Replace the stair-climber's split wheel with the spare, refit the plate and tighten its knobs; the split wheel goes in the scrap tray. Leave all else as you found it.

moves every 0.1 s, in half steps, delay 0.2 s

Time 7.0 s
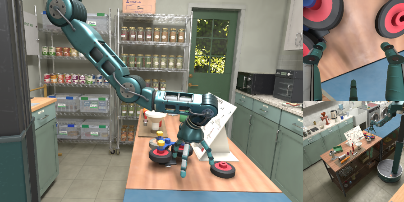C511 R536593433503600499558498419148t500416653i573542653m427542653e481525431

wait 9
R500498500
R503492500501506499500t500506500i495497500m505497500
R507486501503512500500t500512500i490494500m510494500
R510478501504522498500t500511500i490494500m510494500
R513472501507530495500t500509500i491495500m509495500
R513474501510534495500t500506500i491495500m509495500
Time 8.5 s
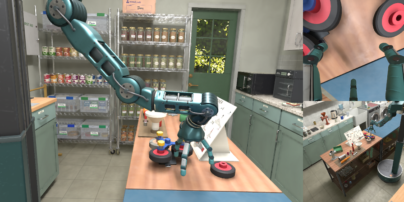C511 R537591433504600501553499415134t500425653i565538653m435538653e480525430

R511476502508536497500t500505500i491495500m509495500
R510478504507536495500t500505500i491495500m509495500
R507478504508536494500t500507500i491495500m509495500
R506480505510534495500t500508500i491495500m509495500
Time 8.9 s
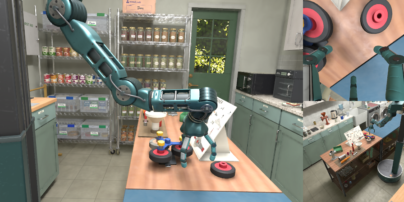C511 R540585434507600505528503404112t500433653i555532653m445532653e476528429

R506480505508534497500t500508500i490494500m510494500
R505480507507536495500t500508500i490494500m510494500
R503480508507536495500t500508500i490494500m510494500
R503478514507534495500t500508500i490494500m510494500
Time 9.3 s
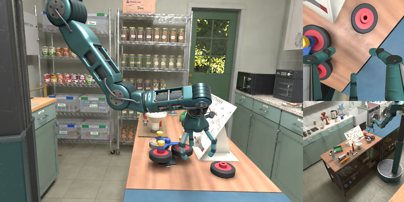C511 R542581435512599508505508400093t500441653i545526653m455526653e472531429

R501474520510534495500t500509500i495497500m505497500
R494468533510534495500t500512500i495497500m505497500
R488466543507534495500t500512500
R482472546507534495500t500506498i490494497m510494497
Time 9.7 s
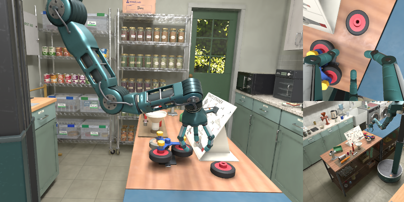C511 R542576438517598510479514403069t500451653i534520653m466520653e466535431

R479478546508536497500t500520493i472484487m528484487
R474484546508536497500t500506499i494497499m506497499
R472486548508536494500t500499502i508505503m491505503
R472486548508536494500
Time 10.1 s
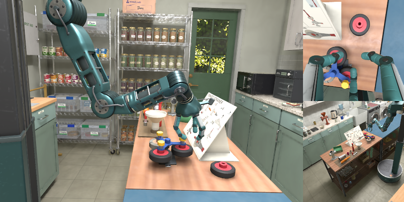C511 R538569449524597510451521415029t500470649i517510647m483510647e454542438

R471486549508534497500
R470486554508532497500
R471488552507528495500t500499500
R477490539504520498500
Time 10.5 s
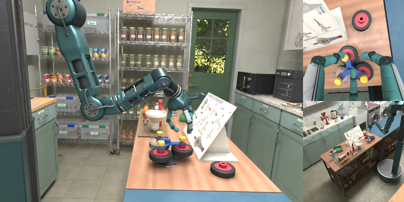C511 R533566458529595509434527430053t500465653i529517652m470517652e445545441

R485494525503510500500
R495498512
hold
R501500499500500500500
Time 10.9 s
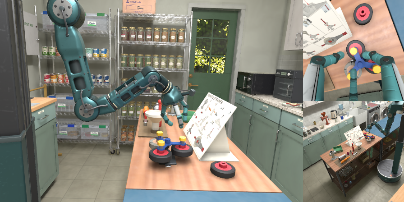C511 R528564467532594508424531443055t500464653i530518652m469518653e438546444

R500500500
hold
hold
hold
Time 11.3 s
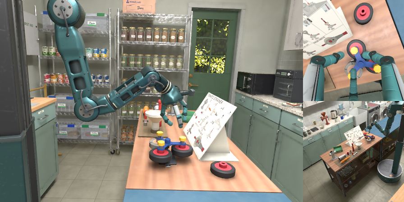C511 R528564467532594508424531443055t500464653i531518652m469518653e438546444

R506508500499502504500t500505500i496497500m504497500
R510518501498504511500
R514528502497504521500t500505500m504497500
R519534504494506530500t500506498i493496498m507496498
R524536503493508534500t500516494i480489491m520489491
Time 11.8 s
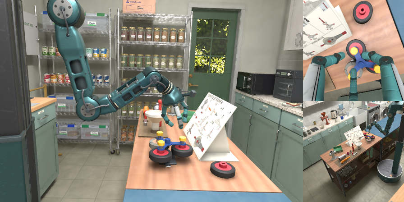C511 R529567467527596506421525444047t500468653i527516653m472516653e443545445

R521538503493508531500t500500501i501500500m500500501
R514538502495506523500t500495502m495503502
R507538501498502511500
R503532500
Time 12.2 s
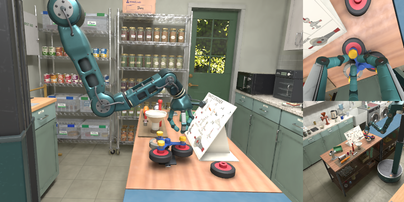C511 R533575468503600501415503448028t500476651i518511649m481511650e456541448

R500524500500500500500
R499512499
R501504499
hold
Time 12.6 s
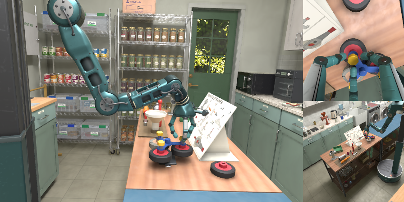C511 R533582468500600500415500448043t500470652i526515652m474515652e456541448

hold
Rt500503500i498499500m502499500
Rt500505500i496498500m504498500
Rt500505500
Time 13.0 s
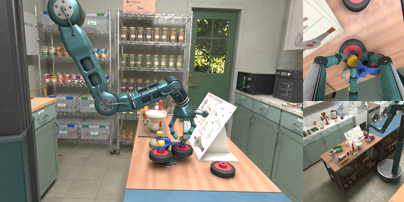C511 R534582468500600500415500448043t500470652i526515652m474515652e456541448

Rt500505500i496498500m504498500
Rt500505500i496498500m504498500
Rt500505500i496498500
Rt500499499i496498500m504498500
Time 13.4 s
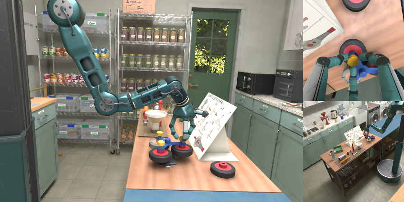C511 R534582468500600500415500448032t500476653i521512652m479512652e456541448

Rt500499499i496498500m504498500
Rt500502499i501500500m499500500
Rt500515495i487492493m513492493
Rt500526488i473484482m527484482
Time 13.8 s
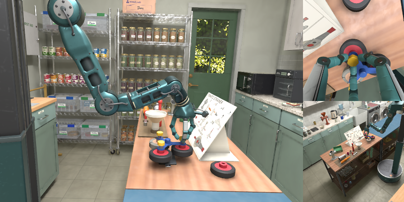C511 R534582468500600500415500448029t500476652i519511653m481511653e456541448

Rt500533481i465479472m535479472
hold
R500498500500490500500i466480473
R500498500500480500500m533480473
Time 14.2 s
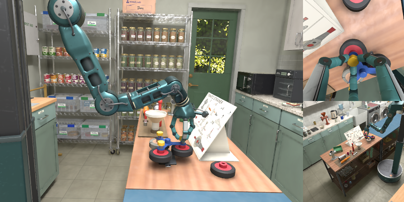C511 R534582468500600500415500448024t500479652i517510651m483510651e456541448

R500498500500466500500
R500498500500452500500
R500498500500440500500
R499498501500432500500
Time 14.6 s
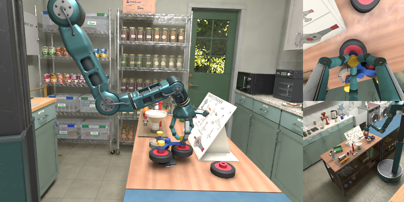C511 R534582468500600500430500429024t500479652i517510651m483510651e458540447

R499498501500432500500
R499498501500440500500
R499498501500464500500
hold
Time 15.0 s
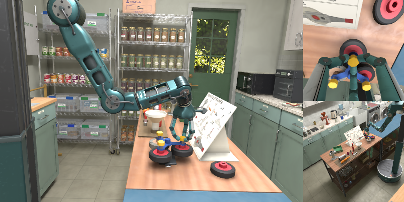C511 R534582468501600500471500404024t500479652i517510651m483510651e464537445

hold
Rt500524487i473484481m526484482
Rt500508496i490494495m510494495
Rt500499500i500500501m499500500
Rt500499500i501500500
R499500501t500499500i501501500m499501500
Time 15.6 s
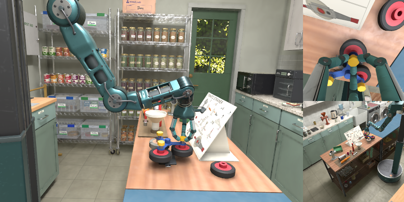C511 R534582468501600500477500403026t500478652i518511652m482510652e465537445

Rt500498500i501501499m499501500
Rt500496499i502501499m497502499
Rt500497500i502501499
Rm498501500
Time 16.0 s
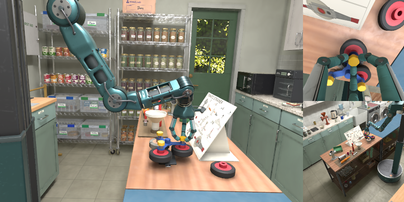C511 R534582468501600500476500403031t500475652i521512652m480511652e465537445

hold
Ri502501501m498501501
Rt500499500m498501501
Rm498501501
R500496500
R500494497
R498494490503500500500
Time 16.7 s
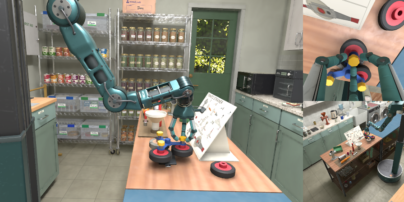C511 R534582468500600500476500403038t500473652i523513652m477513652e465537445

R494496483507500498500
R482498487510502498500
R473500488510506498500
R471502484504506498500
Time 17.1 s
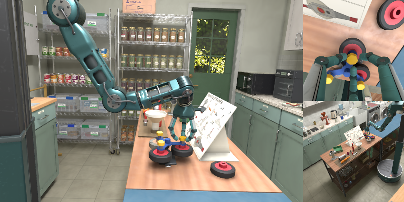C511 R533581466501600503476503403039t500471653i523513652m477514652e464537444

R478500477500506500500t500505499
R490500469500508500500
R501500466500508500500t500506499
R516500468500508500500t500506498
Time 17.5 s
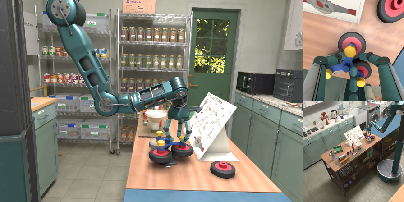C511 R528581464502600507473507404041t500468653i523513652m477514652e458540442

R529500475500508500500t500504499
R535500489499508499500
R531500502497508500500t500498501
R526498516500506500500t500496501
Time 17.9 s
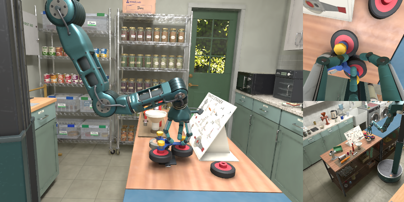C511 R529581457502600507468508406035t500476651i523513652m477514652e458540440

R518498525500506500500t500494502
R508498532501506499500t500491503
R497498538501506499500t500489503
R480500539501506501500t500488503
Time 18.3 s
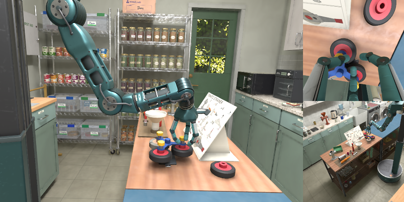C511 R536581459503600506462507408033t500480650i523513652m477514652e463538441

R467504532500504503500t500490503
R464506516499506501500t500495502
R466502501500506500500
R473498488500506500500t500504499
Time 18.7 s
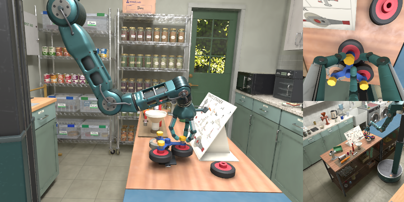C511 R532581466503600506458507410042t500467654i523513652m477514652e458540443

R478500480500506500500t500505498
R486502474500506500500t500507498
R497500470500506500500t500508498
R513500468500508500500t500508498
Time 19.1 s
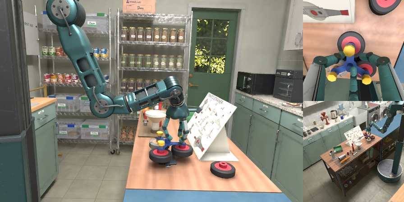C511 R526581464504600507454507412042t500466654i523513652m477514652e452543442

R526500469500508500500
R536498482499508499500
R535500497500508500500t500498501
R529500513500508500500t500496501
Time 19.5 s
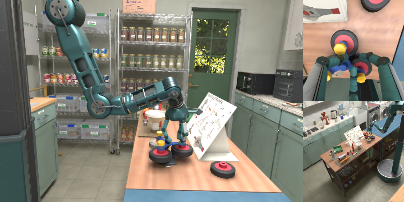C511 R528580458504600506450507414036t500476651i523513652m477514652e455542441

R519498523499506499500t500493502
R510498534500506500500t500492503
R500500538501506501500t500491503
R486504539501504501500t500490503
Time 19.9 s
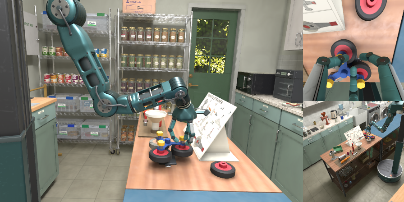C511 R534580459505600505445507417034t500478650i523513652m477514652e458540442

R473504532500504500500t500492502
R465504520499506501500
R465502506499506501500t500500501
R470500491500506500500t500503499
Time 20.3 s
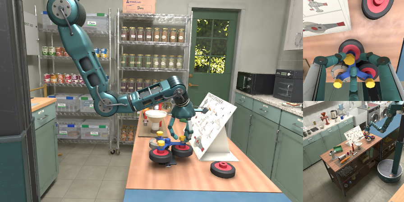C511 R532580467505600506441507420042t500467654i523513652m477514652e454542444

R477500481500506500500t500505499
R485500475500506500500t500507498
R496500469500508500500t500508498m499501500
R510500466500508500500t500508498
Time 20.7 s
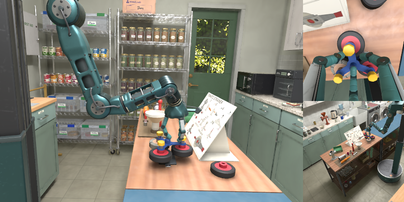C511 R526580466505600506438507422042t500466654i523513652m477513652e449544444

R524500465499508499500
R533500479500508500500
R532500494500508500500t500498500
R529498510499508499500t500496501
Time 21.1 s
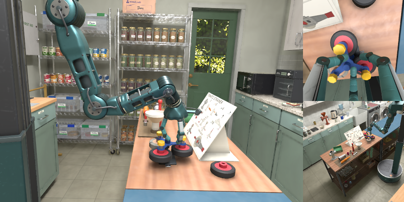C511 R527580459505600505434507425036t500476651i523513652m476514652e450543442

R522498523499506499500t500494501
R514498532500506500500t500492502
R503500538503506500500t500490503
R489502542501504501500t500491503
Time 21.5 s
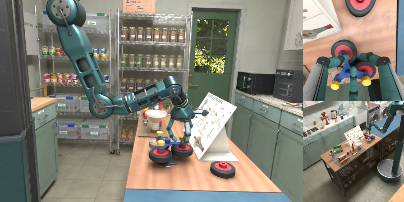C511 R533580459505600504430507429034t500479650i523513652m476514652e454542443

R477504536499504501500t500494502
R470504521499506501500
R468502508500506500500t500501501
R470500494501506499500t500502500
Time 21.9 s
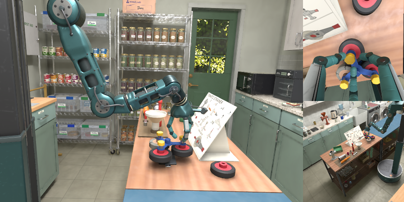C511 R532580467505600504427507432042t500468653i523513652m476514652e453542445

R473500486501506501500t500504500
R482500475499506501500t500506499
R492500468500506500500t500507498
R506500464500508500500t500507498
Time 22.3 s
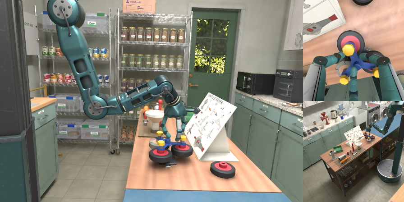C511 R525580467506600505424508436043t500465654i523513652m476514652e446545445

R519500468500508500500
R526500481500508500500
R528500493500506500500t500499500
R529500507499506499500t500498500
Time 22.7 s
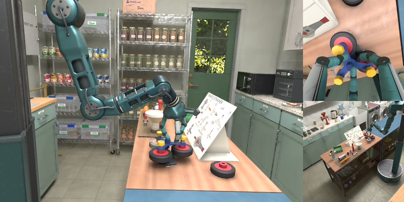C511 R526580460506600505420508440037t500475652i523513652m476514652e446545443

R525500517499506499500t500496501
R517500526500506500500
R508500532500506500500t500496501
R494500536500506503500t500498501
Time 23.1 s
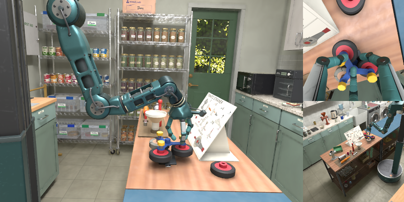C511 R532580461507600504417508444038t500474652i523513652m476514652e451543444

R487500532499506501500
R499504518495504506500t500501500
R516506506493500510500t500502499
R518504501496500510500
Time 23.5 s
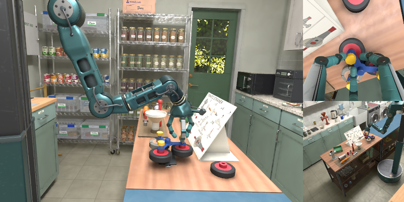C511 R531580468505600503415506448040t500470653i523513652m476514652e452543447

R507502498499500504500
hold
hold
hold
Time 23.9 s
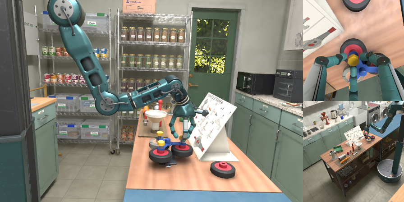C511 R534581468500600500415500448039t500472652i523513652m476514652e456541448

R500500500
R503502500500498500500t500505500i496498500m504498500
R503502500500496500500
R501500501500494500500t500505500m504498500
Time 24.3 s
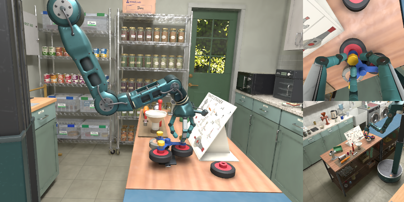C511 R533581468500600500415500448039t500472652i523513652m476514652e456541448

R500500500500488500500t500505500i496498500m504498500
R499500499500478500500t500505500i496498500m504498500
R500500500500468500500t500499500i496498500m504498500
R500502500500462500500t500502499i499499499m501499499
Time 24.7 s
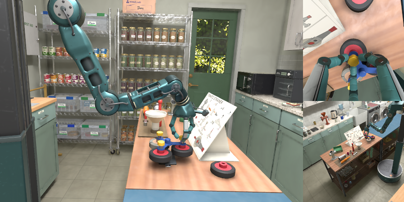C511 R534581468500600500419500441029t500477653i519511652m480511652e457541447

R499502499500462500500t500508497i492495496m507496496
R500498500500470500500t500514495i486492493m513492493
R500494500t500516493i482490491m517490491
R499494501
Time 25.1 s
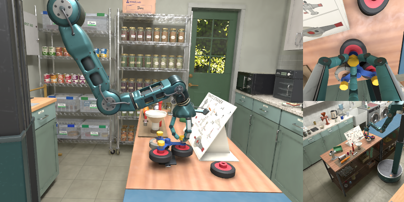C511 R534581468501600500435500424027t500477653i519511652m482511652e459540446

Ri483490491
R500498500
hold
hold
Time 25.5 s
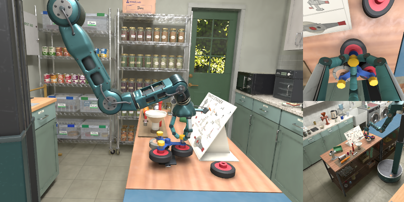C511 R534580468501600500440500420025t500479652i518510652m482510652e460540446

R500490500
R497480503
R495472520500502500500
R492472541500504500500
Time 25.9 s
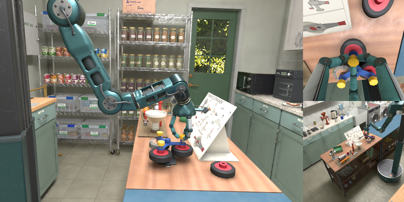C511 R534579468501600500440500420025t500479652i518510652m482510652e460539446

R487482570500508500500
R482494593500510500500
R481498603500512500500
R482502605501512501500
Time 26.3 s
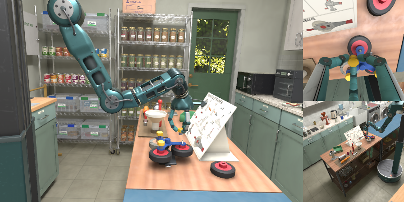C511 R532574480501600500437500423025t500479652i518510652m482510652e460539452

R481512603501510501500
R482528590500510500500
R488558560501508499500
R494584530501506499500
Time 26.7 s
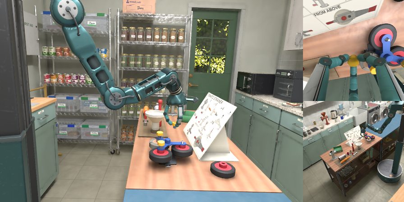C511 R527576502500600500430500428025t500479652i518510652m482510652e459537461

R498590509
R500580500501502499500
R500560497501502499500
R500542497
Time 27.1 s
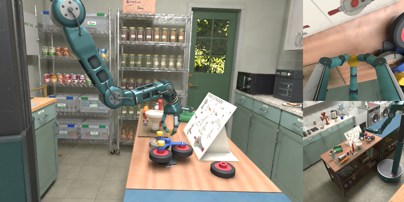C511 R526593509500600500428500431025t500479652i518510652m482510652e457538462

R500528500
R500520500
hold
Ri484489491m515490492
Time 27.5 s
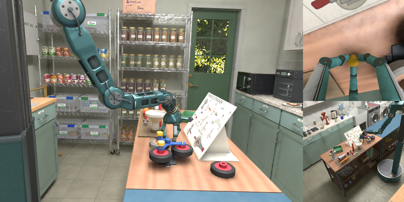C511 R526602509500600500427500432025t500479652i518510652m482510652e457538462

Ri484489491m515490492
Ri484489491m515490492
Rt500511495i488492493m512492494
Rt500504498i496497498m504497498
Rt500499500i501500500m499500500
Rt500499500m499501500
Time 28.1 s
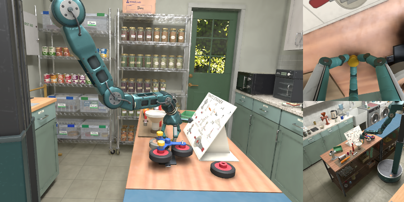C511 R526602509501600500427501432028t500477653i519511652m481511652e457538462

Rt500498500i501501500m499501500
Rt500498500i502501500m498501500
Rt500495500i505503500m495503500
Rt500495500i506503500m494503500
R500500500
hold
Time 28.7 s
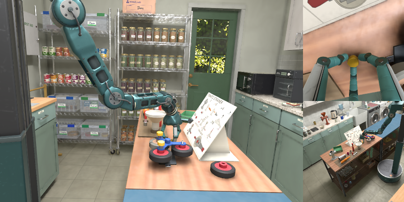C511 R526603508500600500427500432033t500475653i521512652m479512652e457538462

hold
hold
R500496500
R500488500
R500478500
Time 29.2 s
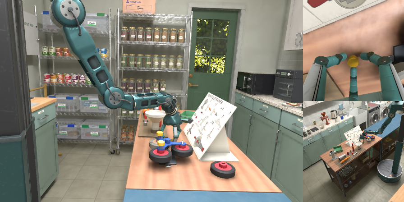C511 R526603508500600500427500432042t500471653i525515652m474515652e457538462

R500456500501502499500
R499434499503502497500
R497414497504500493500
R495402493507500487500
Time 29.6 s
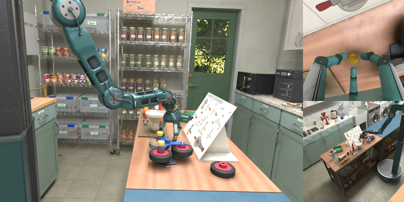C511 R526597508501600501427501432042t500471653i525515652m474515652e456539462

R479410473509500481500
R464428448511498480500
R450460424505498491500
R444488413499500504500
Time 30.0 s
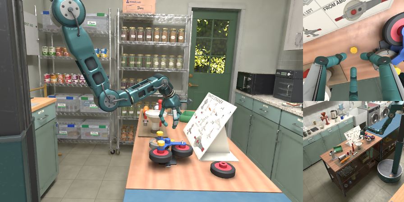C511 R524576504513599507428514432042t500471653i525515652m474515652e447543455

R447508416491500516500
R455520425487500523500
R471534454488500522500
R486542479491500513500
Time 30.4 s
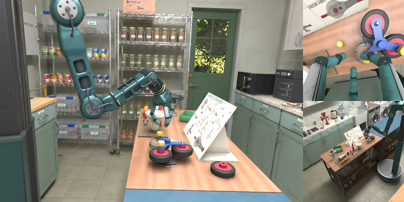C511 R512573487509599505427510432042t500471653i525515652m474515652e439546448

R495538493
R499528499499500501500
R500514500
hold
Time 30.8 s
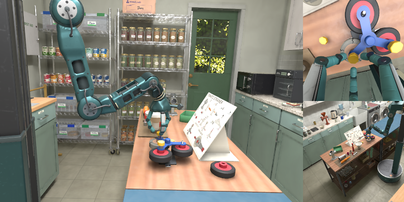C511 R509581482501600500427500432042t500471653i525515652m474515652e438546447

hold
Rt500505500i496498501m503498501
hold
Rt500505500i496498500m504498500
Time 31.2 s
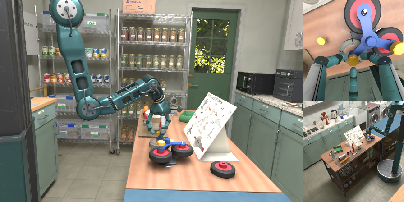C511 R509582482500600500427500432041t500472653i525514652m475515652e438546447

Rt500505500i495497500m505497500
Rt500505500i494497500m505497500
Rt500500499i495497500m505497500
Ri499499499m505497499
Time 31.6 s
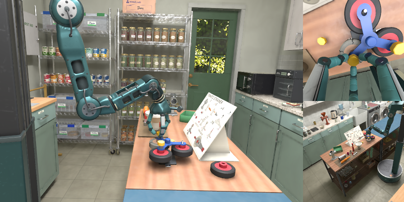C511 R509582482501600500427500432030t500477653i520512653m480512653e438546447

Rm505497500
Rt500507498i490494496m507496497
Rt500519492i476486487m520488488
Rt500525488i470482480m527485481
hold
R500500500500496500500t500524488i469482479m527484480
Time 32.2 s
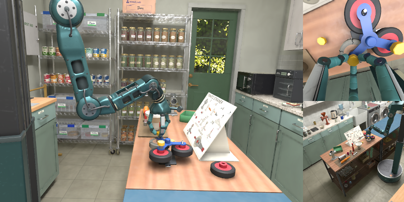C511 R509582482500600500427500432024t500478652i518510653m484509652e438546447

R500500500500486500500t500527486i466480476m530482477
R500498500500472500500t500526486i467481476m529483478
R501498499500458500500t500524488i470482479m527484481
R501500499500446500500t500526485i467480475m530483477
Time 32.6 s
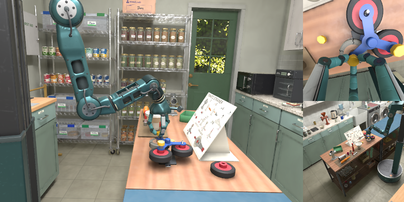C511 R509582482501600500435500424024t500478652i518510652m485509652e438546447

R503498500500436500500t500529483i464478471m533481473
R503498500499432501500t500530482i463478469m534480471
R503498500500436503500t500528485i465479473m532481475
R501498501501452501500t500529484i464478472m533481474
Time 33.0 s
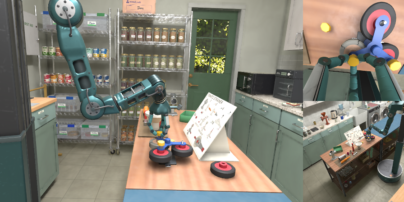C511 R509582482501600500469500405024t500478652i518510652m485509652e442545447

R501498501500478500500t500530483i463477470m534480472
R501498501500494500500i463477470
Ri463477470
hold
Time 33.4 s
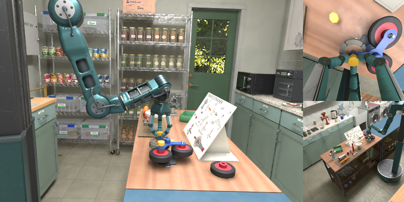C511 R509582482500600500497500400023t500479652i518510652m485509652e447544448

Rt500516493i479487488m519489488
Rt500501500i499500500m501500500
Rt500499500i501500500m499500500
Rt500499500i501501500m499500500
Rt500498499i501501499m499500499
Rt500498499i501501499m499501499
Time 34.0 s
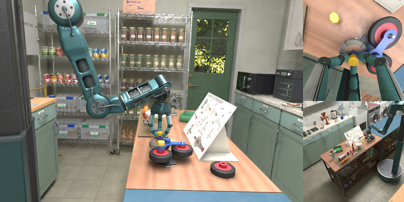C511 R509582482500600500497500400028t500476652i520511653m482510653e448544448

Rt500495500i505503499m494503499
Rt500497501i504502500m493504500
Rm495503500
hold
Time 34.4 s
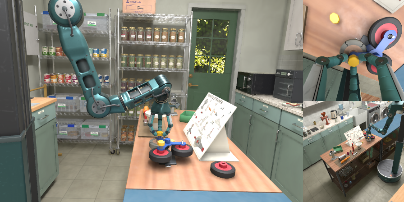C511 R509582482500600500497500400035t500473652i522513652m479512652e448544448

hold
Rm501500500
R500498500
R500496500
R500494494503500500500
R499494486506500500500
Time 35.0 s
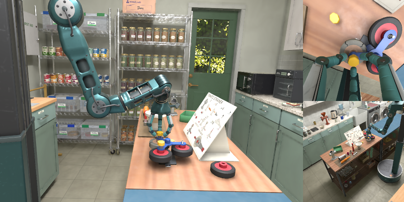C511 R509582482500600500497500400039t500472653i524514652m476514652e448544448

R492498482508502500500
R480500484508504500500
R474502481506506500500
R478502474503506500500
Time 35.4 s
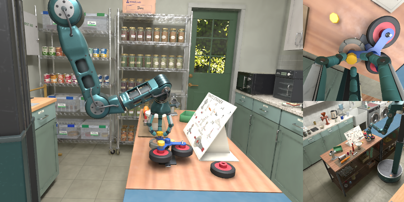C511 R509581480501600504496504400041t500470653i524514652m476514652e446544447

R487500469500506500500t500505498
R500500467500508500500t500507498
R516500471500508500500t500507498
R529498478499508499500t500506498
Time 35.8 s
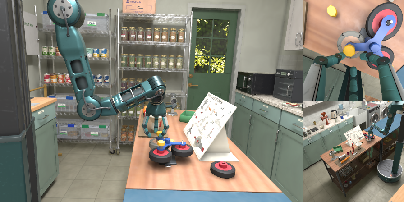C511 R503581475501600507492507401041t500469653i524514652m476514652e440546444

R536498487499508499500
R537500501500508500500
R529500513500508500500t500497501
R521498525500506497500t500496502
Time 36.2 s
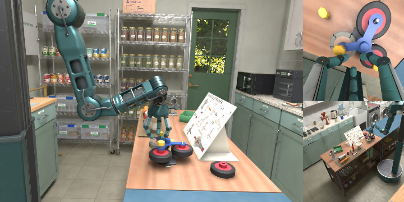C511 R509581470501600507486507401035t500477650i524514652m476514652e444545444

R510502531500506500500t500493503i504502502
R497504535500506500500t500491503i503502501
R482504535501506501500t500489503
R469504528500506503500t500488504i502501501
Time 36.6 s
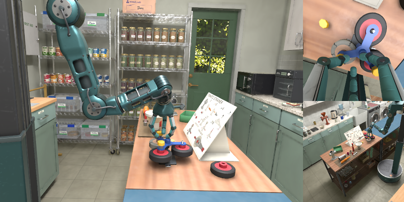C511 R513580474502600507481507402034t500479650i523513652m476514652e446545445

R461506516499504501500t500492503i500500501
R460504502500504500500i499500500
R468500490500506500500t500501500
R478500480500506500500t500504498
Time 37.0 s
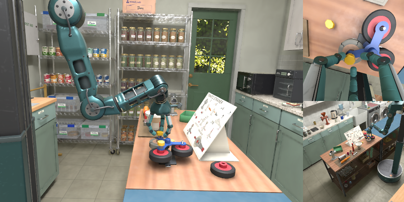C511 R508581479502600507477507403044t500467654i526515653m476514652e442546446

R489500474500506500500t500506498
R497500470499506501500t500508498
R512500470499508501500t500508498
R526498472499508499500t500507498
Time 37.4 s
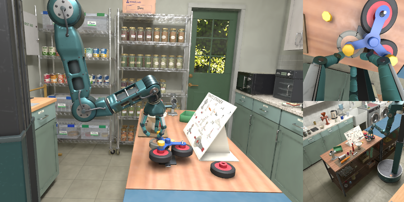C511 R502581476502600507473507404043t500467654i524514653m476514652e435547444

R539498482500508497500
R538500497500508500500
R530502512500508500500t500498501
R521500522500508500500t500496502
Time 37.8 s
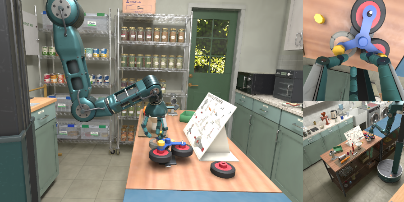C511 R507580471502600507468507406036t500477651i524514653m476514652e439546444

R508500529500506500500t500493503
R501502537500506500500t500491503
R486502536500506500500t500490504
R472504534500504500500t500489504
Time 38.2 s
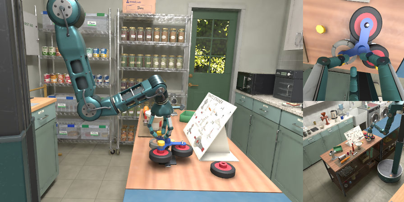C511 R512580474503600506462507408034t500480650i524514653m476514652e442546445

R463506523500504503500t500493502
R461504507500506503500
R468500490500506500500
R475500480500506500500t500503499
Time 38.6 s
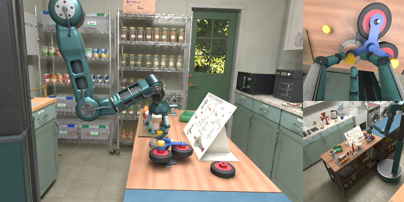C511 R506581480503600506458507410042t500467654i524514653m476514652e436547445

R485500475500506500500t500505499
R495500470500506500500t500508498
R509500467499508499500t500509498
R526498469499508499500t500508498
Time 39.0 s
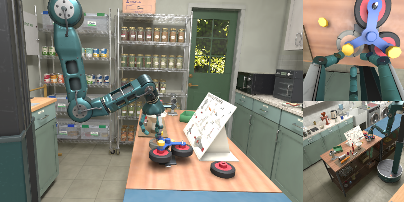C511 R501580477503600507455507411044t500465654i524514653m476514652e431547444

R537498477499508499500t500503499
R537500493500508500500
R530502509500508500500t500498500
R524498522500506500500t500496501
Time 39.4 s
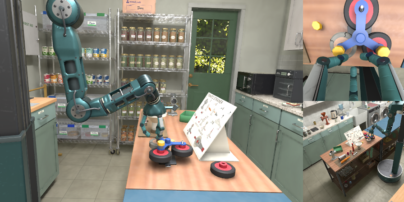C511 R505580471504600506450507414036t500477651i524514653m476514652e434547443

R511498529500506500500t500494502
R501498534500506500500t500492503
R489502536500506500500t500490503
R474506534501504501500t500492503
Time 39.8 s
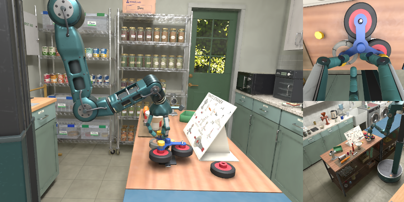C511 R510580475505600506445507417035t500479650i524514653m476514652e437546445

R467506524500504503500t500495502
R464504510499506501500
R467500494500506500500t500501500
R472500483500506500500t500503499
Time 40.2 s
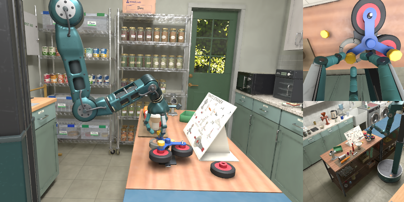C511 R507580480504600506442507419042t500467654i524514653m476514652e435547445

R482500475500506500500t500505499
R492502471500508500500t500507498
R504500466500508500500t500508498
R521500465499508499500t500506498
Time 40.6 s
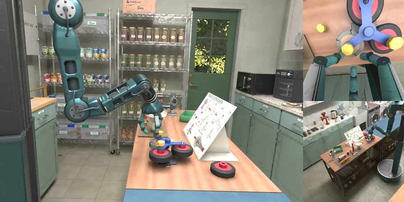C511 R500580478504600506438508422043t500466654i524514653m476514652e427548443

R533500473499510499500
R534502490499508501500
R529500507500506500500t500499500
R521500519500506500500t500497501
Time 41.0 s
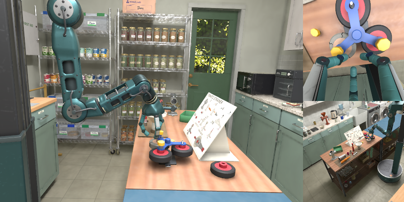C511 R504580472505600505434507426037t500475651i524514653m476514652e430547443

R514498526500506500500
R507500531500506500500t500496502
R496502534500506500500t500495502
R481502532500506500500
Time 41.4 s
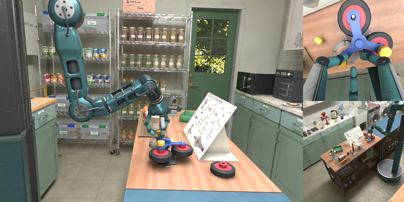C511 R509580475505600505430507429037t500475651i524514653m476514652e433547444

R485502525497504503500
R506504514492502509500t500501499
R517504505492500509500t500502499
R513504501
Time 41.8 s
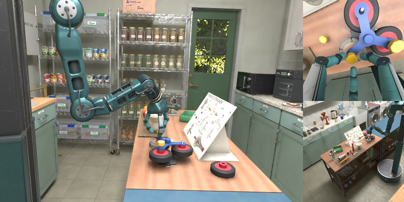C511 R507580482504600503427505432041t500470653i524514653m476514652e436547447

R506502500499500501500
hold
hold
hold
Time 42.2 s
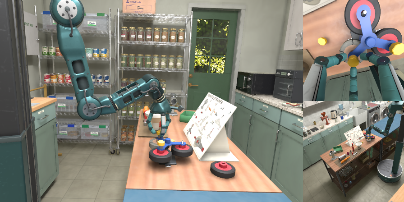C511 R509581482500600500427500432040t500471652i524514653m476514652e438546448

R500500500500498500500t500503500i497498500m501499501
R500500500500494500500t500505500i495497500m503498501
R500500500500490500500t500505500m504498500
R500500500500484500500t500505500i495497500m505497500
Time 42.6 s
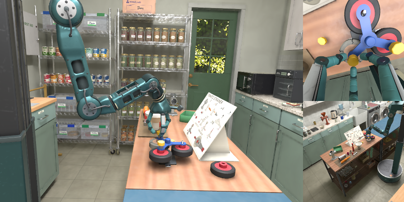C511 R509581482500600500428500431038t500473652i523513653m476514653e438546448

R500500500500474500500t500505500i495497500m505497500
R500500500500464500500t500500499i499499500m505497500
R499502499500460500500t500502499i498499499m501499499
R500500500501464501500t500507497i491495495m507496496
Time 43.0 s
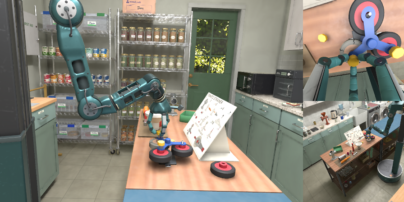C511 R509581482501600500437500422028t500477653i519511653m481511653e439546447

R500496500501478501500t500512496i486492493m512493494
R500492500t500512496i486491493m513493494
hold
hold
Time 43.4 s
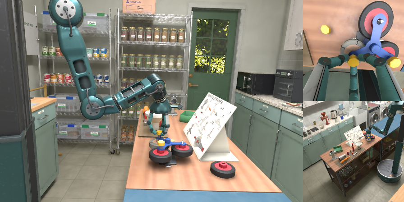C511 R509581482500600500458500409026t500478652i518510652m482510652e442545447

hold
R500492500i487492494
R499482501
R492472512500502500500
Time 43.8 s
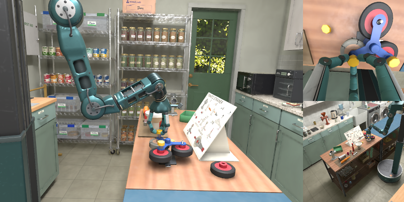C511 R509580482500600500458500409025t500478653i518510652m482510652e442545448

R484470526500504500500
R474480549499508501500
R462492571499510501500
R455500584500512500500
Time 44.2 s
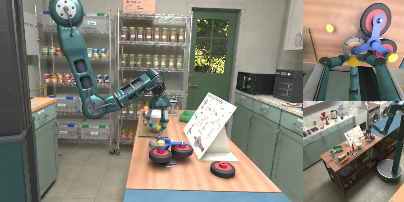C511 R507575484500600501457501410025t500478653i518510652m482510652e443545449

R455506584501512499500
R460526572501510499500
R468550558500508500500
R480574533500506500500t500512495i486491493m513492494
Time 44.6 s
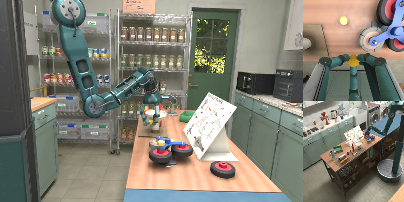C511 R497575504500600500448500414025t500478653i518510652m482510652e439545454

R493584510t500513494i485490492m514491492
R500578500501502501500t500515493i483489490m516490491
R501566499501504501500i482489490m517490490
R500548500501502499500i482489490m517490491
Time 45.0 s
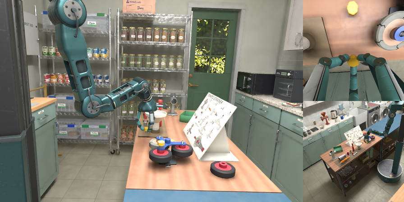C511 R494589510500600499445500416025t500478653i518510652m482510652e436546453

R500532500i482489490
R499522499t500513494i485490492m514491492
R499516499t500511496i488492494m511493495
R500508500i488491494
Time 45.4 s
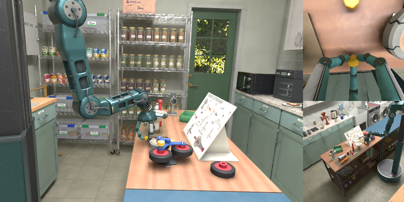C511 R494601510500600500444500417025t500479652i517510652m482510652e434546451

Ri488491494
Rt500512495i486490493m514491493
Rt500514494i484489492m515490492
Rt500511495i487491494m512492494
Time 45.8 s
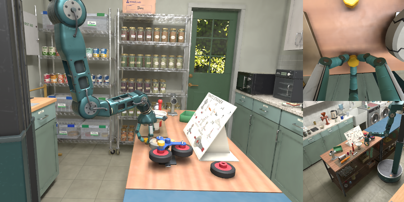C511 R494602510500600500444500417025t500479653i518510652m482510652e434546451

Rt500504498i496497498m504497498
Rt500499500i501500500m499500500
Rt500499500i501501500m499501500
Rt500498500i502501500m498501500
Rt500498500i502501500m498501500
Rt500494500i505503500m495503500
R500500500i506503500m495503500
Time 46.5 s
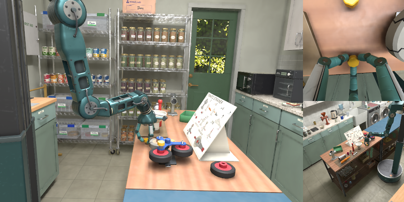C511 R494603510500600500444500417029t500476653i519511653m480511652e434546451

hold
hold
hold
hold
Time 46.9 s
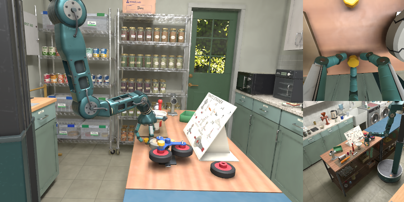C511 R494603510500600500444500417042t500471653i525515653m475514652e434546451

R500496500
R500488500
R500478500
R500458500501502499500
R500438500503504497500
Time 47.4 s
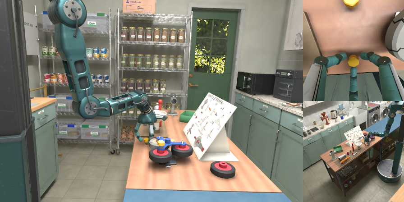C511 R494601510500600500444500417042t500471653i526515653m475515652e434546451

R500416497505506491500
R501404490509510487500
R503414470512512484500
R511432450512514481500
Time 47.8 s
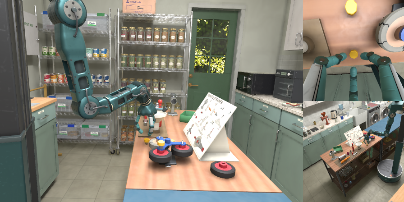C511 R494585509505600504441506419042t500471653i526515653m475515652e433547450

R516458436512520484500
R518482430511522488500
R520494426509522490500
R522498420507520493500
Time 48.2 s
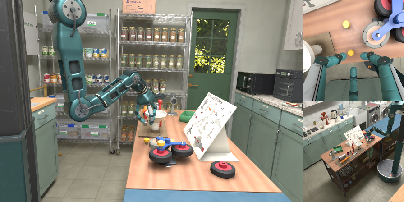C511 R497573498519598512433521429042t500471653i526515653m475515652e425548443

R526500410501518501500
R530502403496518510500
R531502401491520519500
R530504403488520525500
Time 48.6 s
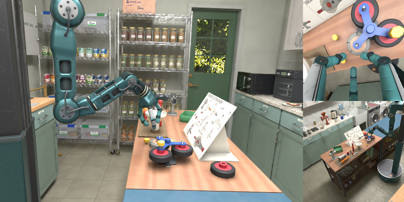C511 R502572479522597512424525440042t500471653i526515653m475515652e420548441

R530508408488520525500
R525516420490520523500
R515528448492514517500
R508538477495508509500
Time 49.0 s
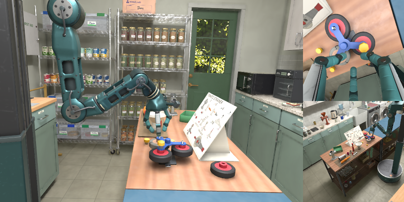C511 R507573461509600504414510450042t500471653i526515653m475515652e429548442

R503536494
R499526499
R499514501
hold
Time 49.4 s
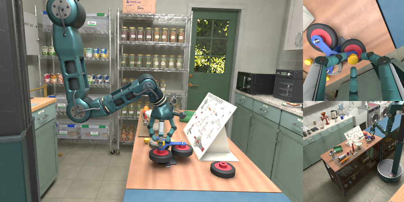C511 R509581453500600500410500456042t500471653i526515653m475515652e432547442

R500500500
hold
Rt500503500i497498500m502499500
Rt500506500i495497500m504497500
Ri495497500
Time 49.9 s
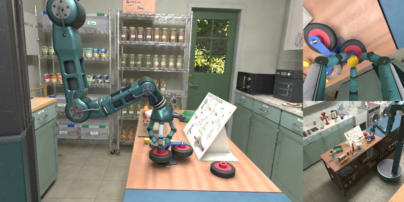C511 R509582453501600500410501456042t500471653i526515653m475515652e431547442

Rt500506500i495497500m504497500
Rt500501500i495497500m504497500
Ri495497500m504497500
Ri495497499m505497500
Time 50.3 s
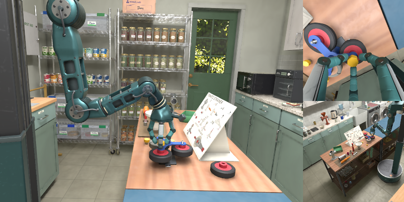C511 R509582453501600500410501456032t500476653i521512653m479512652e431547442

Rt500507497i492496496m507496497
Rt500520491i478487486m521488487
Rt500530484i467481475m533481475
Rt500532481i464479470m536479471
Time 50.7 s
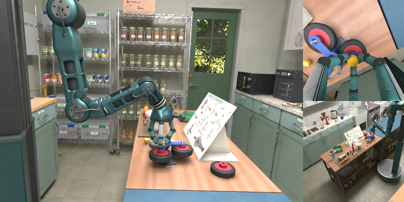C511 R509582453501600500410501456027t500476653i517510653m482511653e431547442

R500498500500490500500m535480472
R500498500499480501500
R500498500499466501500t500531482
R500498500500452500500
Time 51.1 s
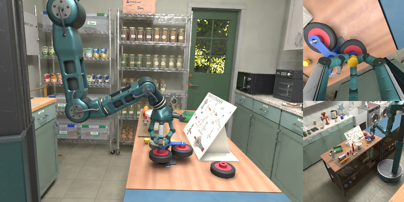C511 R509582453501600500411501454024t500478652i516509652m483510652e431547442

R500498500500440500500
R499498501500432500500
R499498501501434501500
R499498501501442501500
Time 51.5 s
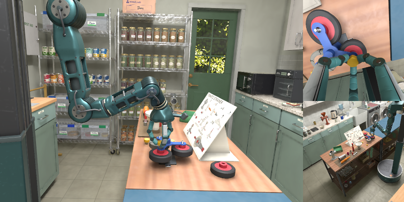C511 R510582453500600499437500423024t500478652i516509652m483510652e437547441

R499498501500464500500
hold
R497498503500498500500
hold
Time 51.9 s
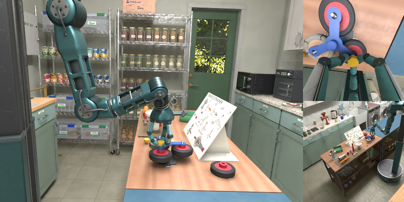C511 R510582453501600500467500406024t500478652i516509652m483510652e441546441

R499500501
hold
hold
hold
Rt500527485i469481476m530482477
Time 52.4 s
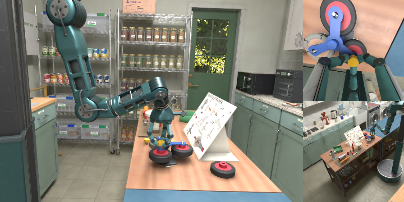C511 R510582453501600500468500405024t500478652i516509652m483510652e441546441

R499498501t500512495i486491492m514492492
R497498503t500499500i500500501m500500501
Rt500499500i501500500m499500500
Rt500499500i501501500m499501500
Rt500498499i501500499m499501499
Rt500496500i503502499m496502500
Rt500495500i505503499m495503500
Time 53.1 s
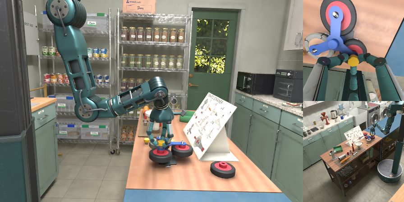C511 R509582453501600500467500405029t500476652i519511653m481511652e441546441

Rt500498500i505503499
Ri503502500
Ri501500500
hold
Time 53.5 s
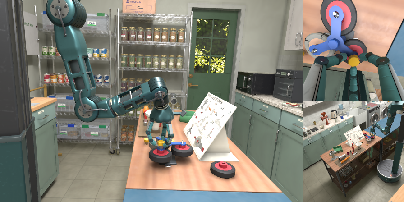C511 R509582454500600500467500406039t500472652i524514652m477513652e441546441

R500498500
R500496500
R500494500
R498494493503500500500
R495496485507500498500
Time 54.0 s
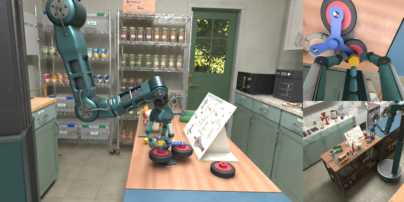C511 R509581454500600500467500406039t500472652i525514652m476514652e441546441

R484498485508502497500
R473500491508504497500
R468502487504506498500t500503500
R472502480500508500500
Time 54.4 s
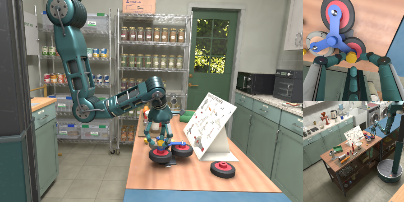C511 R507581452502600505466506406041t500469653i524514652m476514652e439546440

R482502472500508500500t500505499
R494502468500506500500t500507498
R510502468499506501500
R524500471499508501500t500505499
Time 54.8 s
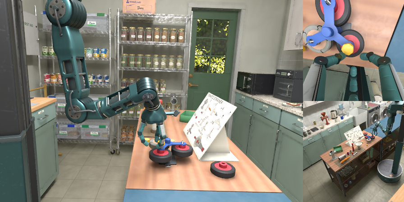C511 R502581447503600507462508408040t500471653i524514652m476514652e433547440

R533500482499510499500
R534500496500508500500t500498501
R527500509500506500500t500496501
R522498520499506499500t500493502
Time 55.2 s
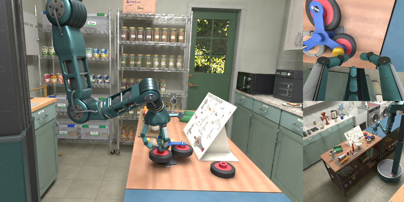C511 R507581443503600507457507410035t500479651i524514652m476514652e437546438

R514498529500508500500t500491503
R503498538500506500500t500489503
R487500540500504500500t500488504
R473504535501506501500t500489503
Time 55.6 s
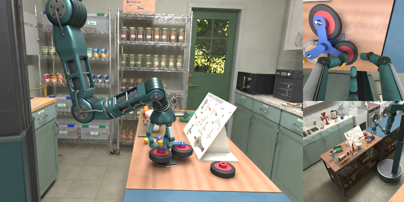C511 R512580447504600506452507413036t500477651i524514652m476514652e439546439

R464506521501506501500t500493502
R465502508500506500500t500499500
R470498494500506500500t500502500
R474500484500506500500t500505499
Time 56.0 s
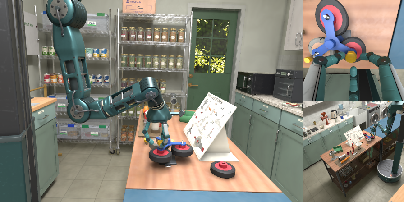C511 R506581452504600506448507415043t500466654i524514652m476514652e434547440

R482502478500506500500t500506498
R492500471499506501500t500508498
R506500467499508501500t500509498
R521498465499508499500t500507498
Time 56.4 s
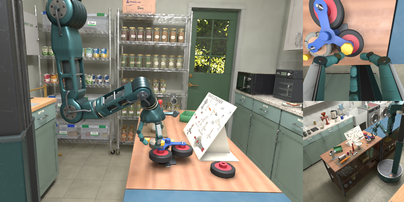C511 R500581449504600506445507417042t500469653i524514652m476514652e428548441

R534498475499508499500
R536500490500508500500t500499500
R530500506500508500500t500497501
R523502519500506500500t500495502
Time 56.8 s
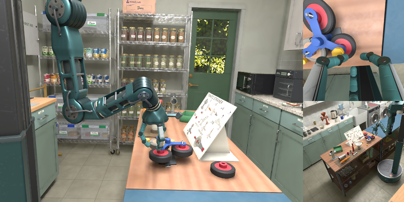C511 R506580443504600506440507420036t500478650i524514652m476514652e432547440

R514500529500506500500t500492503
R503502535500506500500t500491503
R492504539501506501500t500489504
R479504535500504503500t500492503
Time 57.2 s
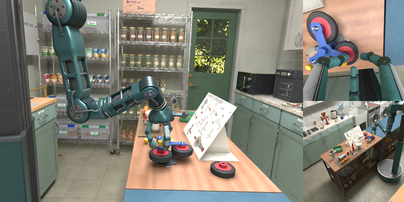C511 R510580447505600505436507424037t500476651i524514652m476514652e434547440

R468504525499504501500t500495502
R465502514500506500500
R467500497500506500500t500502500
R473500486500506500500t500504498
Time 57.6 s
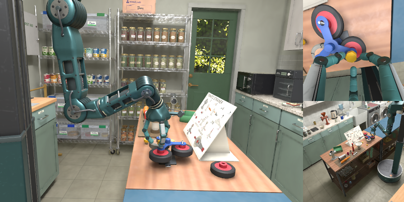C511 R506580453505600505433507426043t500467654i524514652m476514652e431547441

R481500477500506500500t500506498
R489500471500508500500t500508497
R504500466500508500500t500508498
R518498465499508499500t500505498
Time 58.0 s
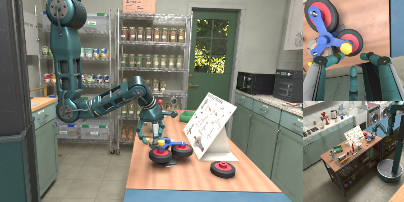C511 R500580451505600505430507429042t500468653i524514652m476514652e424548442

R530498473499508499500t500501500
R533500487500508500500t500498501
R530500503500508500500
R526500516500506500500t500494502
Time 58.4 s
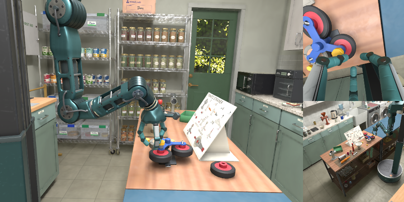C511 R503580445505600505426507433036t500478650i524514652m476514652e426548441

R519500526500506500500t500492503
R510502536500506500500t500490503
R496504540501506501500t500488504
R483504539500504503500t500492503
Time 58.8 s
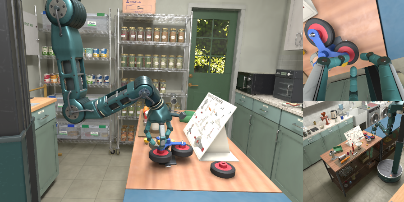C511 R509580447506600504422508438035t500478650i524514652m476514652e430547441

R473504529499504501500t500496502
R468502517500506500500
R467500500500506500500t500502499
R471500490500506500500t500503499
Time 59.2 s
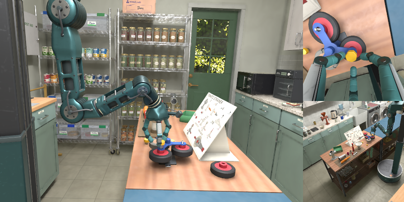C511 R504580454506600504419507441043t500466654i524514652m476514652e425548442

R478500480500506500500t500505498
R486500471500508500500t500507498
R500500465500508500500t500508498
R515500460499508499500t500506499
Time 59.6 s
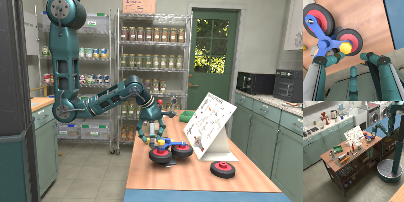C511 R499580452506600504418507444043t500467654i524514652m476514652e420548442

R524500471500508500500
R529500486499508501500
R530500503499508501500t500499500
R526500516500506500500t500498500
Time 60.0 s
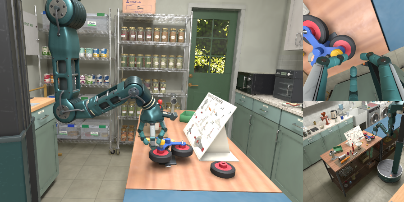C511 R502580445506600504414507449037t500475652i524514652m476514652e421548442

R519500523500506500500t500496501
R513500531500506500500t500495502
R500500535500506500500t500497501
R490502534500504500500
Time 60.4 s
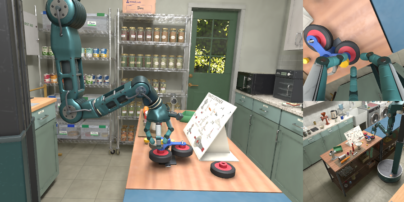C511 R508580449506600503411507454040t500471653i524514652m476514652e427548442

R497504521497502506500
R514506505495502512500
R520504499496500510500
R510502498499500504500t500501499
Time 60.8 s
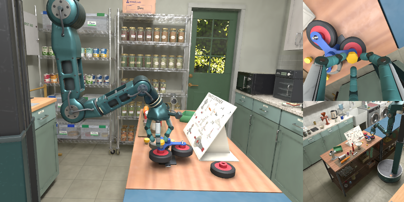C511 R508581454502600501410502456040t500471653i524514652m476514652e430547442

hold
Rt500501500
hold
hold
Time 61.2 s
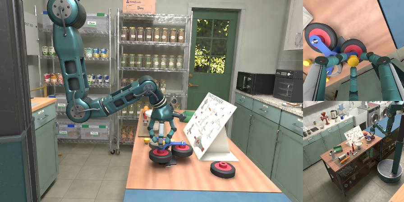C511 R509581454500600500410500456039t500472652i524514652m476514652e432547442

R503500500500498500500t500503500i497498500m503498500
R503502500500494500500t500505500m504498500
R500502500500490500500t500505500i497498500
R499500499500484500500t500505500i497498500m504498500
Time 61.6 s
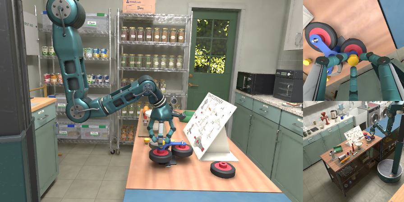C511 R510581454500600500411500454035t500475652i523513652m478513652e432547442

R500500500500474500500t500502500i497498500m504498500
R500500500500464500500t500499500i497498500m504498500
R500502500500460500500i496498500m500500501
R500500500500464500500t500505498i497498498m504498498
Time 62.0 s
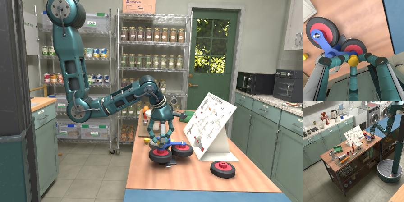C511 R509581454500600500421500438029t500477653i520511652m482511653e434547442

R500496500500478500500t500512496i491495496m510494495
R500492500t500513495i490494494m513492493
Ri489494495m512493494
hold
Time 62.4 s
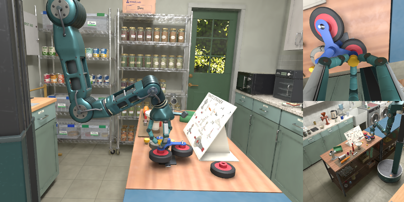C511 R509581454501600500433500425026t500478652i519511652m482510652e436547442

hold
R500492500
R500482497
R497472486500504500500
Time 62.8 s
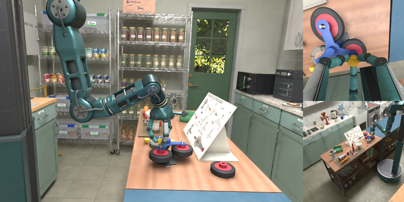C511 R509580454500600500433500426025t500478652i518511652m483510652e436547442

R492470471500506500500
R488480445500510500500
R483494421499514501500i489493495m512492494
R478500409500514503500i489493494m512492493
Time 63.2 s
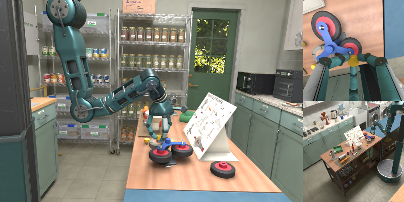C511 R508574447501600500430501429025t500478652i518511652m483510652e437547440

R478506406500514500500t500512495i488492494m513492493
R481526417500512500500i487492494m513491493
R485550434499510501500t500514494i486491493m515490492
R491572462497508500500t500515493i485490492m516490491
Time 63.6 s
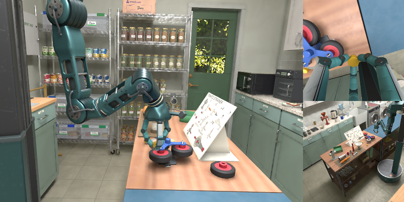C511 R503577427500600501423501437025t500478652i518511651m483510652e434547438

R498584487497506500500i485490492m516490491
R499578499i485490492m516490491
R499566501500504500500
R500548500
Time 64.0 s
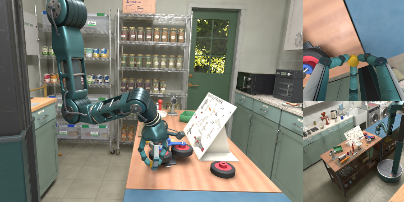C511 R502593422500600500420500440025t500479652i518511651m483510652e429547439

R500532500
R500522500499500499500
R499516501
R500508503
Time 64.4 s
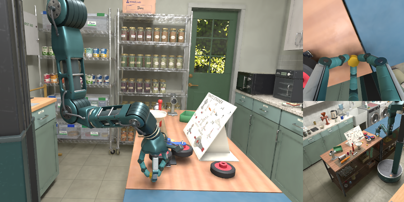C511 R502602422500600500419500441025t500479652i518511651m483510652e428548439

Rt500514494i485490492m516490491
Ri485490492m516489491
Ri485490492m516489491
Rt500511496i489492495m512492494
Rt500504498i496497498m504497498
Rt500499500i501500500m499500500
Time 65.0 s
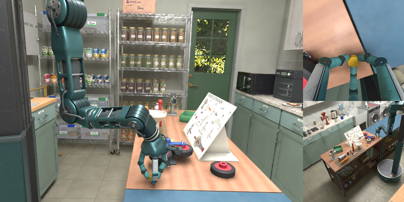C511 R502603422500600500419500441025t500479652i518511651m483510652e428548440

Rt500499500i501501500m499501500
Rt500498500i501501500m499501500
Rt500498500i502501500m498501500
Rt500494500i505503500m494503500
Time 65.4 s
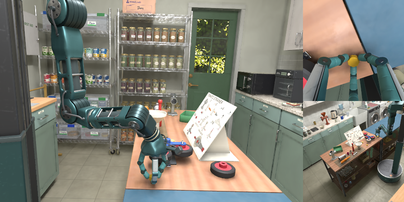C511 R502603422500600500419500441029t500477652i520512652m481511652e428548440

Rt500495500
Rm495503500
hold
hold
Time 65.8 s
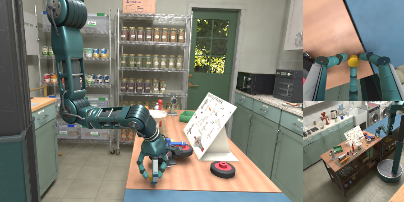C511 R502603422500600500419500441040t500471652i525514652m476514652e428548440

hold
R500496500
R500488500
R500478500
R499456499500500497500
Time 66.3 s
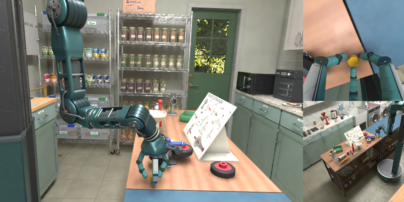C511 R502602422500600500419500441042t500471652i525515652m475515652e428548440

R500434500501500493500
R500414506501500487500
R504406517501498482500
R512420546500498476500
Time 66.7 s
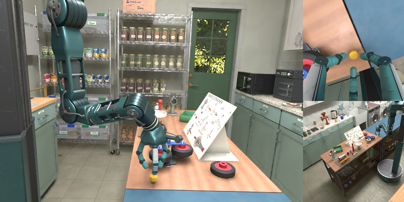C511 R502591422504600500419503441042t500471652i525515652m475515652e428548440

R521446577500498473500
R529472598501498479500
R534490605500498489500
R535500606500498506500
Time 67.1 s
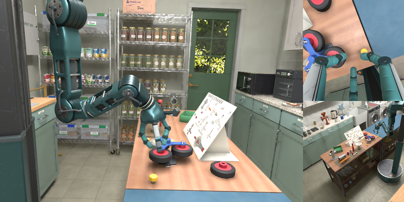C511 R506575435522598500422518440042t500471652i525515652m475515652e423548442

R538504603501500523500
R538510598501500528500
R535516586501498528500
R521528557502498521500
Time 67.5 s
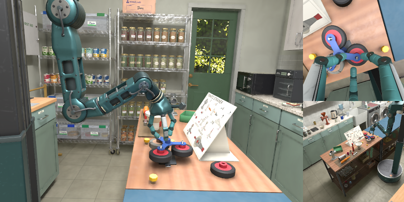C511 R514575457514599499421511440042t500471652i525515652m475515652e429548442

R508538527500500511500
R500536506500500506500
R499524499
R500514497
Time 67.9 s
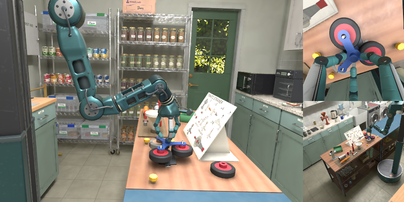C511 R518582468500600499421499439042t500471652i525515652m475515652e442546445

hold
hold
hold
Rt500503500i499499500m502499500
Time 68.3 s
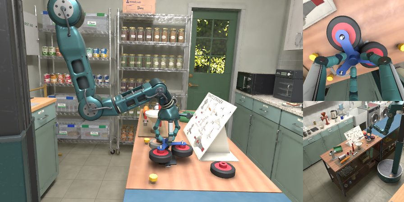C511 R517585468500600500421500439042t500471652i525515652m475515652e441546445

Rt500505500i497498500m504498500
Rt500505500
R500498500t500505500i497498500m504498500
Rt500505500i497498500m504498500
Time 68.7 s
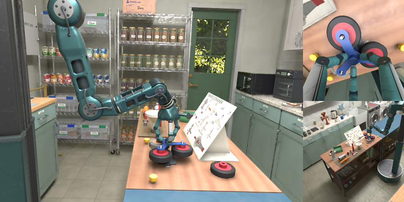C511 R517585468500600500421500439037t500474652i524514652m477513652e441546445

Rt500505500m504498500
Rt500505500i497498500m504498500
Rt500499500i497498501m504498500
Ri497498501m504498501
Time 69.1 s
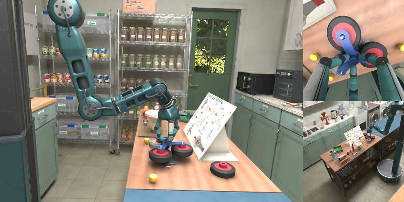C511 R517584468500600500421500439026t500480653i520512652m482511652e441546445

Ri496498500m504498500
Ri495497500m505497500
Rt500504499i496497498m505497498
Rt500510496i488493494m512493493
Rt500516493i482489489m518489488
Rt500516492i480488487m520488487
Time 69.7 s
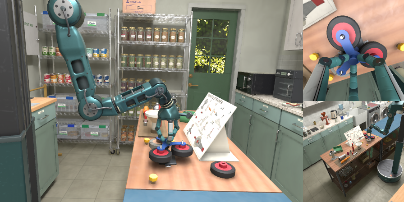C511 R517584468500600500421500439022t500479653i517510653m485508653e441546445

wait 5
R500496500
R500488500
R500478500
R501466499
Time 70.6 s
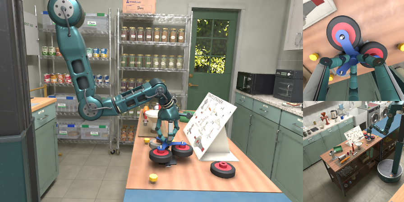C511 R517584468500600500421500439019t500480652i516509652m486508652e441546445

R504458490
R516466465
R530480441
R539492422
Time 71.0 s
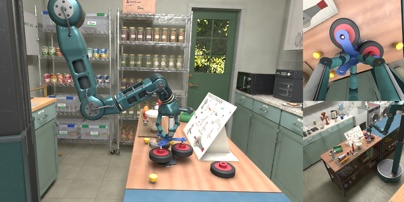C511 R518578467500600500421500439019t500480652i516509652m486508652e443545445

R545496410
R547498408
R546500409i481490489m519490488
R543512415
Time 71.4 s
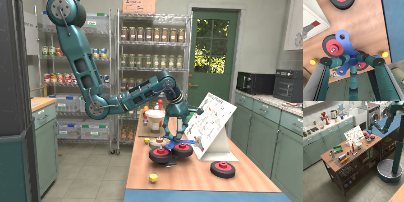C511 R526576451499600500421500439019t500480652i516509652m486508652e451543441

R537528425
R524556451
R511578480
R501582496
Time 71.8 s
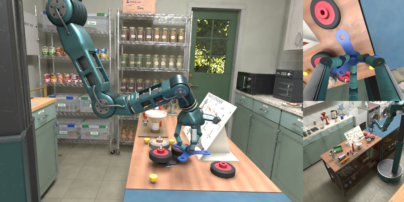C511 R535580432499600500421499439019t500480652i516509652m486508652e459539434

R499572501
R497552503500500497500
R497534503
R499522501
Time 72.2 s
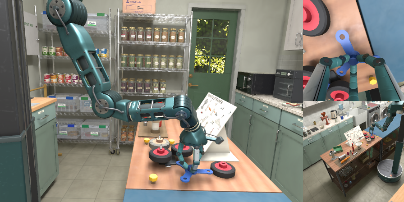C511 R537599430499600500421499439019t500480652i516509652m486508652e459540434

R500514500
R500506500
hold
hold
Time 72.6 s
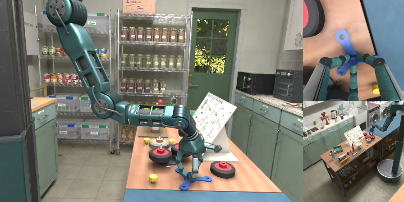C511 R537604430500600500421500439019t500480652i516509652m486508652e459540434

R499502501t500508497i490495495m510495495
Rt500501500i499500500m501500500
Rt500499500i501500500m499500500
Rt500498500i501501500m499501500
R500502500t500498499i501501499m498501499
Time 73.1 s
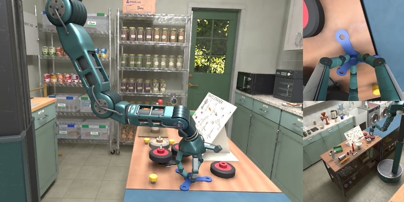C511 R537604430501600500421501439021t500480652i517510653m485508653e459540434

Rt500498500i502501500m498501500
Rt500492500i507504500m491505500
Rt500494500
Rt500496500
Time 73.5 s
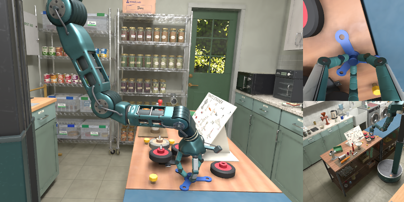C511 R537604430500600500421500439029t500475652i520511652m482510652e459540434

hold
hold
R500498500
R500494500
R497486500
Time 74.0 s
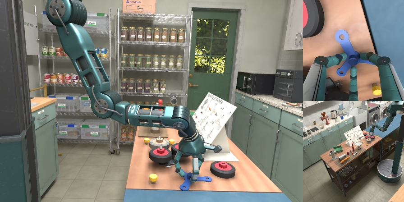C511 R537604430500600500421500439040t500471652i525514652m476514652e459540434

R497470500
R500452500500500497500
R500432500501498493500
R497414503501496487500
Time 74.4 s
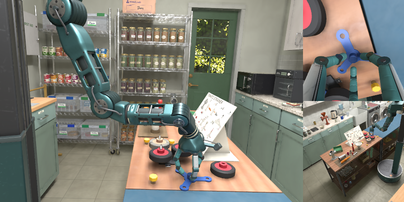C511 R537600430501600500421500439040t500471652i525514652m476514652e458540434

R487412518502496480500
R473422544502494474500
R460446567502494474500
R452472584502494477500
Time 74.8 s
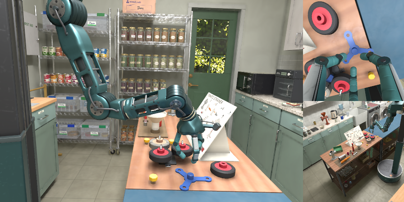C511 R535581432513599501423511437040t500471652i525514652m476514652e450543436

R450490593502494483500
R451498594
R451502594500496503500
R453504592498496514500
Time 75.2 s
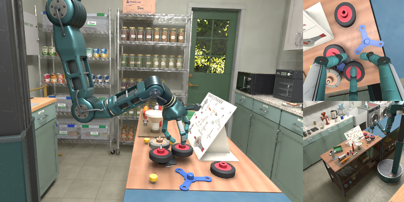C511 R527575448528596503428523434040t500471652i525514652m476514652e437547441

R454504591498496523500
R456504592497494527500
R462518579497494527500
R473538556497496524500
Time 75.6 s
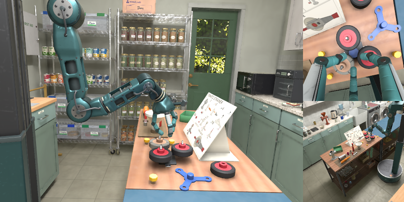C511 R516575469520598502428516432040t500471652i525514652m476514652e432547444

R484550532499496518500
R495550512502498510500
R500540500502500504500
R500530497
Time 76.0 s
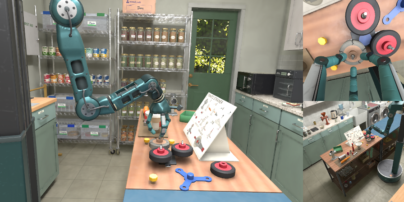C511 R509584482501600500430500429040t500471652i525514652m476514652e437546447

R500518500
hold
R500502500
hold
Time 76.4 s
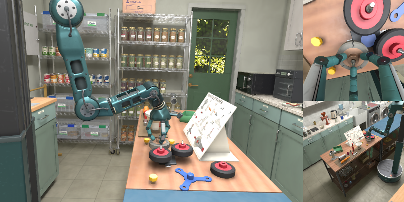C511 R509590482500600500430500429040t500471652i525514652m476514652e436547447

hold
Rt500504500i496498500m504498500
hold
Rt500504500m504498500
Rt500504500i496498500m504498500
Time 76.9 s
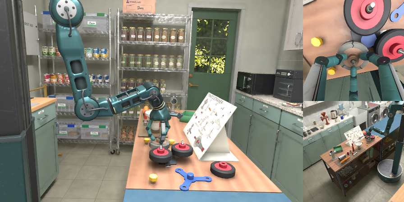C511 R509590482500600500430500429035t500474652i522513652m478513652e436547447

Rt500504500i496498500m504498500
Rt500499500m504498500
Ri501500500m504498500
Rm501499500
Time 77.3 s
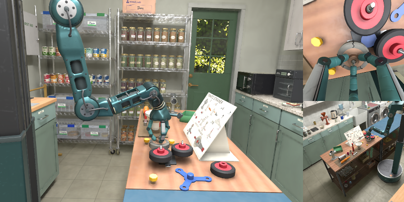C511 R509590482500600500430500429028t500477652i520511652m481511652e436547447

Rt500507498i493496497m507496497
Rt500514495i484491493m513492493
Rt500518493i479488489m519489489
hold
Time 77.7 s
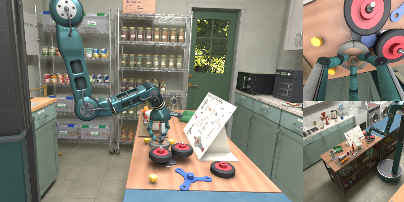C511 R509590482500600500430500429026t500477652i519511652m484509652e436547447

Rt500515493m518490489
R501500499
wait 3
Rt500512494i483491491m515492491
R501494499t500510496i486492493m512494494
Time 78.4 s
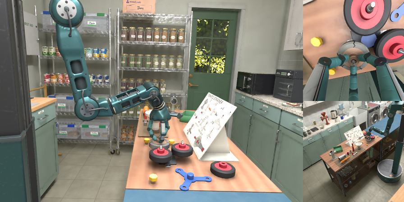C511 R509590482500600500430500429024t500479652i518511652m485509651e436547447

R501486499t500511495i484491492m514493492
R501472499t500513494i482490490m516491491
R500458500t500515493i480489489m518490489
R500450500i480489489m518490489
R500446500i480489489m518491489
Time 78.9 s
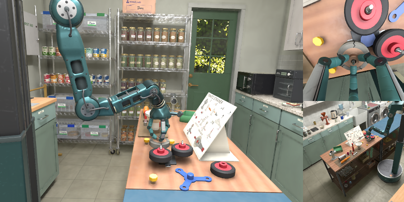C511 R509585482500600500430500429024t500479652i518511652m485509651e437546447

R504446504500498500500i479489489m518491490
R510446512501496496500
R525446529504494493500
R543448548505492488500i479489489m518491490
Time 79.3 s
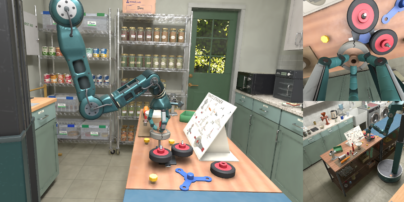C511 R510574482501600500430501428024t500479652i518511652m485509651e442545449

R555450564507490487500i479489489m518491490
R561450570508488486500i479490489m518491490
R564448572508488486500i479490489m518491490
R564446572505492488500i479490489m518491490
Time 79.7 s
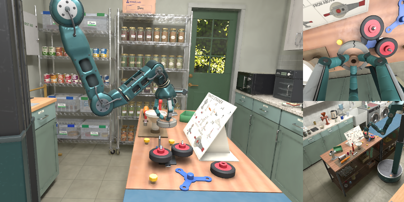C511 R520562494509599505436510424023t500479652i518511652m485509651e453541456

R564446572501496496500i479490489m518491490
R565446574497498506500i479490489m518492490
R567448572493502513500i479490489m518492490
R567448572492504514500i479490488m518492490
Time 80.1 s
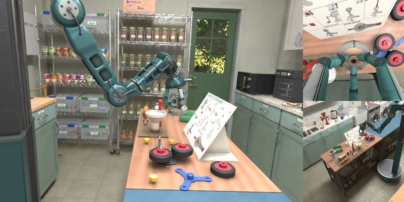C511 R532552508515599508440515421024t500479652i518511652m485509651e464534464

R559450566492502514500i479490488m518492490
R549458556495502512500i479490488m518492490
R536468541497502506500i479490489m518492490
R522480523499500501500i479490489m518492490
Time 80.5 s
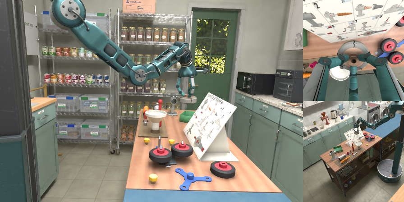C511 R546541524504600502438504421023t500479652i518511652m485509651e482513478

R512490511500500500500i479490489m518492490
R504496504500500500500i479490488m518492490
Ri479490488m518492490
R500500500i479490488m518492490
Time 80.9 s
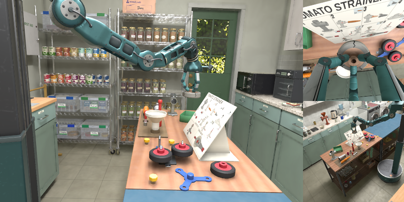C511 R552536530500600500438500422023t500479652i518511652m485509651e488500483

Ri479490488m518492490
Ri479490489m518492491 B500500502
Ri479490489m518492491 B500500507
Ri479490488m518493490 B500500515
Ri479491489m518492490 B500500524
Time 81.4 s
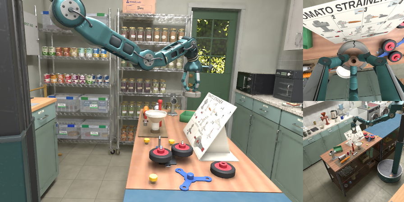C511 R552536531500600500438500422024t500479652i518511652m485509651e488500484

R497500503i479491489m518492490 B500500533
Ri479491489m518493490 B500500540
R497498503i478491489m518493490 B500500546
Ri478491489m518493490 B500500552
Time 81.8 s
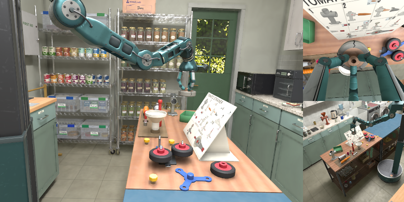C511 R543536542500600500445500417024t500479652i518511652m485509651e483500491

R498498501i478491488m518493490 B500500559
Ri478491488m518493490 B500500565
Ri478491488m518493490 B500500569
Ri478491488m518493490 B500500572
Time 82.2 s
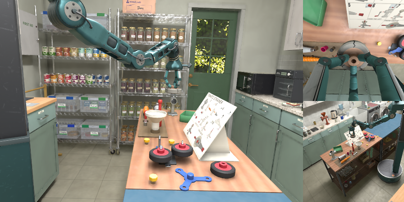C511 R527536561500600500457500410024t500479652i518511652m485509651e475500501

Ri478491488m518493490 B500500576
Ri478491488m518493490 B500500579
R497498499i478491488m518493490 B500500581
Ri478491488m518493490 B500500582
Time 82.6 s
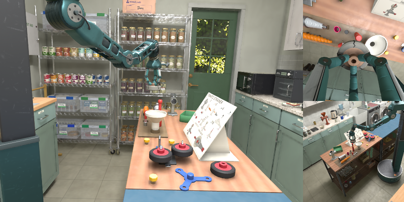C511 R491536588500600500481500402023t500479652i518511652m485509651e454500518

Ri478491488m518493490 B500500582
R500500500i478491488m518493490 B500500581
Ri478491488m518493490 B500500580
Ri478491488m518494490 B500500577
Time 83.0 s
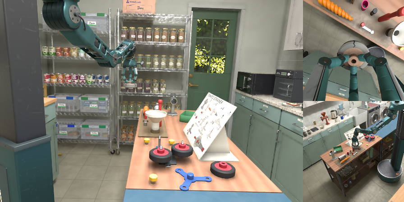C511 R455536603500600500503500400023t500479652i518511652m485509651e437500526

Ri478492488m518494490 B500500574
Ri478492488m518494490 B500500571
Ri478492489m518494491 B500500566
Ri478492489m518494491 B500500560
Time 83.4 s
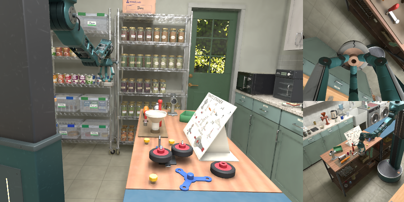C511 R414536610500600500526500404023t500479652i518511652m485509651e415500531

R502498498i478492489m518494491 B500500555
Ri478492489m518494491 B500500548
R503500499i478492489m518494491 B500500541
Ri478492489m518494491 B500500534
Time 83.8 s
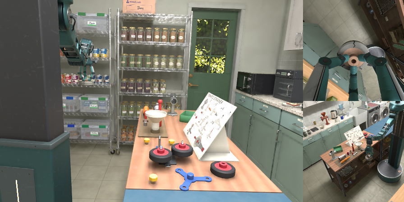C511 R381536609500600500544500410023t500479652i518511652m485509651e396500531

R502500501i478492489m518494491 B500500527
R504498502i478492489m518494491 B500500519
Ri477492488m518494491 B500500510
Ri477492488m518494491 B501500503
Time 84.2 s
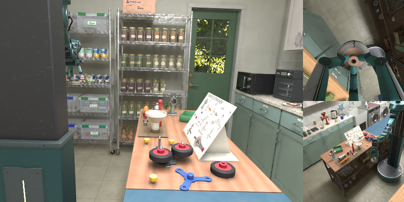C511 R361536605500600500554500416024t500479652i518511652m485509651e385500529

R503500499i477492488m518494491 B505500500
Ri477492488m518494491 B511500499
Ri477492488m518494491 B517500499
Ri477492488m518494491 B524500499
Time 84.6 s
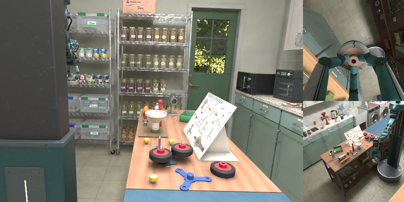C511 R359536605500600500555500417023t500479652i518511652m485509651e384500530

Ri477492488m518494491 B530500500
Ri477492488m518494491 B536500500
Ri477492488m519494491 B541500500
Ri477492488m519494491 B547500500
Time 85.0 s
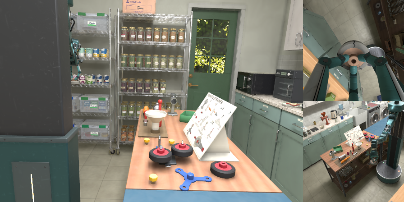C511 R359536615500600500555500417023t500479652i518511652m485509651e384500540

Ri477492488m519494490 B551500500
Ri477492488m519494490 B556500499
Ri477492488m519494490 B560500499
Ri477492488m519494490 B563500500
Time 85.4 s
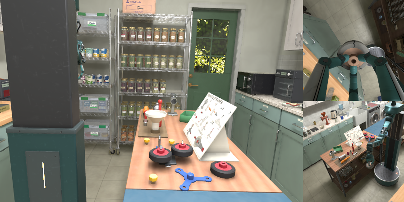C511 R358536638500600500555500417024t500479652i518511652m485509651e383500567

Ri477492488m519494490 B565500500
Ri477492488m519494490 B568500500
Ri477492488m519494490 B570500499
Ri477492488m519494490 B571500499
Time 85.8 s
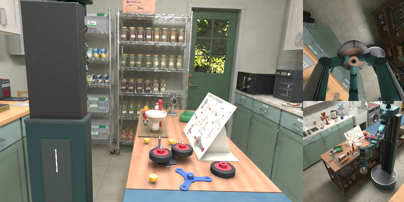C511 R357536667500600500555500416024t500479652i518511652m485509651e382500595

Ri477493488m519494490 B572500499
Ri477493488m519494490 B572500500
Ri477493488m519494490 B571500500
Ri477493488m519494490 B570500500
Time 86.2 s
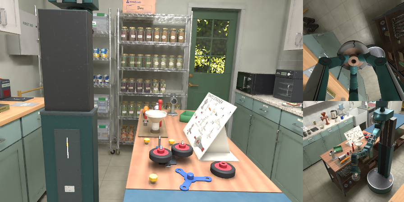C511 R357536699500600500555500416024t500479652i518511652m485509651e381500627

Ri477493488m519495490 B569500500
Ri477493488m519495490 B566500499
Ri477493488m519495490 B563500499
Ri477493488m519495490 B560500500
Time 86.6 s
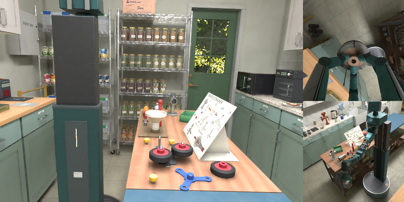C511 R355536730500600500555500416023t500479652i518511652m485509651e380500658

Ri477493488m519495490 B556500500
Ri477493488m519495490 B552500500
Ri477493488m519495490 B547500500
Ri477493488m519495490 B542500500
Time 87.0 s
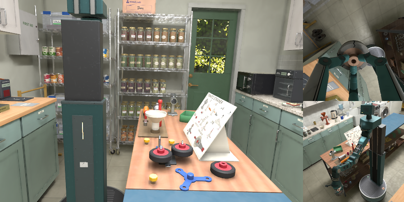C511 R355537753500600500555500416023t500479652i518511652m485509651e380500677

Ri477493488m519495490 B537500499
Ri477493488m519495490 B531500499
Ri477493488m519495490 B524500500
Ri477493488m519495490 B518500500
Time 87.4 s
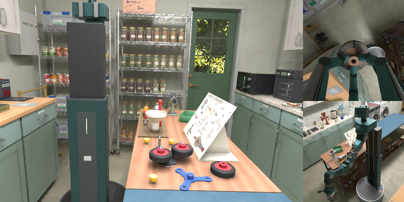C511 R354537772500600500555500416023t500479652i518511652m485509651e379500696

Ri477493488m519495490 B513500500
Ri477493488m519495490
Ri477493488m519495490 B501500498
Ri477493488m519495490 B500500494
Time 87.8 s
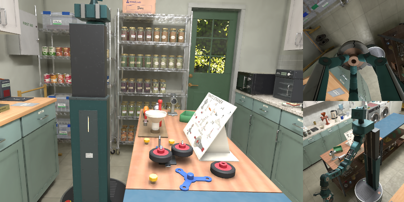C511 R354537781500600500555500416023t500479652i518511652m485509651e379500705

Ri477493488m519495490 B500500487
Ri477493488m519495490 B500500480
Ri477493488m519495490 B500500474
R503500503t500514493i477493488m519495490 B500500469
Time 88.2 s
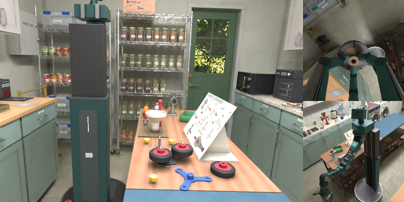C511 R359536781500600500552500415023t500479652i518511652m485509651e382500706

Ri477493488m519495490 B500500463
R503498499i477493488m519495490 B500500458
Rt500514494i477493489m519495491 B500500453
R502498499i477494488m519495490 B500500447
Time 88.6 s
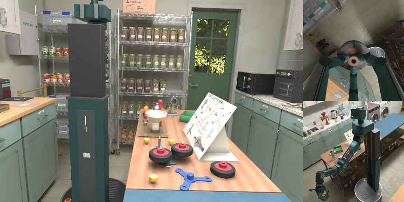C511 R377536785500600500543500410023t500479651i518511652m485509651e393500707

Ri477494488m519495490 B500500442
Ri476493488m519495491 B500500439
Ri476493488m520495491 B500500435
Ri477494488m520495490 B500500431
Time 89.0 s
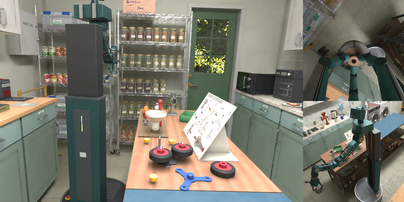C511 R406536786500600500528500404023t500479652i518511652m485509651e410500707

R502498498i476493488m520495490 B500500427
Ri476493488m520495490 B500500425
Ri476493488m520495490 B500500422
Ri476494488m520495490 B500500420
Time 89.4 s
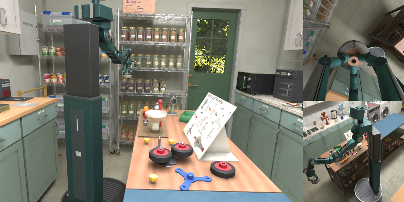C511 R444536780500600500507500400024t500479652i518511652m485509651e431500702

Ri476494488m520495490 B500500418
Ri476494488m520495490 B500500417
Ri476494488m520495490 B500500416
Ri476494488m520495490 B500500415
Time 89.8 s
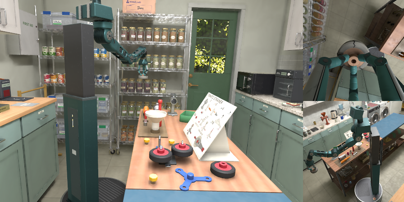C511 R479536767500600500485500401024t500479652i518511652m485509651e447500694

Ri476494488m520495490 B500500415
Rt500513494i476494488m520495490 B500500416
Ri476494488m520495490 B500500417
Ri476494488m520495490 B500500418
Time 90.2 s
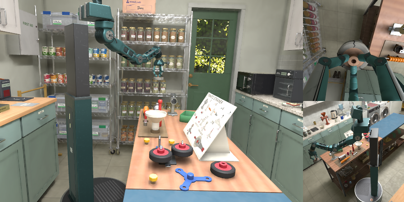C511 R521536737500600500457500410024t500479652i518511652m485509651e471500674

Ri476494488m520495490 B500500420
Ri476494488m520495490 B500500423
Ri476494488m520495490 B500500426
Ri476494488m520495490 B500500429
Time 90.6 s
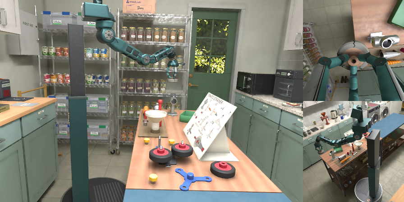C511 R548536702500600500436500423024t500479652i518511652m485509651e484500654

Ri476494488m520495490 B500500433
Ri476494488m520495490 B500500437
R499500502i476494488m520495490 B500500441
Ri476494488m520495490 B500500445
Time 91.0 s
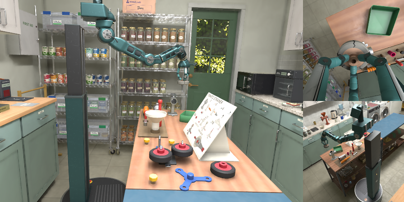C511 R564536668500600500421500438024t500479652i518511652m485509651e492500635

Ri476494488m520495490 B500500450
R499498502i476494488m520495490 B500500456
Ri476494488m520495490 B500500461
Ri476494488m520495490 B500500466
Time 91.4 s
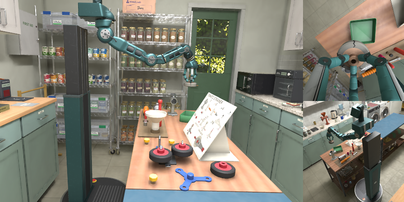C511 R571536641500600500412500452024t500479652i518511652m485509651e494500621

Ri476494488m520495490 B500500472
Ri476494488m521495490 B500500479
R499500502i476494488m521495490 B500500484
R499500504i476494488m521495490 B500500490
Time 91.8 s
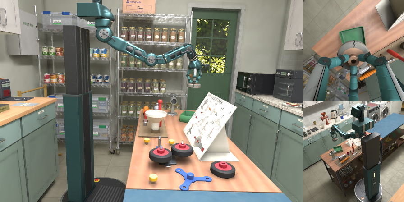C511 R573536625500600500408500460024t500479652i518511652m485509651e495500614

Ri476494488m521495490
Ri476494488m521495490
Ri476494488m521495490
Ri476494488m521495490
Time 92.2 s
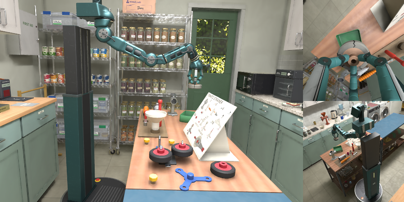C511 R574536620500600500407500463023t500479652i518511652m485509651e495500611

Ri476494488m521495490
Ri476495488m521495490
Ri476495488m521495490
Ri476495488m521495490
Ri476494488m521495490
Ri476495488m521496490
R500500500i476495488m521496489
R500506500i476495488m521496490e500508500
R500520500i476495488m521496490e500522500
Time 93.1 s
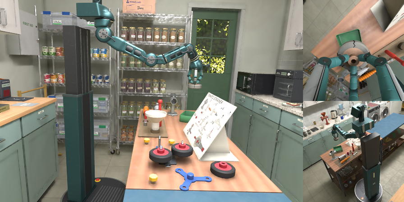C511 R574536620500600500407500463024t500479652i518511652m485509652e495500611

R500534500i476495488m521496490e500536500
R500546500i476495488m521496490e500544500
R500554500i476495488m521496489e498548500
R500550500i476495488m521496489e498546500
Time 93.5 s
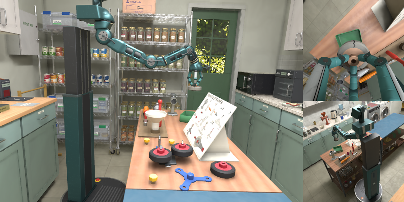C511 R574542620500600500407500463023t500479652i518511652m485509651e495507611

R500544500i476495488m521496489e498544500
R500540500i476495488m520496490e500542500
R498540500i476495488m520496490e500542500
R500538500i476495488m520496490e500540500
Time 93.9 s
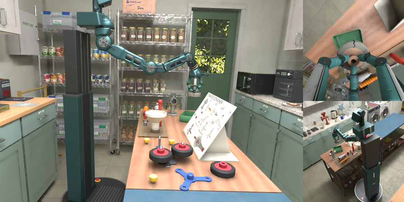C511 R574554620500600500407500463023t500479652i518511652m485509651e494517611

R500538500i476495488m520496490e500540500
R500538500i476495488m521496490e500540500
R500534500t500512494i476495488m521496490e500538500
R500522500i476495488m520496490e502530500
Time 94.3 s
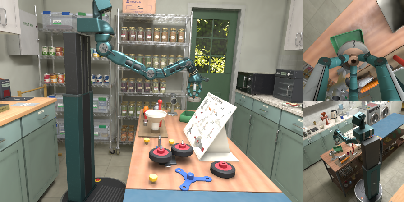C511 R574561620500600500407500463023t500479652i518511652m485509651e494524611

Ri476495488m520496490
Ri476495488m520496490
Ri476495488m520496490
Ri476495488m520496490
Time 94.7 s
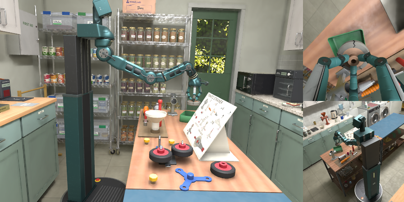C511 R574566620500600500407500463024t500479651i518511652m485509651e495530611

Ri476495488m520496490
R498504500i476495488m520496490
R497510503i476495488m521496490
R494518509500498500500i476495488m521496490
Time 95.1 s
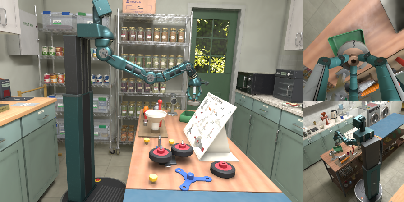C511 R574566620500600500407500463024t500479651i518511652m485509651e495530611

R490532516500496500500i476495488m520496490
R487542520500496500500i476495488m520496490
R487546522500496500500i476495488m520496490
R487542520500496500500i476495488m521496490
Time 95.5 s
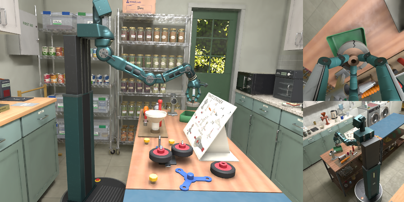C511 R572572622500600500408500461024t500479651i518511652m485509651e492534612

R491532514i476495488m521496490
R496518509i476495488m520496490
Ri476495488m520496490
Ri476495488m520496490
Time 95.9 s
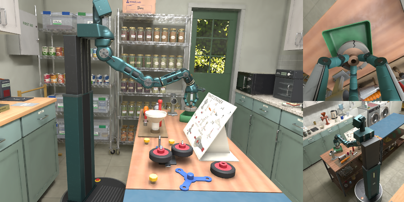C511 R570580626500600500409500459024t500479651i518511652m485509651e490538614

Ri476495488m521496490
Ri476495488m521496490
R500500498i476495488m520496490
R506502493i476495488m520496490
R513510489i476495488m520496490
R517526488i476495488m521496490
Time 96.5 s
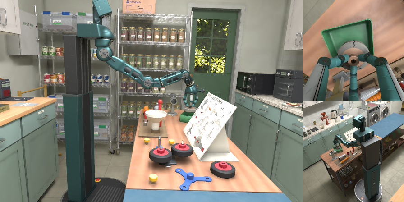C511 R570581626500600500409500459024t500479651i518511652m485509651e490538613

R515544487i475495488m521496490
R508554492i475495488m521496490
R503554497i476495488m520496490
R498544500i476495488m520496490
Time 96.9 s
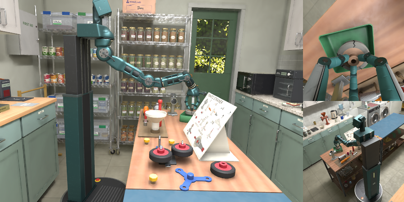C511 R573588623499600500409499459024t500479651i518511652m485509651e492536612

R498530500i476495488m521496490
R500522500i475495488m521496490
R500514500i475495488m521496490
Ri476495488m520496490
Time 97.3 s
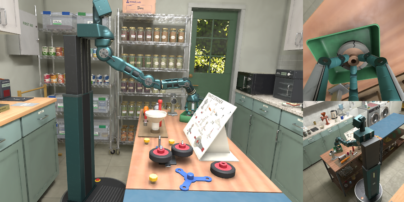C511 R573597623500600500409499459024t500479651i518511652m485509651e491536612

Rt500512495i476495488m520497490
Ri476495488m521496490
R500504500i476495488m521496490
Ri476495488m521496490
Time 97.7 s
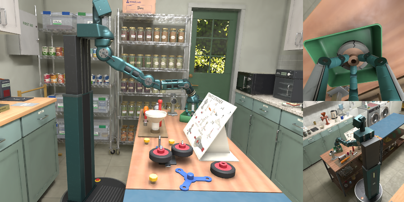C511 R573598623500600500409500459023t500479651i518511651m485509651e491536612

Ri476495488m520497491
R500500500500500500500i476495488m520497491
Ri476495488m520497491
Ri476495488m521496490
Ri476495488m520497490
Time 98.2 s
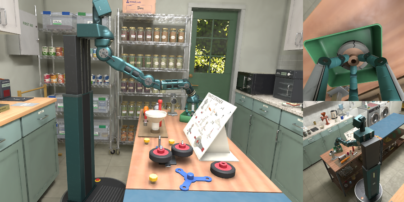C511 R573598623500600500409500459024t500479651i518511651m485509651e491536612

Rt500509496i481496491m515495493
R500502500t500503499i493499498m506499498
R500504500t500499500i501500500m499500500
Rt500499500m499501500
Rt500498500i501501500m498501500
Rt500498500i502501500m498501500
Rt500494500i505503500m493504500
Rt500491501i507504501m489506501
Rt500490501i508505501m488507501
Rt500492501i507504501m490506501
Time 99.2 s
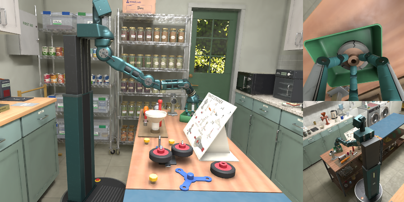C511 R573598623500600500409500459033t500474651i522513651m480511651e491536612

Rt500494501i506503501m493504501
R500504500t500502500i498499500m502499500
R500502500t500511497i488493496m512493496
R500494500t500517494i480488492m520488492
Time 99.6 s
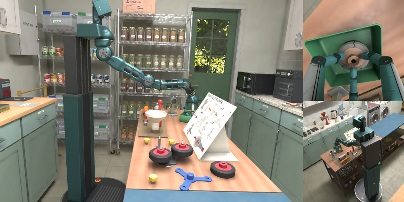C511 R573597623500600500409500459051t500465652i528516652m471517652e491536612

R500480500t500516494i481489491m519489491
R498456500501498496500t500494503i509505504m492505504
R492440498502498492500t500488506i516509507m485508507
R481432496502498484500t500489505i515509507m485508507
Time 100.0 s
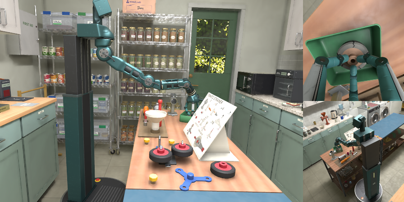C511 R573594623500600500409500459013t500482647i511506645m489506645e490537612

R470430495501496478500i506503502
R461430493501496476500
R453422491502496472500i500500499
R448422492503496470500
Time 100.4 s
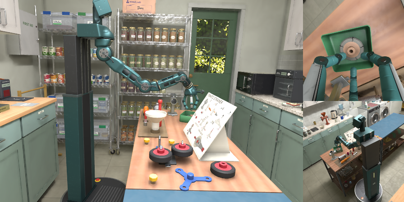C511 R570581623512599501410511457045t500469653i526515653m474515653e484546611

R454430494501496476500
R466446494502496484500
R479464495500498490500
R488480497
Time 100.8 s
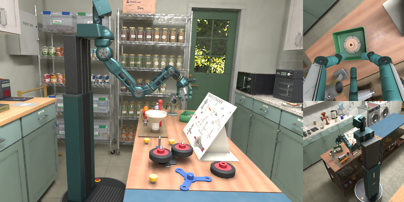C511 R560565621533594503416531455045t500469653i526515652m473515653e474556609

R496492499500500500500
hold
hold
B500500499
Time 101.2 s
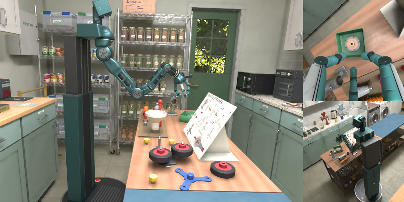C511 R557559620537593504418535455045t500469653i526515652m473515653e473557609

B500500495
B500500487
B500500479
R500500498 B500500471
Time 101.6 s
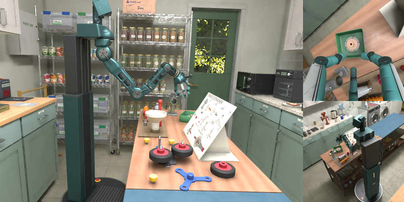C511 R557559618537593503417535456045t500469653i526515652m473515653e473557608

B500500465
B500500458
R500500498 B500500452
B500500446
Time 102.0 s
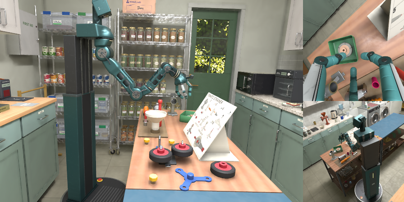C511 R557559601537593499413535465045t500469653i526515652m473515653e473557600

R498500498 B500500441
B500500436
B500500431
B500500427
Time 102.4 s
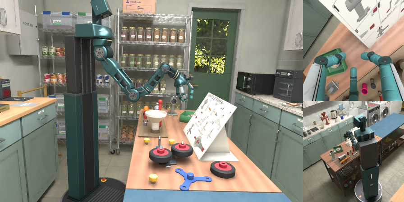C511 R553559573537593492408535481045t500469653i526515652m473515653e469557587

B500500424
R500500498 B500500422
B500500419
B500500418
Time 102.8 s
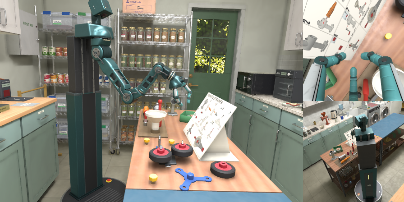C511 R542559542534593485406535500045t500469653i526515652m473515653e464557575

B500500417
B500500417
B500500418
B500500420
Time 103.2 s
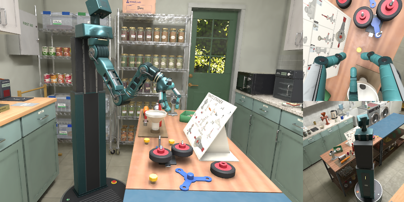C511 R517559504529593476410535526045t500469653i526515652m473515653e450557556

B500500422
B500500425
B500500428
B500500432
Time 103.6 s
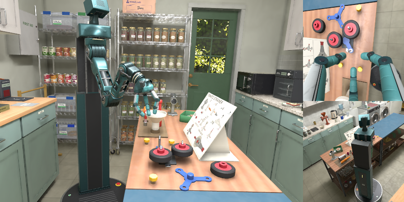C511 R492559482523593471417535545045t500469653i526515652m473515653e439557547

R502500501 B500500437
B500500442
B500500448
B500500454
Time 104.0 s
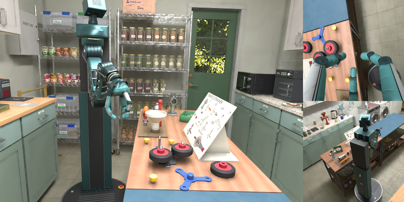C511 R461559464516593466429535562045t500469653i526515652m473515653e422557539

R502500501 B500500460
B500500467
B500500474
B500500482
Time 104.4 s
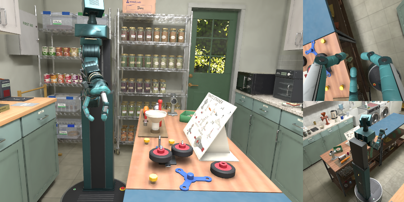C511 R442559458512593465438535570045t500469653i526515652m473515653e413557537

R502500501 B500500489
hold
R502500501 B504500500
B511500501
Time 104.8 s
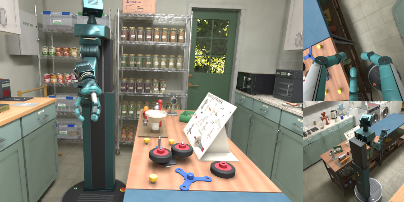C511 R436559456510593464441535573045t500469653i526515652m473515653e410557536

B519500500
B526500500
B533500500
B539500500
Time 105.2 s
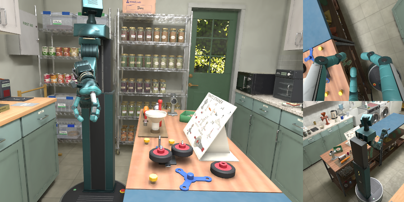C511 R436559449510593464441535572045t500469653i526515652m473515653e410557529

B545500500
B551500500
B556500500
R500502496 B560500500
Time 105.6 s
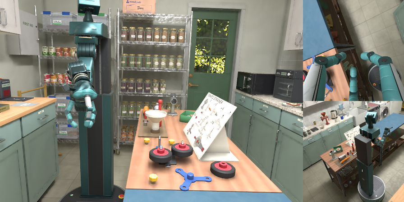C511 R437559430510593464441535573045t500469653i526515652m473515653e410557509

B563500501
B566500501
B569500500
B571500500
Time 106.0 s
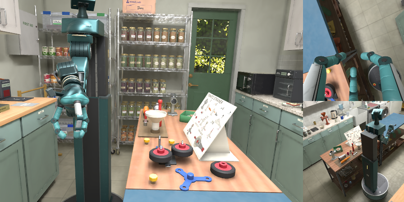C511 R437559405510593464440535573045t500469653i526515652m473515653e411557489

B571500500
B570500500
B569500500
B568500500
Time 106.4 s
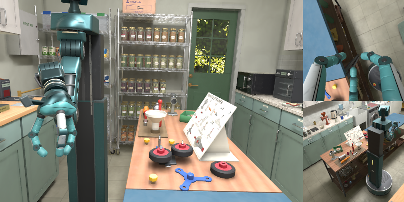C511 R438559374510593464440535573045t500469653i526515652m473515653e411557458

B566500500
B562500500
B558500501
B554500501
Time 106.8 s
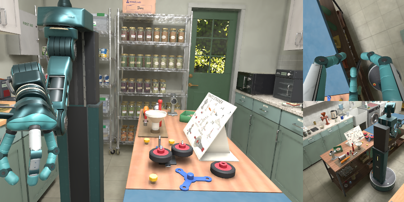C511 R438559341510593464440534573045t500469653i526515652m473515653e412557421

B549500500
B543500500
B536500500
B530500500
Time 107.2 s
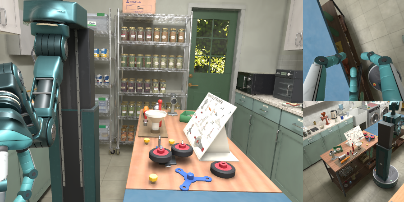C511 R439560319510593464440534573045t500469653i526515652m473515653e412557399

B523500500
B516500500
B509500500
B503500501
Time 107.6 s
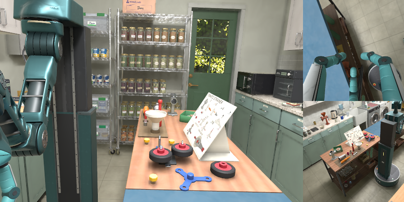C511 R439560309510593464440534573045t500469653i526515652m473515653e412557390

B500500506
B499500514
B500500522
R503500499 B500500529
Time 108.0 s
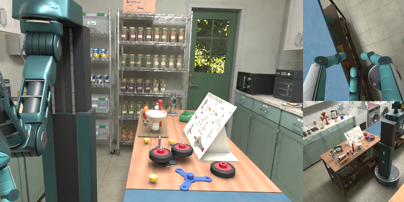C511 R440559308511593464440535572045t500469653i526515652m473515653e413557388

B500500535
B500500542
R501500503 B500500548
B500500555
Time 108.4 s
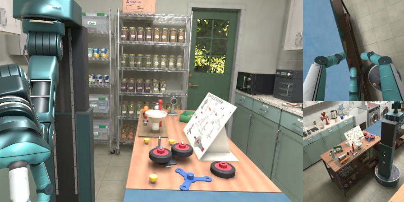C511 R458559314515593466432535565045t500469653i526515652m473515653e421557390

R502500501 B500500560
B500500565
B500500568
B500500572
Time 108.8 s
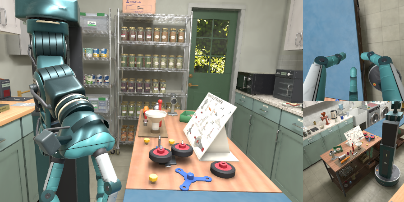C511 R480559325520593468423535553045t500469653i526515652m473515653e431557393

B500500576
R501500501 B500500579
B500500581
B500500582
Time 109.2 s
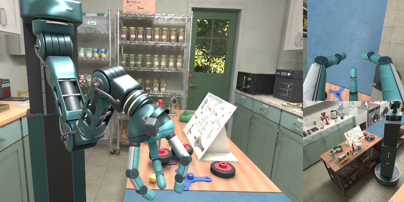C511 R509559346526593474413535534045t500469653i526515652m473515653e445557402

B500500583
B500500583
B500500583
B500500581
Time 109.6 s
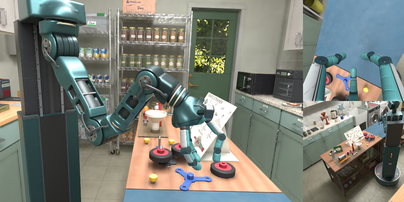C511 R535559377532593481407535512045t500469653i526515652m473515653e459557415

B500500578
B500500575
B500500572
B500500568
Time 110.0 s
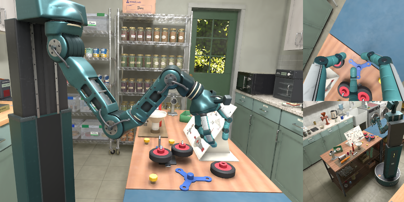C511 R553559417536593490407534486045t500469653i526515652m473515653e470557435

B500500563
B500500558
R500500498 B500500553
B500500547
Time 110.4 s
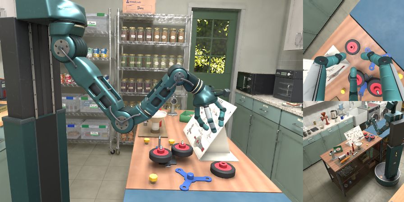C511 R559559448537593498412535468045t500469653i526515652m473515653e474557449

R498498498 B500500540
R498498498 B500500533
B500500526
R500500498 B500500519
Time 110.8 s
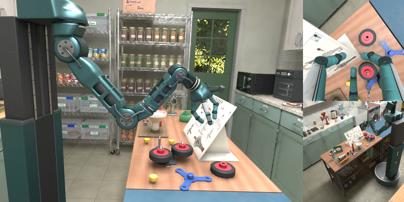C511 R559559466537593502416535458045t500469653i526515652m473515653e475557457

B500500512
R501500496 B500500505
hold
hold
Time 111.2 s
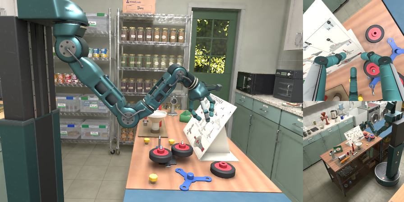C511 R559559474537593504418535453045t500469653i526515652m473515653e475557461

hold
R500500502
hold
hold
hold
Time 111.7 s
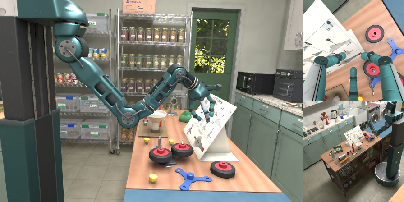C511 R559559474537593504418535454045t500469653i526515652m473515653e475557461

R502500490
R508500477500502500500
R514504460500508498500
R520512443502512499500
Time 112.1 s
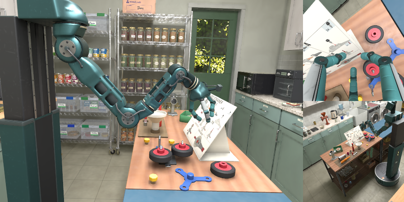C511 R559559472537593504418535454045t500469653i526515652m473515653e475557461

R524532428502518499500
R525552422502522499500
R523572429502524499500
R520580441503522497500
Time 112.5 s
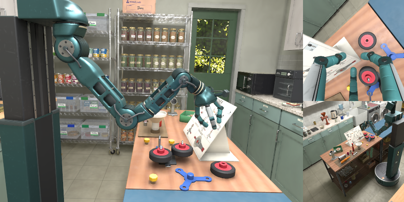C511 R564564459538592501414536464045t500469653i526515652m473515653e475557456

R514576458501516496500
R509566469500512498500
R505546481
R503526488500504498500
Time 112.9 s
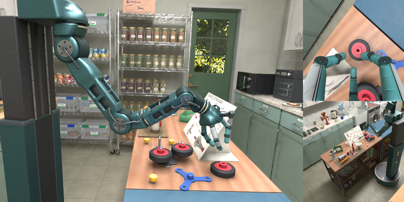C511 R568583446539592497410538478045t500469653i526515652m473515653e469562452

R501512496
hold
hold
R500498500
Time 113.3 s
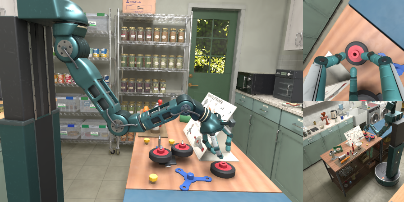C511 R569586445540592497410538480045t500469653i526515652m473515653e468563452

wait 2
R502502499499500504500t500503499i499500500m502499499
R506508499500500510500t500507498i494496498m508496497
R508512500502500519500t500502500i499499501m502499500
R511514498504500528500t500504499i496498499m505497499
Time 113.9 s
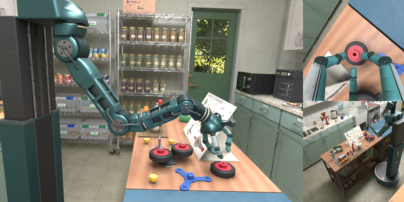C511 R569587445537593496409535479040t500472652i525514652m475514652e470561452

R513514499503500532500t500498501i501501501m498501501
R513514499503500532500
R511516498503500532500
R509518498503500530500t500499500
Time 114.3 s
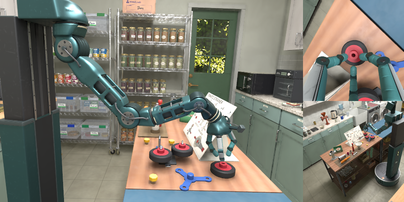C511 R571591445515599499403514480037t500473652i523514652m477513652e482551451

R506524499502500519500
R504530499
R502528500
R500520500500500500500
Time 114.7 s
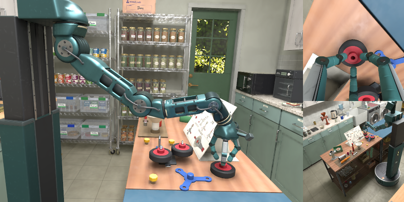C511 R572596444500600500402500480039t500472653i524514652m476514652e489542450

hold
hold
hold
R500502500t500505500i496498500m504498500
hold
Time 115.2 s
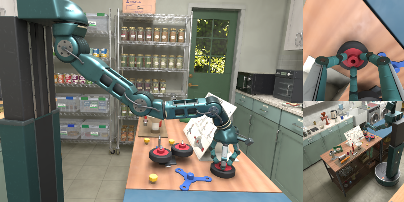C511 R572598444500600500402500480039t500472652i524514652m476514652e489541450

Rt500505500i496498500
Rt500505500i496498500m504498500
Rt500505500i496498500m504498500
Rt500505500i496498500m504498500
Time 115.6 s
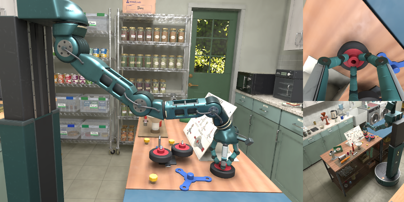C511 R572598444500600500402500480030t500478652i520512652m480512652e489541450

Rt500503498i496498498m504498498
Rt500508496i488493494m511493494
Rt500514492i481489489m518489489
Rt500515493i480489489m520489489
hold
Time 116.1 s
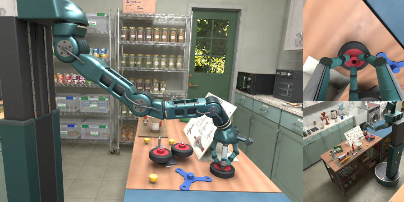C511 R572598444500600500402500480025t500481652i518511652m482511652e489541450

hold
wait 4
R500494500
R500484500
R500468500
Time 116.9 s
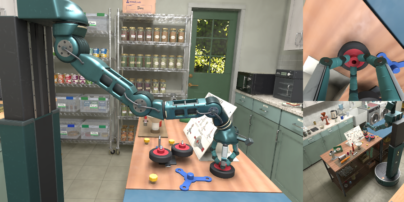C511 R572598444500600500402500480024t500481652i518510652m482510651e489541450

R500450498
R500446498
R500458500
R500476500
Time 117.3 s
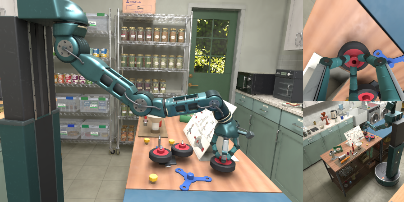C511 R572589444500600500402500480023t500481652i518510652m482510651e490541449

hold
hold
hold
R500496502
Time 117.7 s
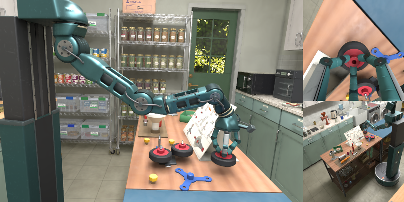C511 R572586444500600500402500480023t500481652i518510652m482510651e490540449

R500486502e500488500
R500472500e498472500
R500458500e500460500
R498448500e500458498
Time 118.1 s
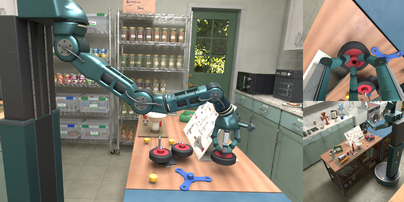C511 R572583444500600500402500480023t500481652i518510652m482510651e490537449

R498452500e500460500
R500460500e500460500
R500462500e500460500
R500460500e500460500
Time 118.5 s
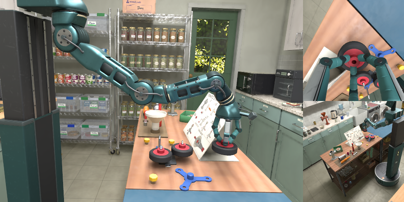C511 R572574444500600500402500480023t500481652i518510652m482510651e491530449

R500460500e500460500
R500460500i480489489m519490490e500460500
R500462500e500462500
R500464500e498464500
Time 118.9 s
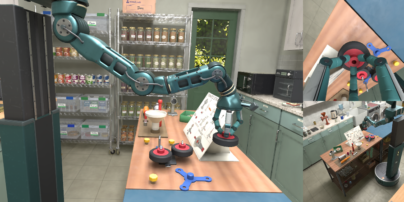C511 R572564444500600500402500480023t500481652i518510652m482510651e491519449

R500466500e498464500
R500474500e498466500
R498486500e498478500
hold
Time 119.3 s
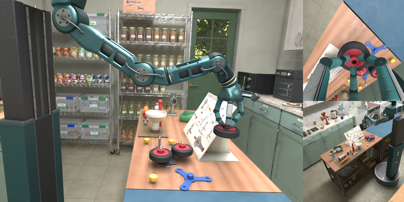C511 R572557444500600500402500480023t500481652i518510652m482510651e491511449

R500500500m519491490
hold
hold
R492498506500498498500
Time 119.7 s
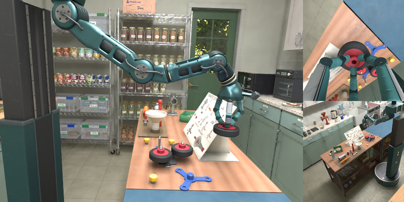C511 R572557444500600500402500480024t500481652i518510652m482510651e490510449

R481500512501496496500
R464504520499494494500m519491490
R447510530498492489500m519491490
R429516540499488485500m519491490
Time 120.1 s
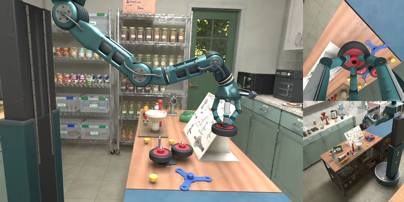C511 R568557447503600500403503477024t500481652i518510652m482510651e486517451

R415520545498482481500m519491490
R410520550499480479500m519491490
R409520552498482481500m519491490
R410520550498486489500m519491490
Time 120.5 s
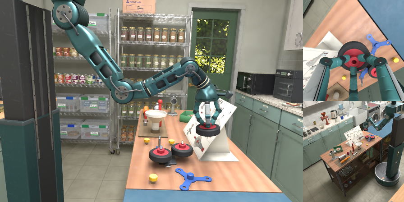C511 R551561456517599500407516466023t500481652i518510652m482510651e465535455

R412520551500488500500m519491490
R414522551499486512500m519491490
R416522552497484520500m519491490
R416522552498484524500m519491490
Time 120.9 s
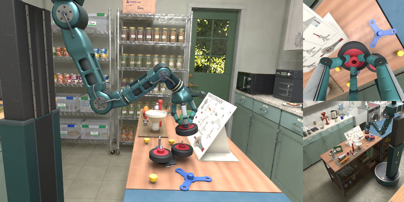C511 R533565466520598501412519457023t500481652i518510652m482510651e450543458

R418520548499484522500m519491490
R430518541498488518500m519491490
R445518532499492514500m519491490
R467518519m519491490
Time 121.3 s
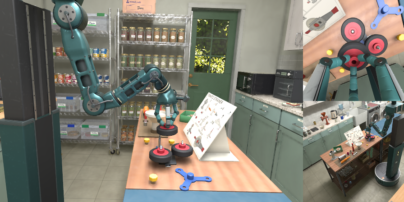C511 R515570477505600500416504447023t500481652i518510652m482510651e441545461

R488518507501498502500m519491490
R497512503m519491490
Rm519491490
Rm519491490
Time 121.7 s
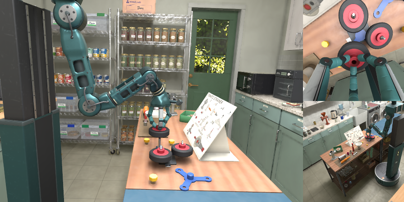C511 R508574481500600500417500444023t500481652i518510652m482510651e435546461

Rm519491490
Rm519491490
R503500503m519491490
R507502506m519491490
R507504506m519491490
R503506503i480488488m519491490
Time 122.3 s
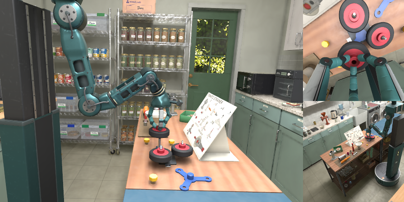C511 R509574482500600500417500444023t500481652i518510652m482510651e436546462

R501510502m519492490
R500512500m519492490
R498512500m519492490
R500514500m519492490
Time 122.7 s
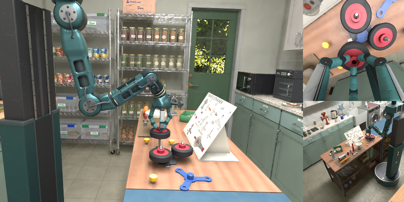C511 R510576482500600500417500444023t500481652i518510652m482510651e436546462

R500520500m519492490
R500526500m519492490
R500532500m519492490
R500536500m519492490
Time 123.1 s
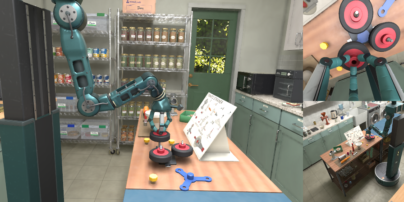C511 R510581482500600500417500444023t500481652i518510652m482510651e434547461

R500532500m519492490
R500526500m519492490
R500520500m519492490
R500514500m519492490
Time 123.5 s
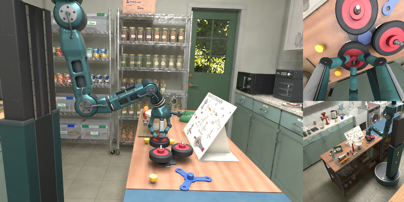C511 R510588482500600500417500444023t500481652i518510652m482510651e432547461

Rm519492490
Rm519492490
Rm519492491
Rm519492491
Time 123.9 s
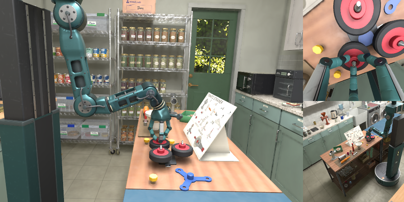C511 R510590482500600500417501444025t500481652i518511652m482511652e432547461

R500502500t500510495i485491492m515494493
Rt500504499i495497498m505498498
Rt500499500i501500500m499500500
Rt500499500
Rt500498500i501501500m499501500
Rt500498500i502501500m498501500
Rt500493500i505503500m495503500
Rt500492500i506504500m493504500
Rt500491501i507504501m493504501
Rt500493501i506503501m494504501
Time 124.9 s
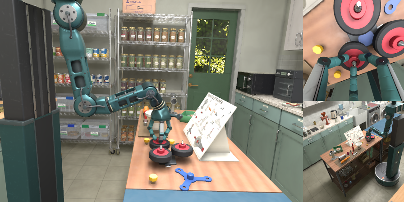C511 R510590482500600500417501444035t500474652i522513651m478513651e432547461

Rt500495501
Rt500501500i498499500m502499500
R500500500t500510497i489494496m511494496
R500492500t500517494i481489492m519489492
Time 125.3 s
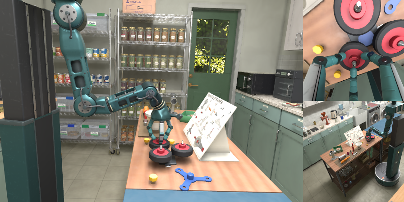C511 R510590482501600500417501444045t500469652i526515652m473515652e432547461

R500480498t500516494i482489491m518489491
R503458497499500498500t500493503i507504504m493504504
R507442489499500496500t500487506i512507506m488507506
R517444463498498491500t500487505i514508506m487508506
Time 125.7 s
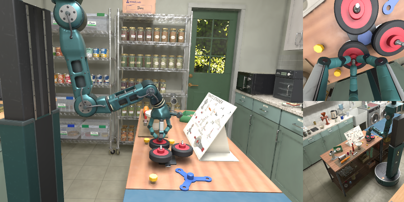C511 R510585482501600500417501444018t500483648i515508648m484509648e432547461

R531460433497498489500t500496501i505503501m495503501
R537478414497498487500m500500499
R540492405495496486500m502499499
R540498405495496486500
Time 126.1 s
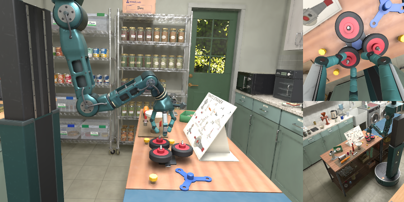C511 R514576472508600498418505443044t500471653i526515653m473515653e435547460

R541500407496498485500i499500500
R541502407494498484500
R541504409494496484500
R537520414496496485500
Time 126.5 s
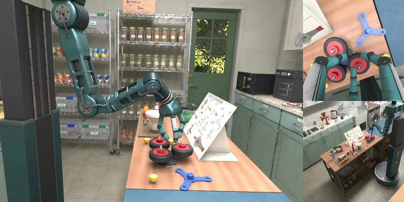C511 R524576450519598496420513441042t500471652i525515652m475515653e438546456

R531538423496498485500
R520554449495498486500
R510558476496498491500
R502546492498500493500
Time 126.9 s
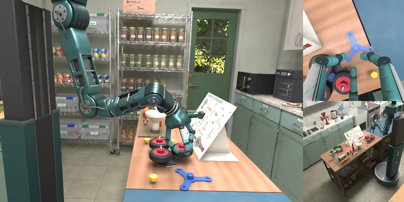C511 R532582433530595493423519439041t500471652i525514652m475514653e441545451

R498528500
R500514502
hold
hold
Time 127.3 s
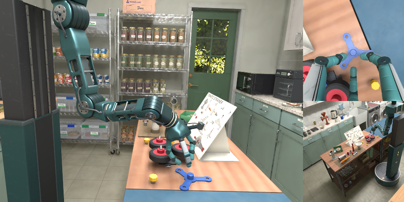C511 R532591431533594492424522438041t500471652i525514652m475514653e439545451

R500498500
Rt500503500i498499500m502499500
R504504501501500506500t500503499i496498499m504498499
R509510498503500513500t500508497i490494496m510494496
R514516495505500522500t500502499i498499499m502499499
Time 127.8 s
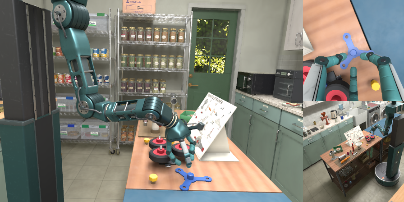C511 R532591431534594492425522438041t500472652i525514652m475514653e439545451

R518520494507500529500t500506498i493496497m507496497
R519522496508500533500t500497502i504502502m496502502
R517522496508500533500
R513526497506500524500
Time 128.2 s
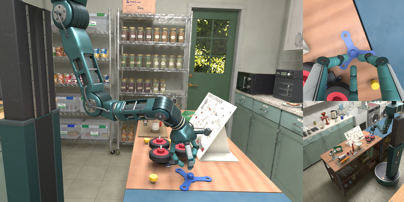C511 R535595430516599496422510439025t500478650i518510650m482510650e453540446

R506532499503500513500
R502530500
R500522500
R500512500
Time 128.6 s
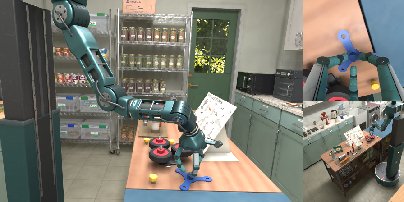C511 R537600430500600500421500439034t500474652i522513652m478513652e462535443

hold
hold
hold
Rt500503500i498499500m502499500
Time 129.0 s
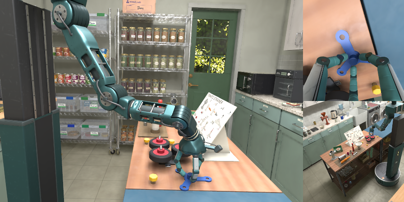C511 R537603430500600500421500439035t500474652i522513652m478513652e462535443

Rt500505500i497498500m504498500
Rt500505500i496498500
Rt500505500i496498500m504498500
Rt500505500i496498500m504498500
Rt500500499i496498500m504498500
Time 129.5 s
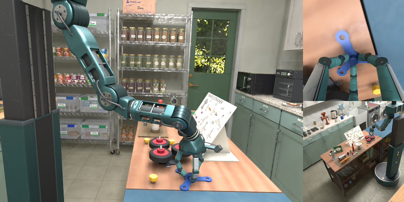C511 R537603430500600500421500439028t500479652i519511652m481511652e462535443

Rt500499500i501500500m504498500
Rt500505498i496498498m504498498
Rt500512496i488493494m511494494
Rt500514495i485491492m514492492
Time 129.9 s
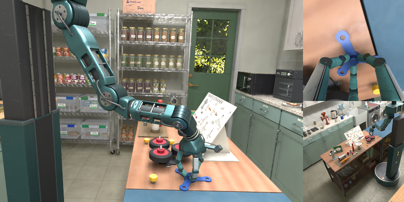C511 R537603430500600500421500439023t500480652i518510652m484509653e462535443

Rt500512495
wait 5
R498498500
R498490500
R500480500
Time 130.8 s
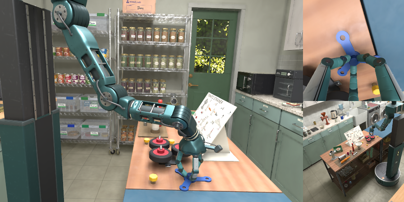C511 R537603430500600500421500439020t500483652i516510652m485509652e462535443

R502460500t500513494i483492491m516492491
R500444500t500514493i482491490m517491490
R498424500t500516492i480490488m519490488
R498412501i480490489m519490489
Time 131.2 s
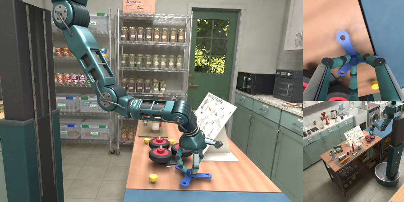C511 R537596430500600500421500439019t500483652i516509652m485509652e461536443

R492412515i480490489m519490489
R484424533i480490489m519491489
R469454558500502500500i480490489m519491489
R461480577i480490489m519491489
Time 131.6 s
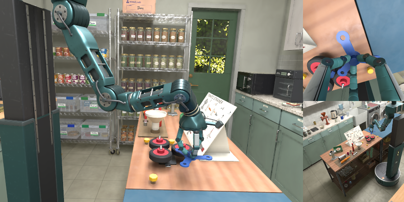C511 R536580432501600500421500439019t500483652i516509652m485509652e461536443

R455494586i480490489m519491489
R457498586i480491489m519491489
R457500584i479491489m519491489
R458498580i479491489m519491490
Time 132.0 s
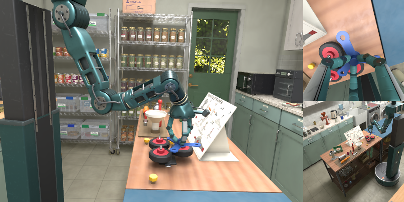C511 R526576451501600500420500440019t500483652i516509652m485509652e451542453

R465500568501502502500i479491489m519491490
R473504551i479491488m519491489
R484508531i479491488m519491489
R493512513i479491488m519491489
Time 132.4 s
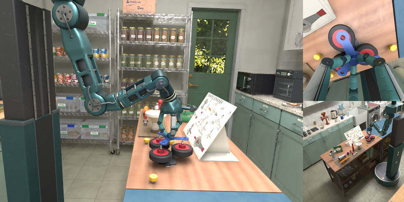C511 R518577466500600500420500440019t500483652i516509652m485509652e443545458

Ri479491488m519491489
R500500500i479491488m519491489
Ri479491488m519492489
Ri479491488m519492489
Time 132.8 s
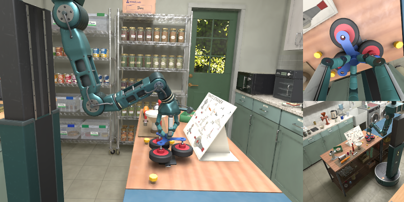C511 R517579468500600500420500440019t500483652i516509652m485509652e442545459

Ri479492488m519492489
R500502500499500498500i479492488m519492489
R501506502i479492488m519492489
R500510502i479492488m519492489
R500512500i479492488m519492489
R500514500i479492488m519492489
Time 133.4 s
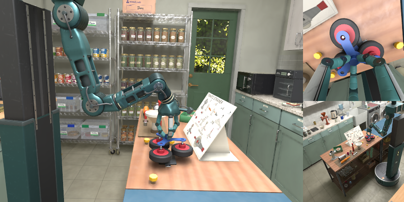C511 R518580468501600500420500440019t500483652i516509652m485509652e441545459

R500512500i479492488m519492489
R500510500i479492488m519492489
R498508500t500516491i479492488m519492489
R500504500i479492488m519492489
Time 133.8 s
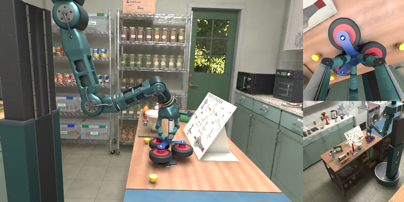C511 R518583468501600500420500440019t500483652i516509652m485509652e440545459

Ri479493488m519493489
Rt500516492i478493489m519493490
Ri478493489m519493490
R498502500t500512494i484494492m515494493
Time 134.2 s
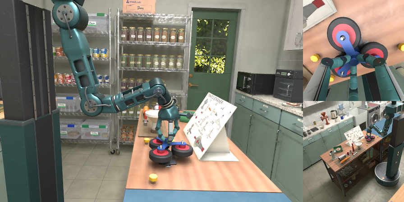C511 R518585468501600500420500440019t500483652i516509652m485509652e440546459

Rt500504498i494498498m505498498
Rt500499500i501500500m499500500
Rt500499500m499501500
R500502500t500499500i501501500m499501500
Rt500498500i502501500m498501500
Rt500494500i505503500m495503500
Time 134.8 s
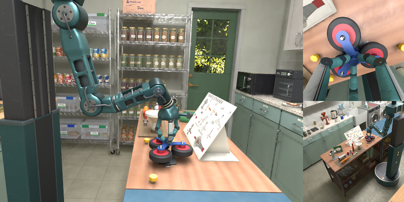C511 R518585468501600500420500440023t500481652i518510652m483510652e440546459

Rt500489500i509505500m491505500
Ri507504500
hold
Rt500498500
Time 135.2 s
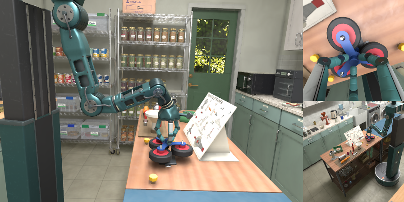C511 R518585468501600500420500440034t500475652i522513652m479512652e440546459

Rm499501500
hold
R500498500
R500496500
R500488500
R498478500
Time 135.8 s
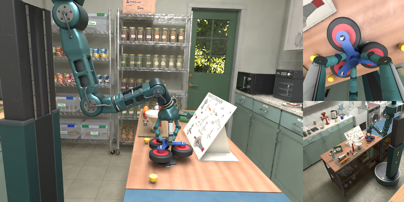C511 R518585468501600500420500440045t500469652i526515652m473515652e440546459

R496460493499498498500
R491446479497496495500
R477456449496496493500
R464474419494494490500
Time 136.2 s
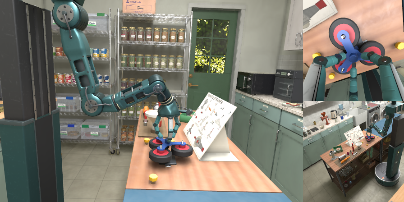C511 R517578467502600499420501439045t500469652i526515652m473515652e441545458

R458490403495490488500
R456498401493490488500
R456502403491490487500
R457506405491490487500
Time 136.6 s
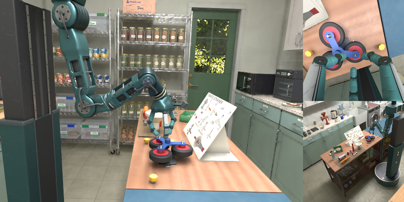C511 R510573449511599496424505435045t500469652i526515652m473515652e432547455

R460524410491490487500
R465544424491490487500
R477560451492492490500
R489564477494494492500
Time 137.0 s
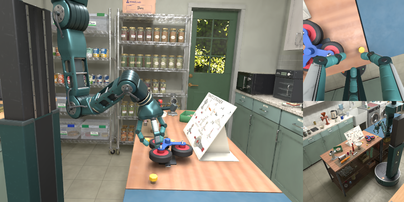C511 R502575431520598491429508430045t500469652i526515652m473515652e426548455

R498550493
R500530500498498500500
R502514500
hold
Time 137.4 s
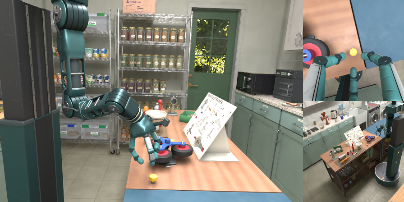C511 R498587424527596489433510426045t500469652i526515652m473515652e421548458

hold
hold
hold
R502504499501500504500t500502500i499499500m501499500
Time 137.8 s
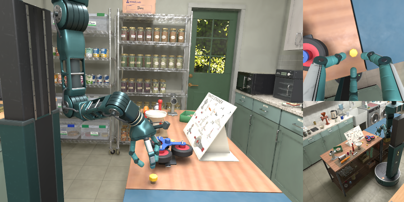C511 R499589424527596488434509426045t500469652i526515652m473515652e421548458

R507510498504500509500t500504499i495497498m505497498
R512518495508500516500t500501500i499499500m501499500
R514522493510500525500t500504499i494496498m506496498
R514522493511500530500t500499501i502501501m499501501
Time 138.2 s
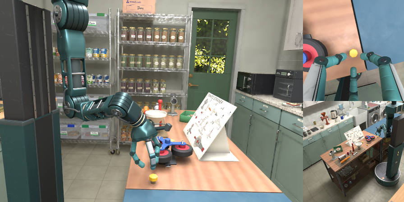C511 R500591423520598491433507426039t500472652i524514651m476514651e425548455

R514524493512500528500
R509530496508500516500
R504532499504500507500
R500528500
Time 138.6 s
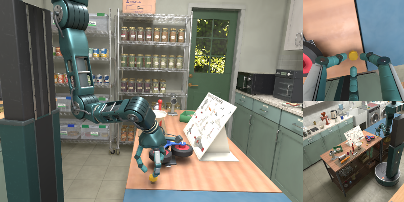C511 R502597422501600499433500426041t500471653i525514652m476514652e436546448

R500520500
R500512500
hold
R500500500
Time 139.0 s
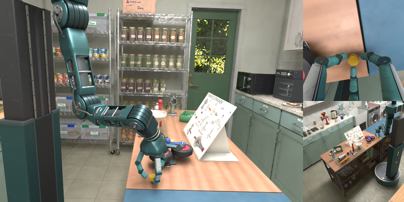C511 R502602422500600500433500426041t500471653i525515652m475514652e436546447

hold
Rt500503500i498499500m502499500
Rt500505500i496498500m504498500
Rt500506500
Rt500505500i496498500m504498500
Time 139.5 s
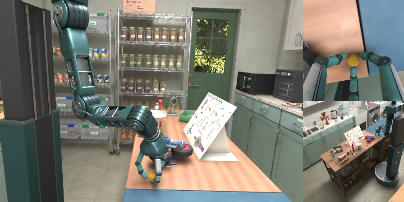C511 R502602422501600500433500426039t500473653i525514652m476514652e436546448

Rt500505500i496498500m504498500
Rt500505500i496498500m504498500
Rt500503500i498499500m504498500
Rt500503498i496498498m503498498
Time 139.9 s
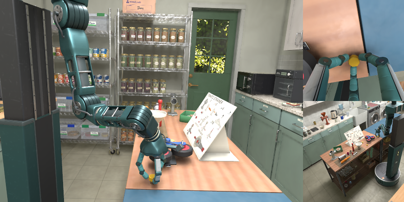C511 R502602422501600500433500426029t500479653i521512653m480511652e436546448

Rt500509496i489494495m510494495
Rt500514493i483490491m516491491
Rt500514493i482490490m517490491
hold
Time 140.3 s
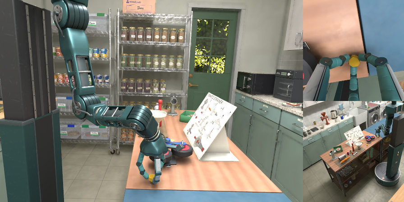C511 R502602422500600500433500426025t500481652i519511652m482511652e436546448

hold
Rt500513494i483490491
R500498498
R500492498
R500480500
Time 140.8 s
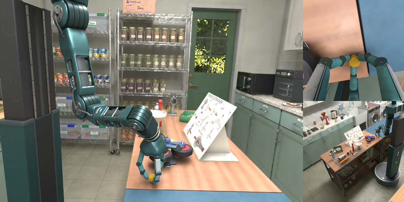C511 R502602422500600500433500426025t500481652i519511652m482510652e436546447

R500464500500496500500
R500446502500494500500
R500428500500492500500
R501416502500490502500
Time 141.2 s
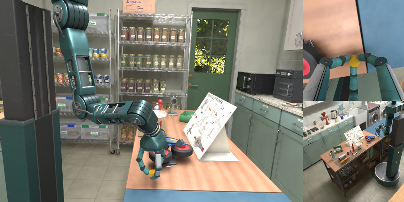C511 R502594422501600500434500425025t500481652i519511652m482510652e437545447

R504418519500488502500
R509428541502484500500
R515456565502484500500
R521482583500486500500
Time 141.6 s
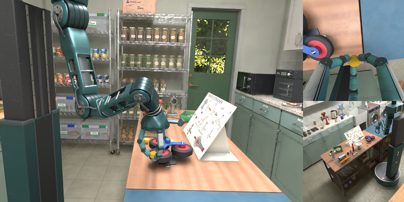C511 R503579425501600500440500420025t500481652i519511652m482510652e440544445

R521496592500486502500
R522500590502488500500
R517504574502492500500
R514510555500494500500
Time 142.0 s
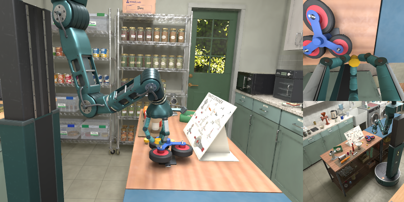C511 R508575445500600500451500413025t500481652i519511652m482510652e442544451

R509514531500496498500
R503516511
R500512502502498500500
hold
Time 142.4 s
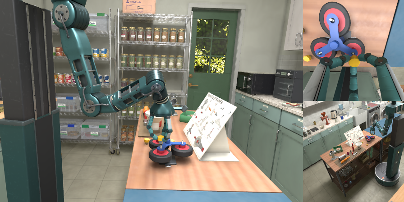C511 R509577453500600500453500412025t500481652i519511652m482510652e442545453

hold
hold
R500500500
R501504502
R503510503
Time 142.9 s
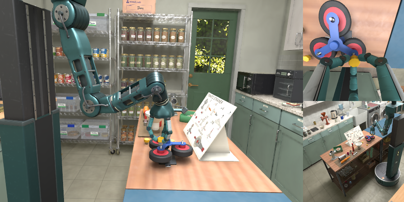C511 R509578453500600500454500411025t500481652i519511652m482510652e442545453

R501512502
R500510500
R500510500
R500510500
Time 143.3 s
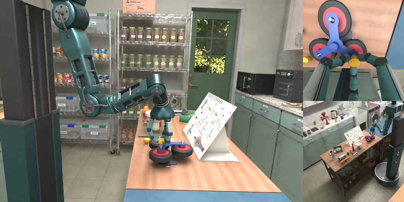C511 R510580454500600500454500411025t500481652i519511652m482510652e442545453

hold
hold
hold
hold
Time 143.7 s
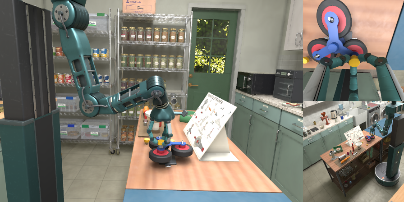C511 R510581454500600500454500411025t500481652i519511652m482510652e441545454

R500500500500518500500
R500502500500540500500m517491491
R500502500500564500500
R498502500500584500500
R498502500500588500500
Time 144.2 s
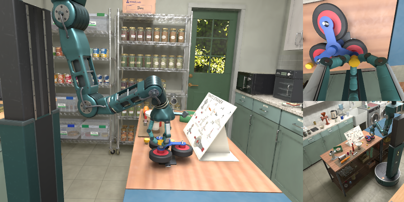C511 R510581454500600500431500428025t500481652i519511652m482510652e437546455

R498502500500580500500
R498500500500550500500i482491491m517492491
Ri482491491m517492491
Ri482491491m517492491
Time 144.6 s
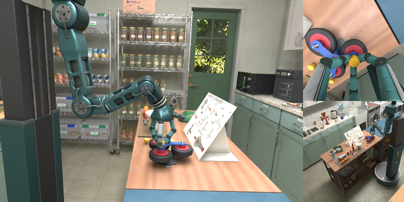C511 R510581454500600500404500474025t500481652i519511652m482510652e432547457

Ri482491491m517492491
Rt500510496i487493494m513494494
Rt500503499i495498498m505498498
Rt500499500i501500500m499500500
Rt500499500m499501500
Rt500499500i501501500m498501500
Rt500498500i502501500m498501500
Rt500494499i504502500m496502500
Rt500494499i504502500
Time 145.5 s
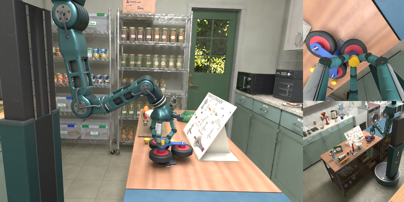C511 R510581454500600500403500475030t500478653i521512652m480512652e432547457

R500500500t500495500i502501500
Rt500498500
hold
R499496498
R497490497
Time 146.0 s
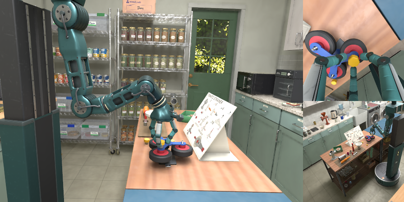C511 R510581454500600500403500475039t500472652i524514652m477513652e431547457

R489492495501502496500
R483496492502500492500
R486500482502494490500
R489500470502488492500t500502500
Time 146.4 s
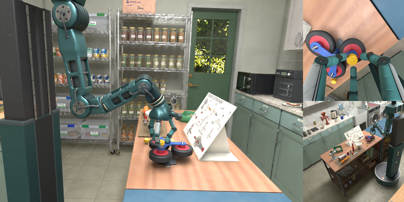C511 R508580453503600501403503475040t500470652i524514652m477514652e428547458

R485502468501486496500t500505500m499500501
R476502474500486498500t500507499
R468502486500486500500t500508498
R465504502500484502500t500508498
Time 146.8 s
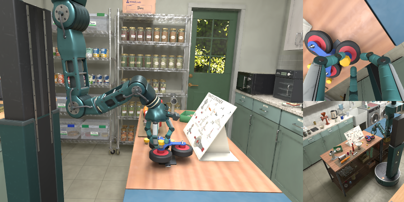C511 R506580448508600502406508467043t500467654i524514652m476514652e426548457

R469504517500484502500t500507498
R476502529501484502500
R493502531500484502500t500499501
R506502526500484502500t500496501
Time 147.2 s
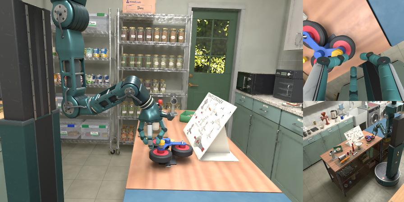C511 R500580448507600503410508458037t500477651i524514652m476514653e422548458

R518502521500486502500t500494502
R527500515500486500500t500492502
R536498505500486498500t500491503
R543498492500486498500t500489503
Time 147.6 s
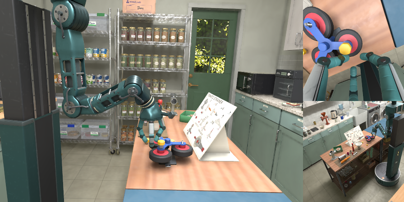C511 R501581454505600504416506446035t500479650i524514652m476514653e424548458

R541500477500486500500t500491502
R529502466500488500500
R511500462500488498500t500499500
R496498464500486500500t500503499
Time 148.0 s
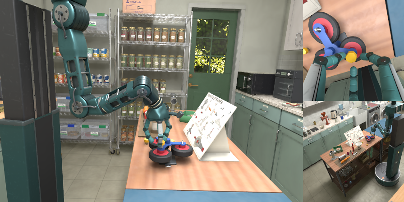C511 R508581451505600505422507437043t500467654i524514652m476514653e432547455

R486498474500486500500t500505499
R478500482500486500500t500507499
R469502492500486502500t500509498
R462502503500484502500t500510498
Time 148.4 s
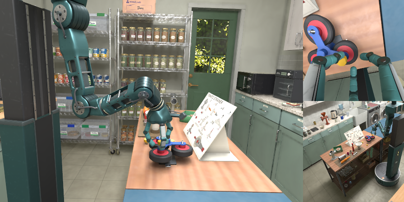C511 R507580444506600505429508430044t500465654i524514652m476514653e434547453

R462502520501482502500t500506498
R474500533500482502500t500501500
R494500534500484500500
R509502529500486500500t500498501
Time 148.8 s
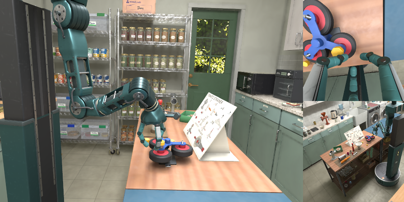C511 R501580445505600506436507423037t500476651i524514652m476514653e431547454

R522502522500486502500t500496501
R530502513500486500500t500494502
R538500503500486498500t500491503
R545500492500486498500t500490503
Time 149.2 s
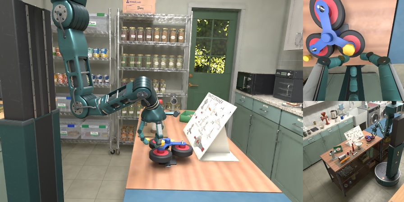C511 R503581452503600506447507416035t500480650i524514652m476514653e433547454

R544502478500488500500t500494502
R532504471500490500500
R514500477500494500500t500501500
R500498492t500503499
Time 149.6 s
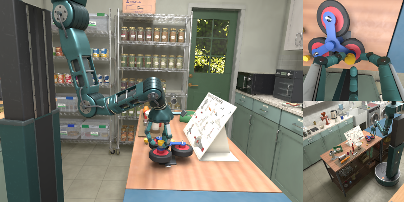C511 R510581450503600507455507411043t500467654i524514652m476514653e440545452

Rt500504499
hold
R498500500t500506498
R496500493t500506498
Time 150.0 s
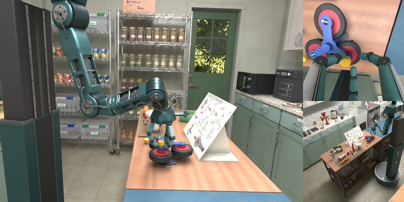C511 R511581448503600506457507410043t500468654i524514652m476514653e443544450

R495500488t500506498
R493498486t500507498
R491498487t500508497
R488500489t500509497
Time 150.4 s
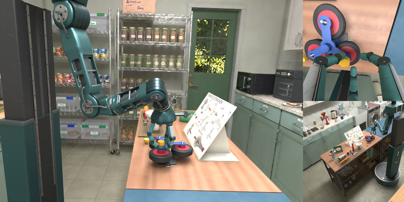C511 R511581447503600507456507410042t500468654i524514652m476514653e443544450

R486500490t500510497
R483498492
R481498493
R481500495500498500500
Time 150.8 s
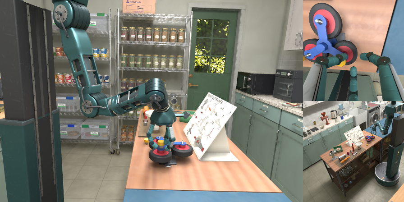C511 R511581444503600506456507411037t500476651i524514652m476514653e442544449

R484500500t500499500
R485500501t500497501
R487500501t500495502
R487500503t500494502
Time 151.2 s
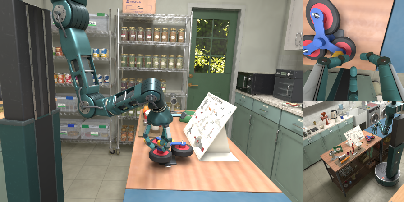C511 R507581443504600506457507410035t500479650i524514652m476514653e440545450

R487500503t500494502
R488500505t500493502
R490500508t500493502
R491500510t500493502
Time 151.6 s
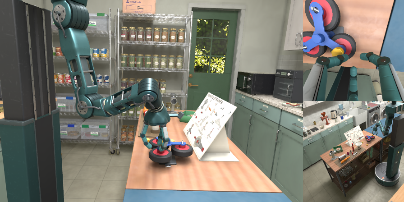C511 R505581443504600506457507410037t500476651i524514652m476514653e438545450

R491500512t500492503
R492500515t500491503
R496500516
R498502516t500490503
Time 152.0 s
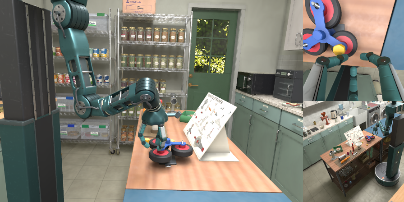C511 R502581444503600506456507410037t500476651i524514652m476514653e436546451

R503502515t500489503
R506502516t500489503
R509502514t500490503
R509500513t500491502
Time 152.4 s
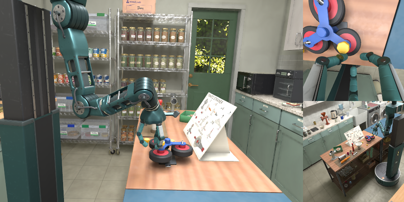C511 R501581447503600507457507410039t500473652i524514652m476514653e435546452

R512500511t500494501
R512500509
R512500509t500499500
R511500507t500502499
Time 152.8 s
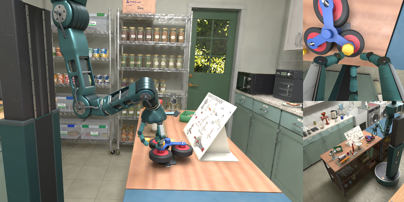C511 R503581450503600507457507410044t500465654i524514652m476514653e435546453

R511500505t500504499
R511500505t500505499
R512500503t500505499
R513500499t500505499
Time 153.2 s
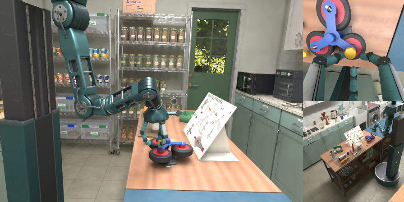C511 R505581451503600506457507410043t500466654i524514652m476514653e436546453

R513500497t500505499
R513500497t500505499
R514500495t500506498
R513500491
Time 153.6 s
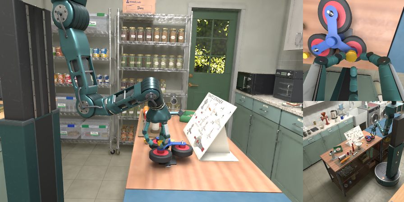C511 R507581452503600506457507410042t500469653i524514652m476514653e439546452

R511500488t500506498
R507500487t500507498
R505500487
R504500484t500508498
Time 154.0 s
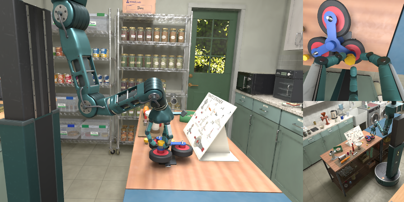C511 R510581451503600507457507410041t500469653i524514652m476514653e441545452

R502500484
R500500484t500509497
R496500485t500509497
R491500486t500510497
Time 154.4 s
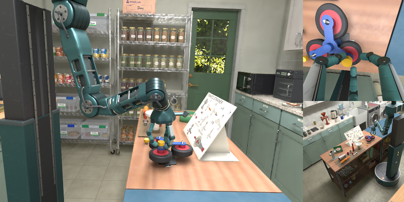C511 R512581448504600507457507410041t500470653i524514652m476514653e442544451

R491500486
R493500488
Rt500512496
Rt500511496
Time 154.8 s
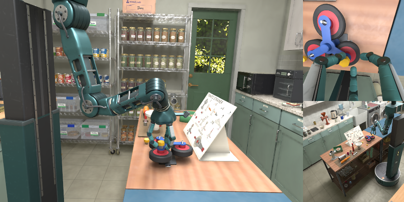C511 R512581447504600506456507410041t500470653i524514652m476514653e443544450

hold
R492500498497498503500
R496496499492498506500t500503499
R501490502488500507500t500500501
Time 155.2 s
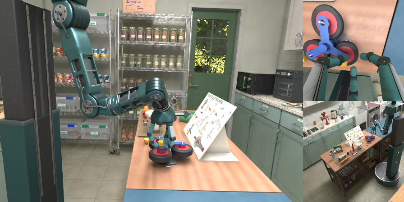C511 R511580445504600506456507410035t500479650i524514652m476514653e443544450

R502486511t500498501
R495486519t500496502
R491492531t500494502
R490498535t500494502
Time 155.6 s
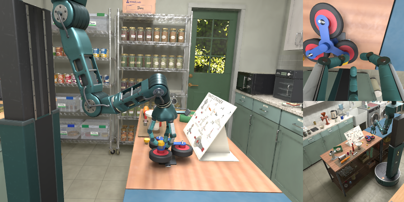C511 R511578447500600500456501410035t500478651i524514652m476514653e445544451

R491506527
R496514516
R499520506
R500522502
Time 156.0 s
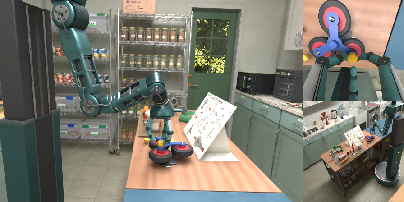C511 R509579453500600500456500410039t500473653i524514652m476514653e442545453

hold
hold
R500500500t500501500m501499500
Rt500505500i496498501m505497500
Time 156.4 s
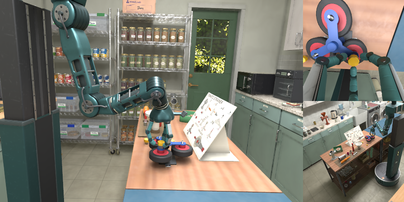C511 R509582454500600501456501410039t500473653i524514652m476514653e441545453

hold
Rt500505500i496498500m505497500
Rt500505500i495497500m505497500
Rt500500499i495497500m505497500
Rt500502499i499499499m502499499
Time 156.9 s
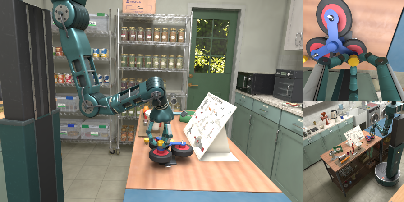C511 R509582454500600501456501410030t500477653i521512653m481511653e441545453

Rt500514494i484490491m517490491
Rt500526487i471483480m529483479
Rt500533480i463479470m537479469
Rt500531481i464479471m536479470
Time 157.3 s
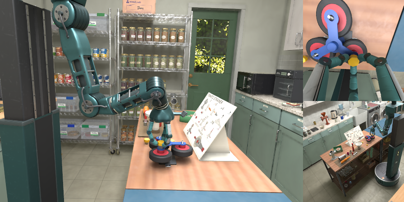C511 R509582454500600501456501410025t500479652i518511652m483510653e441545453

R500498498498504500500
R500498498498512500500
R500498498500520500500
R500498498500524500500
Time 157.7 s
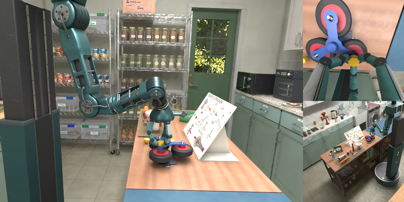C511 R510582454500600500454500411024t500480652i518510652m484510652e441545454

R500498498500526500500
R500498498500528500500
R500498498500530500500
R499498498500530500500
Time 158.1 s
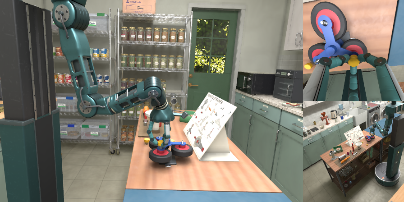C511 R510582454500600500437500422024t500480652i518510652m484510652e438546455

R499498498498528500500
R499498498498528500500
R499498498500528500500
R499500498500498500500
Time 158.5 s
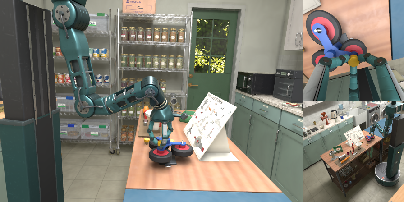C511 R509582454500600500422500437024t500480652i518511652m484509652e435547456

R500500498
hold
R500500498500502500500
hold
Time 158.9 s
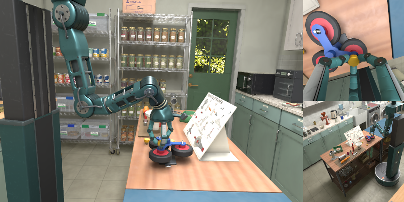C511 R509582454500600500423500436023t500480652i518511652m485509652e435546456

Rt500528484i467480475m532482475
Rt500513494i483490491m516491491
Rt500499500i500500501m500500501
Rt500499500i501500500m499500500
R500500498t500499500i501501500m499501500
Rt500499499i501501499m499501499
Rt500497499i503502499m497501499
Rt500492500i507504500m490506500
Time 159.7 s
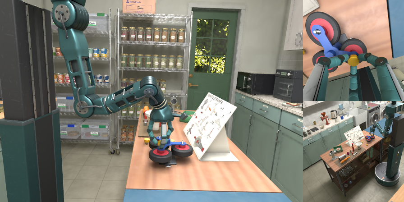C511 R509582454500600500423500436029t500476652i520512653m482510653e435547456

Rt500492500i506503500
Rt500496501m493504501
Ri501501500m498501500
hold
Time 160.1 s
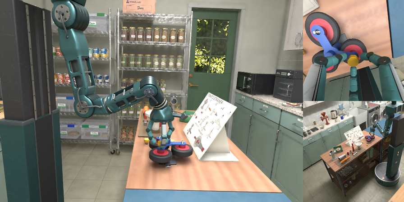C511 R509582453500600500423500436043t500470652i526515652m475514652e435547456

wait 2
R500498500
R500492500
R500482500
R498470508500498498500
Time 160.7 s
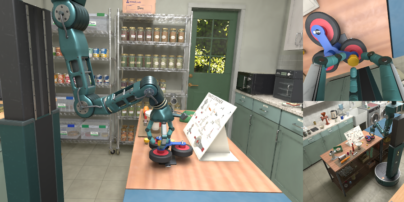C511 R509581454500600500423500436045t500469653i527515652m473515652e435546456

R493458519501494496500
R483464545501490494500
R474480574503488495500
R466492590504486493500
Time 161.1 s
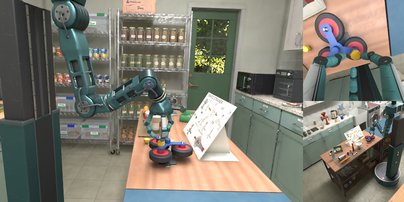C511 R509575457503600500425502434045t500469653i527515652m473515652e436546456

R464498596505484489500
R464502596507480487500
R465502594507478487500
R465500594507480487500
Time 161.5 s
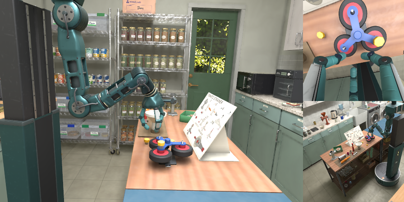C511 R500573480510599504435510424045t500469653i527515652m473515652e425548459

R467502595507480487500
R469520587507478487500
R473544576505478487500
R481560551505482489500
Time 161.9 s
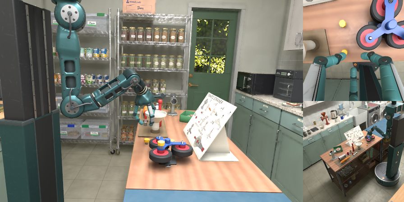C511 R493575500519598511450519416045t500469653i527515652m473515652e417548458

R490564522506486491500
R497552505503492495500
R500534500
R500518500502498500500
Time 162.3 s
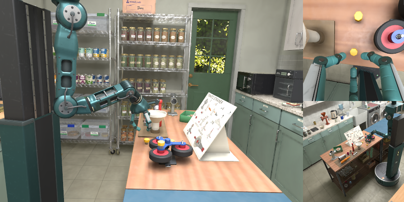C511 R491586507523596515460524412045t500469653i527515652m473515652e412547455

hold
R500500500500500500500
hold
Rt500501500m501500500
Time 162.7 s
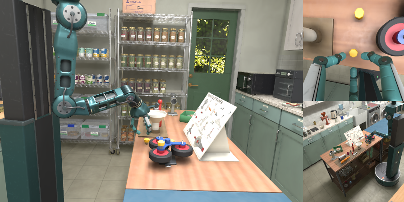C511 R491589507524596516461525411045t500469653i527515652m473515652e411547455

R502504500500500502500t500505499i496497499m505497499
R505508503496500507500t500501500i500500501m501500500
R509514506490500514500t500505498i494497498m506497498
R512520509485500521500t500499501i500500501m499501501
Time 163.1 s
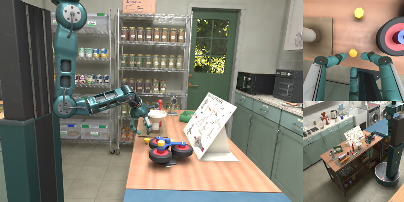C511 R491590507522596515461524411041t500472652i525514652m475514652e411547455

R512524509482500524500
R513524507484500525500t500497501i502501501
R509528506487500520500t500499500
R505532503493500511500
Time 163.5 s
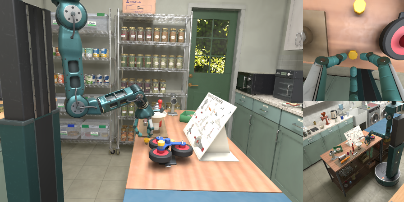C511 R493595509504600503458505409041t500471653i524514653m475514653e425548461

R502530500
R500522498
R500514500
hold
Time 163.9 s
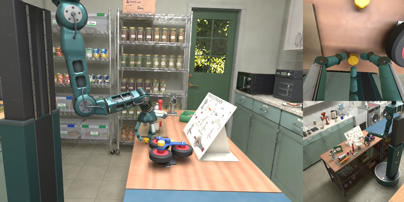C511 R494601509499600500458500409042t500471653i525514652m475515653e428547463

hold
hold
Rt500504500i497498500m504498500
Rt500506500i496498500m505497500
Ri496498500m505497500
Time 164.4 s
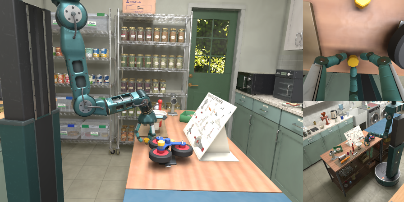C511 R494602509500600500458500409042t500471653i525514652m475515653e428547463

Rt500506500i496497500m505497500
Rt500505500i496498500m505497500
R498500500t500506500i496497500m505497500
Rt500502499i497498499m504498498
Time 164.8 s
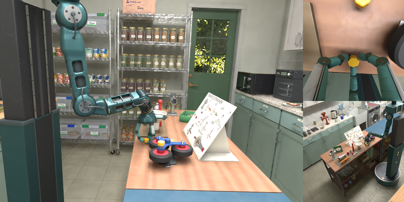C511 R494602509500600500458500409030t500477653i521512652m480512653e428547463

Rt500508496i491495495m510494494
R500500500t500513493i484491491m517490490
Rt500515493i482490490m519489490
hold
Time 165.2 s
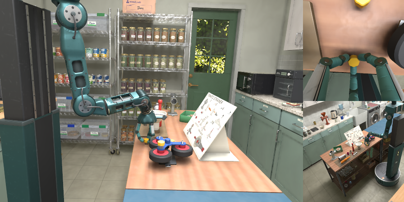C511 R493602509500600500458500409026t500479653i519511652m482510653e428547463

Rm518490490
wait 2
R500496500
R500490500
R500478500500498500500
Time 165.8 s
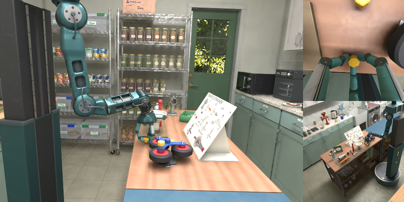C511 R494602509500600500458500409025t500480652i519511652m482510652e428547463

R500460500500496500500
R500444500500494500500
R500428500500492500500
R503416497500490500500
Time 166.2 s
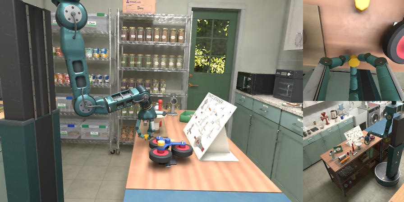C511 R493594509500600500460500408025t500480652i519511652m482510652e429547463

R511418482500486500500
R522432462500484502500
R535460439500484502500
R544484422498484501500
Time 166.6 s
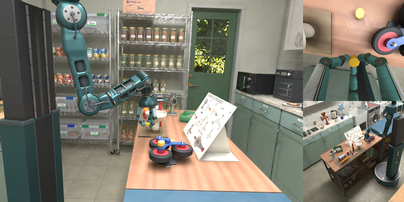C511 R495578507501600501468501405025t500480652i519511652m482510652e433547465

R546496419498486500500
R543500424500490500500
R534506436500492500500
R525512455498494500500
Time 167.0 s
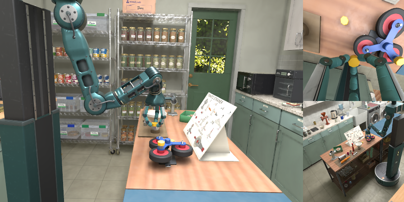C511 R505575488500600500480500402025t500480652i519511652m482510652e442545462

R514516477498496500500
R504516493
hold
hold
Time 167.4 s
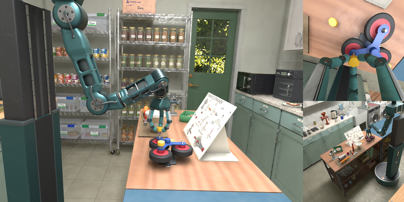C511 R509578482500600500483500401025t500480652i519511652m482510652e445544461

hold
R500500500
R502504500
R502508500
R501508502
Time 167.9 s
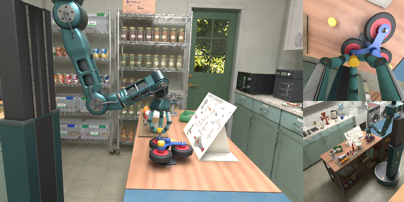C511 R509578482500600500483500401025t500480652i519511652m482510652e444544461

R500510502
R500512500
R500510500
R500506500
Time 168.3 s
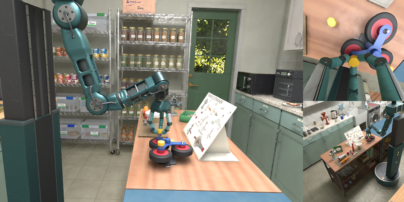C511 R509580482500600500483500401025t500480652i519511652m482510652e444544461

hold
hold
R498500500500502500500
R500500500500518500500
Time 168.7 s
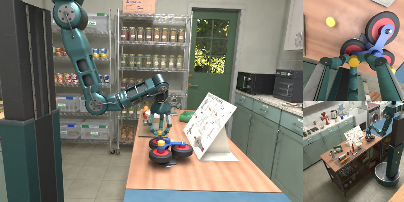C511 R509581482500600500483500401025t500480652i519511652m482510652e444545461

R500500500500538500500
R498500500500562500500
R498500500500584500500
R498500500500588500500
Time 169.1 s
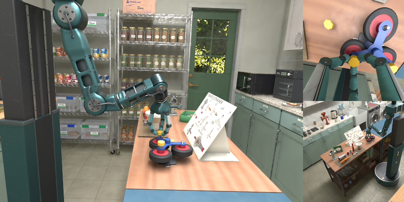C511 R509581482500600500463500407025t500480652i519511652m482510652e439546461

R498500500500580500500
R498500500500550500500
hold
hold
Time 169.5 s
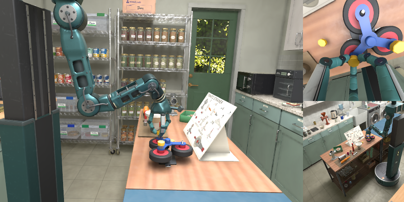C511 R509581482500600500417500444025t500480652i519511652m482510652e434547461

hold
Rt500507497i491495496m509495496
Rt500499500i499500500m501500500
Ri501500500m499500500
Rt500499500i501501500m499501500
Rt500499500i502501500m498501500
Rt500498500i502501500m498501500
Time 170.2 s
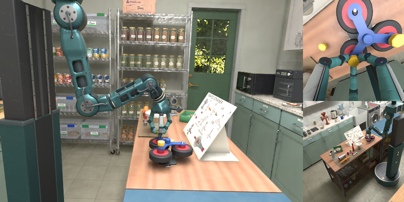C511 R509581482500600500415500447030t500477653i521512652m481511653e434547461

Rt500495500i504503500m495503500
Rt500495500i503502500
Ri502501500
Rt500499500
R500498498
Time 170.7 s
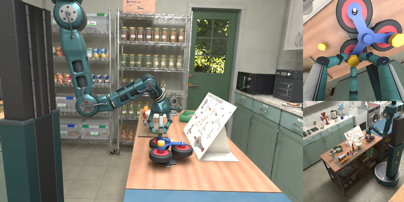C511 R509581482500600500415500447039t500472653i524514652m476514653e433547461

R500492498
R495490495500500498500
R488494491503500495500
R488498483504498493500
R496500472504492493500
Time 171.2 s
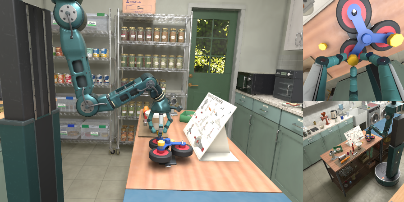C511 R508580481501600500416501446040t500472653i524514652m476514653e431547461

R496502466503486495500t500504499
R490502467503486497500t500506498
R480502473500486500500t500508498
R469500484500484502500t500509497
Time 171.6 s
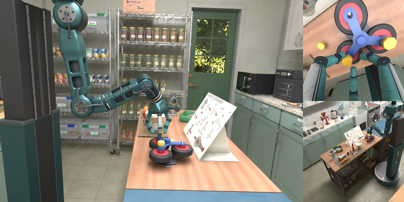C511 R508580477506600504419507442043t500467654i524514652m476514653e429547460

R465500500500484502500t500508497
R466500514501484502500
R476500523500484500500
R490502526500484500500t500498501
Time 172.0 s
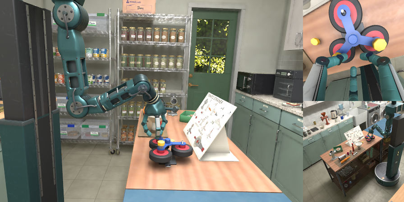C511 R503580472505600504425507434037t500476651i524514652m476514653e425548459

R504502528500486500500t500496502
R517500525500486500500t500494502
R527500517500486500500t500492503
R537500509500486500500t500491503
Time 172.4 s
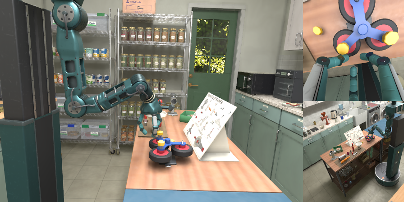C511 R500580479505600505434507425035t500478650i524514652m476514653e425548459

R546502497500486500500t500490504
R544504482500488500500t500492502
R532504471500488500500t500497501
R517500465500486500500t500501500
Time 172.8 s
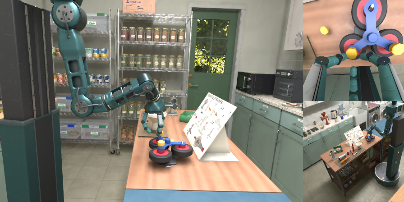C511 R505580481504600506443507418041t500470653i524514652m476514653e432547460

R500498467500486500500t500503500
R486500472498486500500t500505499
R478502478498486500500t500507498
R468502486500486502500t500510497
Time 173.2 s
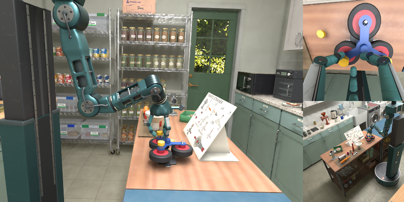C511 R510580474504600506451507413045t500464655i524514652m476514653e437546458

R459502500501484504500t500510497
R457500516501482504500
R473498526500484500500
R491500531500484500500t500499500
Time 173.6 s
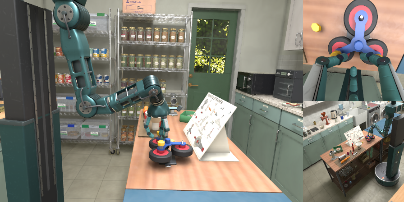C511 R505581471503600507461507408037t500476651i524514652m476514653e434547458

R507502531500484502500t500497501
R521502526500486502500t500497501
R529502517500486500500t500495502
R537500509500486498500t500494502
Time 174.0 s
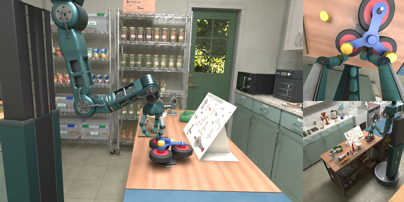C511 R503581477501600506472506404036t500477651i524514652m476514653e436546459

R544502496500488498500t500495502
R541504483500488500500
R529504480500490500500t500501500
R512500486t500504499
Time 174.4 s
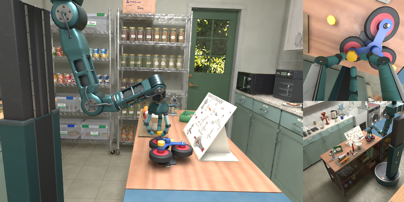C511 R509580479501600507483507402042t500468654i524514652m476514653e444544458

R499498494t500505499
Rt500506498
Rt500507498
R499500496t500508498
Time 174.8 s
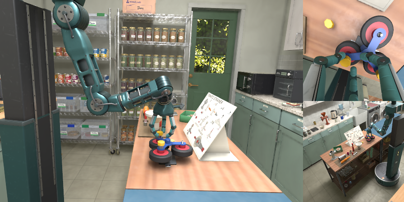C511 R512581477501600507487507401043t500467654i524514652m476514653e446544458

R498498489t500508498
R498498483t500508497
R496498483t500509497
R494498484t500510497
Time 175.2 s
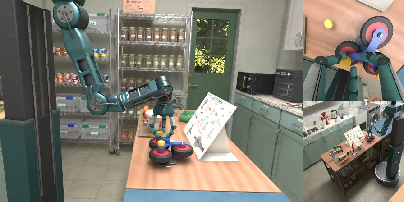C511 R513581477501600507486507401042t500468654i524514652m476514653e446544458

R490500483t500511497
R488500481t500511496i502501501
R484500482i504502502
R481500485i506504503
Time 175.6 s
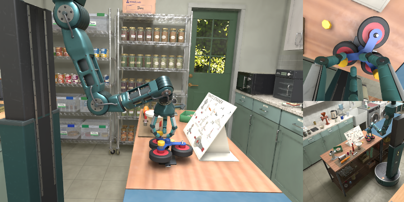C511 R514581474502600507486507401036t500472653i520512651m476514653e446544457

R482502489t500501499i506503502
R485502492t500497501i505503502
R489504495t500494503
R491504496t500494503
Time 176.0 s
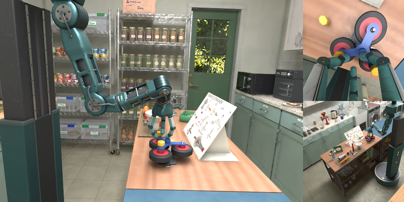C511 R510580471502600507486507401034t500479650i524514652m476514653e445544456

R489504495t500493503
R484506498t500493503
R483506502t500493502
R486504505t500493502i500500501
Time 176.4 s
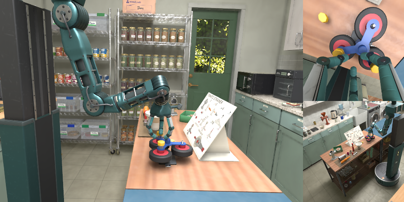C511 R509580470502600507486507401038t500476652i526515653m476514653e443545456

R488502507t500492502i498499499
R489502510
R491502512t500491502i498499499
R491502512t500490503
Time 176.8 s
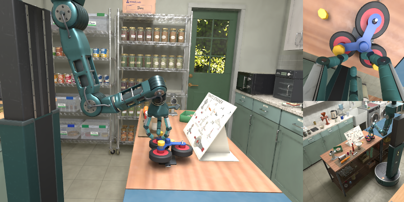C511 R506580470501600507486507401039t500475652i526515654m476514653e441545457

R492502515t500489503
R496502516t500489503
R500504516t500489503
R504504515
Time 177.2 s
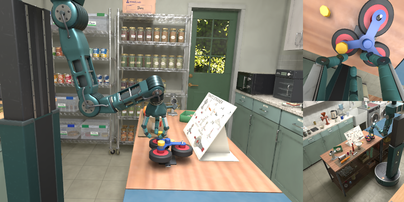C511 R504580472501600507487507401039t500474652i524514653m476514653e439546457

R507502514t500491502
R509502513
R509502513t500497500
R507500512t500500499
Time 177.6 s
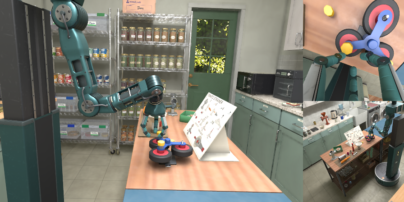C511 R503581475501600507487507401043t500467654i524514653m476514653e438546458

R508500510t500503500
R508500508t500504500
R509500506t500505500
R511500505t500505499
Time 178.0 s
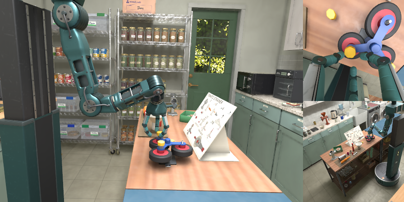C511 R505581478501600507487507401044t500466654i524514653m476514653e440546458

R512500503t500505499
R514500501t500505498
R515500499t500505498
R515500496t500505498
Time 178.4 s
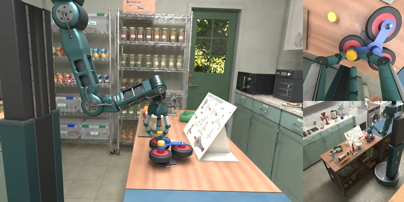C511 R506581479501600507487507401042t500469654i524514653m476514653e441545459

R514500493t500506498
R512500493
R513500491t500507498
R512500486t500508498
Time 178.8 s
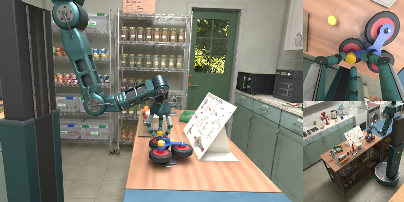C511 R509581479501600507487507401042t500469653i524514653m476514653e443545459

R508500485
R506500485t500509497
R506502483t500510497
R503502480t500511497
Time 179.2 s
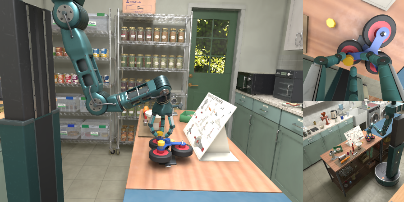C511 R511581478501600507487508401042t500468653i524514653m476514653e446544458

R499502479t500511497
R498502483t500512496
Rt500512496
R492502492t500511496
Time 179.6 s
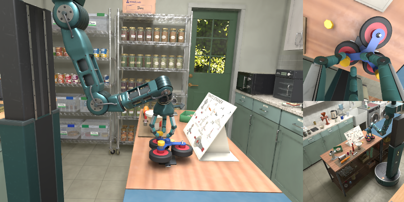C511 R513581476502600508486508401041t500470653i524514653m476514653e447544457

Rt500508497
hold
R495500497493500502500t500502500
R500494498486500505500t500500501
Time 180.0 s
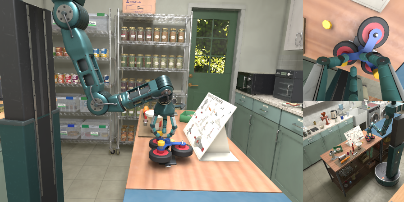C511 R513580475502600508486508401035t500478650i523513652m476514653e447544457

R499488504487500503500t500498501
R493486513t500496501
R484490523t500494502
R478496532
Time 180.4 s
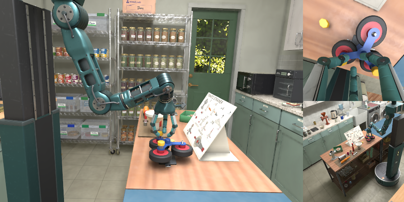C511 R513578475500600500486500401035t500478651i524514653m476514653e448543459

R481502528
R489510518
R496516507t500499500
R498522501
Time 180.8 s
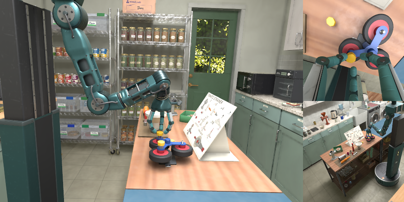C511 R510578481500600500486500401039t500473653i524514653m476514653e445544460

R498518500
R500508500
hold
hold
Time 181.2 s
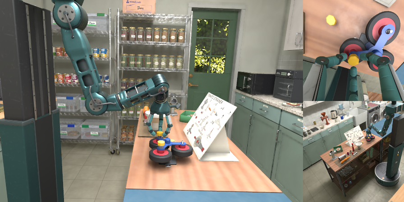C511 R509582482500600500486500401039t500472653i524514653m476514653e444545460

Rt500504500i497498500m503498500
Rt500505500i495497500m505497500
Rt500505500
Rt500505500i495497500m505497500
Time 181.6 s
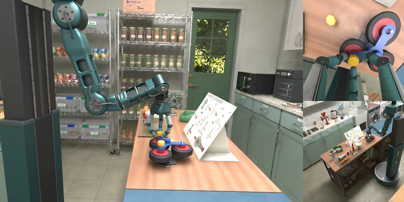C511 R509582482500600500486500401034t500475653i522513653m478513653e444545460

Rt500501500i495497500m505497500
Ri500500499m505497500
Rt500503499i497498499m502499499
Rt500516493i482490490m516491490
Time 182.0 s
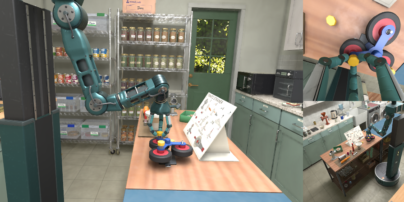C511 R509582482500600500486500401028t500476653i520511653m482510653e444545460

Rt500525488i471483482m526485482
Rt500525488i471483481m527484482
Rt500525487i470482480m528484481
R500498500500508500500t500528484i467481476m531482477
R500498500500516500500t500530482i464479472m533481473
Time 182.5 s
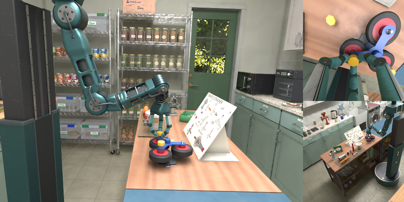C511 R509582482500600500486500401024t500479652i518510652m484509652e443545460

R500498500500522500500t500529483i466480474m532482475
R500498500500526500500t500530482i464479472m533481474
R500498500500528500500t500531481i463478470m534480472
R500498498500528500500
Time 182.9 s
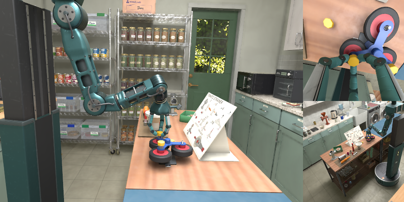C511 R509582482500600500471500404023t500479652i518510652m484509652e441545460

R500498498500528500500
R500498498500528500500
R500498498500528500500
R500498498500528500500
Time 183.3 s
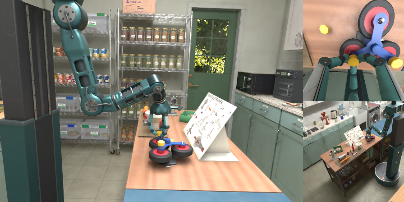C511 R509582482500600500452500412023t500479652i518510652m484509652e438546461

R500498498500530500500
R502498499500530500500
R500500498500490500500
hold
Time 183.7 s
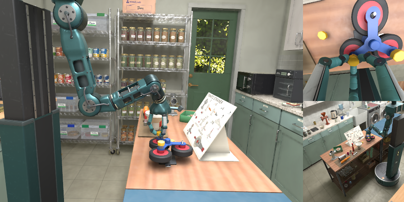C511 R509582482500600500436500423024t500479652i518510652m484509652e436546461

hold
R500500500500504500500
Ri463477470
Rt500518491i477486486m521488487
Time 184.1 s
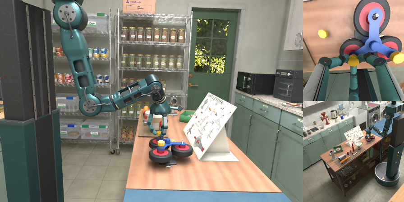C511 R509582482500600500443500418023t500479652i518510652m485509652e437546461

Rt500502499i497498499m502499499
Rt500499500i501500500m499500500
Rt500499500i501501500m499501500
Rt500499500i501501500m499501500
Rt500498500i501501500m499501500
Rt500492500i507504500m491505500
Rt500491500m490506500
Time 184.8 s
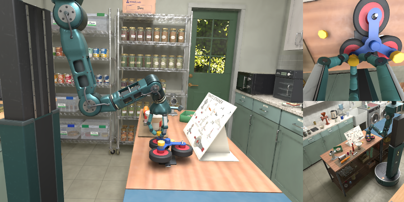C511 R509582482500600500443500418029t500476653i521512653m482510652e437546461

Rt500495500m493504500
hold
hold
hold
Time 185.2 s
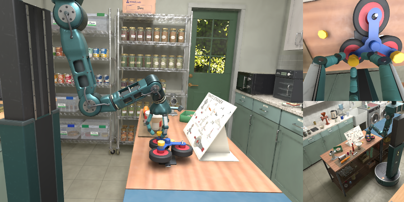C511 R509582482500600500443500418046t500468653i527516653m473515652e437546461

hold
R500498500
R500494500
R500488500
R500476502
R502462507501500496500
R513460522504500493500
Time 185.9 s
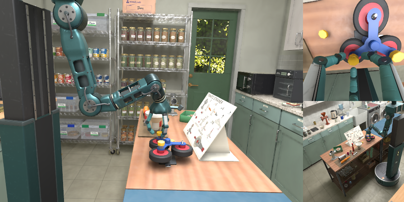C511 R509580482500600500443500418046t500468653i527516653m473515652e438546461

R527474550505500489500
R538490571508500483500
R542500580509500480500
R539518575510500476500
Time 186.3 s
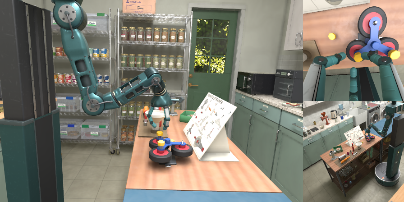C511 R512574487505600502443505418046t500469653i527516653m473515652e440545462

R531544561512500474500
R519560540511502478500
R508560518508502483500
R501552504505500489500
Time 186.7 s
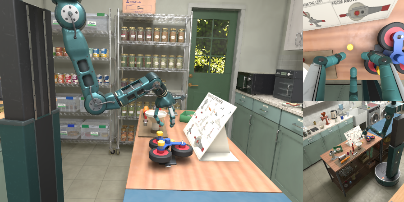C511 R521578504522597510445520419046t500468653i527516653m473515652e439546465

R498536500504500493500
R500520498
hold
hold
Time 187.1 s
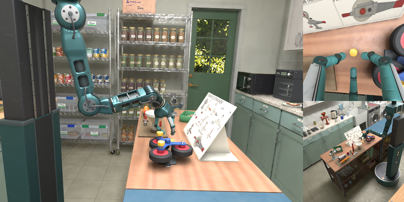C511 R522589506530594514447529420046t500469653i527516653m473515652e433547463

hold
R503506503497500505500t500503499i496498499m503498499
R507512504495500511500t500512496i485491494m514492495
R511516505491500520500t500504499i494497498m505497499
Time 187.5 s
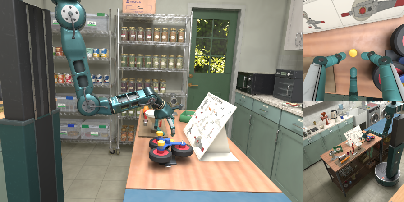C511 R522590506530594514447529420046t500469653i527516653m473515652e434547464

R515518508487500528500t500498501i502501501m498501501
R517520508486500532500m493504503
R515522508487500530500
R511526505491500520500
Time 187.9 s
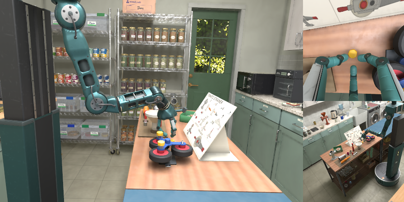C511 R524594507514599506443513419035t500473652i522512651m478512651e446543468

R505530503495500511500i501501500
R502528500
R500522500
R500512500
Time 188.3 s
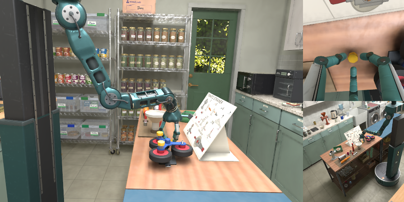C511 R526600508500600500442500418041t500471652i525514652m475514652e454540471

R500504500
hold
hold
Rt500503500i498499500m502499500
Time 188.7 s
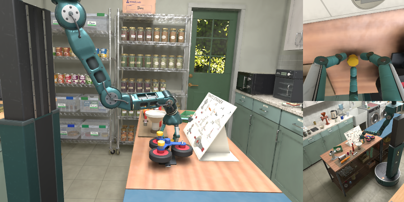C511 R526602508500600500442500418042t500471652i525514652m475514652e454540471

Rt500505500i496498500m504497500
hold
Rt500505500i496498500m504497500
Rt500505500i496498500m504497500
Rt500505500i496498500m504497500
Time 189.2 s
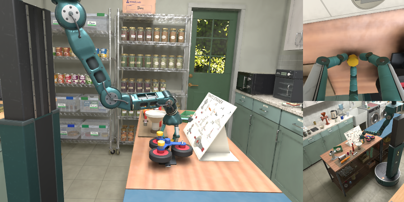C511 R526602508500600500442500418034t500475652i522513652m478513653e454540471

Rt500502500i496498500m505497500
Rt500504498i494497497m506496497
Rt500510495i488493493m513493493
Rt500514493i482490490m518490489
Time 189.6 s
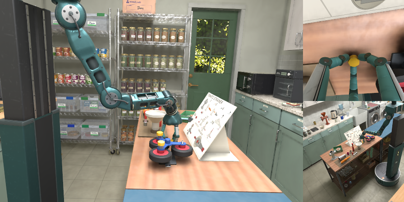C511 R526602508500600500442500418027t500478653i520511653m481511653e454540471

hold
hold
hold
hold
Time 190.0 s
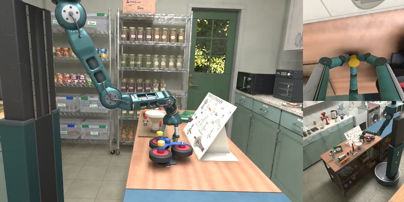C511 R526602508500600500442500418025t500480652i519511652m482510652e454540471

R500498502
R500488502500498500500
R500476500
R500456498500496500500
R500436498500494502500
R500416498500492502500
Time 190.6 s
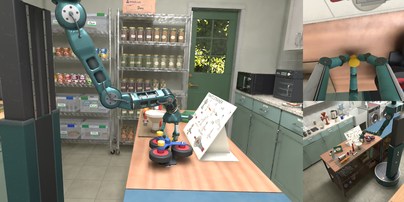C511 R526598508500600500443500418025t500480652i519511652m482510652e454540471

R502408492498490500500
R507420465498486500500
R515442431500484502500
R518468410501484502500
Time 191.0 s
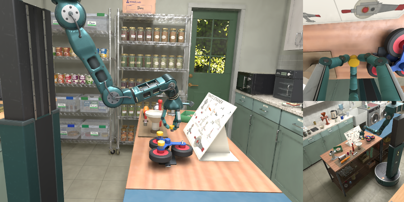C511 R526580507501600500449500414025t500480652i519511652m482510652e456539471

R519490398500486500500
R522500394500488500500
R520502400500488502500
R517504414500490502500
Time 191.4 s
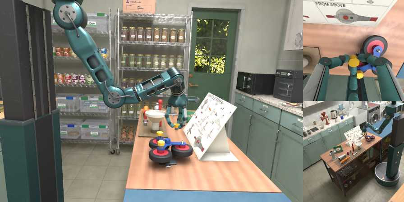C511 R531574483500600500460500408025t500480652i519511652m482510652e461537462

R513508431498494500500
R508514459498496500500
R502518484
R501512496
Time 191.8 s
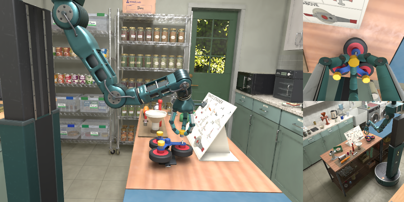C511 R534576469500600500465500406025t500480652i519511652m482510652e464536457

hold
hold
hold
R500502502
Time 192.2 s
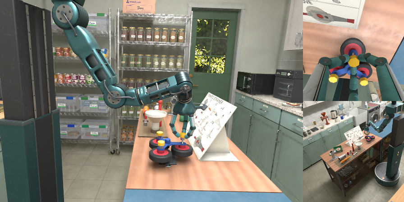C511 R534578468500600500466500406025t500480652i519511652m482510652e464536456

R499506504
R501510504
R501510502
R500510500
R500510500
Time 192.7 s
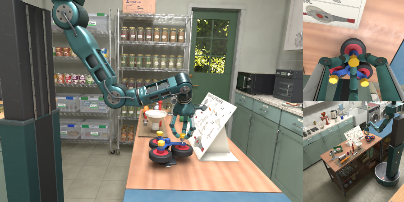C511 R534579468500600500466500406025t500480652i519511652m482510652e464536456

R500508500
R500504500
hold
hold
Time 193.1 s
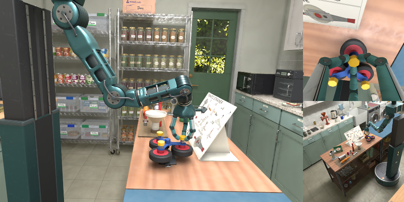C511 R534581468500600500466500406025t500480652i519511652m482510652e463536456

R498500500500516500500
R498500500500538500500
R498500500500564500500
R498500500500584500500
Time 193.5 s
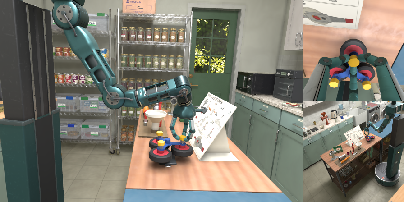C511 R534581468500600500453500412025t500480652i519511652m482510652e461537457

R498502500500590500500
R498502500500580500500
R498500500499548498500
R498500501498518500500
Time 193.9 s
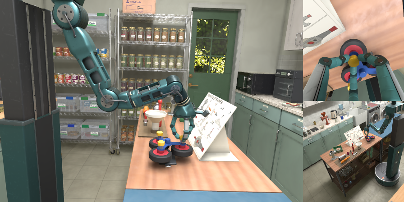C511 R534581468500600500410500455025t500480652i519511652m483510652e455541459

hold
R498500500500500500500
Rt500509496i487492494m513493494
Rt500503499i496497498m505498498
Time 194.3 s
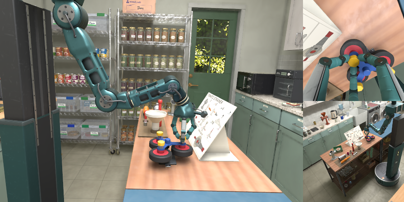C511 R534581468500600500407500463025t500480652i519511652m483510652e454541460

Rt500499500i501500500m499500500
Rt500499500i501501500
Rt500499500i501501500m499501500
Rt500498500i502501500m498501500
Rt500496500i503502500m496502500
Rm497502500
Ri501501500m497502500
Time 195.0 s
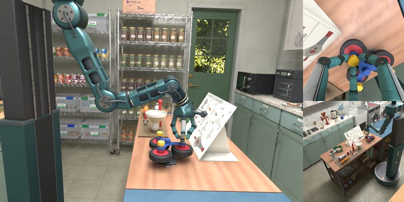C511 R534581468500600500407500463030t500477652i521512652m481511652e454541460

Rt500499500i501500500
Rt500499500
R498494500m499501500
R497490497
R489494493501500496500
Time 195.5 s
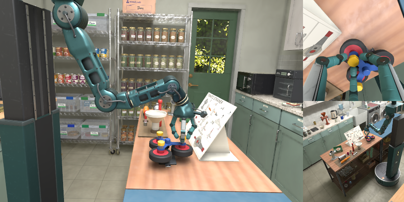C511 R534581468500600500407500463038t500473652i523514652m477513652e454541460

R484498490503498495500i501500500
R488498481504494493500
R493500469504490493500
R488502466503486497500t500505499
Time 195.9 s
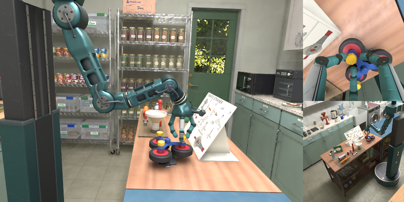C511 R532580467503600501408503462040t500470653i524514652m476514652e451542459

R476502470500484498500t500507498
R467502482500486500500t500509498
R464502497500486502500t500510497
R466502514501484502500t500507498
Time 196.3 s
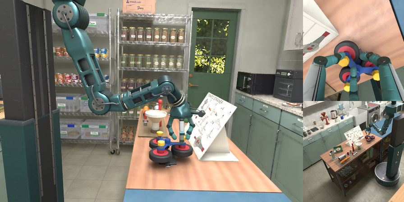C511 R530580460507600503412508453042t500468654i524514652m476514652e446544456

R475500525501484502500
R490500526500484500500t500498501
R502502527500484500500t500496501
R515502524500486502500
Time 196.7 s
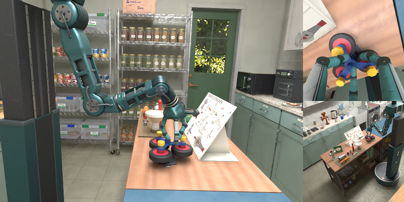C511 R523580463506600504418507444036t500477651i524514652m476514652e443545457

R524502518500486500500t500494502
R533500508500486498500t500493502
R542500498500486498500t500491503m499501501
R541502483500486500500t500493502
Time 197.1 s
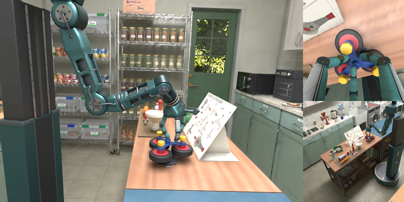C511 R525580467505600504424506435035t500478650i524514652m477513652e446544457

R532504471500488500500
R517502463500488500500
R503498464500486500500t500503500
R489498469500486500500t500505499
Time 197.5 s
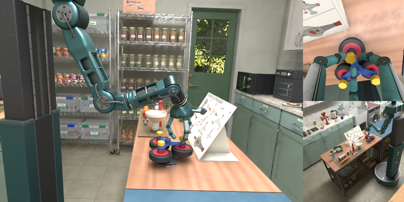C511 R533581465504600505432507427043t500466654i524514652m475514653e455540455

R479500476500486500500t500507498
R468502486500486502500t500510497
R459502498500484502500t500511497
R459500517501482502500t500508498
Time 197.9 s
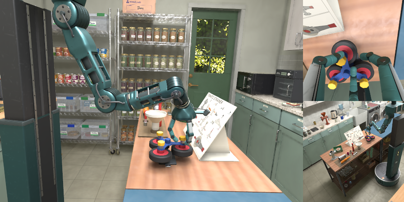C511 R533580458505600505440507420044t500465654i524514652m475514653e455540452

R468498529500482500500
R490498533500484500500t500499500
R506502528500486502500t500497501
R520504521500486502500t500496501
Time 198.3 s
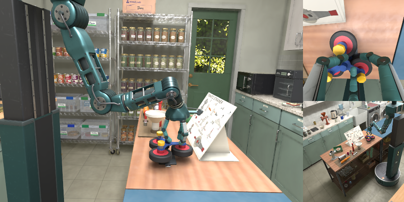C511 R525580461504600506450507414037t500476651i524514652m475514653e452541454

R527502517500486500500
R533500508500486498500t500495502
R542500498500486498500t500496502
R539502483500488500500
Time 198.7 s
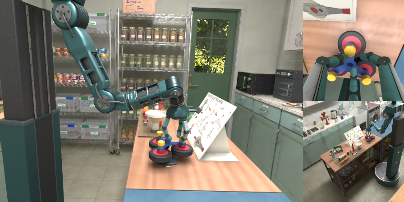C511 R528581466502600506460507409039t500473652i524514652m476514653e458539454

R531502475500488500500
R515502479t500503499
R503500488t500504498
Rt500505498
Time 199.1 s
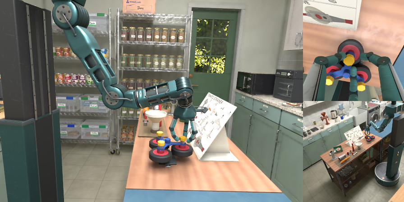C511 R536581464502600507470507405042t500468654i524514652m476514653e464535452

Rt500506498
Rt500508498
R498500491t500508497
R496498485t500508497
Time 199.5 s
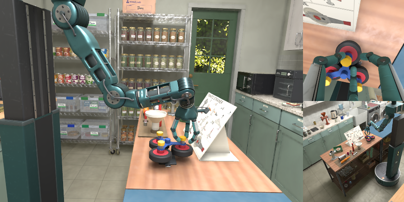C511 R536581463502600507469507405042t500468654i524514652m476514653e465535452

R494498482t500509497
R492498482t500510497
R490498483t500511497
R485498484t500512497
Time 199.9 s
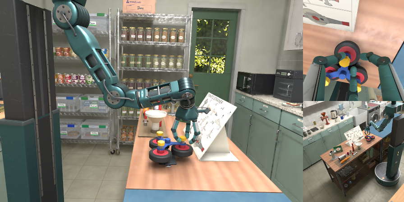C511 R537581461503600507469507405043t500468653i524514652m476514653e465535451

R483500486t500512496
R480498491t500509497
R481498495t500503499
R484498496t500498501
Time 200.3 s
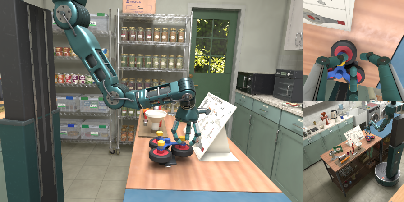C511 R536581458503600506468507405035t500479650i524514652m476514653e464535450

R489500495t500496501
R491502496t500495502
R490502498t500494502
R488502499t500493502
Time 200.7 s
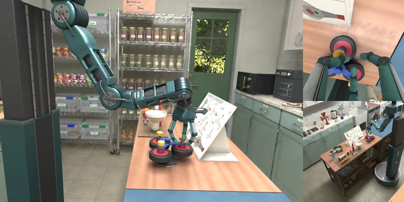C511 R532581457503600506469507405035t500479650i524514652m476514653e462537450

R487502503t500493502
R486502507t500493502
R490500508t500493502
R491500510
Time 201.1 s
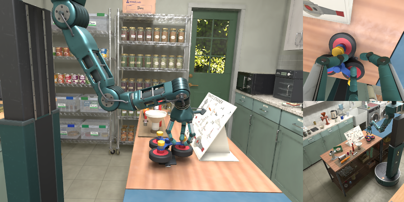C511 R530581457502600507469507405037t500476651i524514652m476514653e459538451

R493500513t500492502
R495500513
R497500514t500491503
R500500516t500491503
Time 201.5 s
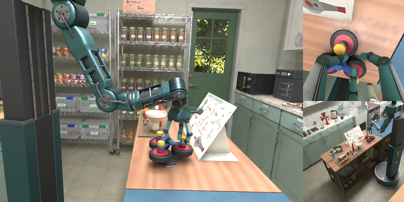C511 R527581458502600507469507405037t500475651i524514652m476514653e458539451

R504500515t500491503
R507500514500500500500
R507500512
R507500512t500496501
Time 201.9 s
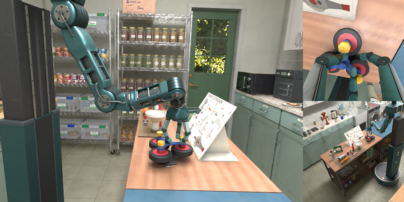C511 R526581461502600507469507405040t500471653i524514652m476514653e457539452

R510500511t500498500
R510500511t500501500
R510500509t500502499
R511500507t500504499
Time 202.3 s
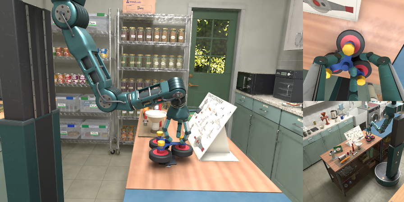C511 R528581464502600507469507405044t500466654i524514652m476514653e458539453

R511500505t500504499
R512498503t500504499
R512498501t500504499
R515500499
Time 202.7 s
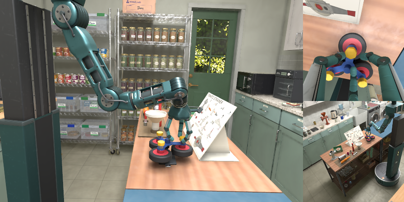C511 R529581465502600507470507405042t500468654i524514652m476514653e459538454

R515500497t500505498
R514498495
R512500493t500506498
R513500491
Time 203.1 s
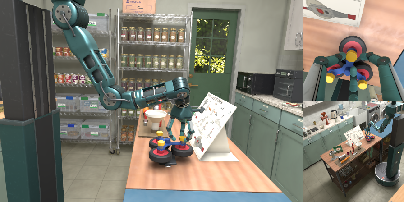C511 R532581466502600507470507405041t500469653i524514652m476514653e462537454

R511500488t500507498
R510500486
R508500483t500508498
R506502483t500509497
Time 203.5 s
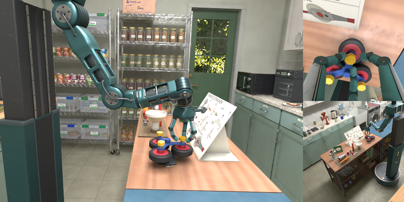C511 R534581466502600507470507405042t500469653i524514652m476514653e463536453

R502502482
R499502479t500510497
R497502479t500511497
R494504482
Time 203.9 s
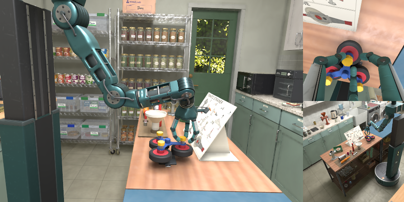C511 R536581463502600507469507405042t500469653i524514652m476514653e465535452

R493504486t500512496
Rt500513496
Rt500513496
hold
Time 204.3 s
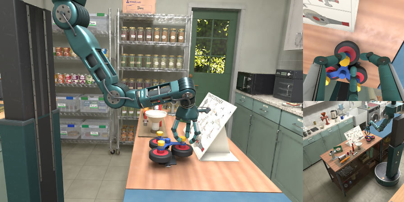C511 R537580462503600507469508405042t500469653i524514652m476514653e465535451

R493504494495498503500
R497498497488498505500t500506498
R500490502486500507500t500503500
R497486512t500499501
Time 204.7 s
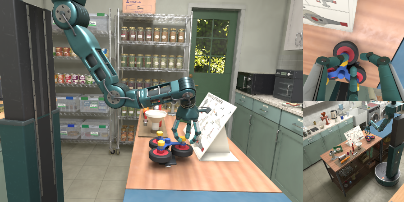C511 R537580460502600505469505405034t500480650i524514652m476514653e466534452

R490488522t500495502
R486494532t500492502
R486500534t500493502
R489508522
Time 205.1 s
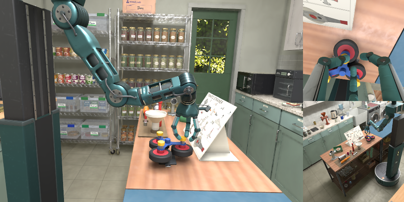C511 R535578464500600500469500405036t500478651i524514652m476514653e465535454

R495514511
R499520504
R500520500
R500512500
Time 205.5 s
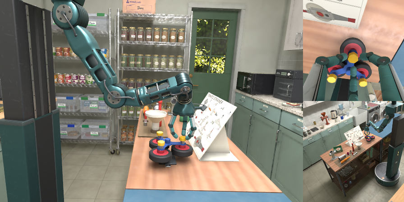C511 R533579468500600500469500405039t500473652i524514652m476514653e464536456

hold
hold
Rt500502500i499499500m502499500
Rt500505500i496498500m505497500
Rt500505500
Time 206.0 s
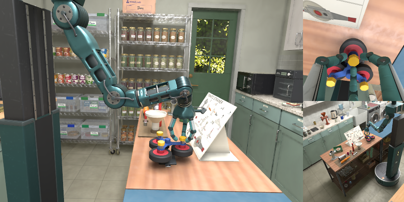C511 R533582468500600500469500405039t500473653i524514652m476514653e463536456

Rt500505500i496498500m505497500
Rt500501500i496498500m505497500
Ri499499500m505497500
Ri501500500m505497500
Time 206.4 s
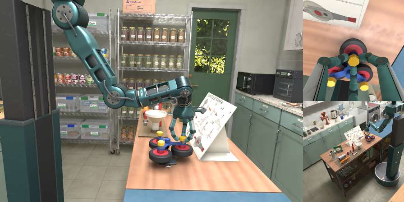C511 R534582468500600500469500405030t500477653i521512652m481511653e463536456

Rt500511496i488493495m512493494
Rt500522490i475486486m523487485
Rt500525487i471483481m527484480
Ri473484482m526485481
R500498500500506500500t500523488
R500498500500514500500i473484483
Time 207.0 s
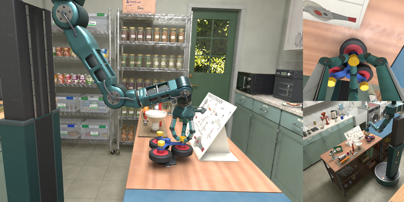C511 R533582468500600500469500405024t500479652i519511652m485509652e463536456

R500498500500520500500
R500498500500524500500t500526486i470482479m529483478
R500498500500528500500t500528484i467480476m532482475
R500498498500528500500t500531481i464478472m534480471
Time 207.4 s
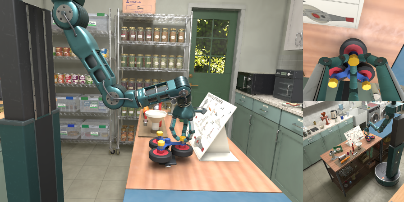C511 R533582468500600500458500409024t500479652i519511652m485509652e461537456

R500498498500528500500i464478472
R500498498500528500500i465479472
R500498498499528498500i465478472
R500498498498530500500
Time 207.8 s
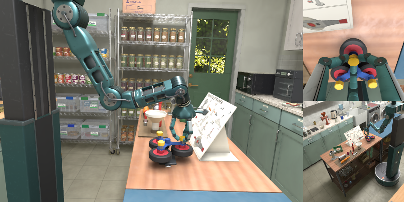C511 R533582468499600500441500419024t500479652i519511652m485509652e458539457

R500498498500530500500
R501498496500530500500
R501498496500524500500
R500500498500496500500t500530482i464478472m533481473
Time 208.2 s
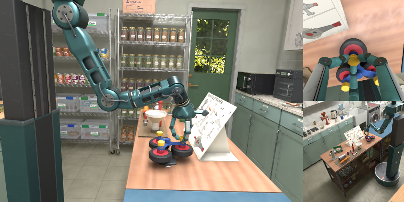C511 R533582468500600500426500433023t500479652i519511652m486508651e456540458

Ri465478472
Ri465478472
Ri465478472
Ri465478472
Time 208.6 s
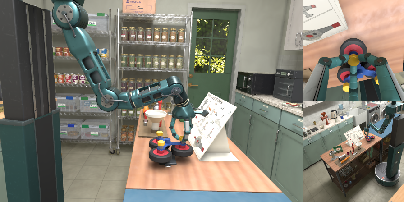C511 R533582468500600500426500432023t500479652i519511652m486508651e456540458

Rt500524487i472482480m526485481
Rt500508496i489493495m510494495
Rt500499500i500500501m499500500
Rt500499500i501500500
Rt500499500i501501500m499501500
Rt500499499i502501499m499501499
Rt500495500i505503500m494503500
Rt500488500i510505500m486508500
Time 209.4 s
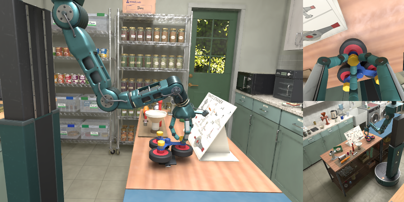C511 R533582468500600500426500433029t500476652i521512652m483510652e456540458

Rt500488500i509505500m486508500
Rt500493500
Ri503502500m496502500
hold
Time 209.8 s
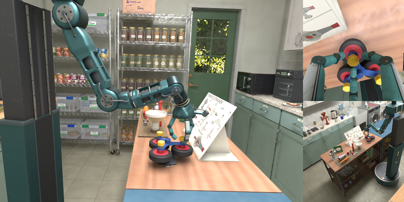C511 R533582468500600500425500433054t500464652i530517652m470518652e456540458

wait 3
R500498500
R500496500
R500488500
R500478500
R496460499501500496500
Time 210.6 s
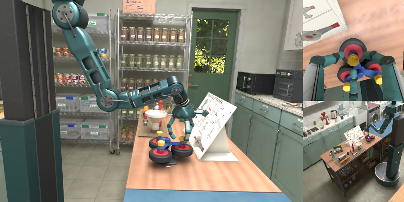C511 R533582468500600500425500433056t500464652i531518652m469518652e456540458

R490442500500498492500
R463432499499496485500
R437432497501496478500
R415446496502496474500
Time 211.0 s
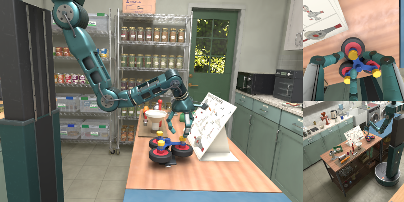C511 R532571468505600500426504433056t500464652i531518652m469518652e454541458

R404460495502496476500
R413472493500498482500
R431480496501498488500
R453486497501498494500
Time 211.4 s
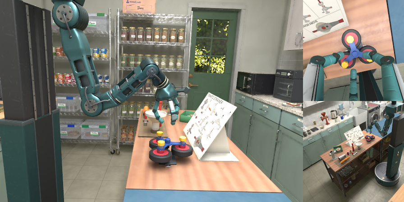C511 R514560467524597502430518431056t500464652i531518652m469518652e433547458

R474492498500498498500
R488498499
R496500501500500500500
hold
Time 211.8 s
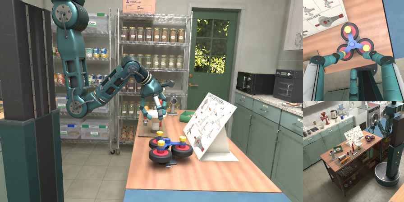C511 R505557467528596502432522430056t500464652i531518652m469518652e426548458

hold
hold
hold
hold
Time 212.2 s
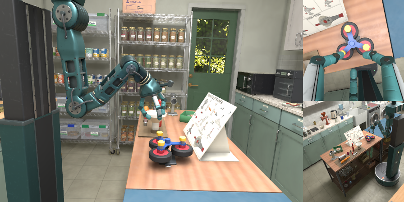C511 R505557467529596502432522430056t500464652i531518652m469518652e426548458

hold
hold
hold
hold
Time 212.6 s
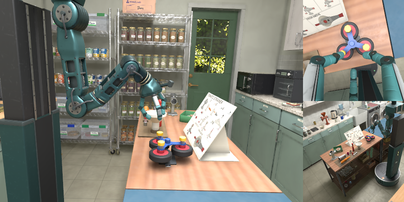C511 R505557467528596502432522430056t500464652i531518652m469518652e426548458

hold
hold
hold
hold
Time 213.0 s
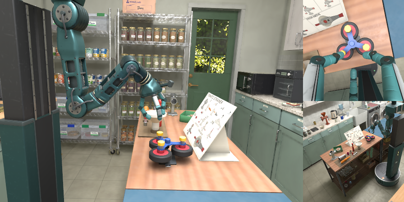C511 R505557467528596502432522430056t500464652i531518652m469518652e426548458

done
